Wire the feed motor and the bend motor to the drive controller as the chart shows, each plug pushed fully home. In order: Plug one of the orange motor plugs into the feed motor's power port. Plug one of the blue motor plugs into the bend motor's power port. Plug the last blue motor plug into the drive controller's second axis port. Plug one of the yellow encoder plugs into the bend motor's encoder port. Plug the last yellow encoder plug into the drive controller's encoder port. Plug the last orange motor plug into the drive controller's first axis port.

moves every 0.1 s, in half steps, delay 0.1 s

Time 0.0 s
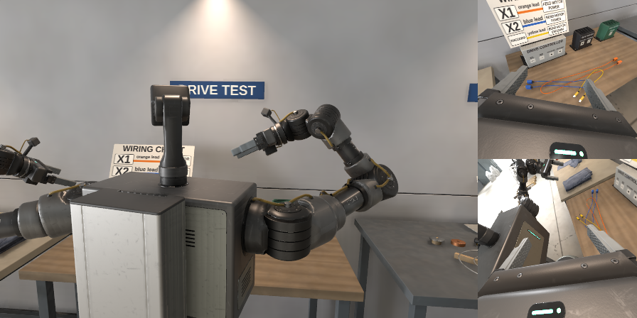C510 R499542495410543501512523597110e600560475 L353569523550542576575522438110e315584426

hold
R500496500 L500496500
R500488500e500488500 L500488500e500488500
R500476500e500476500 L500476500e500476500
R500464500e500464500 L500464500e501464498
R501454498e500456500 L501454498e500456500
R501444498e497446501 L501444498e498448504
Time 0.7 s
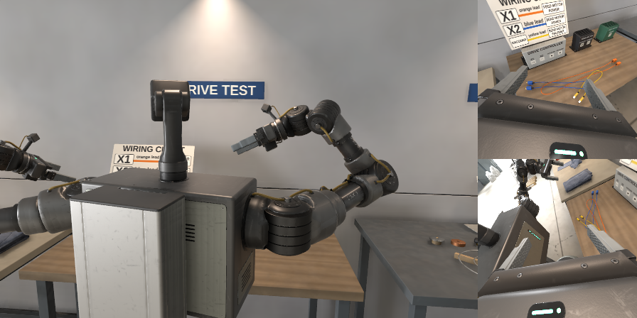C510 R499537495410543501512523597110e600555475 L353565523550542576575522438110e315580426

R500442500e497444501 L500442500e498446504
R500448500e500448500 L500448500e499448502
R500454500e500452500 L500452500e501452498
R500450500e500450500 L500450500e500450500
R500448500e500450500 L500450500e500450500
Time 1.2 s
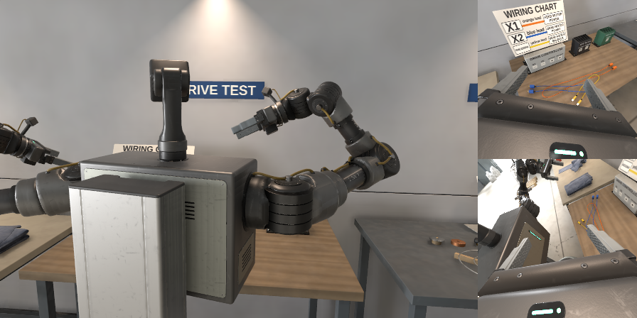C510 R499525495410543501512523597110e600543475 L353552523550542576575522438110e314568426

R500452500e500454500 L500454500e500454500
R500458500e500458500 L500458500e501458498
R500458500e500458500 L500456500e500458500
R500458500e500458500 L500458500e500458500
R501460498e500460500 L500460500e500460500
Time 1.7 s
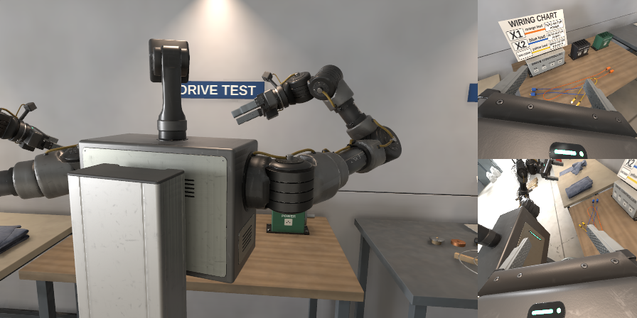C510 R499513495410543501512523597110e600531475 L353541523550542576575522438110e314556426

R501460498e500460500 L500460500e500460500
R500460500e500460500 L501458498e500458500
R500460500e500458500 L501458498e501458498
R500456500e500456500 L500456500e501456498
R500454500e500456500 L500456500e500456500
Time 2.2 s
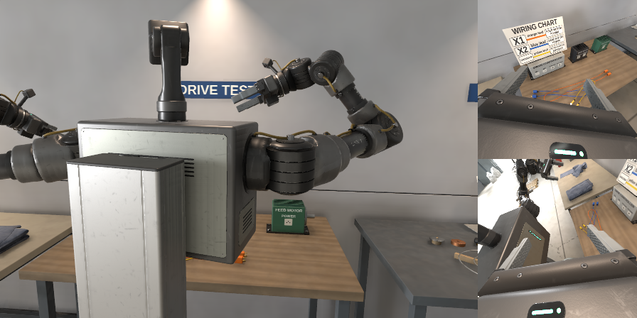C510 R499503495410543501512523597110e600521475 L353530523550542576575522438110e314546426

R500458500e500458500 L500458500e500458500
R500466500e503464499 L500464500e501464498
R500476500e503472499 L500474500e503472497
R502488501 Le503488499
hold
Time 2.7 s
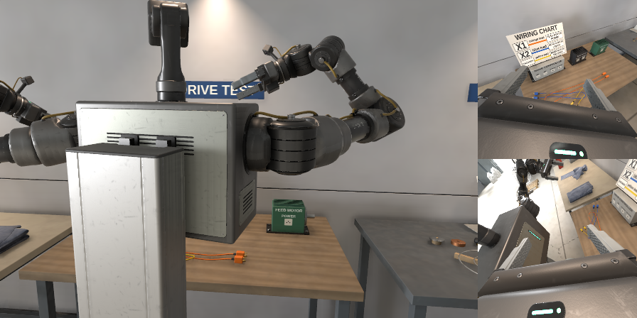C510 R499494495410543501512523597110e600512475 L353521523550542576575522438110e315537426

hold
L502498501
hold
hold
B504500500
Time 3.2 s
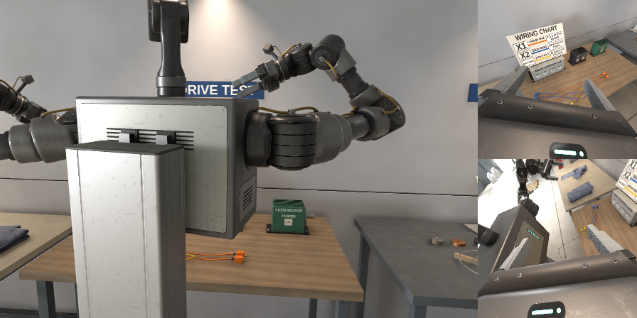C510 R499494495410543501512523597110e600511475 L353521523550542576575522438110e315536426

B515500500
B531500500
R503502512 B543500501
B549500501
B545500501
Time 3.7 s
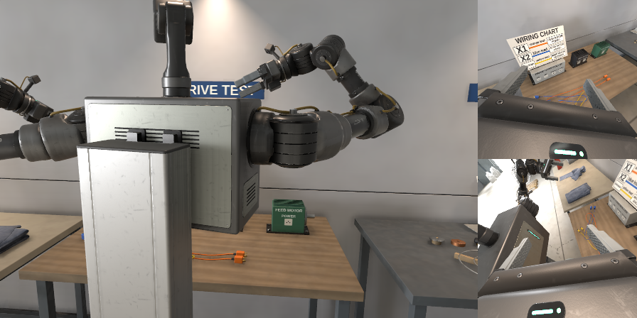C510 R502493503410543501512522597110e604511485 L355521532550541576576522438110e318536437

B533500500
B516500500
B503500492
B499500478
B499500460
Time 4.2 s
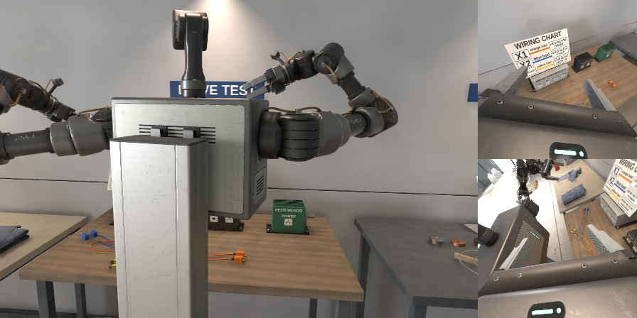C510 R507494520410543501512523597110e608511498 L361521549550542575575521438110e322536451

R510502508 L509500510 B500500447
L512502518 B500500436
B500500430
B500500429
L496496490 B500500433
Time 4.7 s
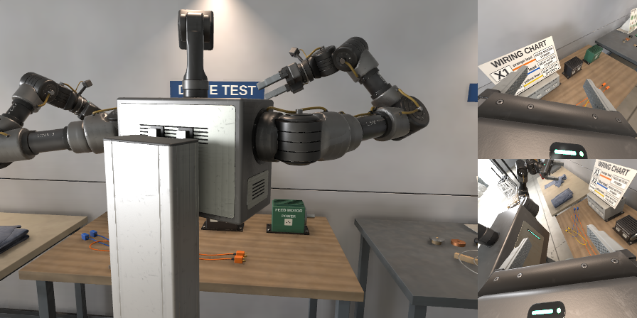C510 R522494511412543518530523592110e617511470 L384521568564542564562521424110e327536479

B500500443
B500500455
B500500470
L498502504 B500500486
R496500500 L494500498
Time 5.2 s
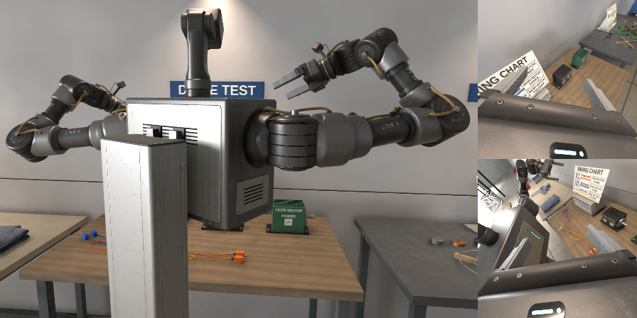C510 R534493498417543535548523585110e620511441 L410521581575542551546522414110e337536505

hold
hold
hold
L502500501
hold
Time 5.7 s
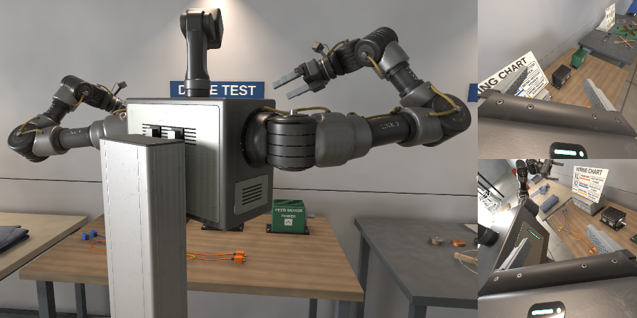C510 R533493498417543535548522585110e619511441 L409521580575542550546522414110e337536506

hold
hold
R494522504500498496460 L514512502494500500460
R491548511499496493460 L536526507484502497460
R486586522499492487460 L567546511471504496460
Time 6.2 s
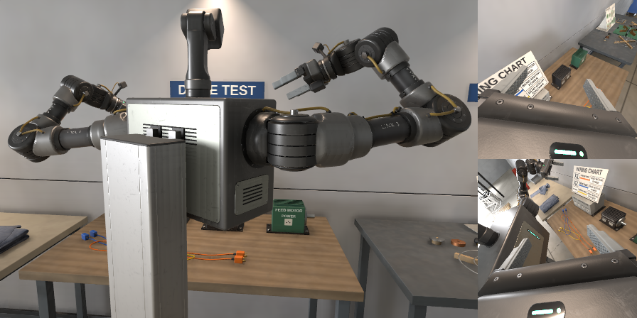C510 R533494498417544535548522585107e619511441 L410521580575543550546521414110e337536506

R483614530499490482460 L586560517462504497460
R480632533500490480467 L601570517456504497460
R478634532498490480500 L602572515454504496469
R477634529499490478500 L602574504455502494500
R477634529499488476500e482530538 L600578494454500496500e527486581
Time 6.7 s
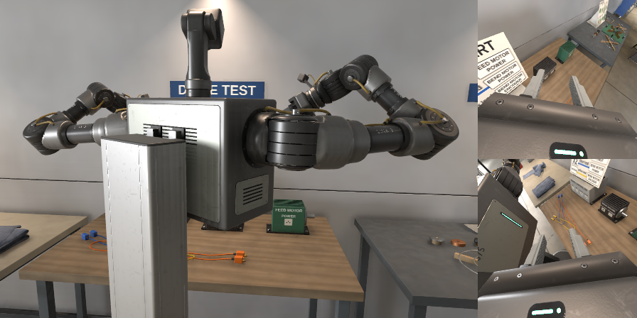C510 R529521505422555528544517588045e617521448 L431536584578553532543492410043e340532522

R477636529499488478500e483522536 L597582482454496496500
R479634530499490478500 L595582475454496496500
R480634531500490478500 L594584468454494496500
R478632532500490478500e469534548 L592584467454494496500
R478634532499490478500e466526549 L591584465454494496500
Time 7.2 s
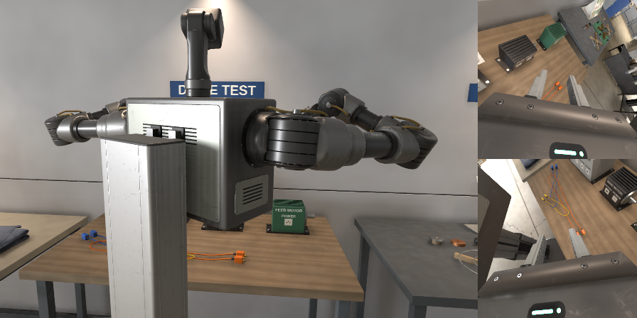C510 R523554512431569520537510592045e612529458 L454556579579560512544457421040e346527540

R478634532499490478500e461530551 L589584464451494497500
R480634533499490478500e457542549 L584584461451490499500
R480632533500490478500 L576582458450488501500
R480632533500490478500 L567580450447486502500
R478632532500490478500 L561578443445486503500
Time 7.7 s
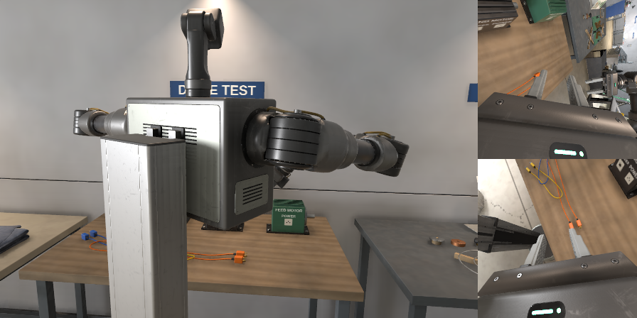C510 R518587520443581513530505595045e602538470 L475576570580560492548429448040e360523560

R478632532499490478500 L555578441444484505500
R478630532499490478500 L555578443444484505500
R480630533500490478500 L555578443444484505500
R480624531500490478500 L552572448448484506500e581540549
R485600526501494483500 L542558457457486504500e569534538
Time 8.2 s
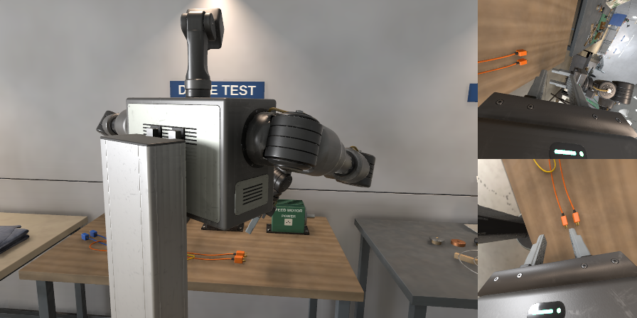C510 R512623529459591507520502598045e583553484 L491597554580554473555417497040e382530577

R490570519501496487500e451532518 L528540469471490503500e546526524
R495536511e474522506 L513520484485496500500
L505506493496498500500
L501500498
hold
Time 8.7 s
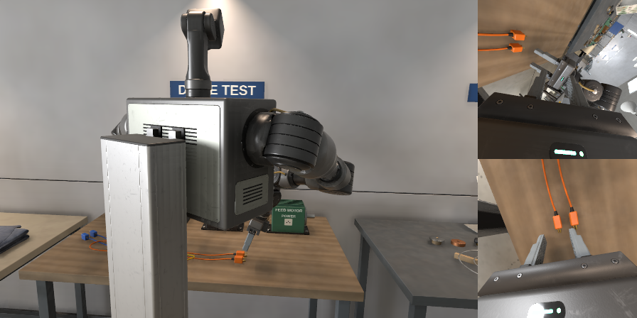C510 R510636532466594505517501599045e576557486 L495604549580550468557419515040e388534580

hold
hold
R497512501501500498484 L483494510
R495526502 L460486522
R488544502 L429476540
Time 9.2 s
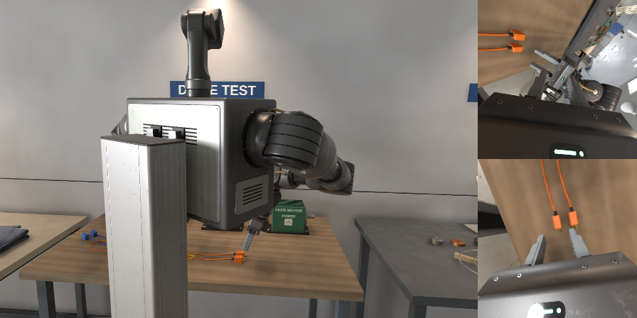C510 R510637532466594506517500599045e575558486 L494604550580551468557419515040e384532578

R483552504 L412470550
R481552503 L418468546
R486544503 L435466536
R491530501 L432454537
R496518500500500500470 L419440544
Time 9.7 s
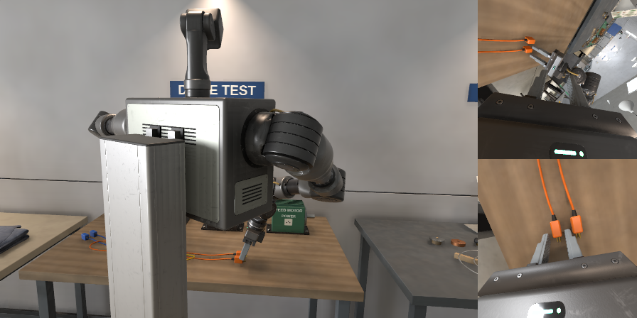C510 R507647533466594506517500599029e570563487 L477597560580550469557419515040e369527568

L403430550
L398428552
L397426554e452500434
L399424555
R502498501 L405420551
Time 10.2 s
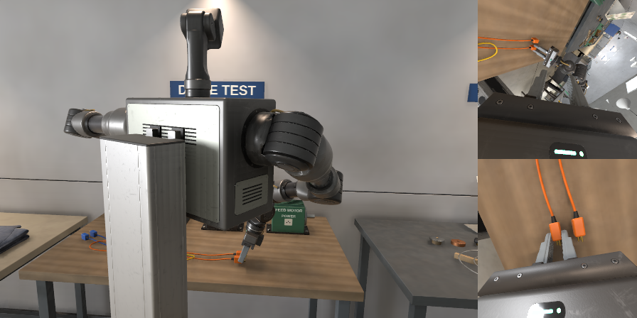C510 R506650533466594506517500599017e569565487 L454581572580551469557419515040e353524551

R502494501 L414418544497502501500
R500478500 L441418527
R500464500500502500500 L478428506
R503448499499506502500 L532460475
R507440499495514507500 L579494453
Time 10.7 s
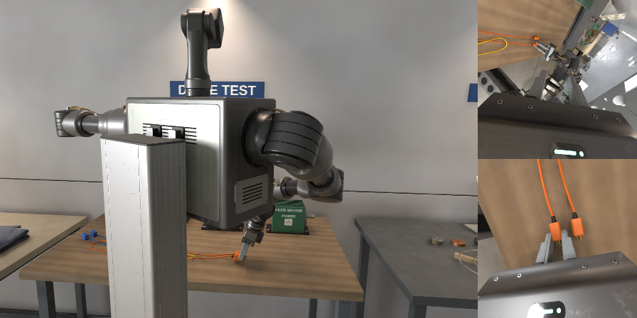C510 R506646533466594506517500598017e570563487 L437562581580550468557419515040e349522544

R513442499489526511500 L604528440e510516517
R517452501482538516500 L612548441
R520460500479546519500 L611562443
R520464500478548521500 L607566447
R520464500478548521500 L605572447
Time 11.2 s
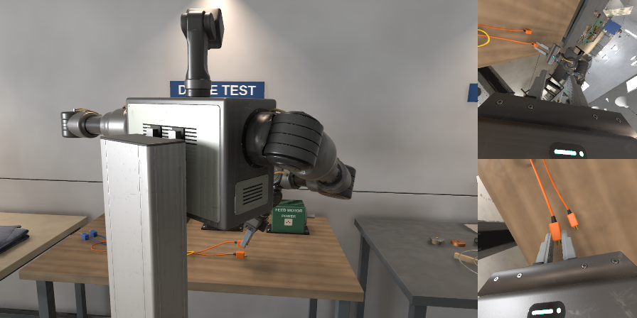C510 R509633533459591506540512591017e577560484 L459568568580551467557419515040e352524550

R522464500476548520500 L602576448
R522462500476550520500 L602580448
R521462502478550521500 L600582449
R521462502478550521500 L599584451
R521464502478550521500 L597584450e623544578
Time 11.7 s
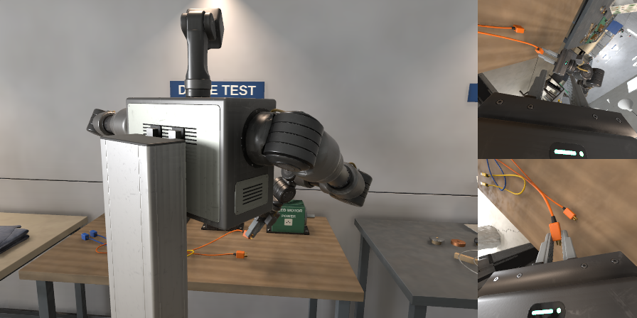C510 R514624533446584509569537563017e585562477 L484587555580551467557419515040e371525570

R521464502479548519500 L597582450
R519468501480544517500 L593580450
R517474501485534515500 L576566458
R509484499489524511500 L554546471
R504490500 L528524486
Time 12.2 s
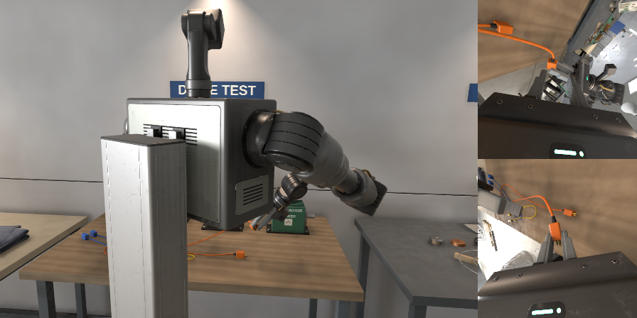C510 R519616534439577518578556526017e591565469 L506606543580551467557419515040e399538584

L509510493
hold
hold
R500500500
hold
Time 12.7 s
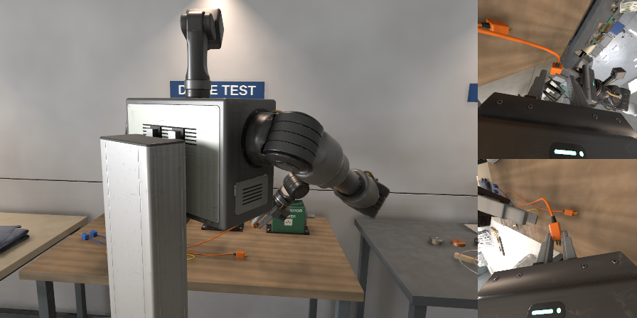C510 R519615534438576519578558521017e592566468 L510609541580550468557419515040e404542585

hold
L506504496
L516512492
L530520486501498498500
L537526483501496498500
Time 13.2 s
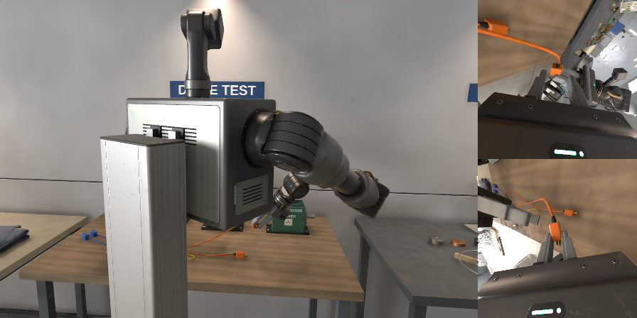C510 R519615534438576519578558521017e592566468 L512610541580550468557419515040e407544585

L537524483
L531520487
L521512491
L512508497500498500460
L505502498
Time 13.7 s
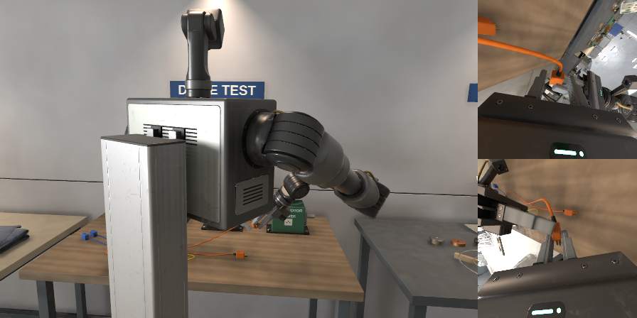C510 R519615534438576519578558521017e592566468 L519615537581550469556419516040e414549585

hold
hold
R500500500500502500516
hold
hold
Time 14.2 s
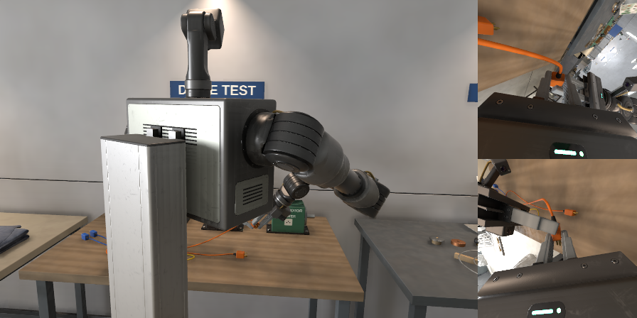C510 R519615534438576519578558521017e592566468 L520615537581550470556419516024e415550585

R500500500500500500500 L500500500
R503498499
R508490497
R518478493 L503500503498496499500
R535464484e533468484 L511502509492486499500e504508500
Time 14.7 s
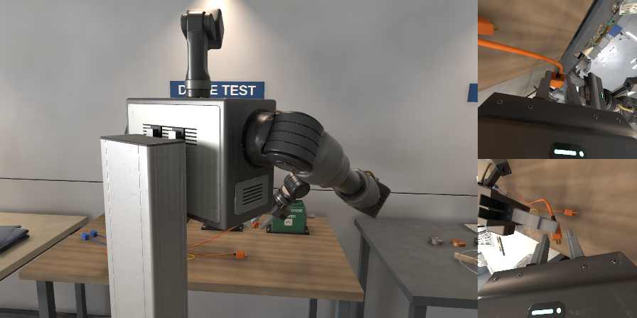C510 R520614534438576519579558521033e593565468 L520615537581550470556419516024e415550585

R549454471e549458471 L519504517486474498500
R564454451e562456450 L529506525479460498500
R572460433e571454430 L534506532475450498500
R578468418e571458415 L537508535473444497500
R578472413 L536508539473444497500
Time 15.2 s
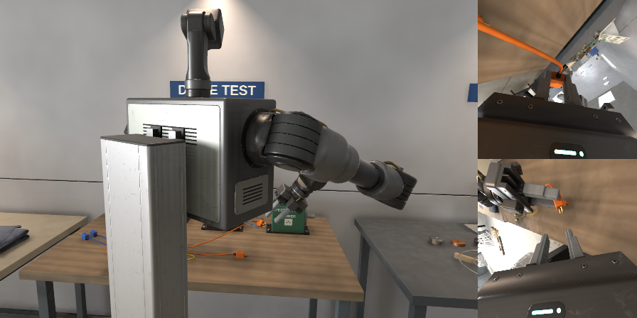C510 R536603521439576520579558520033e608554454 L527617544589545490544424548024e417558583

R576476413 L534510538471444496500
R572476417 L533510540471442496500
R556480435 L532510537471444496500
R539486454 L532510537473444497500e544552473
R521494476 L532512537473444497500e550550473
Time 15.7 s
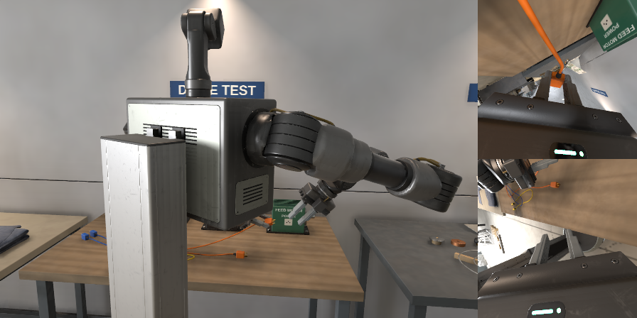C510 R550598504438576520579558521033e617550435 L534619552588544518516437576024e422569578

L530512537471444496500e554550471
R500500500 L529512538471444496500e555548467
L528512536471444496500e560542467
L529512534472444499500
L529512534472444499500
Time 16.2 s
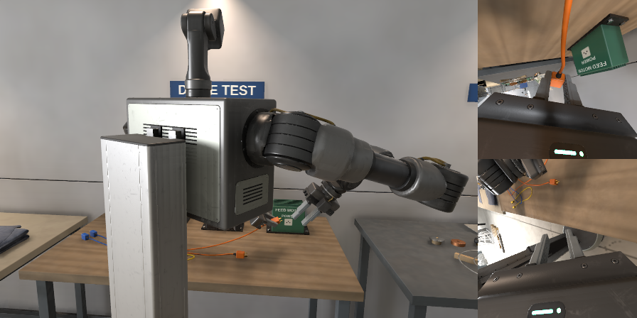C510 R552598502438576519578558521033e618549432 L541622561574550545475458587024e434580571

L529512534472444499500
L527514533471444496500
L526514531471444496500
L526514531471444496500
L527514529473444497500
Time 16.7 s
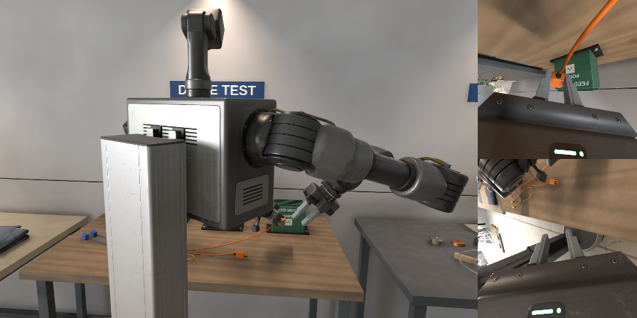C510 R552598502438576519578558521033e618549432 L548626569549563560436479574024e449589560

L527512529473444497500
L528514527472444499500
L527514529470444498500
L526512526471446496500
L526512526474446495500
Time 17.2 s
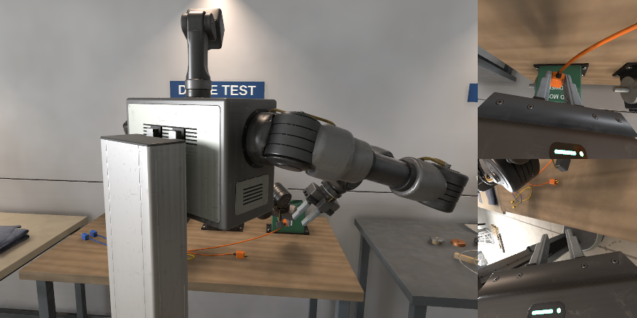C510 R552598502438576519578558521033e618549432 L555630577518579559406496535024e471593544

L523514527477454497500
L519520532483464499500
L512526538489480500500
L509528541496492498500
L504524536
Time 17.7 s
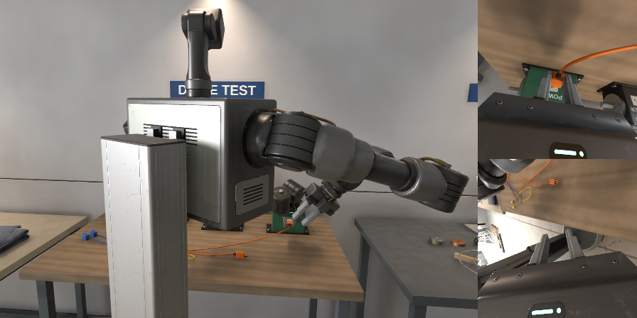C510 R552598502438576519578558521033e618549432 L559636585504586550400499509024e485588536

L502516527
L501506513
hold
hold
hold
L501500503
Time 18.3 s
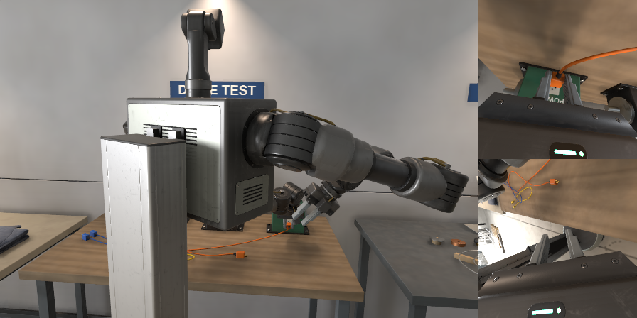C510 R552598502438576519578559521033e618549432 L560638588505586551400500510024e486588535

L501500507
L502500510
L502502512500498500500
L503502512
L503502512
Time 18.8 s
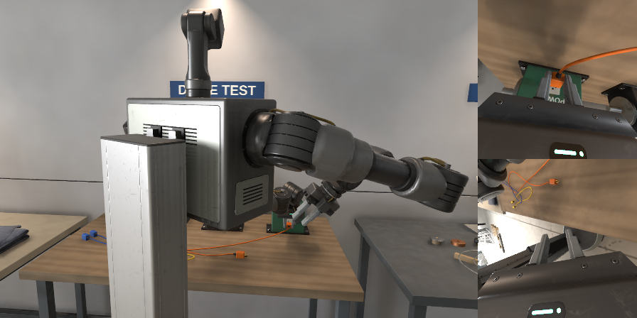C510 R552598502438576519578559521033e618549432 L560638590505586551400500509024e487587535

L502502512
L501500513498500499500
L501500513
L501500513
L502500512
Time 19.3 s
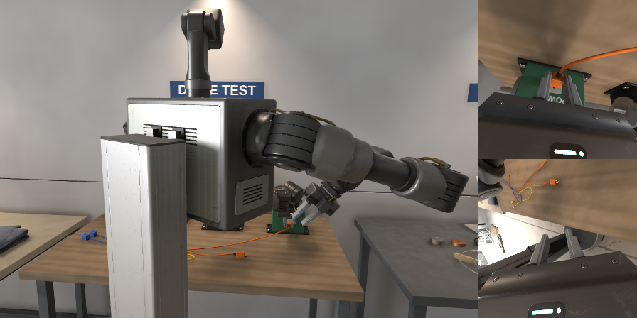C510 R552598502438576519578558521033e618549432 L560639593505586550400500509024e489585536

L502500512
L503500514
L502500516
L503500519
L502500520
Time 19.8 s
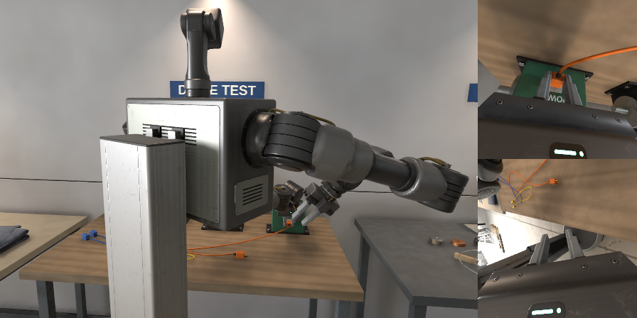C510 R552598502438576520578558521033e618549432 L561639595504587550400500508024e490584536

L503500523
L504500528
L505500530
L500504504500500500500
L500502504503500499500
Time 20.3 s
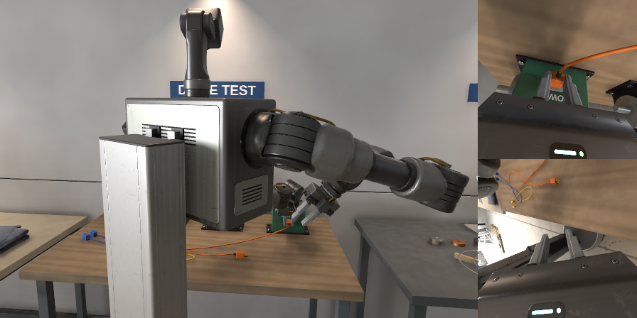C510 R552598501438576520579558521033e618549432 L561639596504587549400500509024e491582537

hold
hold
hold
hold
L502500501504500500500
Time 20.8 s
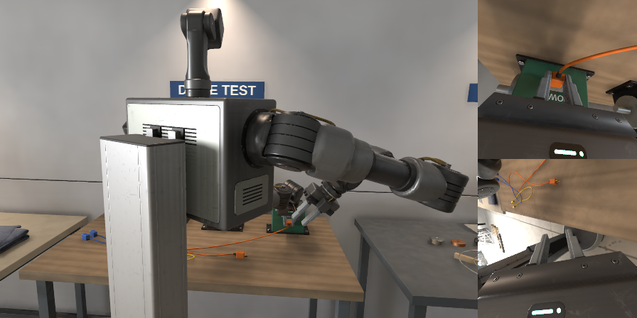C510 R552598502438576520578558521033e618549432 L561639596504587549400500509024e491583537

L501500498
L502500496
hold
hold
L501500498500500500516
hold
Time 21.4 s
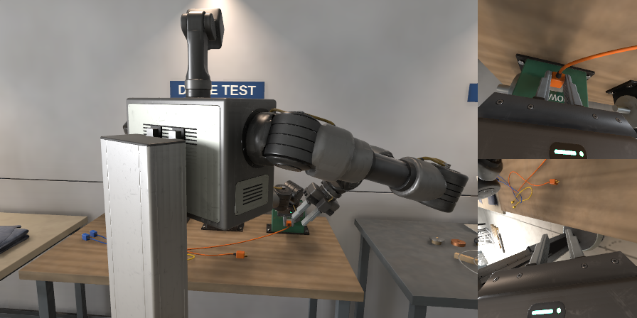C510 R552598502438576519578558521033e618549432 L561639596505586551400500509024e490583536

hold
hold
R499500502497504501508 L498494495
R500500504490510502500 L498484488
R501498509482520506500 L497468481
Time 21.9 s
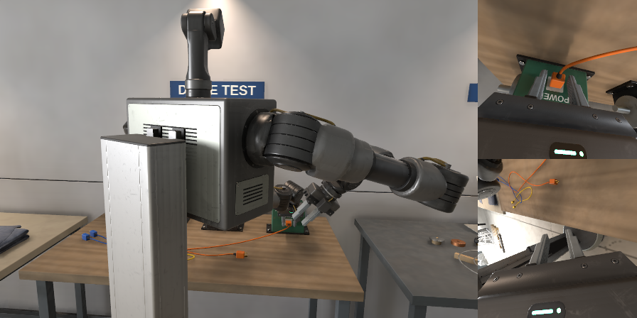C510 R552598502438576520578559520033e618549432 L561638596505586551400500509040e490584536

R501496513472532510500 L496454474502504501500
R502496516465540511500e498494514 L491452470506512507506
R501498518462544512500e502480516 L487460469512526514500
R501496518462544512500 L485470470517538520500
R500496520461544514500 L482478471520548524500
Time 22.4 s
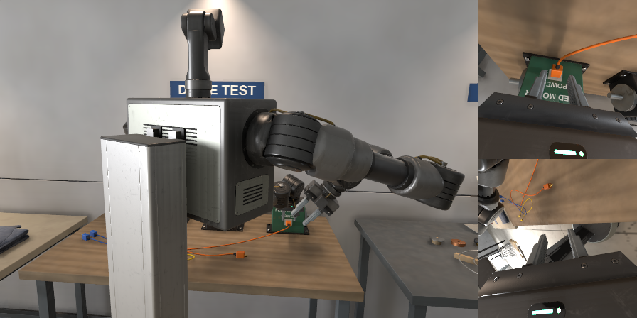C510 R553597505437576518574565485041e618548435 L560629589506584554401496517041e484586540

R500496520460544513500 L479482472523552527500
R501498518460544512500 L479484474523552527500
R501496518460544512500 L481484473523552527500
R501496518462544512500 L482482471523554527500
R503496519461546514500e500488511 L482482471525554528500
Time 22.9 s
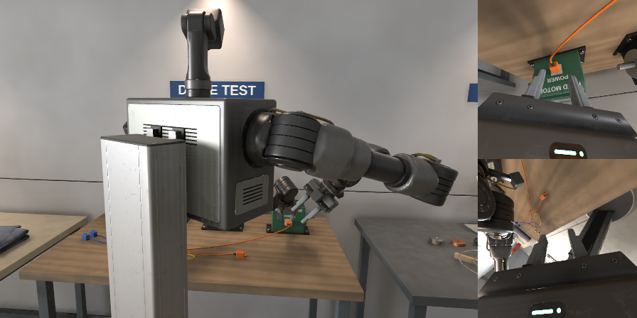C510 R553596510435574517552560439041e617547439 L555624582514575565420470552046e472587550

R503496519462546512500e500488511 L482482471525554528500
R502496520460546512500e499488513 L484482471525554528500
R500498520460544513500e494504515 L484482471523554527500
R500496520461544514500 L485482470523552527500
R503496519462544512500 L483482469523552527500
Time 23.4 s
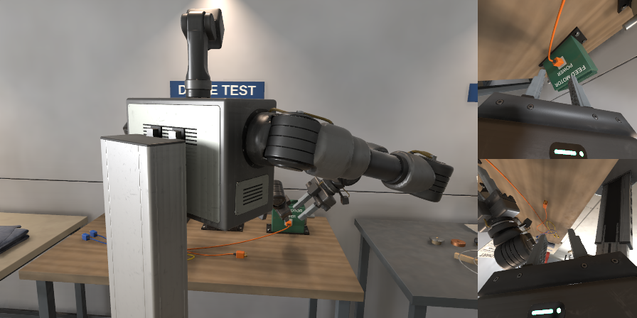C510 R554596514434573518517538409041e616546442 L551620575529565570458443571046e463582562

R503496519462544512500 L484482467523552527500
R501496518462544512500 L484484467523554527500
R500496520461544514500e498492510 L484484467523554527500
R502496520462544512500e500486511 L484486467523554527500
R503498519460544512500e497492512 L485486468523552527500
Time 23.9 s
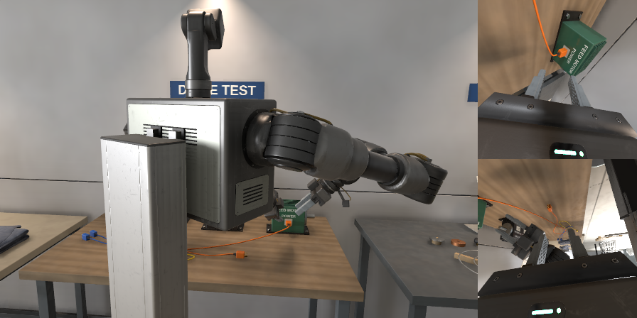C510 R554595520432571520474503403041e615546446 L546615566548559565510423563046e454573572

R503498519460544512500e493504512 L488488473525552528500
R503496519461544514500e493506512 L489490480528550527500
R502496520461546514500 L491496485530550528500
R502496520462544512500e495498511 L493498491530548528500
R502498520460544512500e498488510 L493498491530548528500
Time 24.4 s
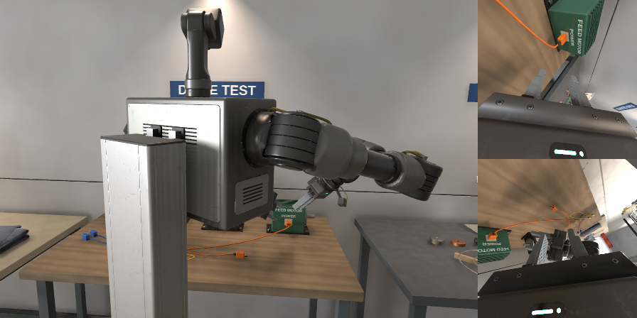C510 R555594524432570522442469424041e613547449 L543613561560558555550419531046e449567577

R503496519462544512500e499490508 L491498490530548528500
R501496518462544512500 L491498490530550528500
R502498516467538512500 L491500490529550530500e470502505
R502498512475528509500 L491498490530548528500e476498505
R501498507485518505500 L489500491530548528500e487486510
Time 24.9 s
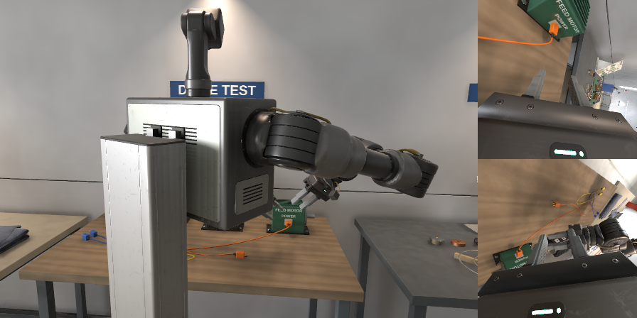C510 R556593529433570524427444461041e612546452 L542612558567560544571432485046e443565580

L491498490530548528500e502468516
R500500500497502501500 L491500490530548528500e508462516
L489500489530548528500
R500500500500500500500 L489502491531550530500
L489502491529550530500
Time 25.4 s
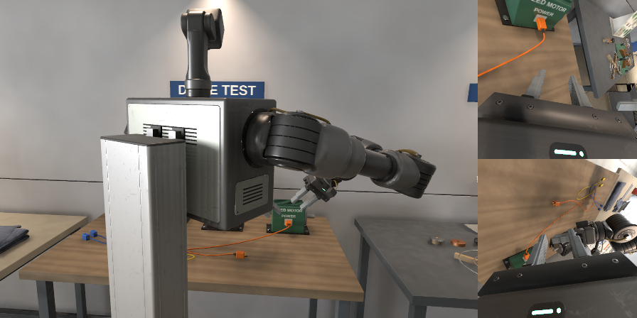C510 R556593529433571524426441468041e612546452 L539612556568566532569458441046e445556583

L489500491530548528500
L487500490530548528500
L484500491528548527500
L481500494525550528500
L471502496521552528500
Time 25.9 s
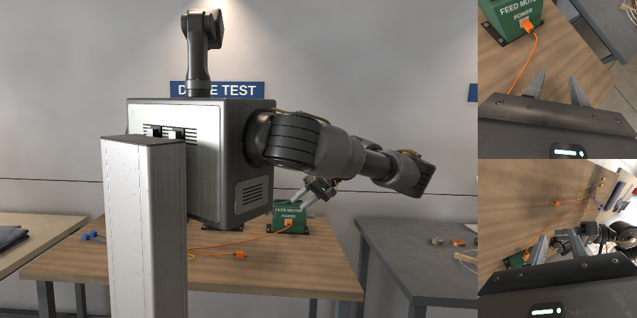C510 R556593530434571524426441468041e612546452 L536612554564573524546488412046e448548586

L463500500516556529500
L458500502514556528500
L455500503512556527500
L455500503512556527500e487454510
L455500503512556529500
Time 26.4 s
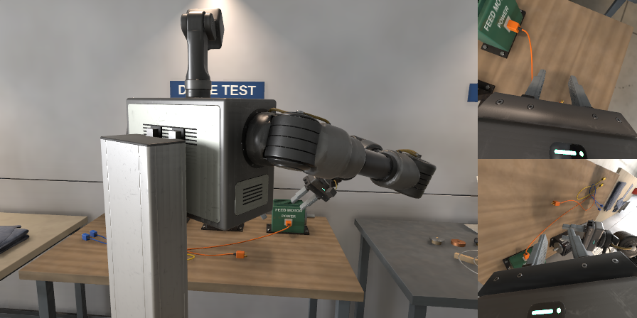C510 R556593530434571524426441468041e612546452 L526612554551585507497509400046e444537589

L455498503512556529500
L455500503512556529500
L455500505512556527500
L454498507512556527500
L452498506512556529500
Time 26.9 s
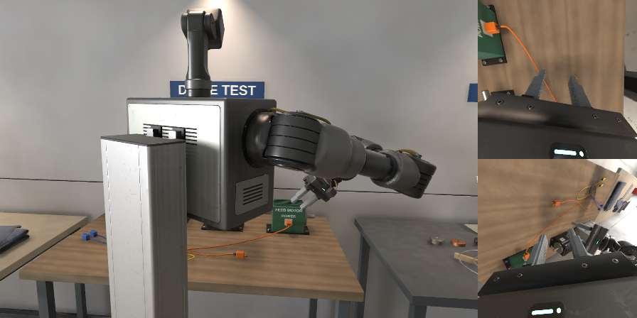C510 R556593530434571524426441468041e612546452 L515612555531595497449514415046e446528590

L454498507512556529500
L454498507514556530500
L456498507512556527500
L460498507511550524500e535464493
L469498506507538518500e532460492
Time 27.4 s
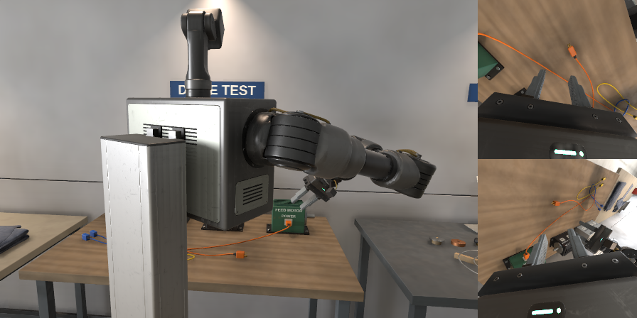C510 R556593530434571524426441468041e612546452 L505612557509600498416506445046e451522589

L481498505506524511500e525464493
L491498501
L496500500501502503500
hold
L500500500
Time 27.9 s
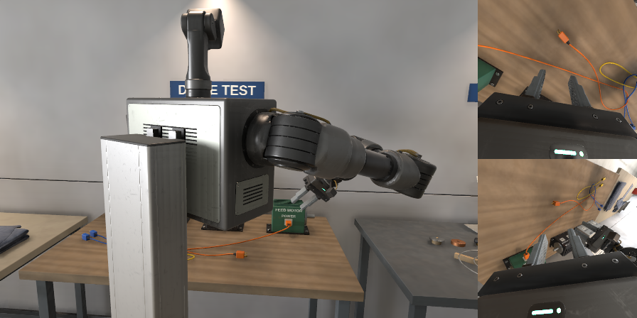C510 R556593529434571524426441468041e612546452 L501612558500600501407500462046e456516587

B500500499
B500500495
B500500486
B500500475
R503500497 L503500499 B500500464
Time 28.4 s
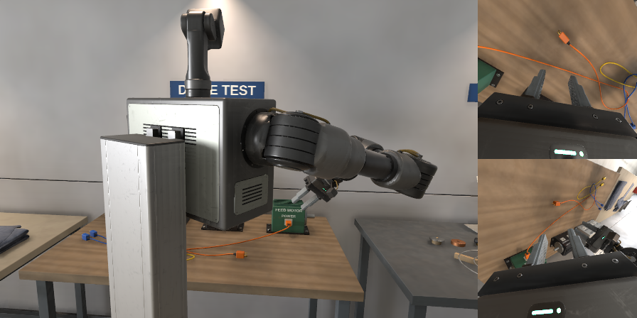C510 R557593528434571525425441469041e612546450 L502612557500600501407500464046e458516588

B500500455
L503500497 B500500447
R502500496 B500500439
L501498498 B500500433
L501498498 B500500427
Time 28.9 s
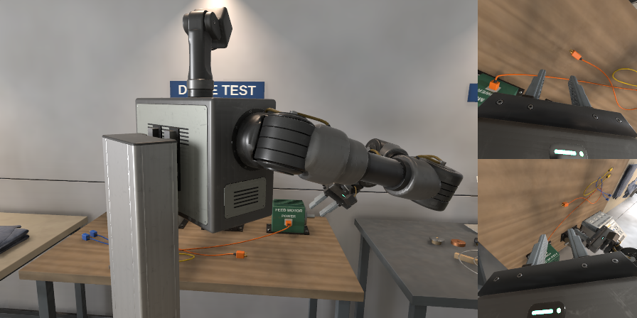C510 R571593512439571536421441483041e612546425 L522612550500600501402500480046e484516587

B500500422
B500500419
L501500498 B500500417
B500500416
B500500418
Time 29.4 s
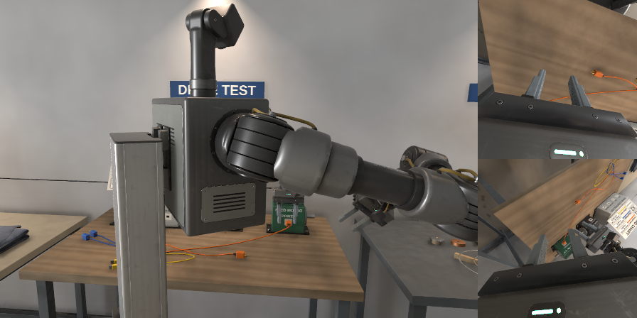C510 R588593476454571553420441508041e598546377 L554612528500600501401500512046e533516573

B500500420
B500500424
B500500428
B500500435
B500500443
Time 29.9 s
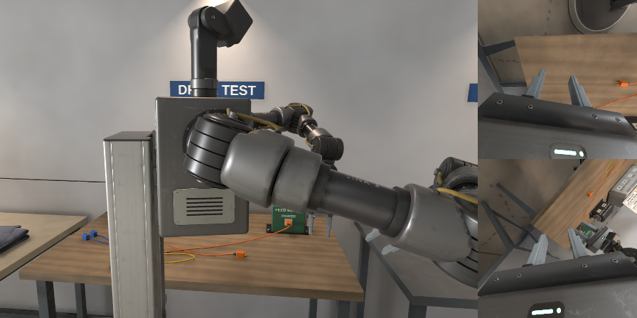C510 R593593444469571564424441528041e580546350 L573612503500600501407500536046e561516555

B500500451
L498500504 B500500459
R498500504 B500500470
L498500504 B500500479
B500500490
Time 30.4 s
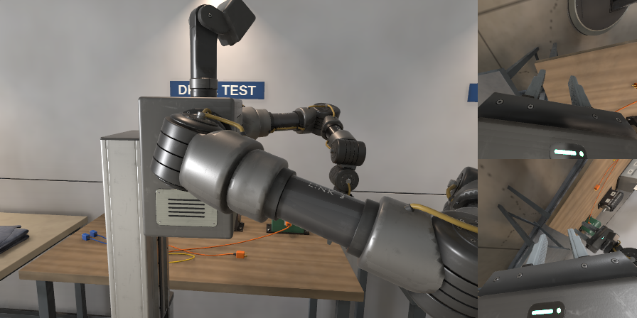C510 R592593423480571568430441541041e563546332 L582612484501600501414500552046e579516538

R500500504 L498500504 B496500497
B488500501
B478500501
B467500500
B457500500
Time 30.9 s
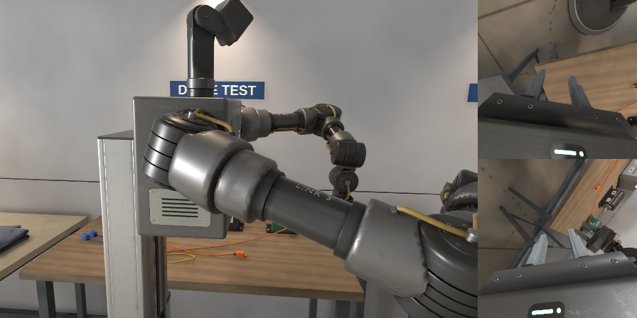C510 R586594422481571568431441542041e553547332 L577612484500600501415499553046e572516537

B448500500
B441500500
B436500500
B433500500
R498498499 B430500500
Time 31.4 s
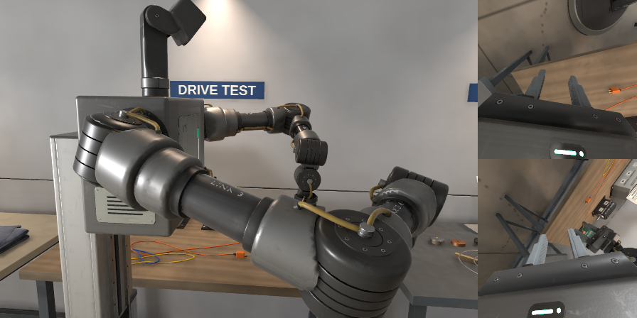C510 R559593424481571568431441542041e529547334 L550612486500600501415500553046e548516539

B429500500
B432500500
B436500500
B440500499
B448500499
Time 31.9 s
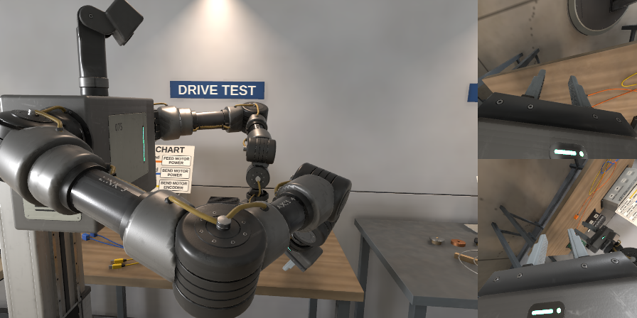C510 R523593427481571568431441542041e493546336 L514611489501600501415500553046e513516542

B456500500
B466500500
B476500500
B487500500
B496500502
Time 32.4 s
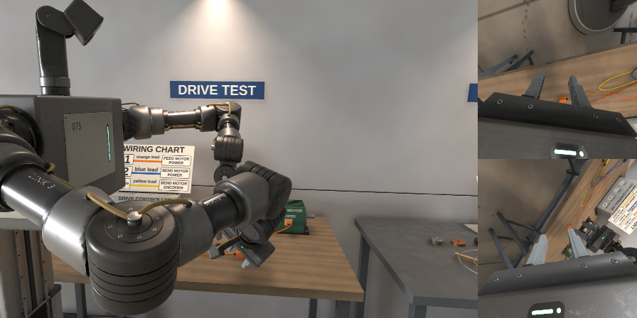C510 R501593429482571568431442542041e472546338 L493611490501600501415500553046e492516544

B500500506
B501500513
B500500521
R496498505 B500500529
L496498505 B500500535
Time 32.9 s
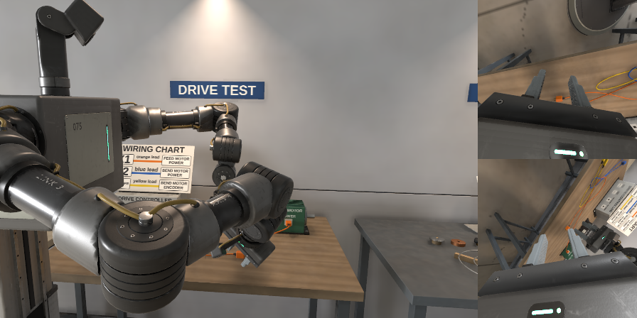C510 R502593433479571568430441540041e474546341 L491612494500600501414500550046e487516547

B500500542
B500500548
R502500501 B500500553
B500500559
B500500564
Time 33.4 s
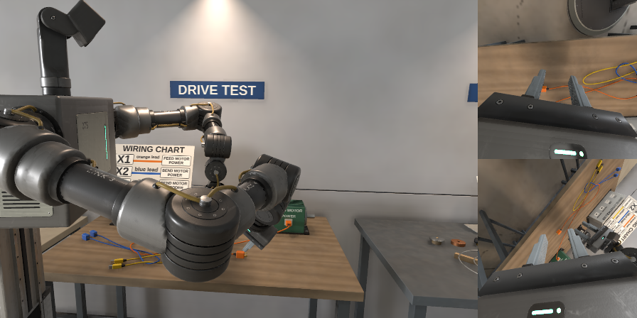C510 R503593456467571563424441526041e494546363 L481612514500600501406500534046e465516568

R497498503 B500500569
B500500573
L499500502 B500500577
B500500579
B500500583
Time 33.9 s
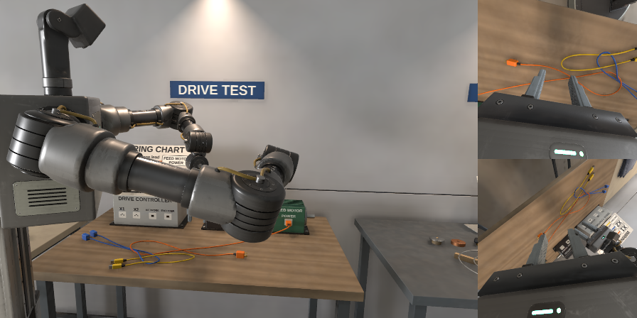C510 R497593485453571553420441508041e509546390 L463612536500600501401500511046e438516583

B500500585
B500500586
B500500588
B500500588
B500500588
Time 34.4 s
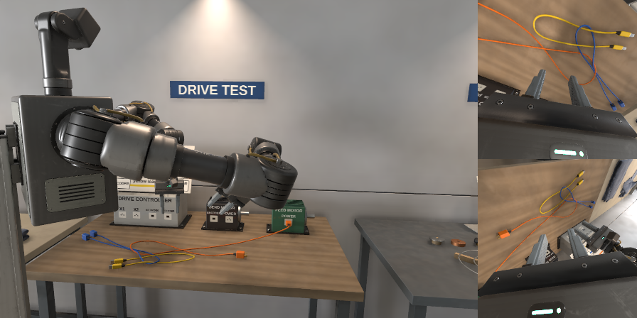C510 R478593523438571534422441480041e522546442 L428612559500600501403500477046e384516596

B500500587
B500500584
B500500583
B500500580
B500500577
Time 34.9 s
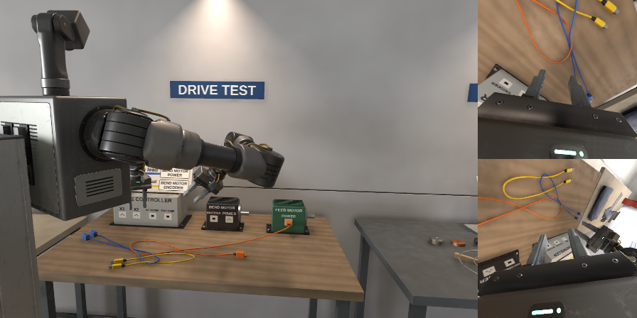C510 R453593548431571516430441459041e519546477 L395612569499600501413500451046e347516592

B500500573
B500500569
B500500564
L501500498 B500500559
B500500553
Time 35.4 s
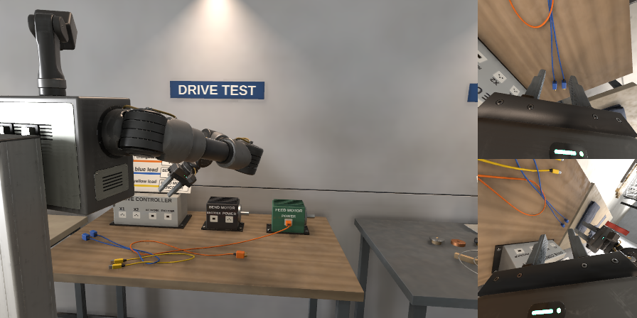C510 R425593564429571497443441442041e506546513 L363612569499600501429500430046e311516579

B500500547
R503500499 L503498499 B500500540
B500500534
B500500527
B500500520
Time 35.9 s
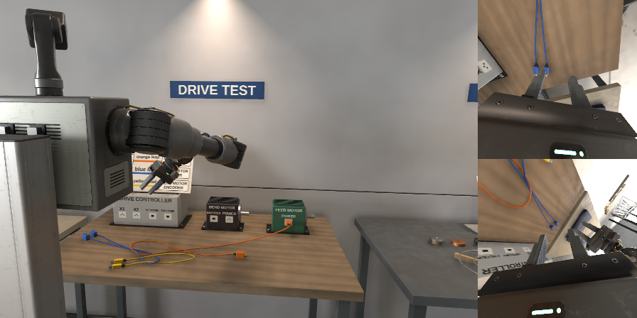C510 R405593570431571486453441434041e494546533 L344612565499600501441500419046e290516566

R503500499 L502500501 B500500512
B500500506
hold
L503500499
hold
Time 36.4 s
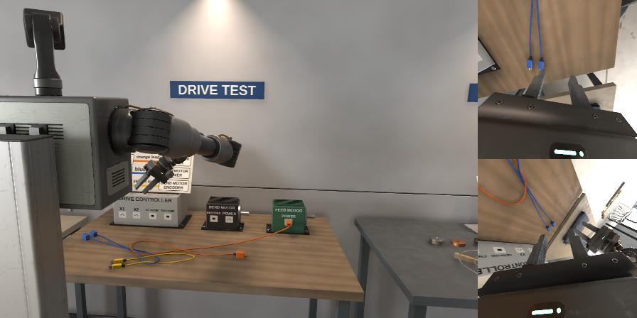C510 R400593571431571483456441432041e490546538 L339612563499600501445500417046e285516563

hold
hold
R488514503494500504500 L499510513499500497500
R473532508485500511500 L497522527497500497500
R450558516473500517500 L496542550494500493500
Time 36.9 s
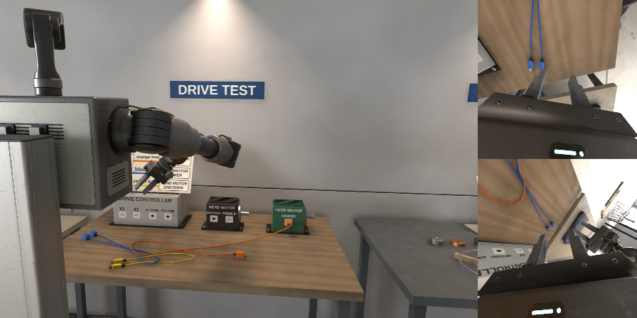C510 R399595571430569481457439433041e490547538 L339613564500600500445500417046e285516563

R438572524465500520500 L495558569493500491500
R441568523468500519500 L493570584492500488500
R456548516477500514500 L492570586493500486500
R477526508488500508500 L494566582495500487500
L496558572497500488500
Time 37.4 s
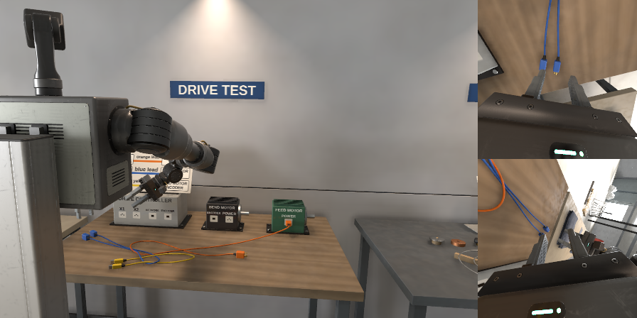C510 R387609576421552466468420450041e471554544 L338628582508599493444499417046e285527562

L499542554497500492500
L499526534498500495500
L500512515
hold
hold
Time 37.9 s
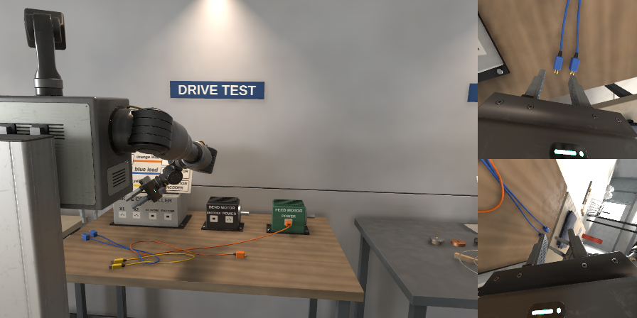C510 R387609576421551466469419450041e468555544 L337636592513599491444500417046e290534563

hold
hold
hold
hold
L499504502497500497485
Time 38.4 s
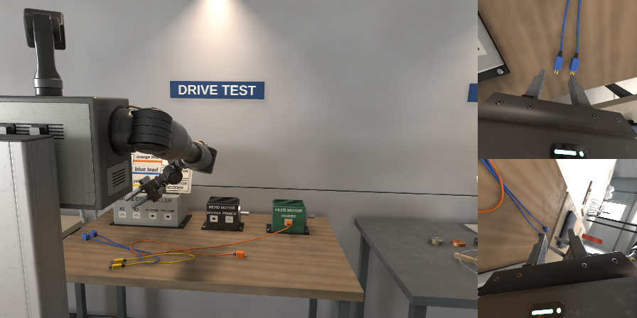C510 R387609576421551466469419450041e468555544 L337636592513599491444500417046e289534563

L497508501495500491500
L497516501493500486500
L496524500489500485500
L501538498491500485500
L507548494493500491500
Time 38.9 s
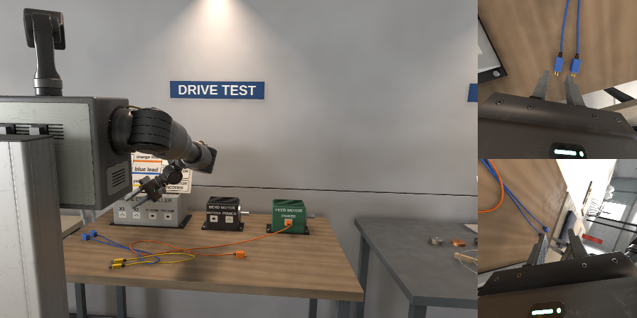C510 R387609575421551466468419450041e468555544 L337639592522596485444500417031e288537562

R500500500499500502500 L512550492498500495500
L514544493
L510532496
L507522494500500500469
hold
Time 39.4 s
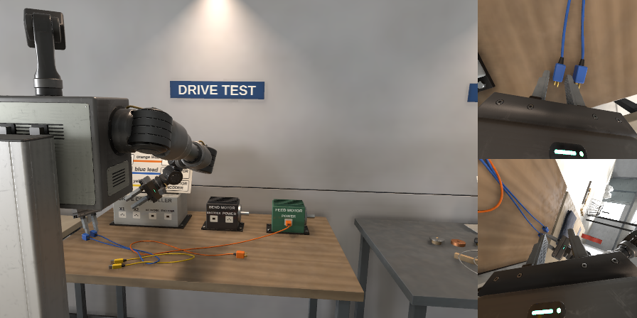C510 R387609576421551466469419451041e468555544 L339650591525595483444500417031e292545562

hold
hold
hold
hold
hold
hold
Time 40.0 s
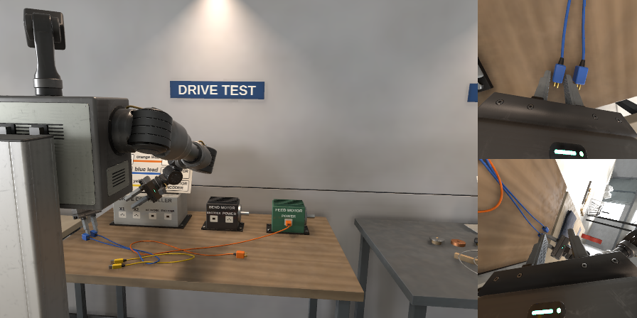C510 R387609575421551466469419451041e468555544 L339650591525595483444500417019e293546561

hold
L500500500
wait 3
L500498500
L500492500
L500478500
L501460498
L513442495506500496500
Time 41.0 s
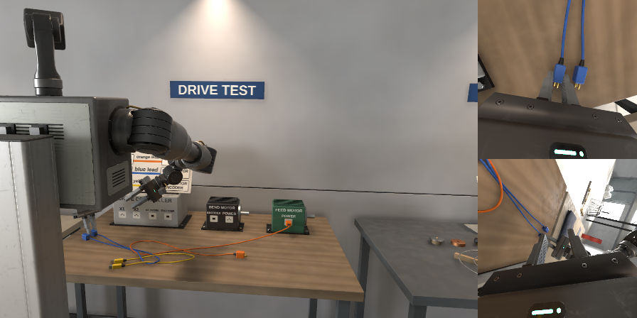C510 R387609576421551466469419451041e468555544 L340649591525595483444500417017e292545562

L530432486512500492500
L557430474522500483500
L580430464532500476500
L597430456538498471500
L602430454542498468500
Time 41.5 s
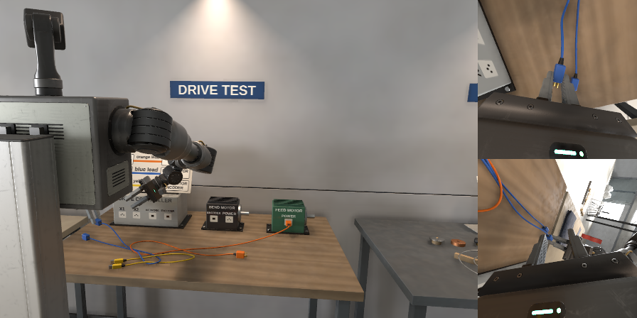C510 R387609576421551466469419451041e468555544 L352632585536593500446521419017e277538558

L602434454540498467500
L594438457537500470500e488522488
L575450466530500476500e496518494
L551466476522500483500e502516496
L524484489e502514496
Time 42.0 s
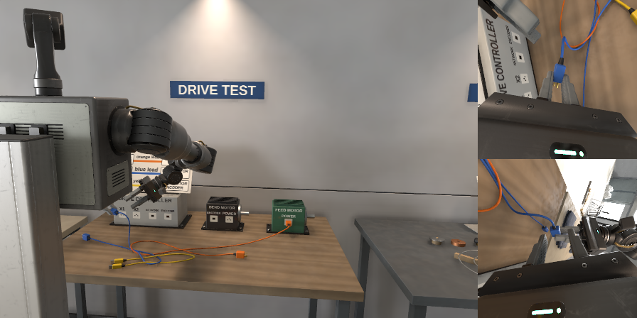C510 R387609575421551466469419451041e468555544 L372618576556579525455554429017e274541556

L509494495e499508497
Le498502499
L500500500
hold
hold
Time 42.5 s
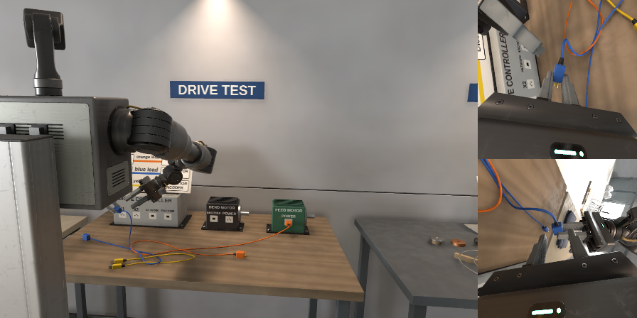C510 R387609575421551466469419451041e468555544 L375616574558576529457559431017e274543555

hold
R493504497
R483510493499502497500
R469520487500502496500
R461524484498504495500
R461524484
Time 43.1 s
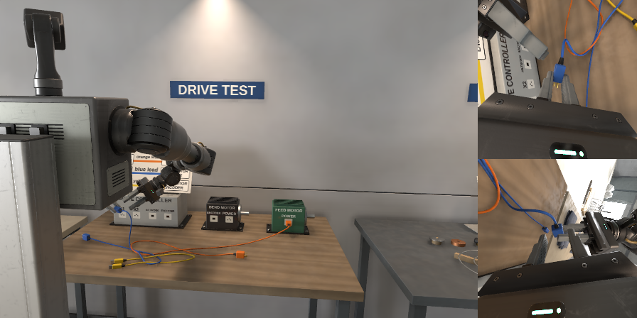C510 R384611574421552467468419451041e467556544 L375616574558576528457559431017e274542555

R469520487499502497500
R478514491
R487510495500500500460
hold
hold
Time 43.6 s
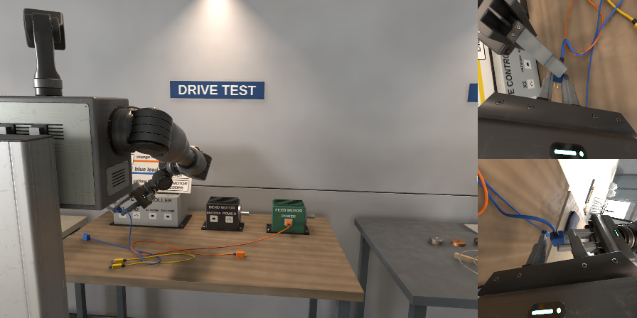C510 R377616572422553467466419452041e463561543 L375616574558576528457559431017e274542555

hold
hold
hold
L501500498500500500516
hold
hold
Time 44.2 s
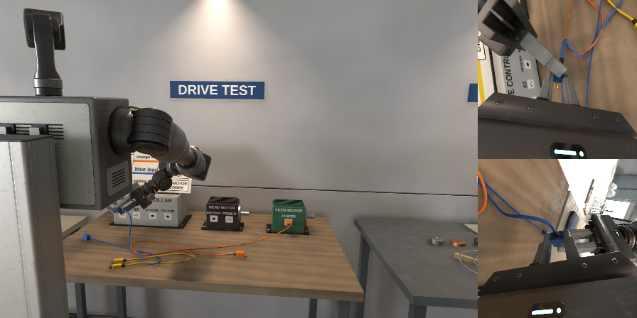C510 R377616572422553467466419452024e463561543 L375616574558576529457559431019e274543555

hold
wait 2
L498498499
R503500499501500498500 L491488496
R511500500502502496500 L478476491
R537504505504510491500 L459472489495498502500
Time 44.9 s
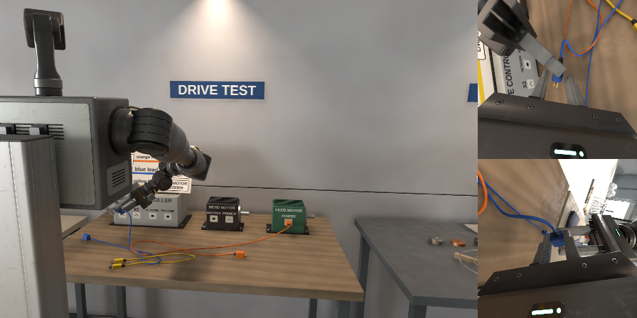C510 R377616572422553467465419452024e463561543 L375615574558576528457559431033e273542555

R567512511508518486500 L440478492489498506513
R602518515511526479500 L420512505479500515500
R626522521515532474500 L406546521467500521500
R638522523517534470500e618492448 L398572531459500526500
R640524524518534468500 L394580536458498528500
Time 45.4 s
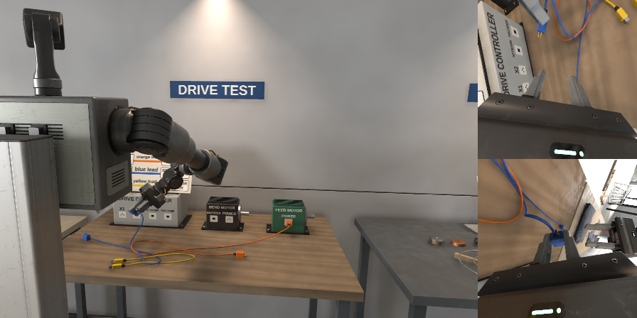C510 R395619574426566484447429454024e481563536 L359615574551584518453546424046e265535552

R640522524516534468500 L392582535457498530500
R639522522515534469500 L398576531460498527500
R640520522517536470500 L418558524467500521500
R641520520517536470500 L443542517476500516500
R644520519518536468500 L470522509487500510500
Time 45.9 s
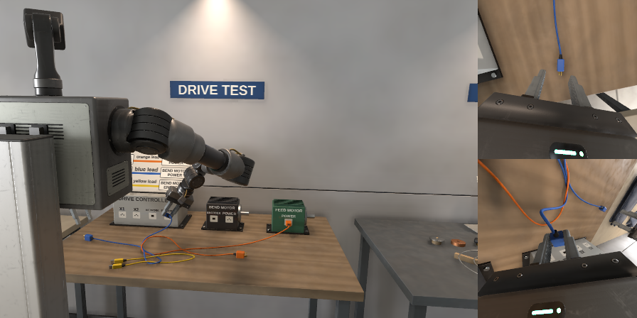C510 R429624580445583514419452465024e504560522 L334633582532594489448507415046e272536556

R642518519518534468500
R644518519516534468500e548482453
R642518519515534469500e542482457
R646516520518536468500e538486457
R642518519518534468500e530494459
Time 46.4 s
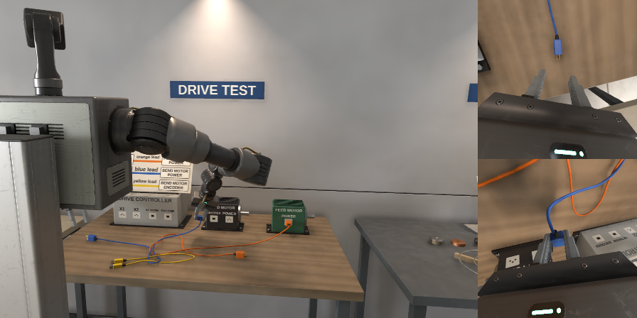C510 R464629584476590537403479487024e517556510 L331636584528594483448500415046e275537557

R623518523514530473500e518500473
R597522528511524479500e505506487
R557528535507514488500
R527530540
R507526535
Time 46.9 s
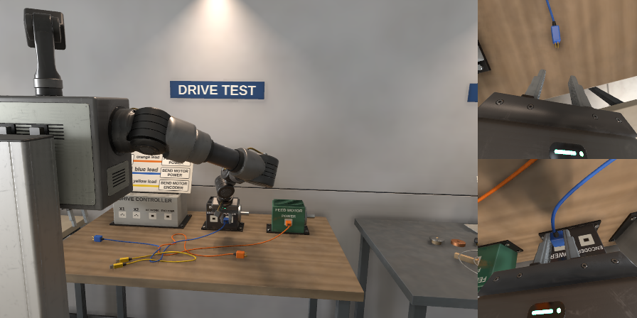C510 R492635591504587549400499509024e519557506 L331636584528595483448500415046e275537557

R502518527501500498500
R499510513
hold
hold
hold
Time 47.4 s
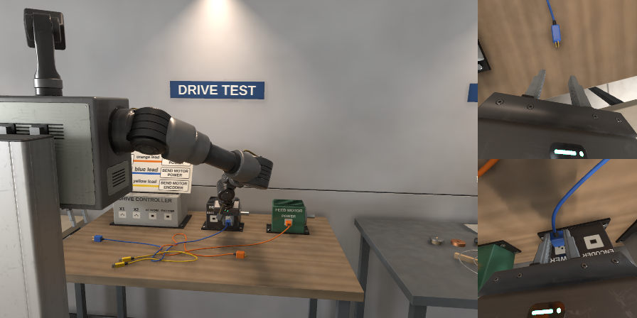C510 R492638596505587549400500509024e517559508 L331636584528595483448500415046e275537557

hold
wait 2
R499498502
R500500506
R500500511
R499502513
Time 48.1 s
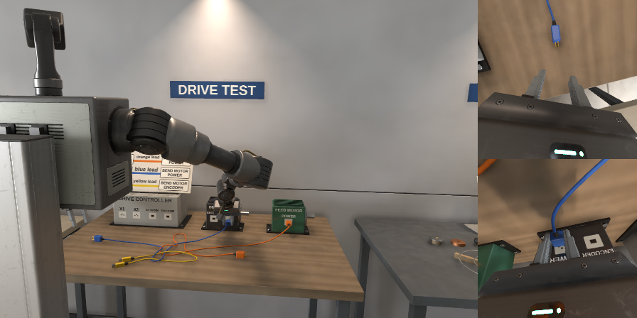C510 R492638596504587549400500509024e517559508 L331636584528595483448500415046e275537557

R499500513
R501500513
R501500513
R501500513
R499500513
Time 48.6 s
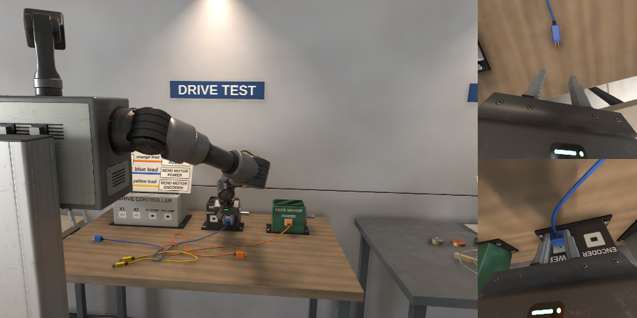C510 R492639600504587549400500509024e514559511 L331636584528595483448500415046e275537557

R502498512
R501500513
R502500516
R500500520
R500500522 L499502502
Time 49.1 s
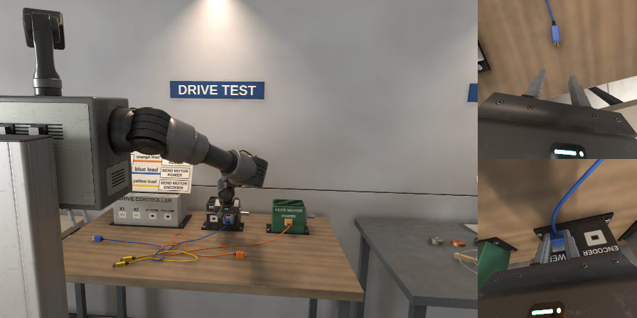C510 R492639601505587549400500509024e513559513 L331636583528595483448501415046e275537557

R501500524
R501500529502500501500
R501500529 L500502504
R500504504500500500500
R500502504502500501500
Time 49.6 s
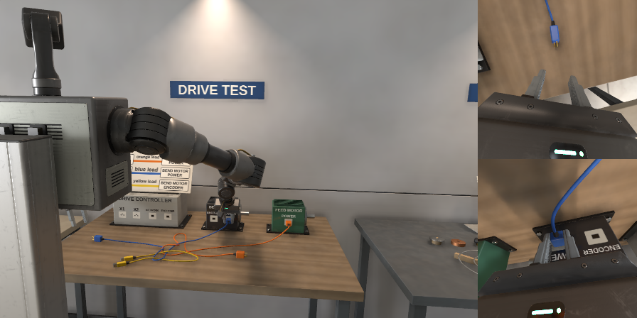C510 R492639603505588547400501509024e511559515 L331636583528595484448501415046e275537557

hold
hold
hold
L501502503
R500500506
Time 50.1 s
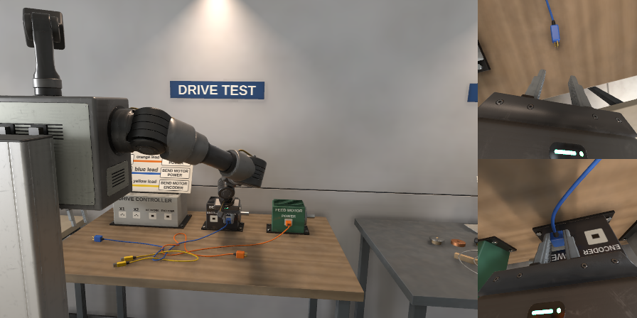C510 R492639603505588548400500509024e512559514 L330636583528595484448501415046e275537557

R499500502502500501500
R499500497
hold
hold
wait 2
R499498497502500501516 L500500500500500500485
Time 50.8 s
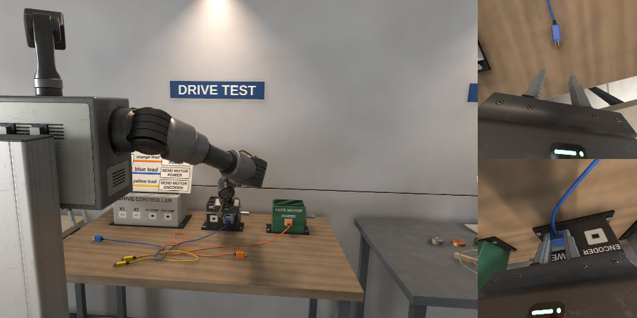C510 R492639603505587548400500509024e512559513 L331636584528595483448500415046e275537557

hold
R499498497
hold
hold
R500494496 L506500496500496500500
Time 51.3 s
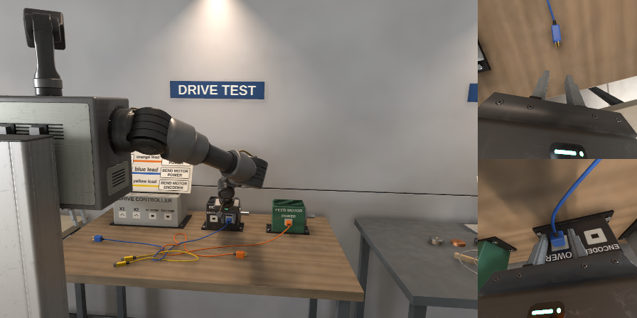C510 R492639602504587549400500509040e513560513 L331636584528595483448500415031e275537557

R499484491 L514500493500490500500
R494468482500498500500 L528500486500480500500
R488454473499496502504 L543498481499470497500
R464450467497490507500 L551500476499464497500
R434458466491484516500 L553500477499462497500
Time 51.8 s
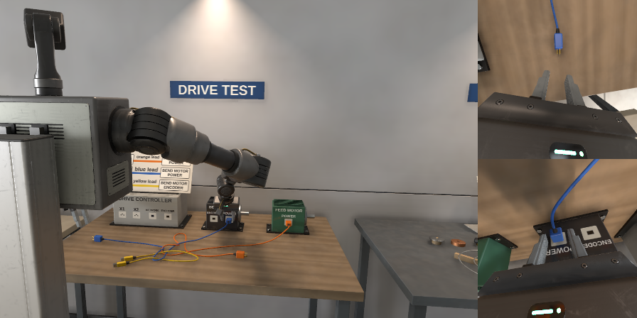C510 R491633599504587549400500508040e516557510 L336636582530594486459500409031e274538556

R401468467488474523500 L545506482500470500500
R377474468486468529497e490492519 L533514488500478500500
R364478467484464532500 L527532492
R361478465483462534500 L524548495
R362478461483462534500 L521554496
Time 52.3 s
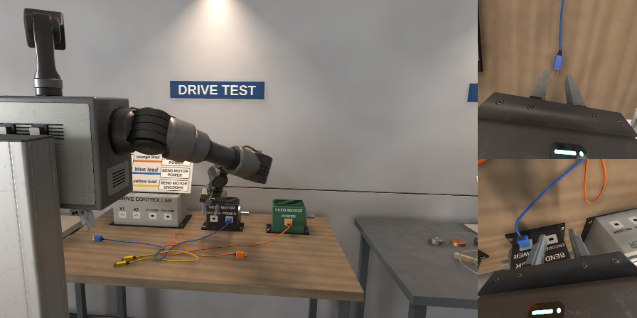C510 R468625591478589539403481488040e516555512 L346639577533594493480500402031e276544556

R362476461483462534500 L517550496
R362474461483462534500 L514536497
R362474461483462534500 L508524497501500498469
R363474460483462534500e445512544 L504510502
R365474460483462534500e439510546 L500506500500498500500
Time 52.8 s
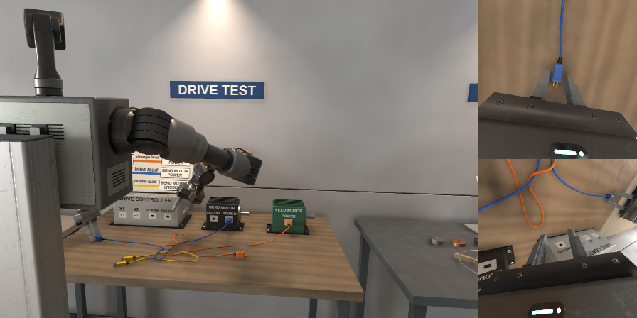C510 R432619581442580513422450462041e504559523 L350650577534594493480500402031e281551556

R367472461486462533500
R369472460486464533500
R373472462484464532500 L498500499
R377472463485466531500 L498496499
R398476470487472525500 L498482499
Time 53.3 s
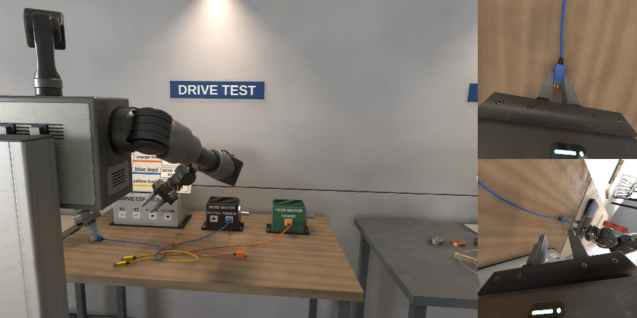C510 R400612572423561482453426451041e485562535 L350650577533594493481500402017e281551556

R428484476492480518500 L500466500
R461490486495488511500 L508446497505504498500
R483496493 L518432493510508496500
R499498497499498502500 L533426488523514492500
L550428484534520486500
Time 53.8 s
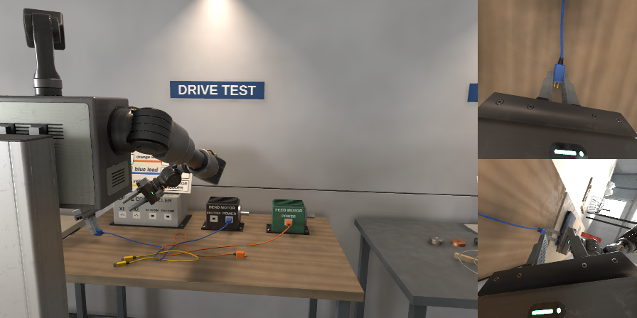C510 R386609568419551469469419450041e476562538 L351641576535594496479503402017e278546556

R500500500 L563432479543526481500
L568432477547530481500
L569434475547530481500
L568434477547528481500
L556446480537522483500e492506494
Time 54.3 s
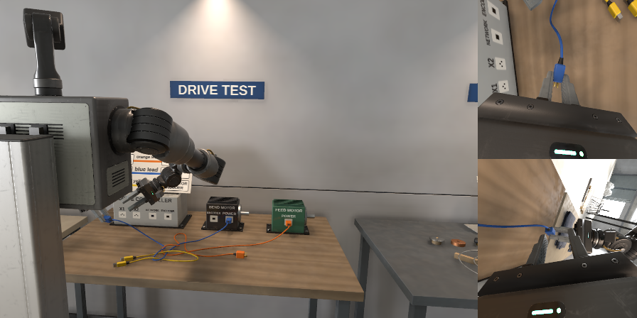C510 R386609568419550469469419450041e476562538 L365624571548586518462539416017e273544555

L540460487527516488500e497504497
R502500501 L523480492516510494500e501506498
hold
hold
hold
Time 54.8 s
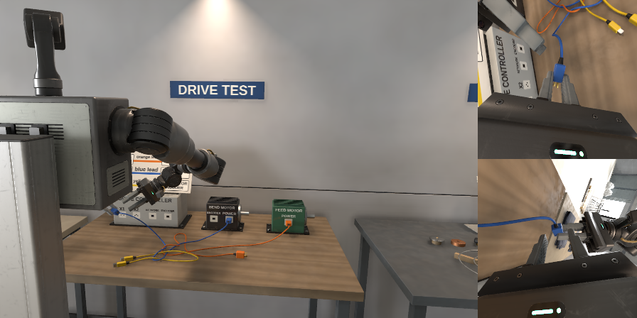C510 R386609568419550469469419450041e476562538 L374616568558576529457559432017e272545554

hold
R491504496
R481510494
R467518490
R459524489499502497500
R460524487
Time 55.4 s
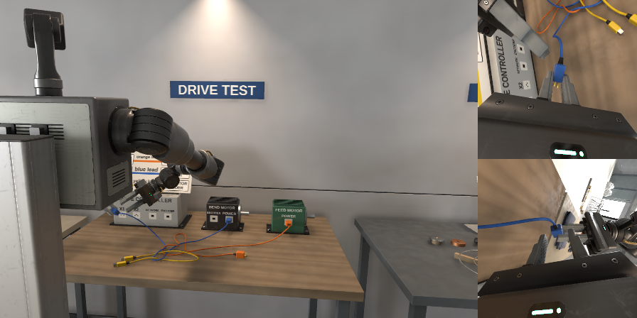C510 R383611568419550469469419450041e474564538 L374616568558576529457559432017e272545554

R465520490
R479514493 L503498499
R487508495500500500460
hold
L500500500
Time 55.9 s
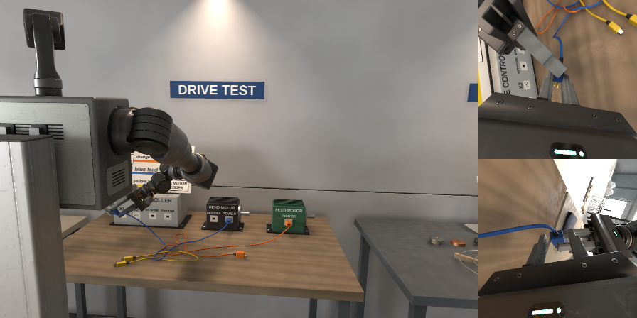C510 R376616566420551469468419450036e469567538 L374616568558576529457559432017e272545554

hold
L498500499500500500516
hold
hold
R500500500
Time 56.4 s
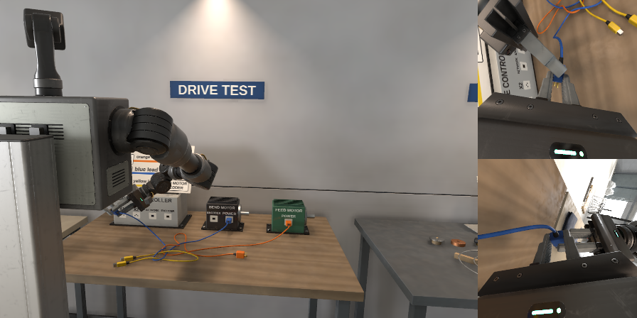C510 R376616565420551469468419450024e469567538 L374616568558576528457559432025e272545554

L500498500
L493490497
R501502503501502498500 L484478491
R500506511506510492500 L465464485
R500512522510520482500 L447454482
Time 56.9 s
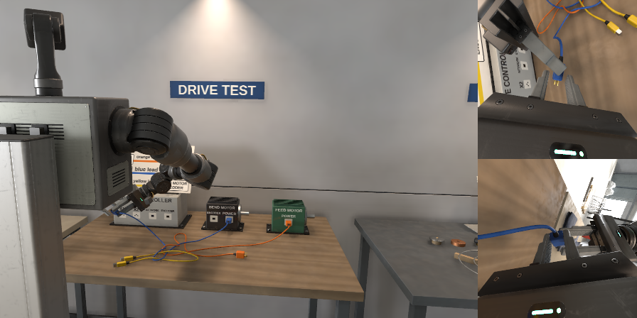C510 R376616566420551470467420450024e469567538 L373614567558576528457559432033e271544553

R497520533514530473500 L427454482
R499524543516538468500 L416462484
R499526548519542465500 L424474490
R501526548520544463500 L444484494
R503526549520542463500 L473492497
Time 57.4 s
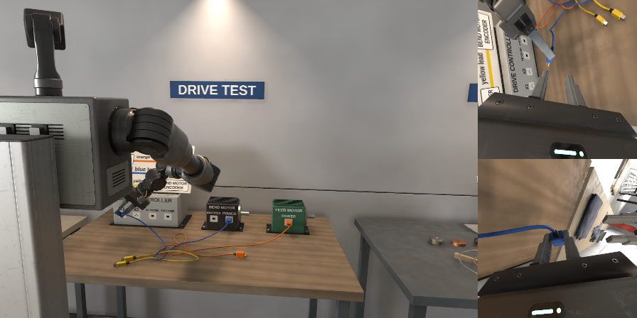C510 R376621574429570495439435454024e471569537 L356604564558576529457559432033e254536544

R505526550520542463500e468488515 L492498499
R506524548519542465500
R507522546520544463500
R507522546520544463500 L498500499
R505522545521544461500
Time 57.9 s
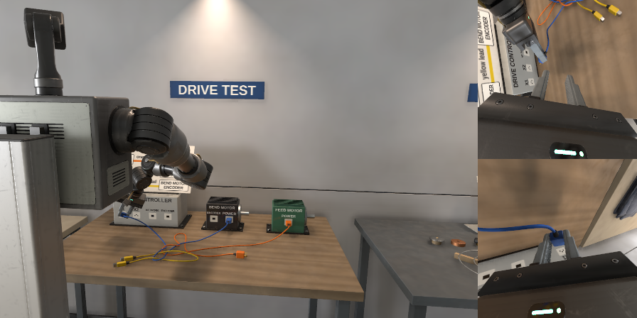C510 R377627586458586529410464474024e462567540 L353604564558576528457559432033e251535541

R506522544518542462500
R506520544517540464500 L500500500
R507522544515532469500
R508524542512524477500
R509528541507514488500
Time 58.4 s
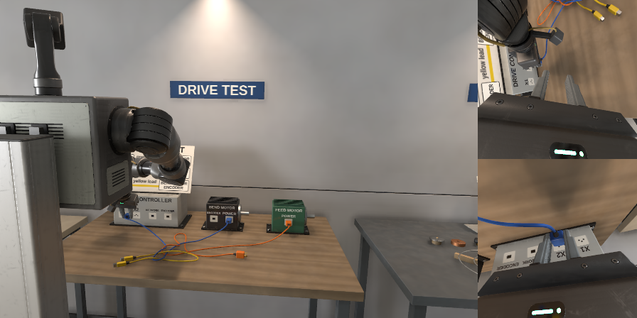C510 R378632597497587549400495503024e441565543 L352604564558576528457559432033e251535541

R508528538
R505524530
R501516522
R500508511
hold
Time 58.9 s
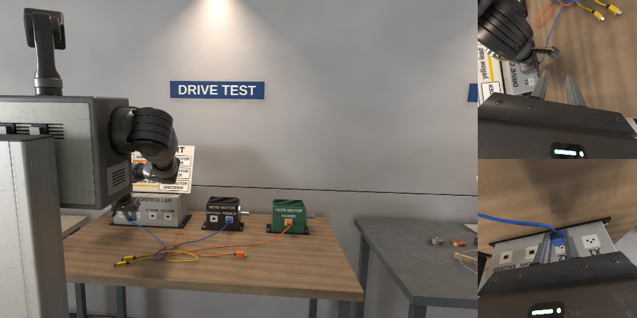C510 R380638606505585552400500510024e433564542 L353604564558576528457559432033e251535541

hold
hold
hold
hold
R503500499
hold
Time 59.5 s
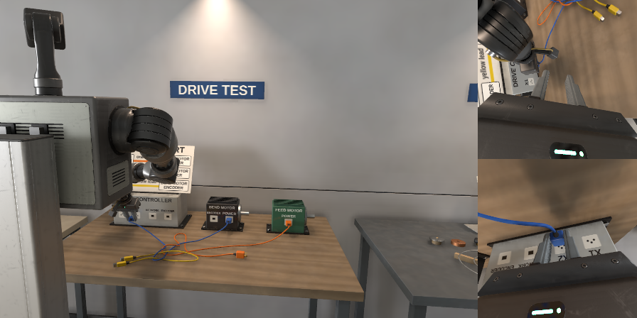C510 R380638606505585552400500509024e434564542 L352604564558576528457559432033e251535541

hold
hold
hold
R500500504
R501500509
R500500511
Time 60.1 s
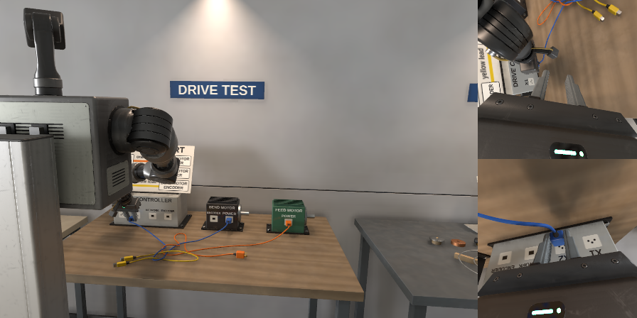C510 R380638606505585552400500509024e434564542 L352604564558576528457559432033e251535541

R502500512
R501500513
R503500514e491488505
R501500513
R502498512
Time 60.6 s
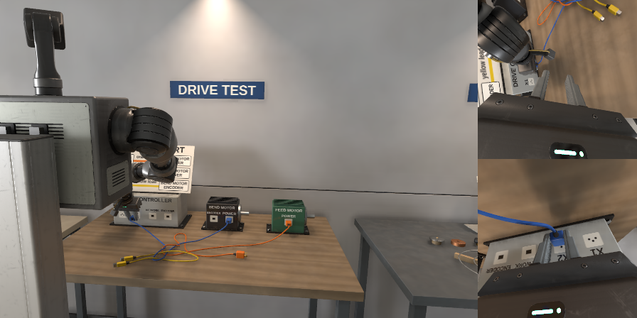C510 R380639609505585552400500509024e432563543 L352604564558576528457559432033e251535541

R500498511
R502498512
R499500513500498500500
R503500514
R504500517
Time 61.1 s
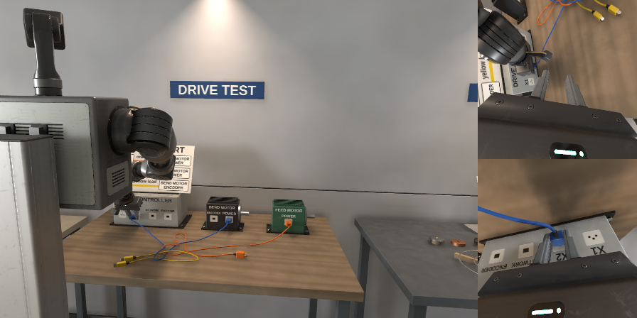C510 R380639612505585552400500509024e430561543 L352603563558576528457559432033e251535541

R502500520
R501500522
R503500525
R502500527
R504500528
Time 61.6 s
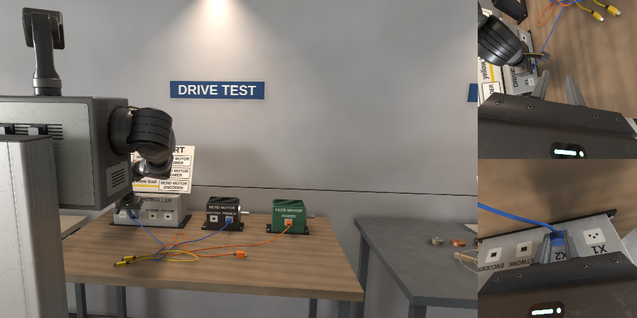C510 R380638613504586551400500508024e428560543 L352603563558576529457559432033e251535541

R501502503502500501500
hold
hold
hold
R502502505500500500500
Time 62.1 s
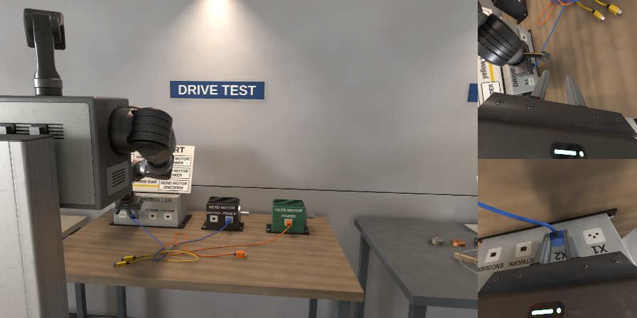C510 R380639614505586551400500509024e429561543 L352604564558576528457559432033e251535541

hold
R501500503
R503500499502500501500
R502500496
hold
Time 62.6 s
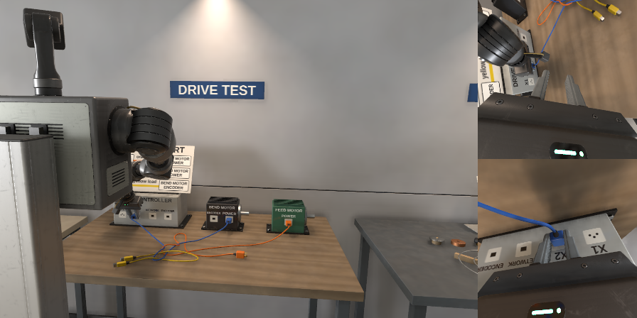C510 R380639614505585552400500509024e429561543 L352604564559576528457559432033e251535541

hold
hold
hold
R502500496500500500516
hold
hold
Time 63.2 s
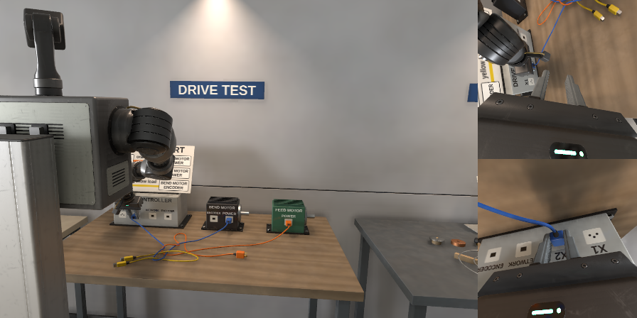C510 R380639614504585552400500508026e430561543 L352604564558576528457559432033e251535541

hold
R501498498
R500490494
R499478487
R499462476
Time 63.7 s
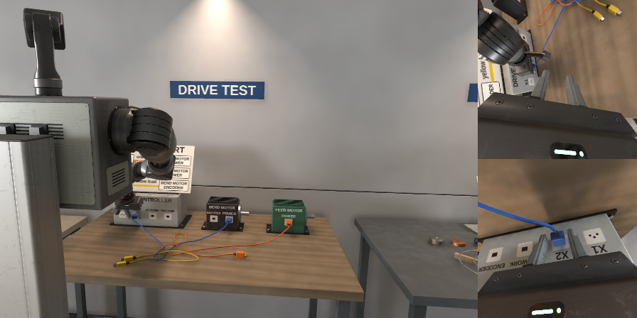C510 R381638613505585552400500509040e430561543 L352604564558576528457559432033e251535541

R503452467501496498491
R513452458504482495500
R525458450508468492500e579494509
R539464445513456490500
R545470439514448487500 L503500499500498500513
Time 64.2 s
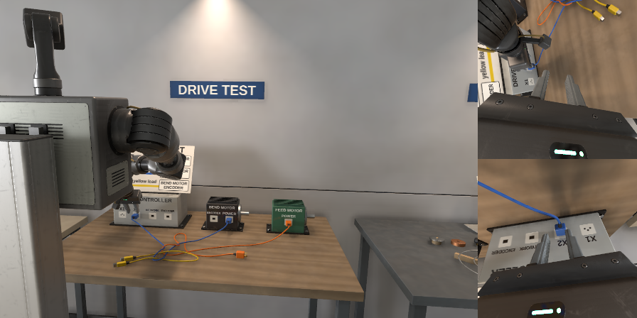C510 R382628604501584555400502498031e442560545 L352604564559576528457559432033e251535541

R549474436515444485500 L512508492496492500500
R548472433515444485500 L526520480488484502500
R548474433517444485500e615472485 L543538466480474502500
R548474433516442487500e617462480 L559550458472462504500
R550474434514442487500e616464471 L569558449468456504500
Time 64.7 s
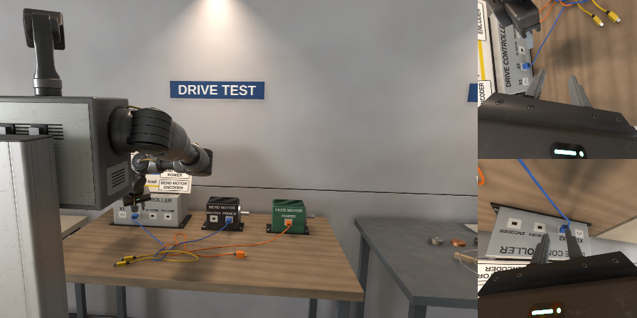C510 R394620587482576563414519452031e474555542 L358609559554579528466551421046e262538549

R548474431514442487500e614472461 L573560446468454504500
R549474430516442487500e615476449 L572562443466452503500
R547474429516442487500e613482439 L572562443466452503500
R546470428517442485500 L572560442466452503500
R546472428517442485500 L572560443466452503500
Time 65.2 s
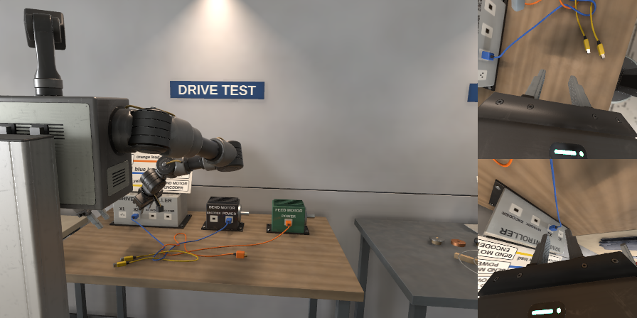C510 R406613571461571558448536422031e501549530 L375624546542588523500526403046e298545563

R547472429516442487500 L569558444466452503500
R547474431516442487500 L564554447468456504500
R545474430516442487500 L550540458475466503500
R546474428516444487500 L533526473484478502500
R547474429516444487500 L514512487493488501500
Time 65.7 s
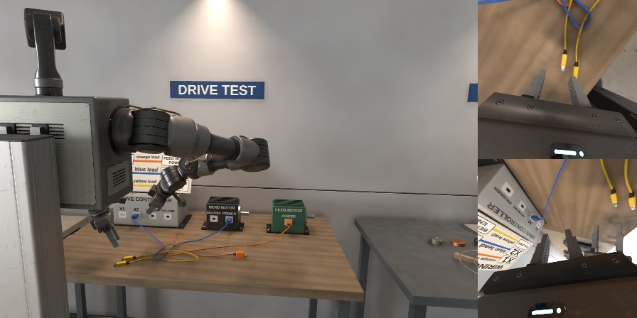C510 R416608555445570547490550414031e517545515 L390636534533593514531503405046e320552562

R543476434516446487500
R535482448511456489500e537462455
R526488463508470492500
R514494482504484495500 L499500502
R505498493501494498500
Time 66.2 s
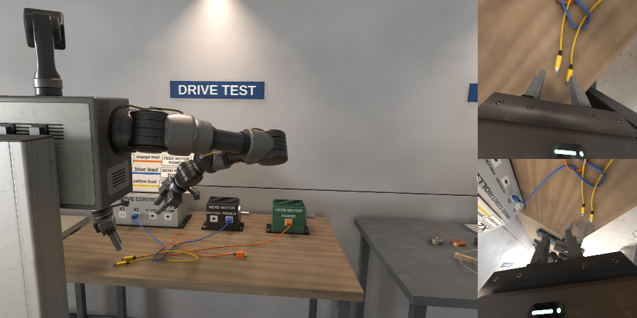C510 R426602540436571531529559424031e529536500 L392637532531594513536500407046e323554562

hold
hold
hold
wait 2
R497500501
hold
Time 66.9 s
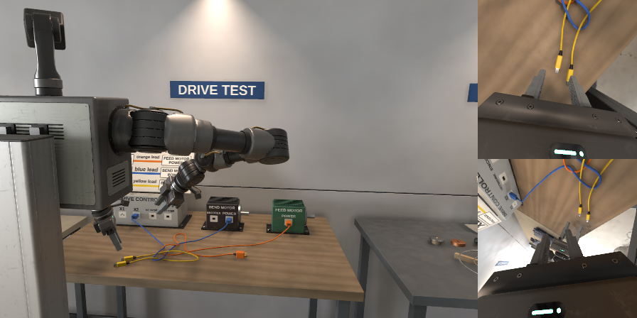C510 R426602540436571530530558424031e529536500 L392637533532594513536500407046e323554562

hold
hold
R489502500506496507500 L504512502498500499479
R477506499514492513500 L508526501
R457514499523488523500 L512542503
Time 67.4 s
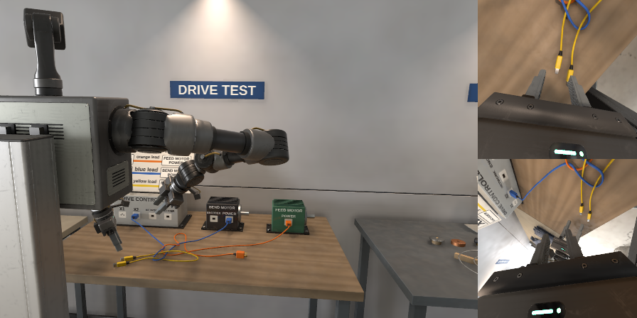C510 R424603540433567531529562428031e529539499 L392639533532594512536500407030e322556561

R452514501530486528500 L514552504
R476506511527490522500 L515552506e502534486
R511488526521496513500 L514544504e503526488
R545472547516500509500 L510528502
R566462565518502510500 L506516500501500498475
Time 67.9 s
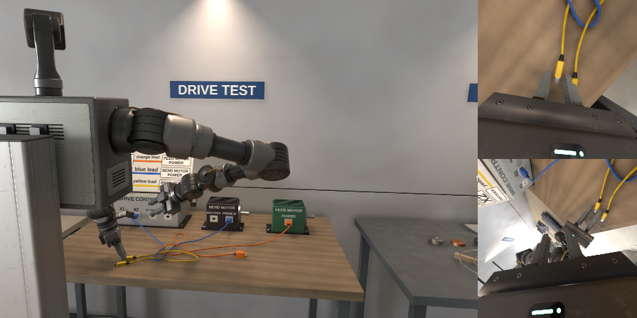C510 R422602545422550537523579443031e530546493 L395650534532594512536499407025e323563558

R577458576524504510500 L504506502
R575460575528506510500
R557476561533510510500 L500500500
R532494542534514508500
R489520506528514505500e493536497 L498498499
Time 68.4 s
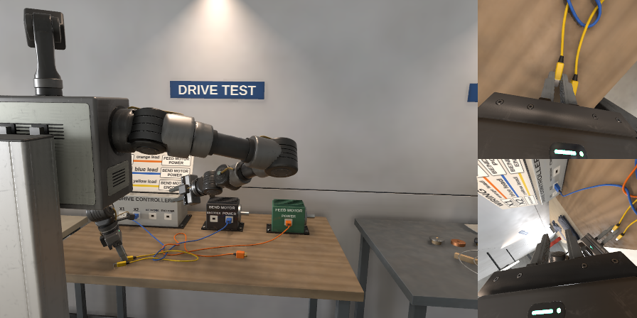C510 R437595559421536550515590460031e533542486 L396651534532594512536500407012e323564557

R452536475523510503500 L498494499
R424550448513506501500 L498480499
R414552437506504500500 L499464502
R412552435 L501442507496500498500
R418548437 L503424514490500498500
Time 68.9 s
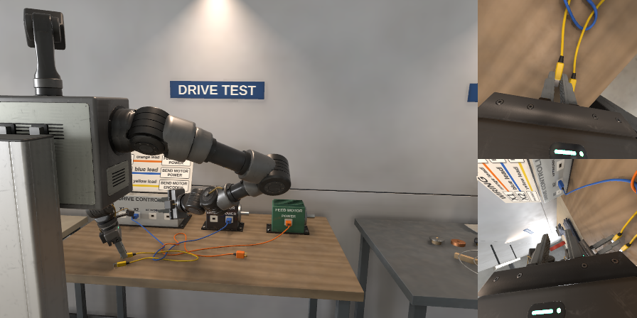C510 R423605551424527559512595472031e529556487 L396646534533594512536499407012e323562558

R436538451 L503410529481500494500
R454526465 L504404543474498489500
R475514483 L505402550469498487500
L505406550469498487500
L504426541474500489500
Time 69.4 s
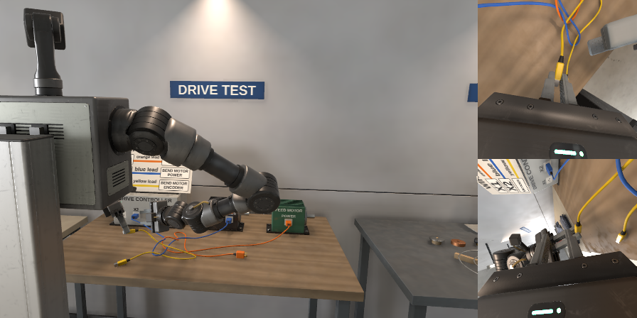C510 R411612542424527559512595472031e521570488 L397624543539592495536480409012e315547564

L504452528483500493500
L503478512
hold
L500498500
hold
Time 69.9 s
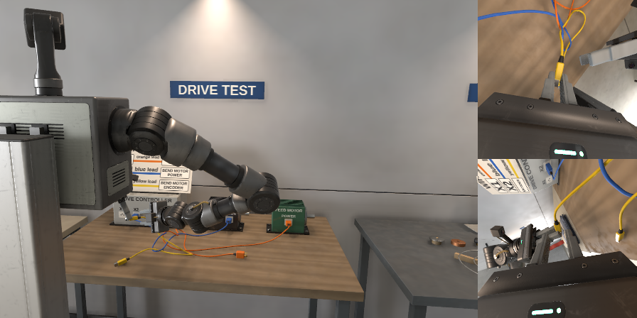C510 R411612542424527559512595472031e521570488 L398616547543589486535469412012e309540566

hold
L500500500498500499500
hold
hold
L498500499
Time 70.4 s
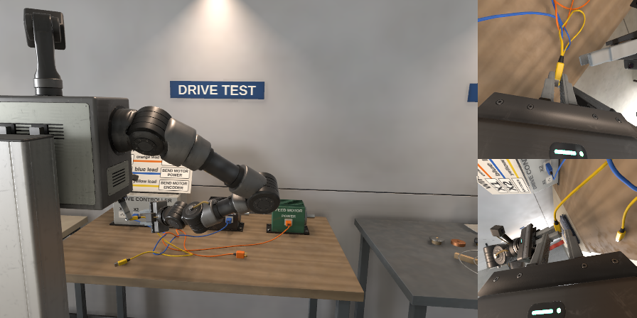C510 R411612542424527559512595472031e521570488 L398616547543589485535468412012e309540565

hold
hold
L498500499
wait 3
R491502505
R482506512
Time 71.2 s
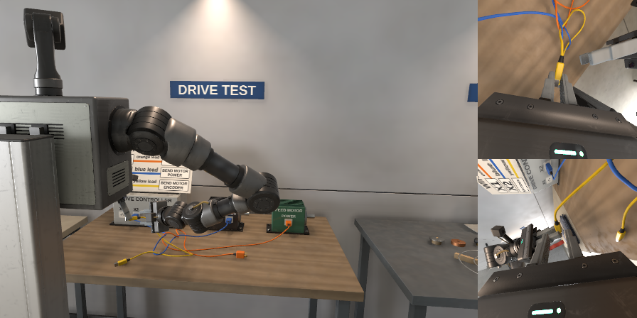C510 R411612542424527559512595472031e521570488 L397616547543589485535468412012e308540565

R471510522497500501500
R463514530
R462514529e467520538
R468512524
R479508515
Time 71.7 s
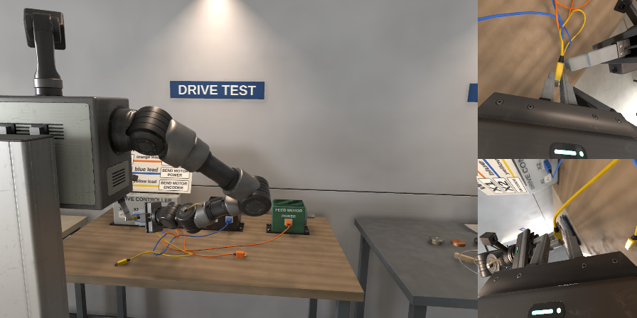C510 R403615548424527559511595471031e515574494 L397616547543589485535468412012e308540565

R488504508500502500469 L501500498
hold
hold
hold
hold
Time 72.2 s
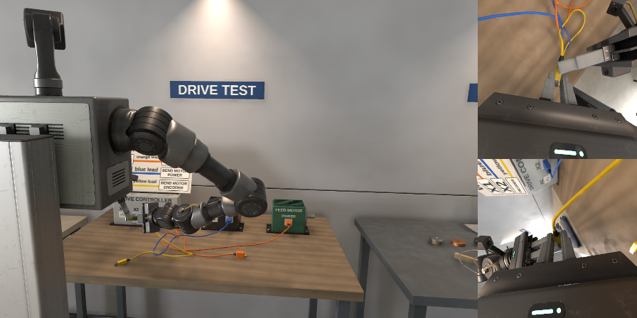C510 R401616550424527560511595470014e512576496 L397616547543589485535468412012e308540565

hold
L498500499500500500516
hold
hold
hold
L500498500
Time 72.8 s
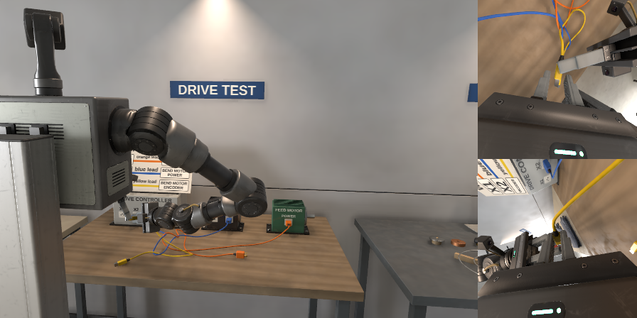C510 R401615550424527560511595470014e512576496 L397616547543589485535468412028e308540565

R502500501497500501500 L495486502
R505500504497502503500 L488474503e488474503
R519504512491512507500 L478466500504500502500
R536506524485526511500 L473474486506500502518
R553510533475538518500 L475506466513498505500
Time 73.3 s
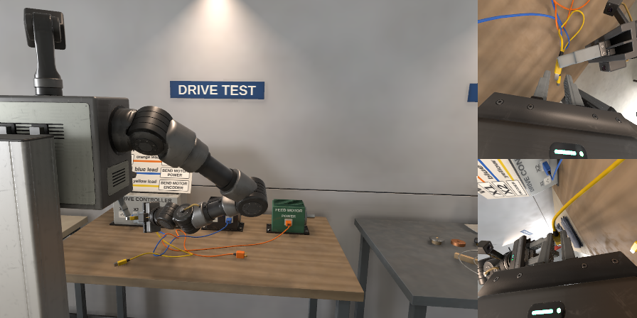C510 R403616551425527561508594468014e513576496 L395612548543589486535469412028e306537566

R564512540469544522500 L480544444518498508500
R571514543466548525500 L485576427522498509500
R575514544467550523500 L490586422524498510500
R575516544467550523500e505500493 L489590419524498510500
R571516543467550523500e504496502 L489584424524498510500
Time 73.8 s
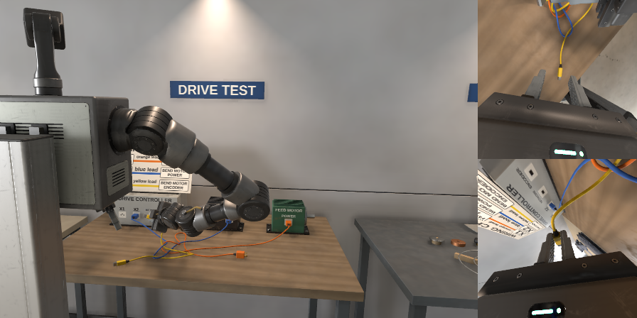C510 R418619560445533577476582448014e515578490 L390622534537593500538485409046e313544565

R571516543466550525500e504492506 L490568437518498508500
R572516541467550523500e506488507 L494546458513498505500
R572516539467550523500e508482512 L496524479507498503500
R571516538467550523500e510474517 L499510493
R571518538466548525500e514464523
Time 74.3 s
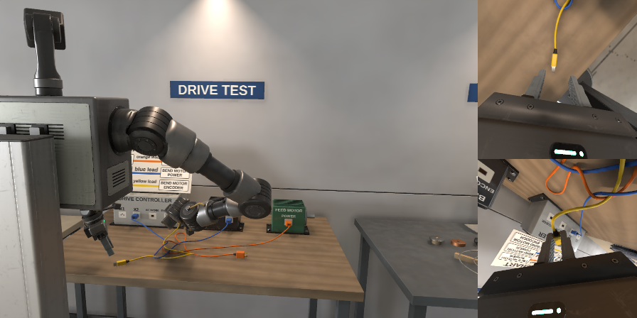C510 R436623570471547583439558446014e516575491 L388637521532594514540500408046e329557560

R569518538466548525500
R570518536464548524500
R570518536465548522500
R570518534465550522500
R569518531466550525500
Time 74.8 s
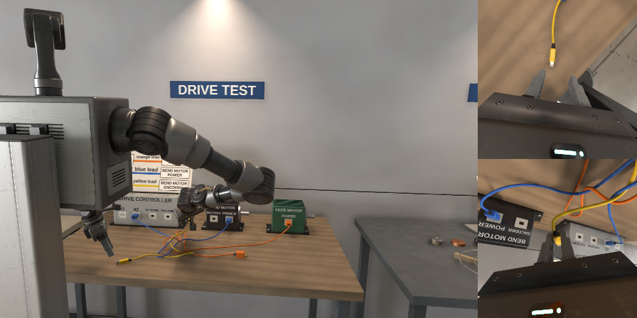C510 R453627579492566575411529465014e519566498 L388637521532594514540500409046e330557560

R569518531464550524500
R567518531464548524500
R560520534467544521500
R546524535473536517500
R529530538485522511500e474498537
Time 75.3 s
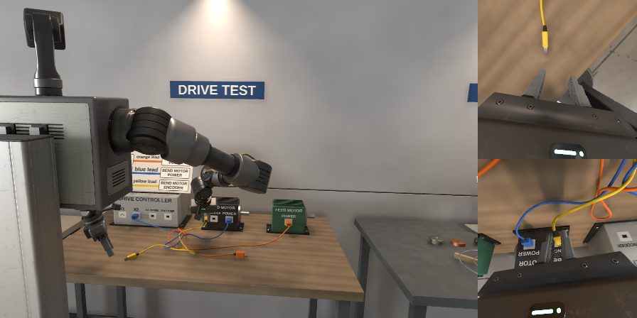C510 R469631587503584555400504499014e515562508 L388637521532594514540500409046e330557560

R515530541
R505528535
R503518525500500500500
R501510513
hold
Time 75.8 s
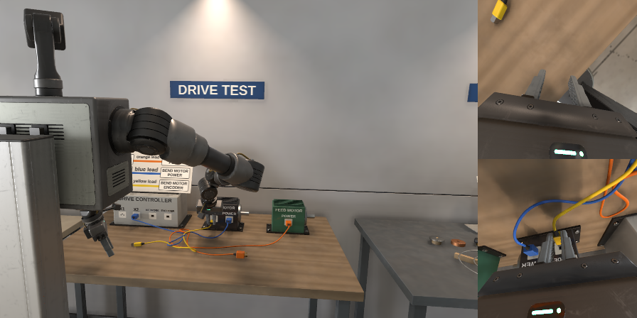C510 R473638596504588548400500509014e510563514 L388637521532594514540500409046e330557560

hold
hold
R499500502
R500500506
R500498511
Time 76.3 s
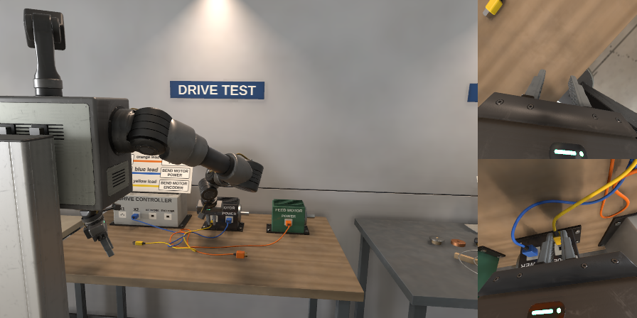C510 R474639597504588548400500509014e509563515 L388637521532594514540500408046e330557560

R502496512499500497500
R501498513
R501500513
R502500512
R502500512
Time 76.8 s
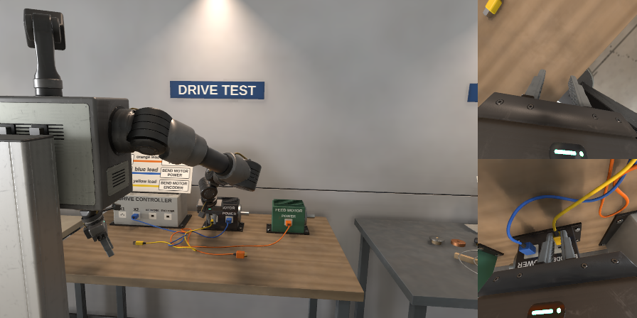C510 R474638600505588548400501509014e507563517 L388637521532594514540500409046e330557560

R502500512
R501500513
R501500513
R502500516
R502500516
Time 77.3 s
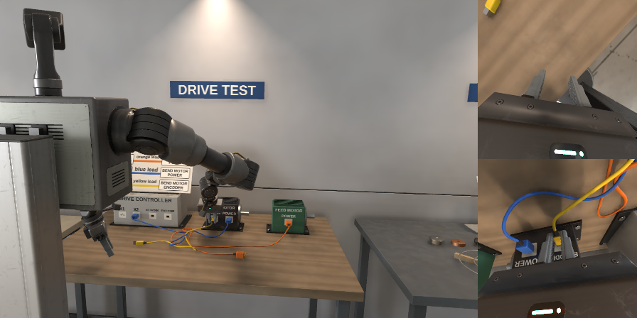C510 R474638602505588547400501509014e505563519 L388637521532594514540500408046e330557560

R503500519
R502500520
R503500525
R503500525
R501502503500500500500
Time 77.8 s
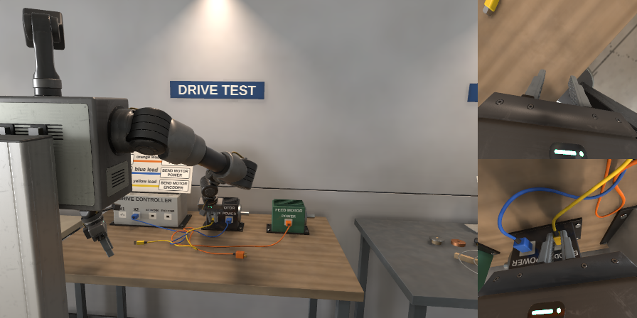C510 R474638604505588547400501509014e504562520 L388637521532594514540500408046e330557560

R501502503502500501500
hold
hold
hold
hold
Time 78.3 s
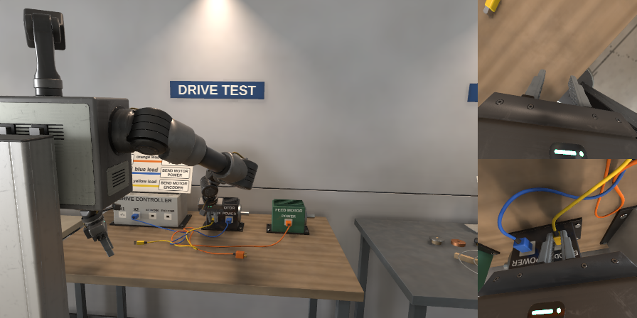C510 R474638604505588547400500509014e505562520 L388637521532594514540500409046e330557560

R500500500502500501500
R499500497
R500500496
hold
hold
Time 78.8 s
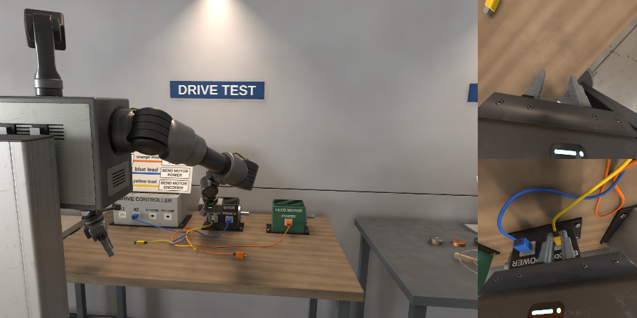C510 R474638604504588548400500509014e505563519 L388637521532594514540500409046e330557560

R500500496500500500516
hold
hold
hold
hold
hold
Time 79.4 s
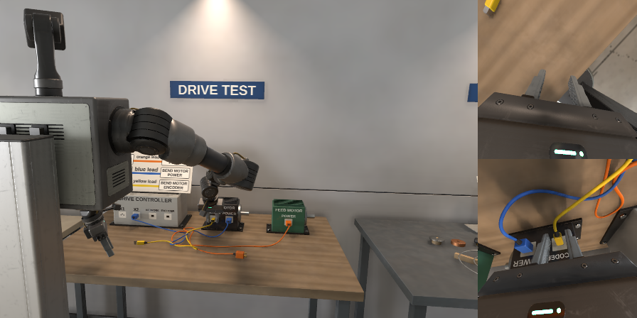C510 R474638603504588548400500509030e505563519 L388637521532594514540500408046e330557560

R498498499 L500500504
R498490495 L502500520500504500500
R498478488 L503500545500510500500
R498464480501498498500 L505500580500516500500
R492454473502496496500 L506498609500522500500
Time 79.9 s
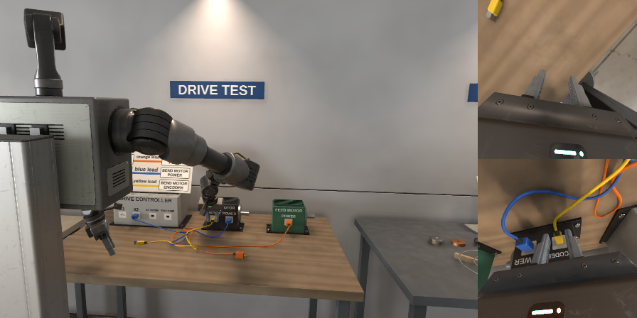C510 R474636602504588548400500509030e506562518 L389637525532594513538500407046e326556560

R479454467508488490500 L507498629500526500500
R465462464515478485500 L507498633500528500500
R454474461522466479500 L508498631500528500500e471462512
R445480460526460474500 L509496623500526500500e489464511
R440484457530456471500 L507496601501520498500e503472508
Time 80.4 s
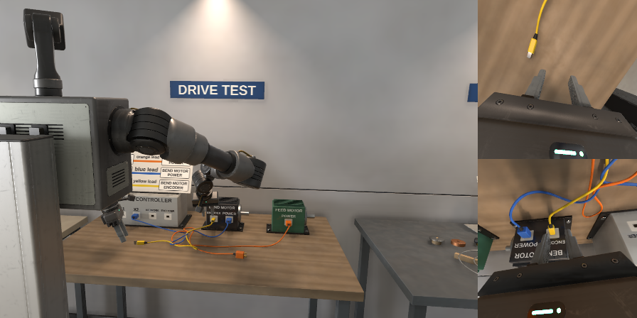C510 R467626594505581558401512493030e513561512 L391637557533594505515500401046e312547564

R435484458530456471500 L505498570501514498500
R436484456529458473500e519510465 L502500536500508500500
R435482458529458473500e515518465
R440484457529458473500e506532461
R442484458529460473500e495544465
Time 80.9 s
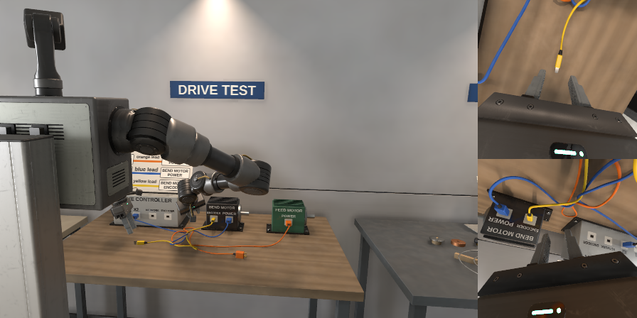C510 R453623585500566575413537467030e516563505 L392637570534594502506500400046e313545565

R442482458529460473500
R439482459531458474500
R435482458531456472500
R436482456532456470500
R434482455532458470500
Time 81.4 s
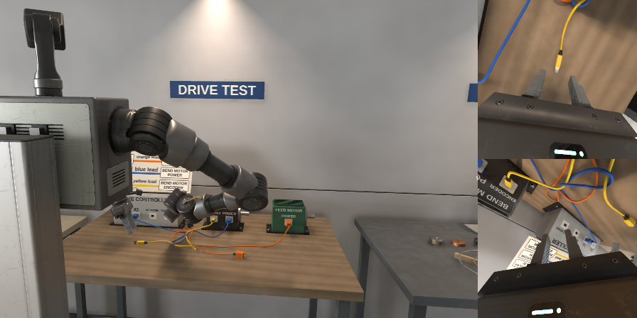C510 R438619574484550585439563452030e513574499 L392637570534594502507500400046e313545565

R434482455534458471500
R431484452533456473500
R431484452531456472500e494512493
R433484452530456471500e496504500
R435486453529458473500e497502503
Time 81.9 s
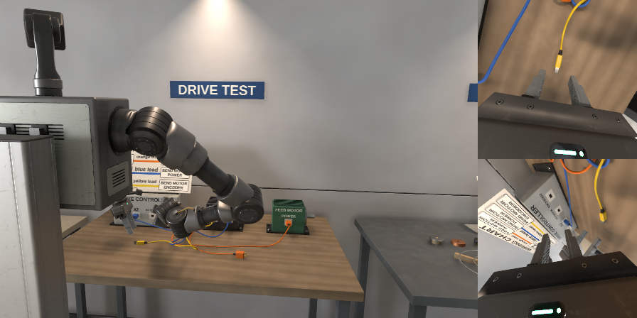C510 R422615563463534586475586456030e510581494 L392637569534594502507500400046e313545565

R445488460525464478500e498500504
R459492468518474484500
R477494484510486491500
hold
R498500499501498498500
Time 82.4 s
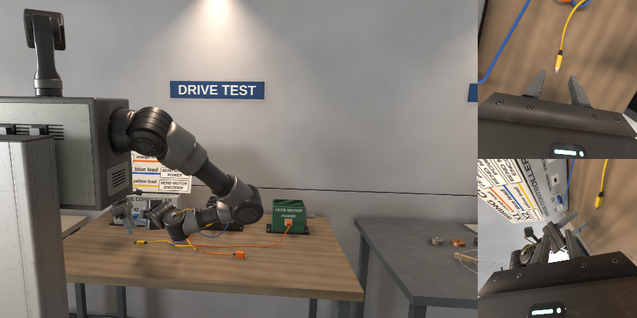C510 R410612554446527580501595469030e509582495 L392637570534594502507500400046e313545565

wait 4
L500500500
hold
L502500501
hold
hold
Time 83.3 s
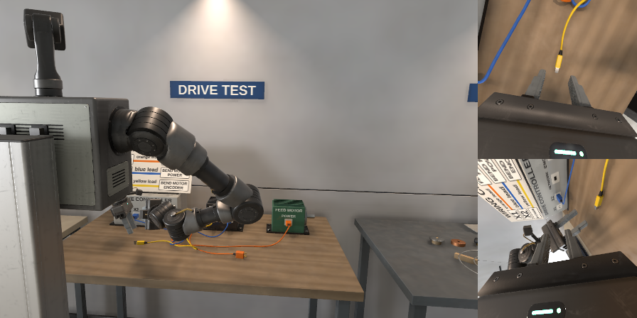C510 R410612554446527580502595469030e509582495 L392637570534594502507500400046e313545565

hold
L503512499500500500480
R500498500 L507526499
R500498500499498502500 L513544499
L517552501501502498500
L518552499
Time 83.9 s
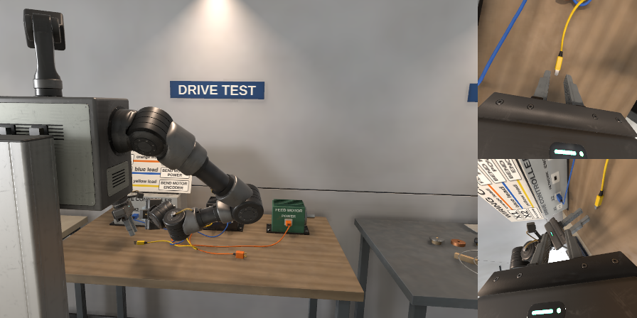C510 R410612554445527579502595469030e509581495 L394643570534594502507500400026e316550563

L513544499
L511528500500500500500
L506518500500500500474
hold
hold
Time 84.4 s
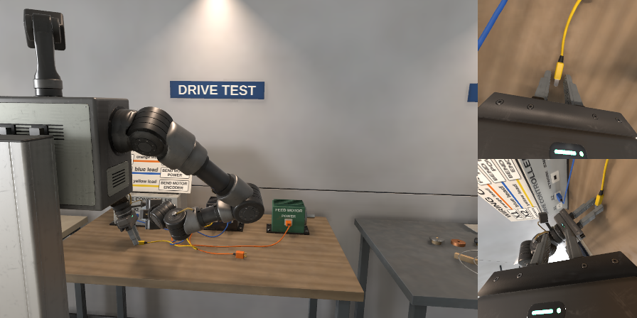C510 R410612554445527579502595469030e509581495 L397651570534594502506500400026e320555562

hold
hold
hold
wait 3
L500498500
L500492500
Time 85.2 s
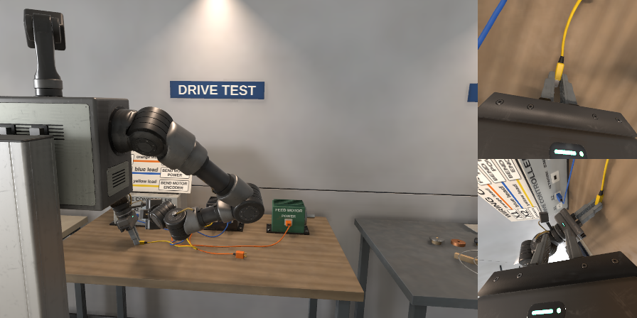C510 R410612554445527579502595469030e509581495 L397651570534594502506500400012e320555562

L500474500
L499452497498500499500
L501424492491500501500
L504402484481500499500
L508382475468500498500
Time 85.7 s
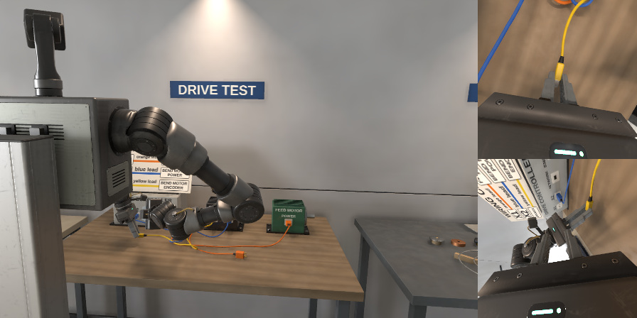C510 R410612554445527579502595469030e509581495 L397640569535594499506497400012e318550563

L507378468460500498500
L506396470461500499500
L505424478470500498500
L503460488483500499500
L502484496
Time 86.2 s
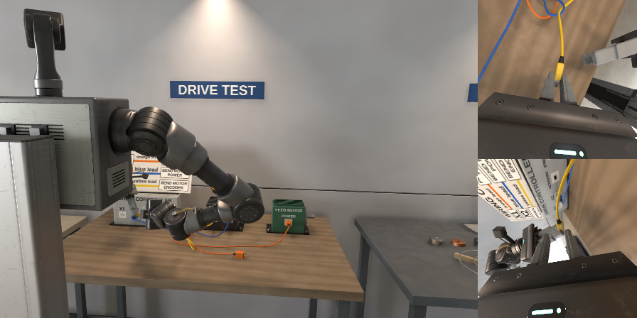C510 R410612554445527579502595469030e509581495 L399616563536590475506471405012e316536567

hold
hold
hold
R495502507
R487504516502502501500
R479508530
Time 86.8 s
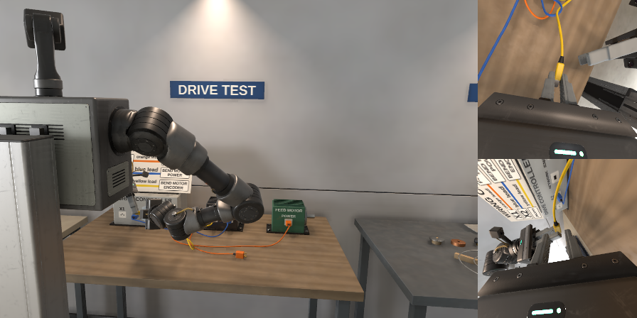C510 R409612555445527579502595469030e509581496 L399615563536590474506469405012e316535567

R472512536
R473514538
R478512532
R487506521500502500500
R492504510500502500470
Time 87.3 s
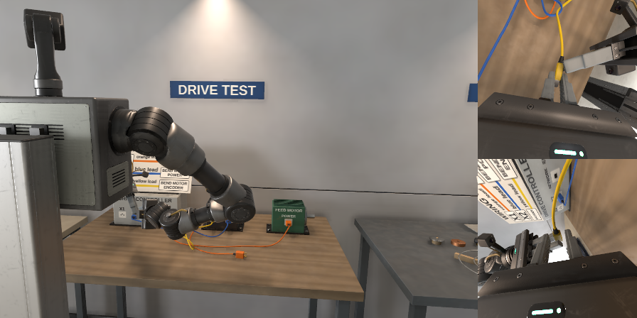C510 R404615563446526580501595470030e503583501 L399616563536589474506469405012e316535567

R497502503
R497500501
hold
L500500500500500500516
hold
hold
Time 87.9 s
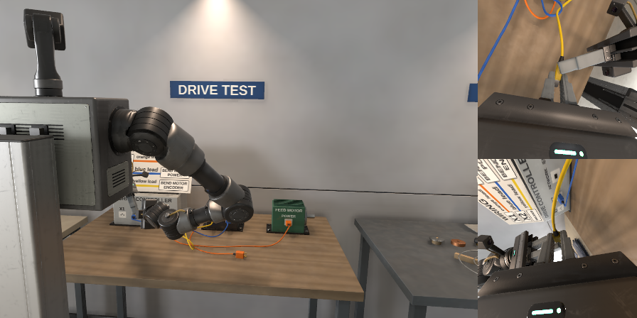C510 R403615564446526580501595470014e502584502 L399616563536589474506469405012e316535567

hold
hold
hold
L498498499
R500500500499500502500 L495488502
R501500503498502504500 L489474506
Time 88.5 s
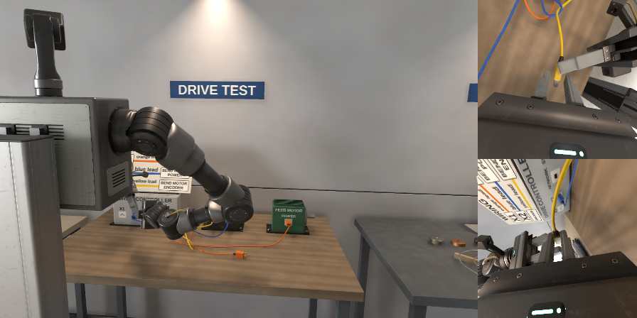C510 R403615564446526580501595470014e502584502 L399615563536589474506469405028e316535567

R506504511492512510500 L474456511
R509508519485524515500e478516501 L459448511
R512512527475534522500e467526501 L436448508
R516514535471542527500e461532501 L422460500
R517516537470546531500e455534498 L425472497
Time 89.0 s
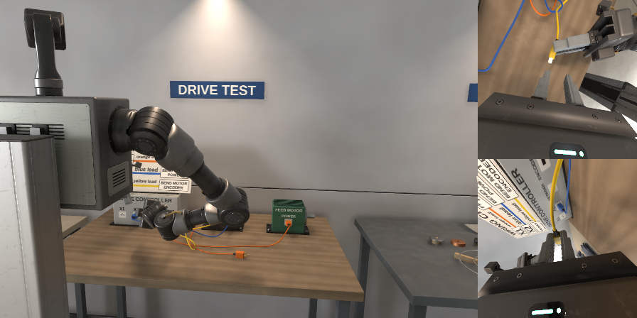C510 R406617569459531586479588458014e497588502 L387604565536590474506470405028e304527567

R518516536470546531500e452532501 L443482496498500499500
R520516535470546531500e453528504 L471492496
R522520535467548532500e453526508
R520518535467548532500e451520512
R518520534468546530500
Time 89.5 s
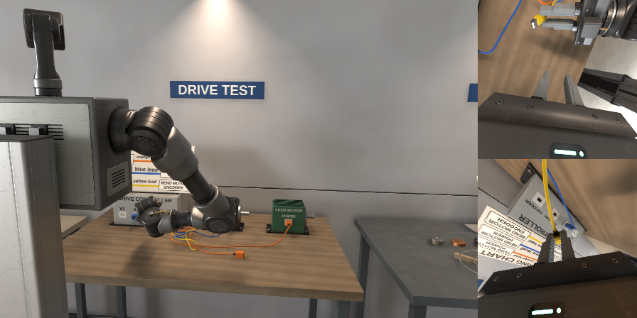C510 R410621577481544588444568453014e488594503 L380602564536589473506469405028e296526566

R515518530470546531500
R515518530470546531500
R515518530469546532500 L498500499
R515518530467546532500
R515518530467546532500
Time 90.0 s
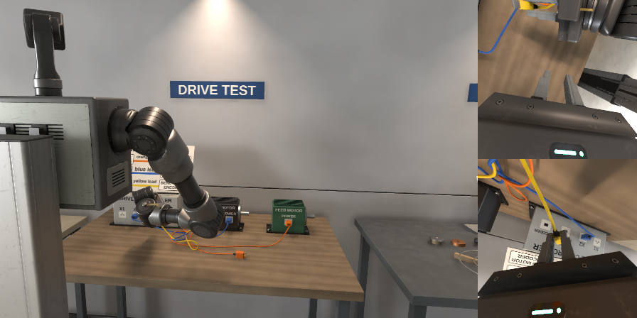C510 R413626585499564577413538468014e477598504 L379602564536589473506469405028e297526566

R514518528470544531500
R514518528470546531500
R514518530470546529500
R510518533474540526500
R509522534480532522500
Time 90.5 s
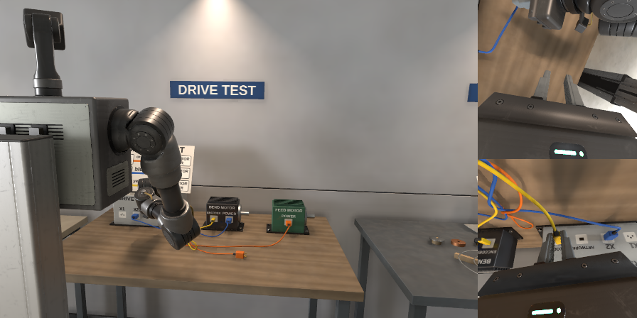C510 R417631592505582557400508498014e456606500 L379602564536589473506469405028e297526566

R508528538488518512500
R506530542496508505500
R504526536
R502518527
R503508514
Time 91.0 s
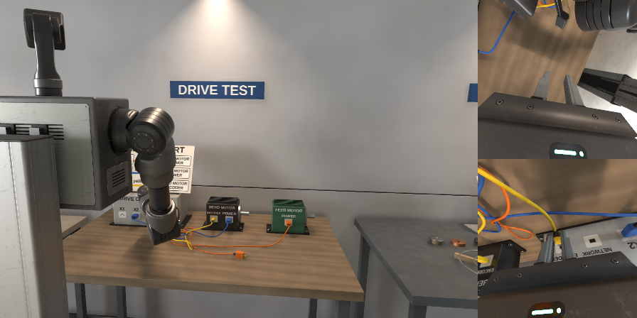C510 R418637600504587549400500510014e440605503 L379602564536589473506469405028e297526566

R500502504500500500500
R502498501
R500498500
hold
hold
R501500503
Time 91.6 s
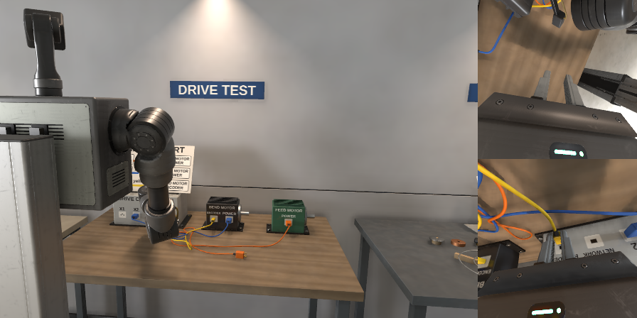C510 R418638602505587549400500509014e439605504 L379602564536589473506469405028e297526566

R500498506
R500498511
R499498513
R499500513
R499500513
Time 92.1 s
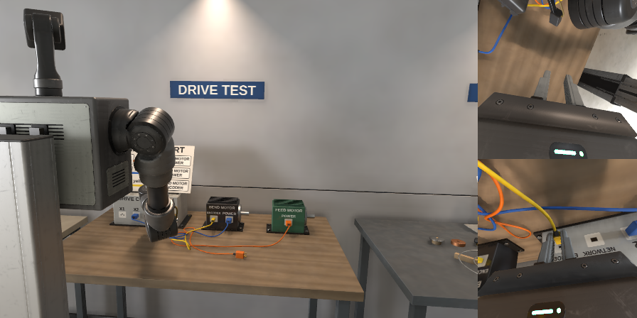C510 R418638604505587549400500509014e438604506 L379602564536589473506469405028e297526566

R501500513
R501500513
R502498512
R502498512
R503498514
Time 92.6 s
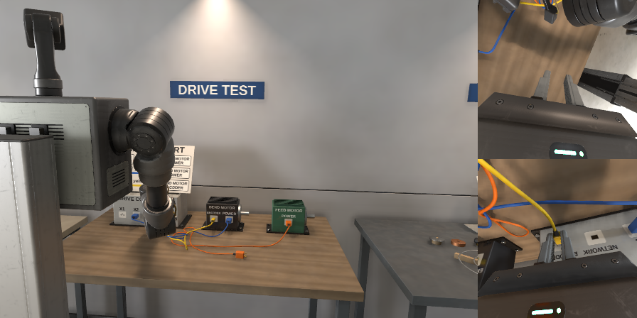C510 R418638607504587549400500509014e436602507 L379602564536589473506469405028e297526566

R502498516503500499500
R501498518
R502500520
R501500522
R501500522
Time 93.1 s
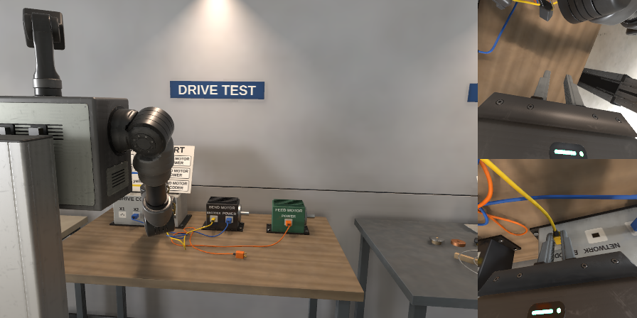C510 R419638609505587549400500509014e435601510 L379602564536589473506469405028e297526566

R501502503500500500500
R501500503502500501500
hold
hold
hold
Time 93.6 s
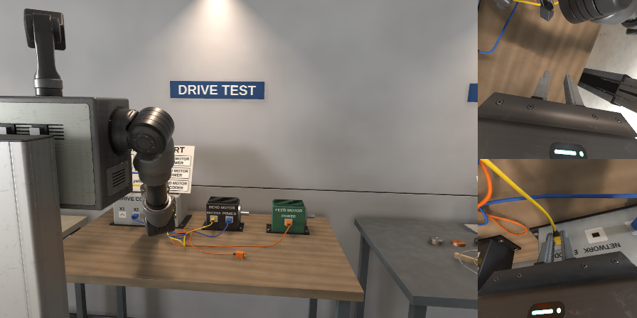C510 R419638609505587548400500509014e435601509 L379602564536589473506469405028e296526566

hold
R500500500503500499500
R500500496
hold
hold
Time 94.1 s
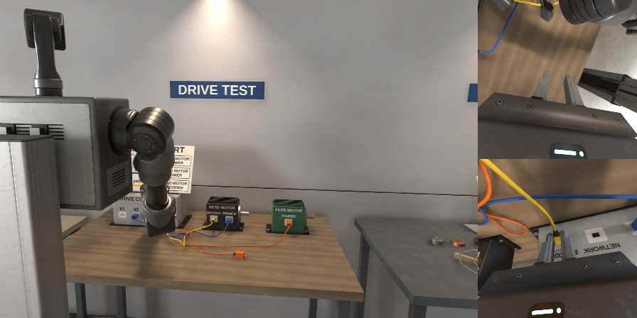C510 R419638609505587550400500509014e436602509 L379602565536589473506469405028e296526566

R500498496
hold
hold
R501498498
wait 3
R500500500
hold
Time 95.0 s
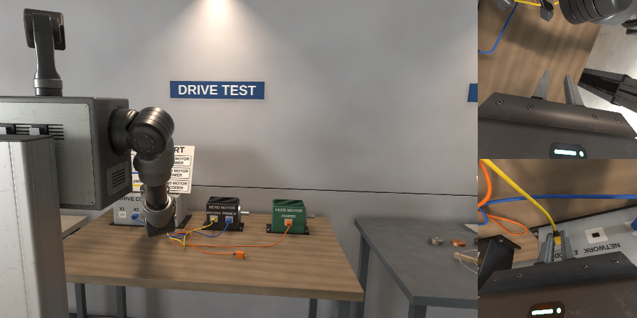C510 R419638609505587549400500509014e436602509 L379602565536589473506469405028e296526566

hold
hold
R501500498500500500516
hold
hold
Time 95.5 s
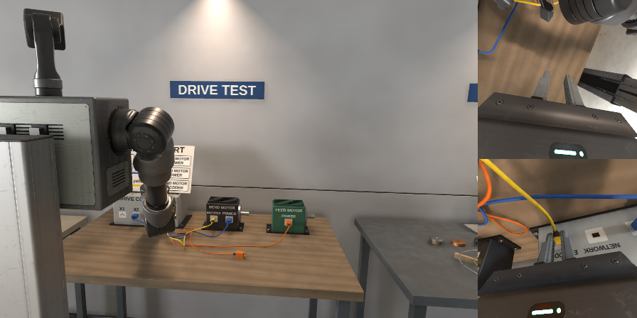C510 R419638609505587550400500509014e436601509 L379602564536589473506469405028e297526566

hold
hold
hold
R500496500
R499488491
R501474483
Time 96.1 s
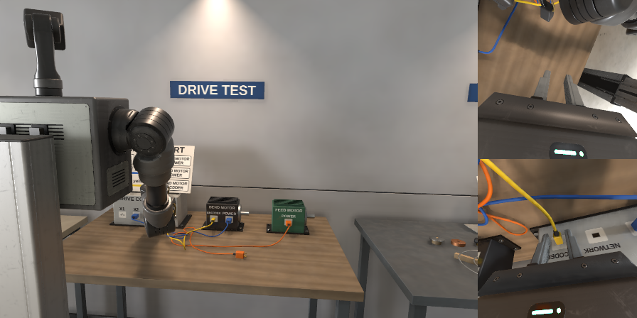C510 R419638609505587549400500509030e436602509 L379602564536589473506469405028e297526566

R500460474501498498500
R505454474502492494516
R513462479504482486500
R525476487504472476500
R534490497506462466500
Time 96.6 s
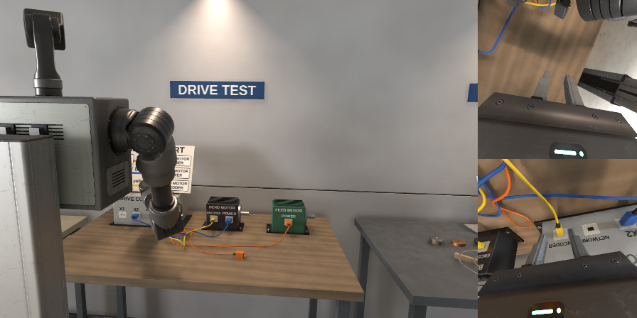C510 R420629603506586551400504504046e443603508 L379602564536589473506469405028e296526566

R540498502508456460500
R542500504508454460500
R540500504508454460500
R540500504509452458500
R540500504508452460500 L503500499498498499513
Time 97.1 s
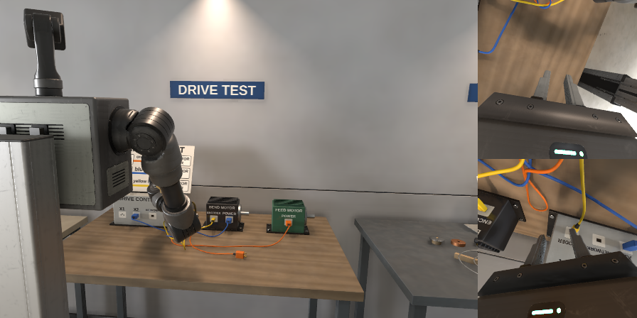C510 R429628604513580559411536471046e458603506 L379602564536589473506469405028e296526566

R540500504508454460500 L515502495494492498500
R538500503508454460500 L530504491488484493500
R538498503511452459500 L552508485479474487500
R537498505511452459500 L571510482472466484500
R537500505508454460500 L580512480468460482500
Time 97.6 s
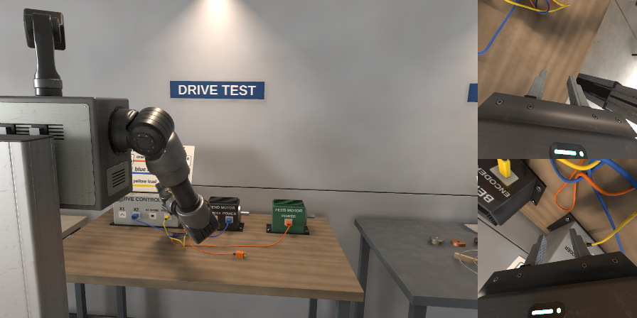C510 R438628604513570570446564445046e473601502 L385603563543585470514461409041e297530565

R537500505508454460500 L585512479467456482500
R537500500508454460500 L585512479467454480500
R536498498508452460500 L584510481467456480500
R535494493506454461500 L584510481467456480500
R536494487506452461500 L584510481467456480500
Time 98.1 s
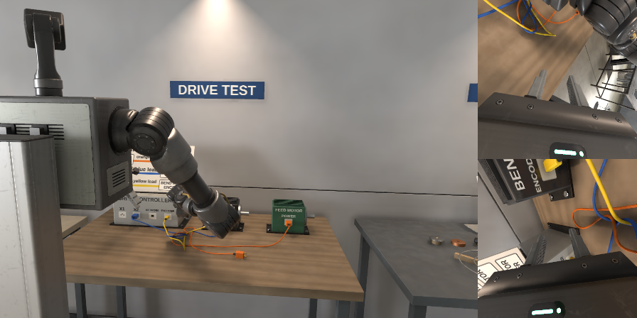C510 R447628605507561579496579439046e490595499 L405605558566568468535435432041e300549562

R538492477504452460500 L584512481465456479500
R538496471502452460500 L582510485465456479500
R537494468499452461500 L584510486467454480500
R537496468499450461500 L582510485467454480500
R537496468499450461500 L582512485467454480500
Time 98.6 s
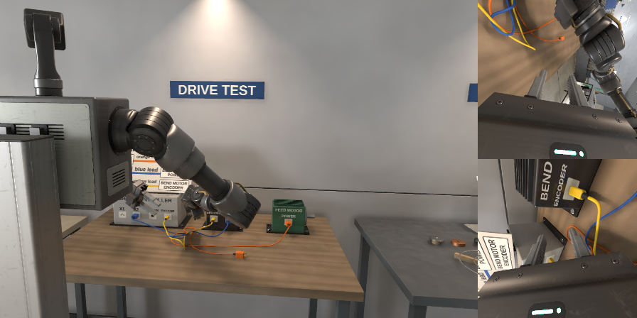C510 R457627599493560580550571451046e509582493 L427608553587546481541413473041e307574551

R537502468499452461500 L579512488467456480500
R537502470499452461500 L577512487467456480500
R539506469499452461500 L572512489471458481500
R538506471499452461500 L557510489476466485500
R538508471499452461500 L540504493485478489500
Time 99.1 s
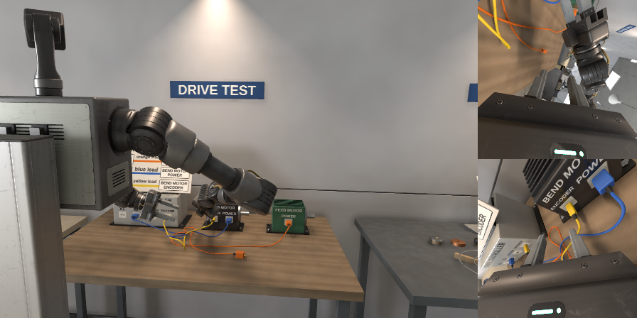C510 R466627592483564575583550476046e519572490 L444611550595531501531405508041e316590538

R540512473499452461500 L519502497492488494500
R540514471499450461500
R541516470498450462500 L500500500
R546514463500450465500
R551516450495448472500
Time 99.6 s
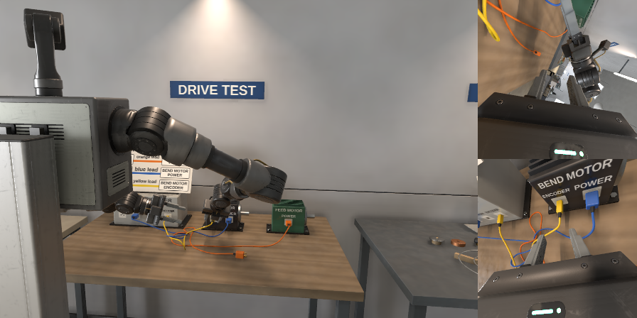C510 R476630584476572565597516518046e527561486 L449612550596527509525405518041e321595533

R557514437491444475500
R563512429490442478500
R562512424489442480500
R565512423486442481500
R566510421486442481500
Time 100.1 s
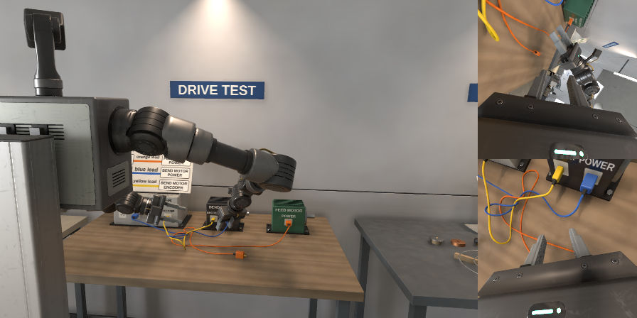C510 R489633569466581548583502556046e532552482 L450612549596527509525405518041e321595533

R566508421486442481500
R566508421489442480500
R567506424489442480500
R563506427488446482500
R550504443489456485500
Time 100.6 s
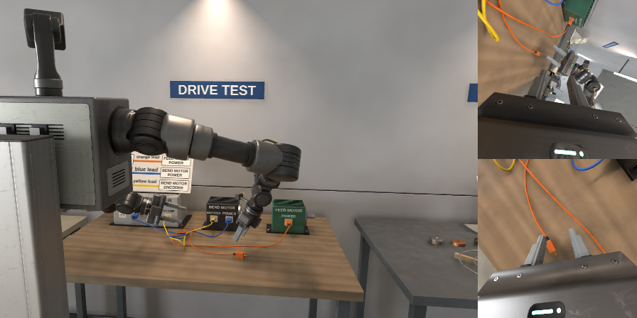C510 R505636550463590521546498589046e534545480 L450612549596527509525405518041e321595533

R534504460492470488500
R517502481496484494500
R507500494
hold
hold
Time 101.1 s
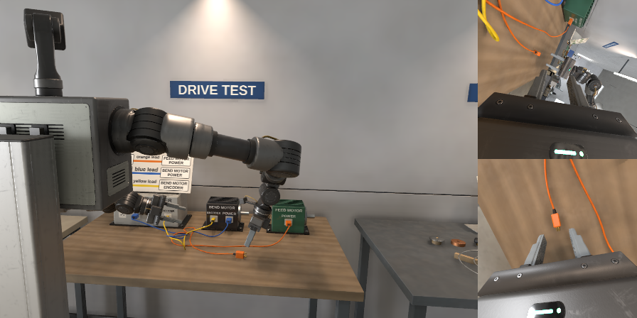C510 R513636541466594508524500597046e535542481 L450612549596527509525405518041e321595533

hold
R498502499500500500485
R496512500
R488526502501500498500
R483542504 L498500499
R479552504
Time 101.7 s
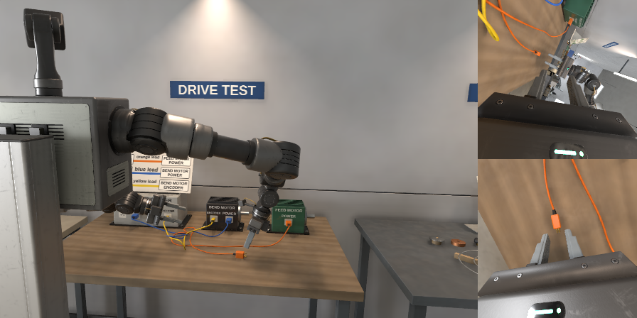C510 R512639541467594508524500597031e534544481 L450612549596527509525405518041e321595533

R481552505 L498500499
R483544504
R488530502
R493518501501502498469
hold
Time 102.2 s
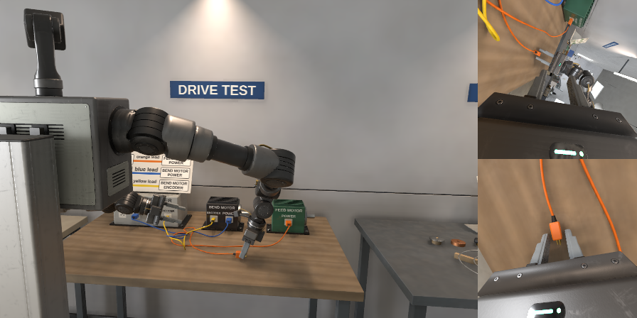C510 R508650542467594508525500597031e532550485 L449612549596527509525405518041e320595532

R498502499500500500500
hold
hold
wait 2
R500496500
R500490500
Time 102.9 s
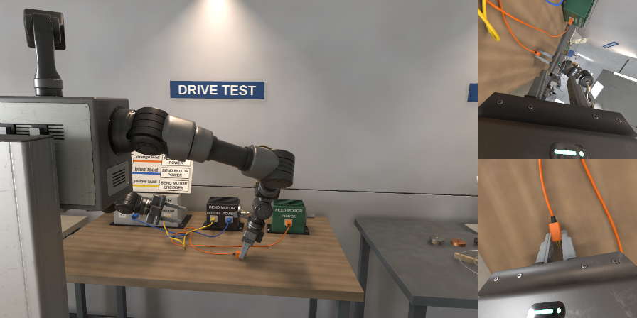C510 R507651542467594509525500597017e531551485 L449612549596527509525405518041e320595532

R500474500
R496456500500502500500
R480438502497510503500
R455428503491518505500
R423428507487532510500
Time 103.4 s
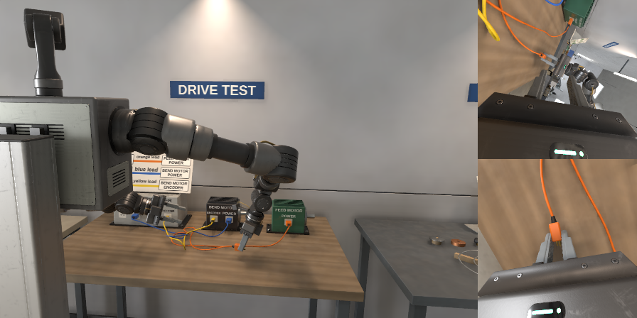C510 R504639543467594509531502595017e533546483 L449612549596527509525405518041e320595532

R396432510482544512500
R381438510479552513500
R376438511479554515500
R379440510480552516500
R385442510481550514500e487502536
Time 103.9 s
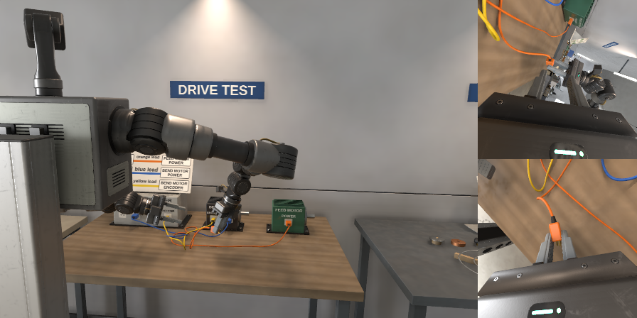C510 R479625545461592509562519576017e533545486 L449612549596527509525405518041e320595532

R407452509485542511500
R435466505488530508500
R466482503493516506500
R487494501
hold
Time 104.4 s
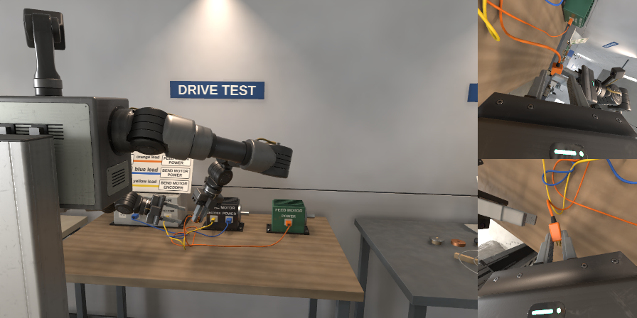C510 R462616547457590511578530555017e530546493 L449612549596527509525405518041e320595532

hold
hold
hold
hold
L509502499
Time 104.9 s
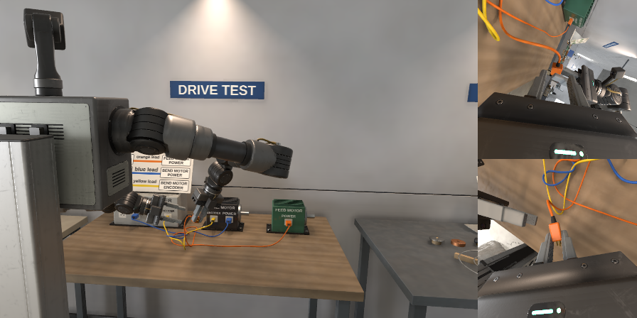C510 R462616547457590511578531555017e530546493 L449612549596527509525405518041e320595532

L522506500
L538510503501500498500
L546514504
L544512503
L536510502
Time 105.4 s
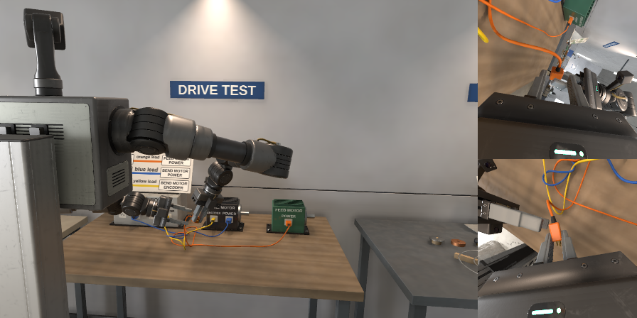C510 R462616547457590511578531555017e530546493 L458614550596526509524405518041e329595531

L525506502
L515504500500500500460
hold
hold
hold
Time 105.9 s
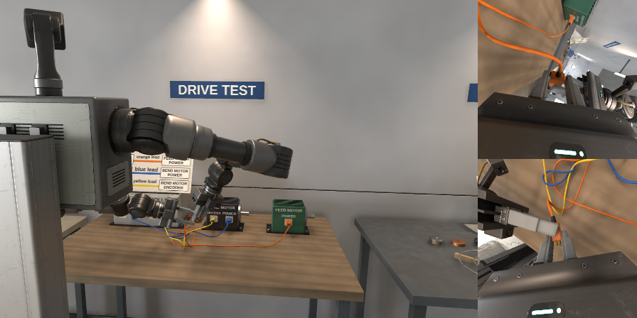C510 R462616547457590511578531555017e530546493 L461615550596526509524405518025e333594531

hold
hold
R500500500500500500516
hold
hold
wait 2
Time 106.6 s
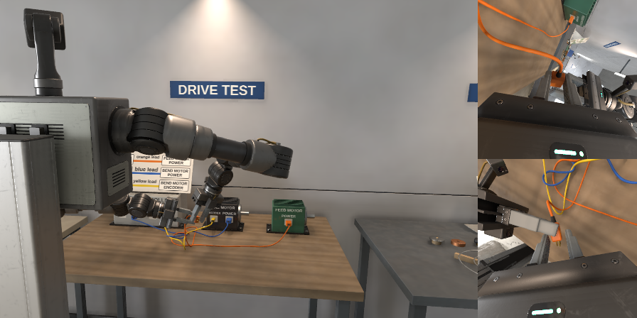C510 R462616547457590511578531555033e530546493 L462615550596526509524405518024e333594531

hold
R500498500
R505488498 L497500501500498500500
R512474497 L494500504498496499500
R527456492 L479502513491488496500
R544446488 L460504522483478495500
R564448482 L440508533473464493500e450534464
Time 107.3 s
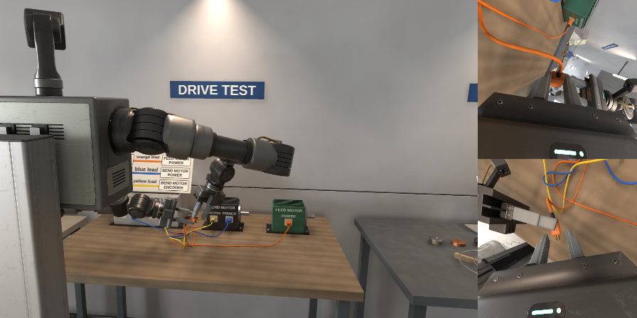C510 R465612546457590511578531555033e531543491 L460615551596526511523405521024e331595530

R575458475 L426508541467456490500
R570472478 L420510545465452490500
R553482483 L419510548463450489500
R527492492 L417512547463450489500
R510498498 L416514549463450489500
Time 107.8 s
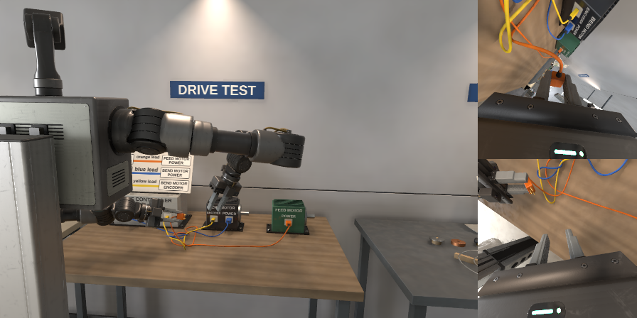C510 R480603541457589511578531555033e537535479 L443617561589526537504414550024e319604519

L415512547463450489500
L415512547463450489500
L414514544464450492500
L415514542464450492500
L415516542463450489500
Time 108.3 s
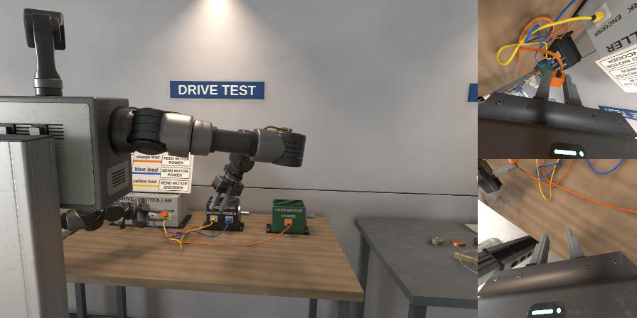C510 R481602541457589511577531555033e537534479 L422621573571535562472434570024e314610506

R500500500 L415514542463450489500
L415514542463450489500
L414514540464452492500
L415516538463450491500
L415516538463450491500e520498509
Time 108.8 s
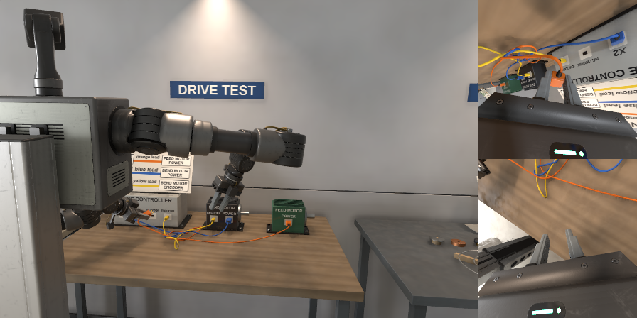C510 R482602541457590511577531555033e537534479 L402625583546551573438460567024e316613498

L415516538463450491500
L415516538464452492500
L415516536463452491500
L414516533463452491500
L416514534463450491500
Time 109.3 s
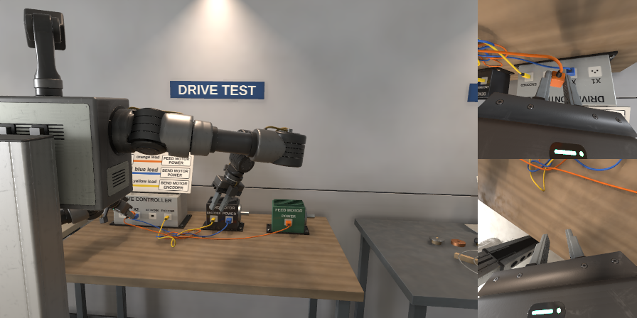C510 R482603541457590511578531555033e537534479 L379629593520572566410487542024e321611504

L419514533464452492500
L432518537471460492500
L447522538476470494500
L472526540486482496500
L490528539
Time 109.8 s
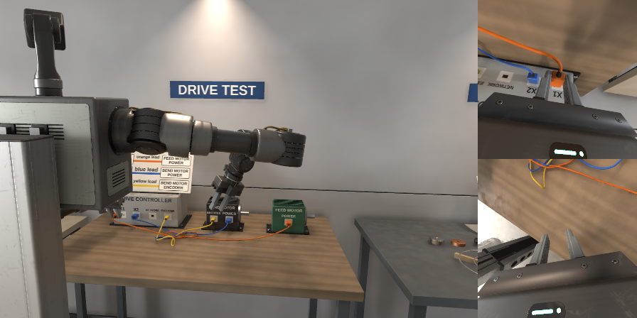C510 R481603541457590511578531555033e537534478 L363633601506586551401500513024e324607513

L501526533
L501518522
L502508512
hold
L500500500500500500500
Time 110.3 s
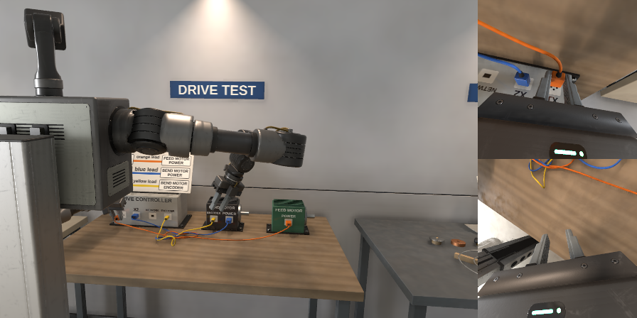C510 R482603541457590511578531555033e537534478 L363638608505587549400500509024e332606514

hold
hold
L499500502
L498500506
L499498508
L498498510
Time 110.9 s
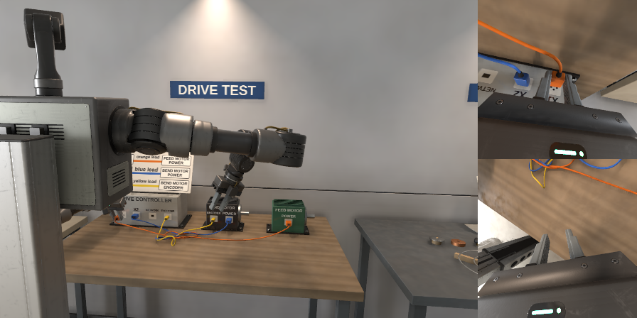C510 R482603541457590511577531555033e537534479 L362638608505587549400500509024e332605514

L499500513497500501500
L498500514
L501498513
L500500511
L499498513
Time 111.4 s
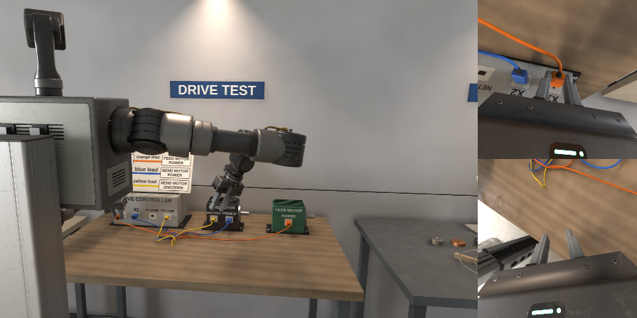C510 R482603541457590511578531555033e537534479 L362638611504588548400500509024e334604516

L499500513
L501500513
L501498513
L500500515
L501500518
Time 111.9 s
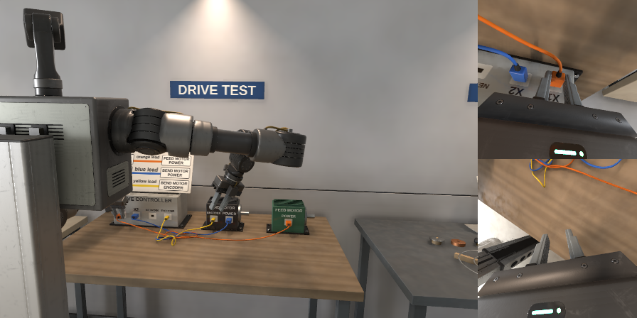C510 R482602541457590511577531555033e537534479 L363638613504588547400500509024e335602518

L500500522
L501500524
L501500529
L502500527
L498502504502500501500
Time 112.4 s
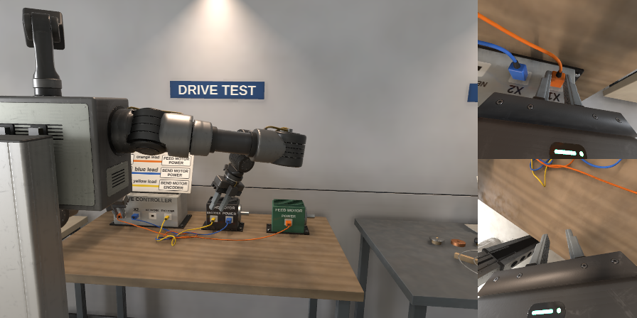C510 R481602540457589511577531555033e537534479 L363638615504589546400500509024e336601520

hold
hold
L500500504
hold
hold
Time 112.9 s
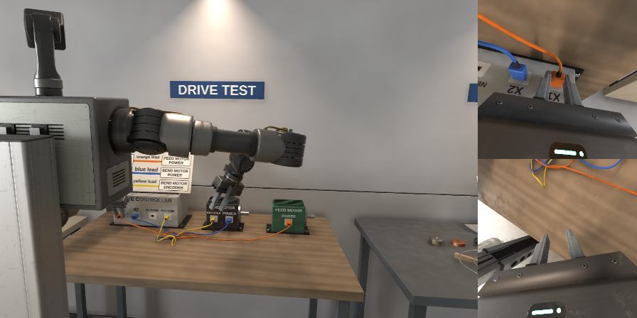C510 R482602541457589511577531555033e537534479 L363638615504588547400500509024e336602520

L499498502504500500500
L499498497
hold
hold
hold
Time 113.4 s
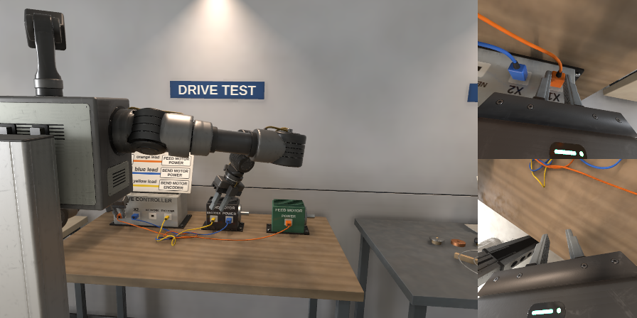C510 R482603541457590511578531555033e537534478 L363639615504588548400500509024e336602519

L499498497500500500516
hold
hold
hold
hold
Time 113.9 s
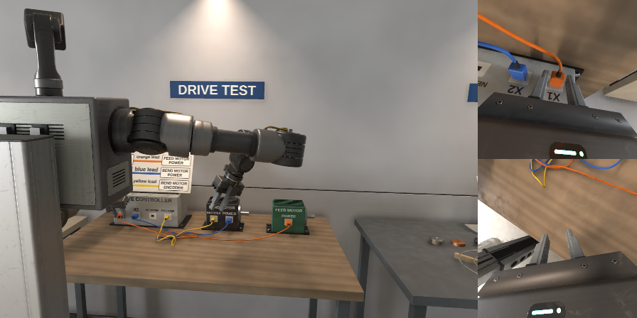C510 R482603541457590511577531555033e537534479 L363638615504588548400500509040e336602519

hold
L499496497
L499488493
L498472484
L497458475
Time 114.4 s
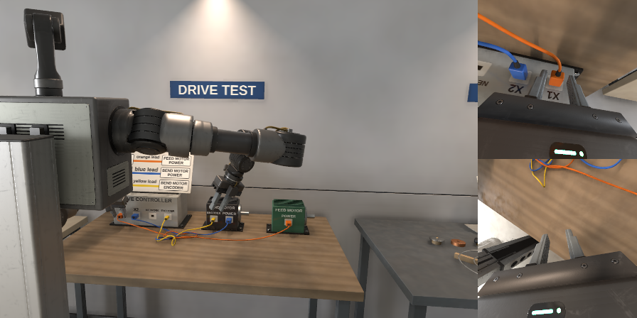C510 R482603541457590511577531555033e537534479 L362637614504588548400500509040e334603519

L496446464500500500516
L495438450
L495434435
L493432423
L492442425
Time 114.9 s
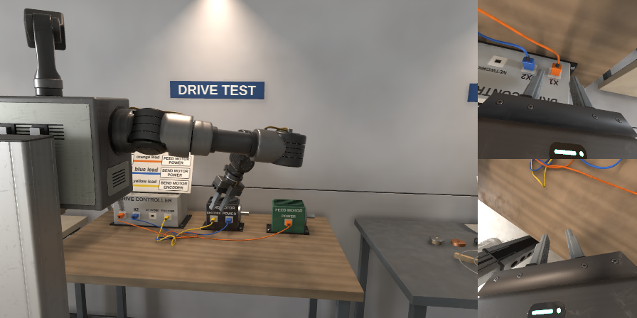C510 R482603541457589511577531555033e537534479 L362624604504587549400500509056e319602522

L493456440
L497474462
L501488483
hold
hold
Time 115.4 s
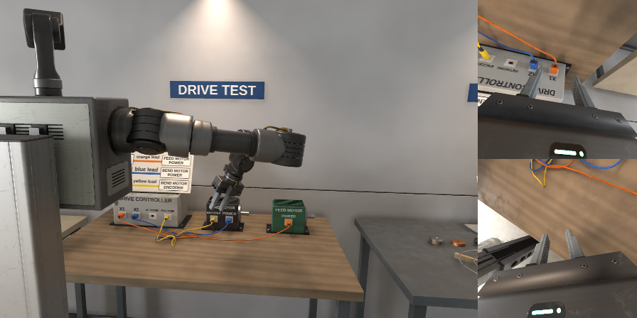C510 R481602541457590511578531555033e537534479 L360615592504587548400500509056e304597529

hold
hold
hold
hold
hold
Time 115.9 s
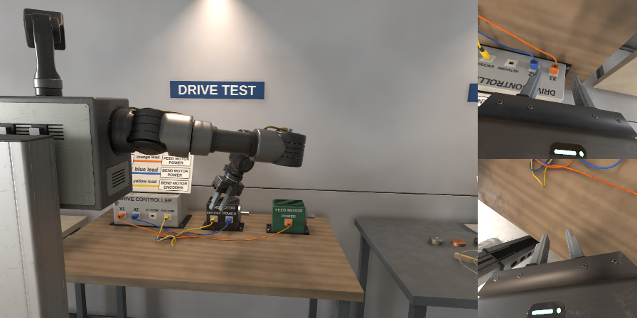C510 R481602541457590511578531555033e537534479 L361615592504588548400500509056e304597529

hold
hold
hold
hold
hold
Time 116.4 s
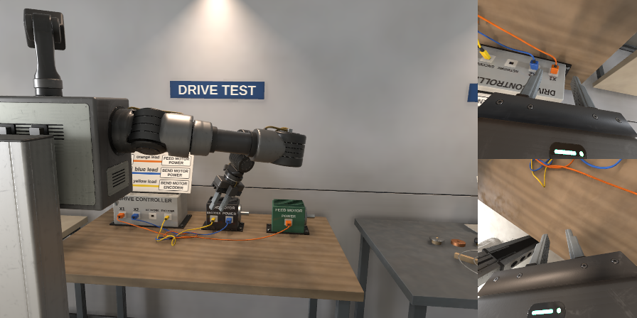C510 R481602541457590511578531555033e537534479 L361615592504588548400500509056e304597529

done
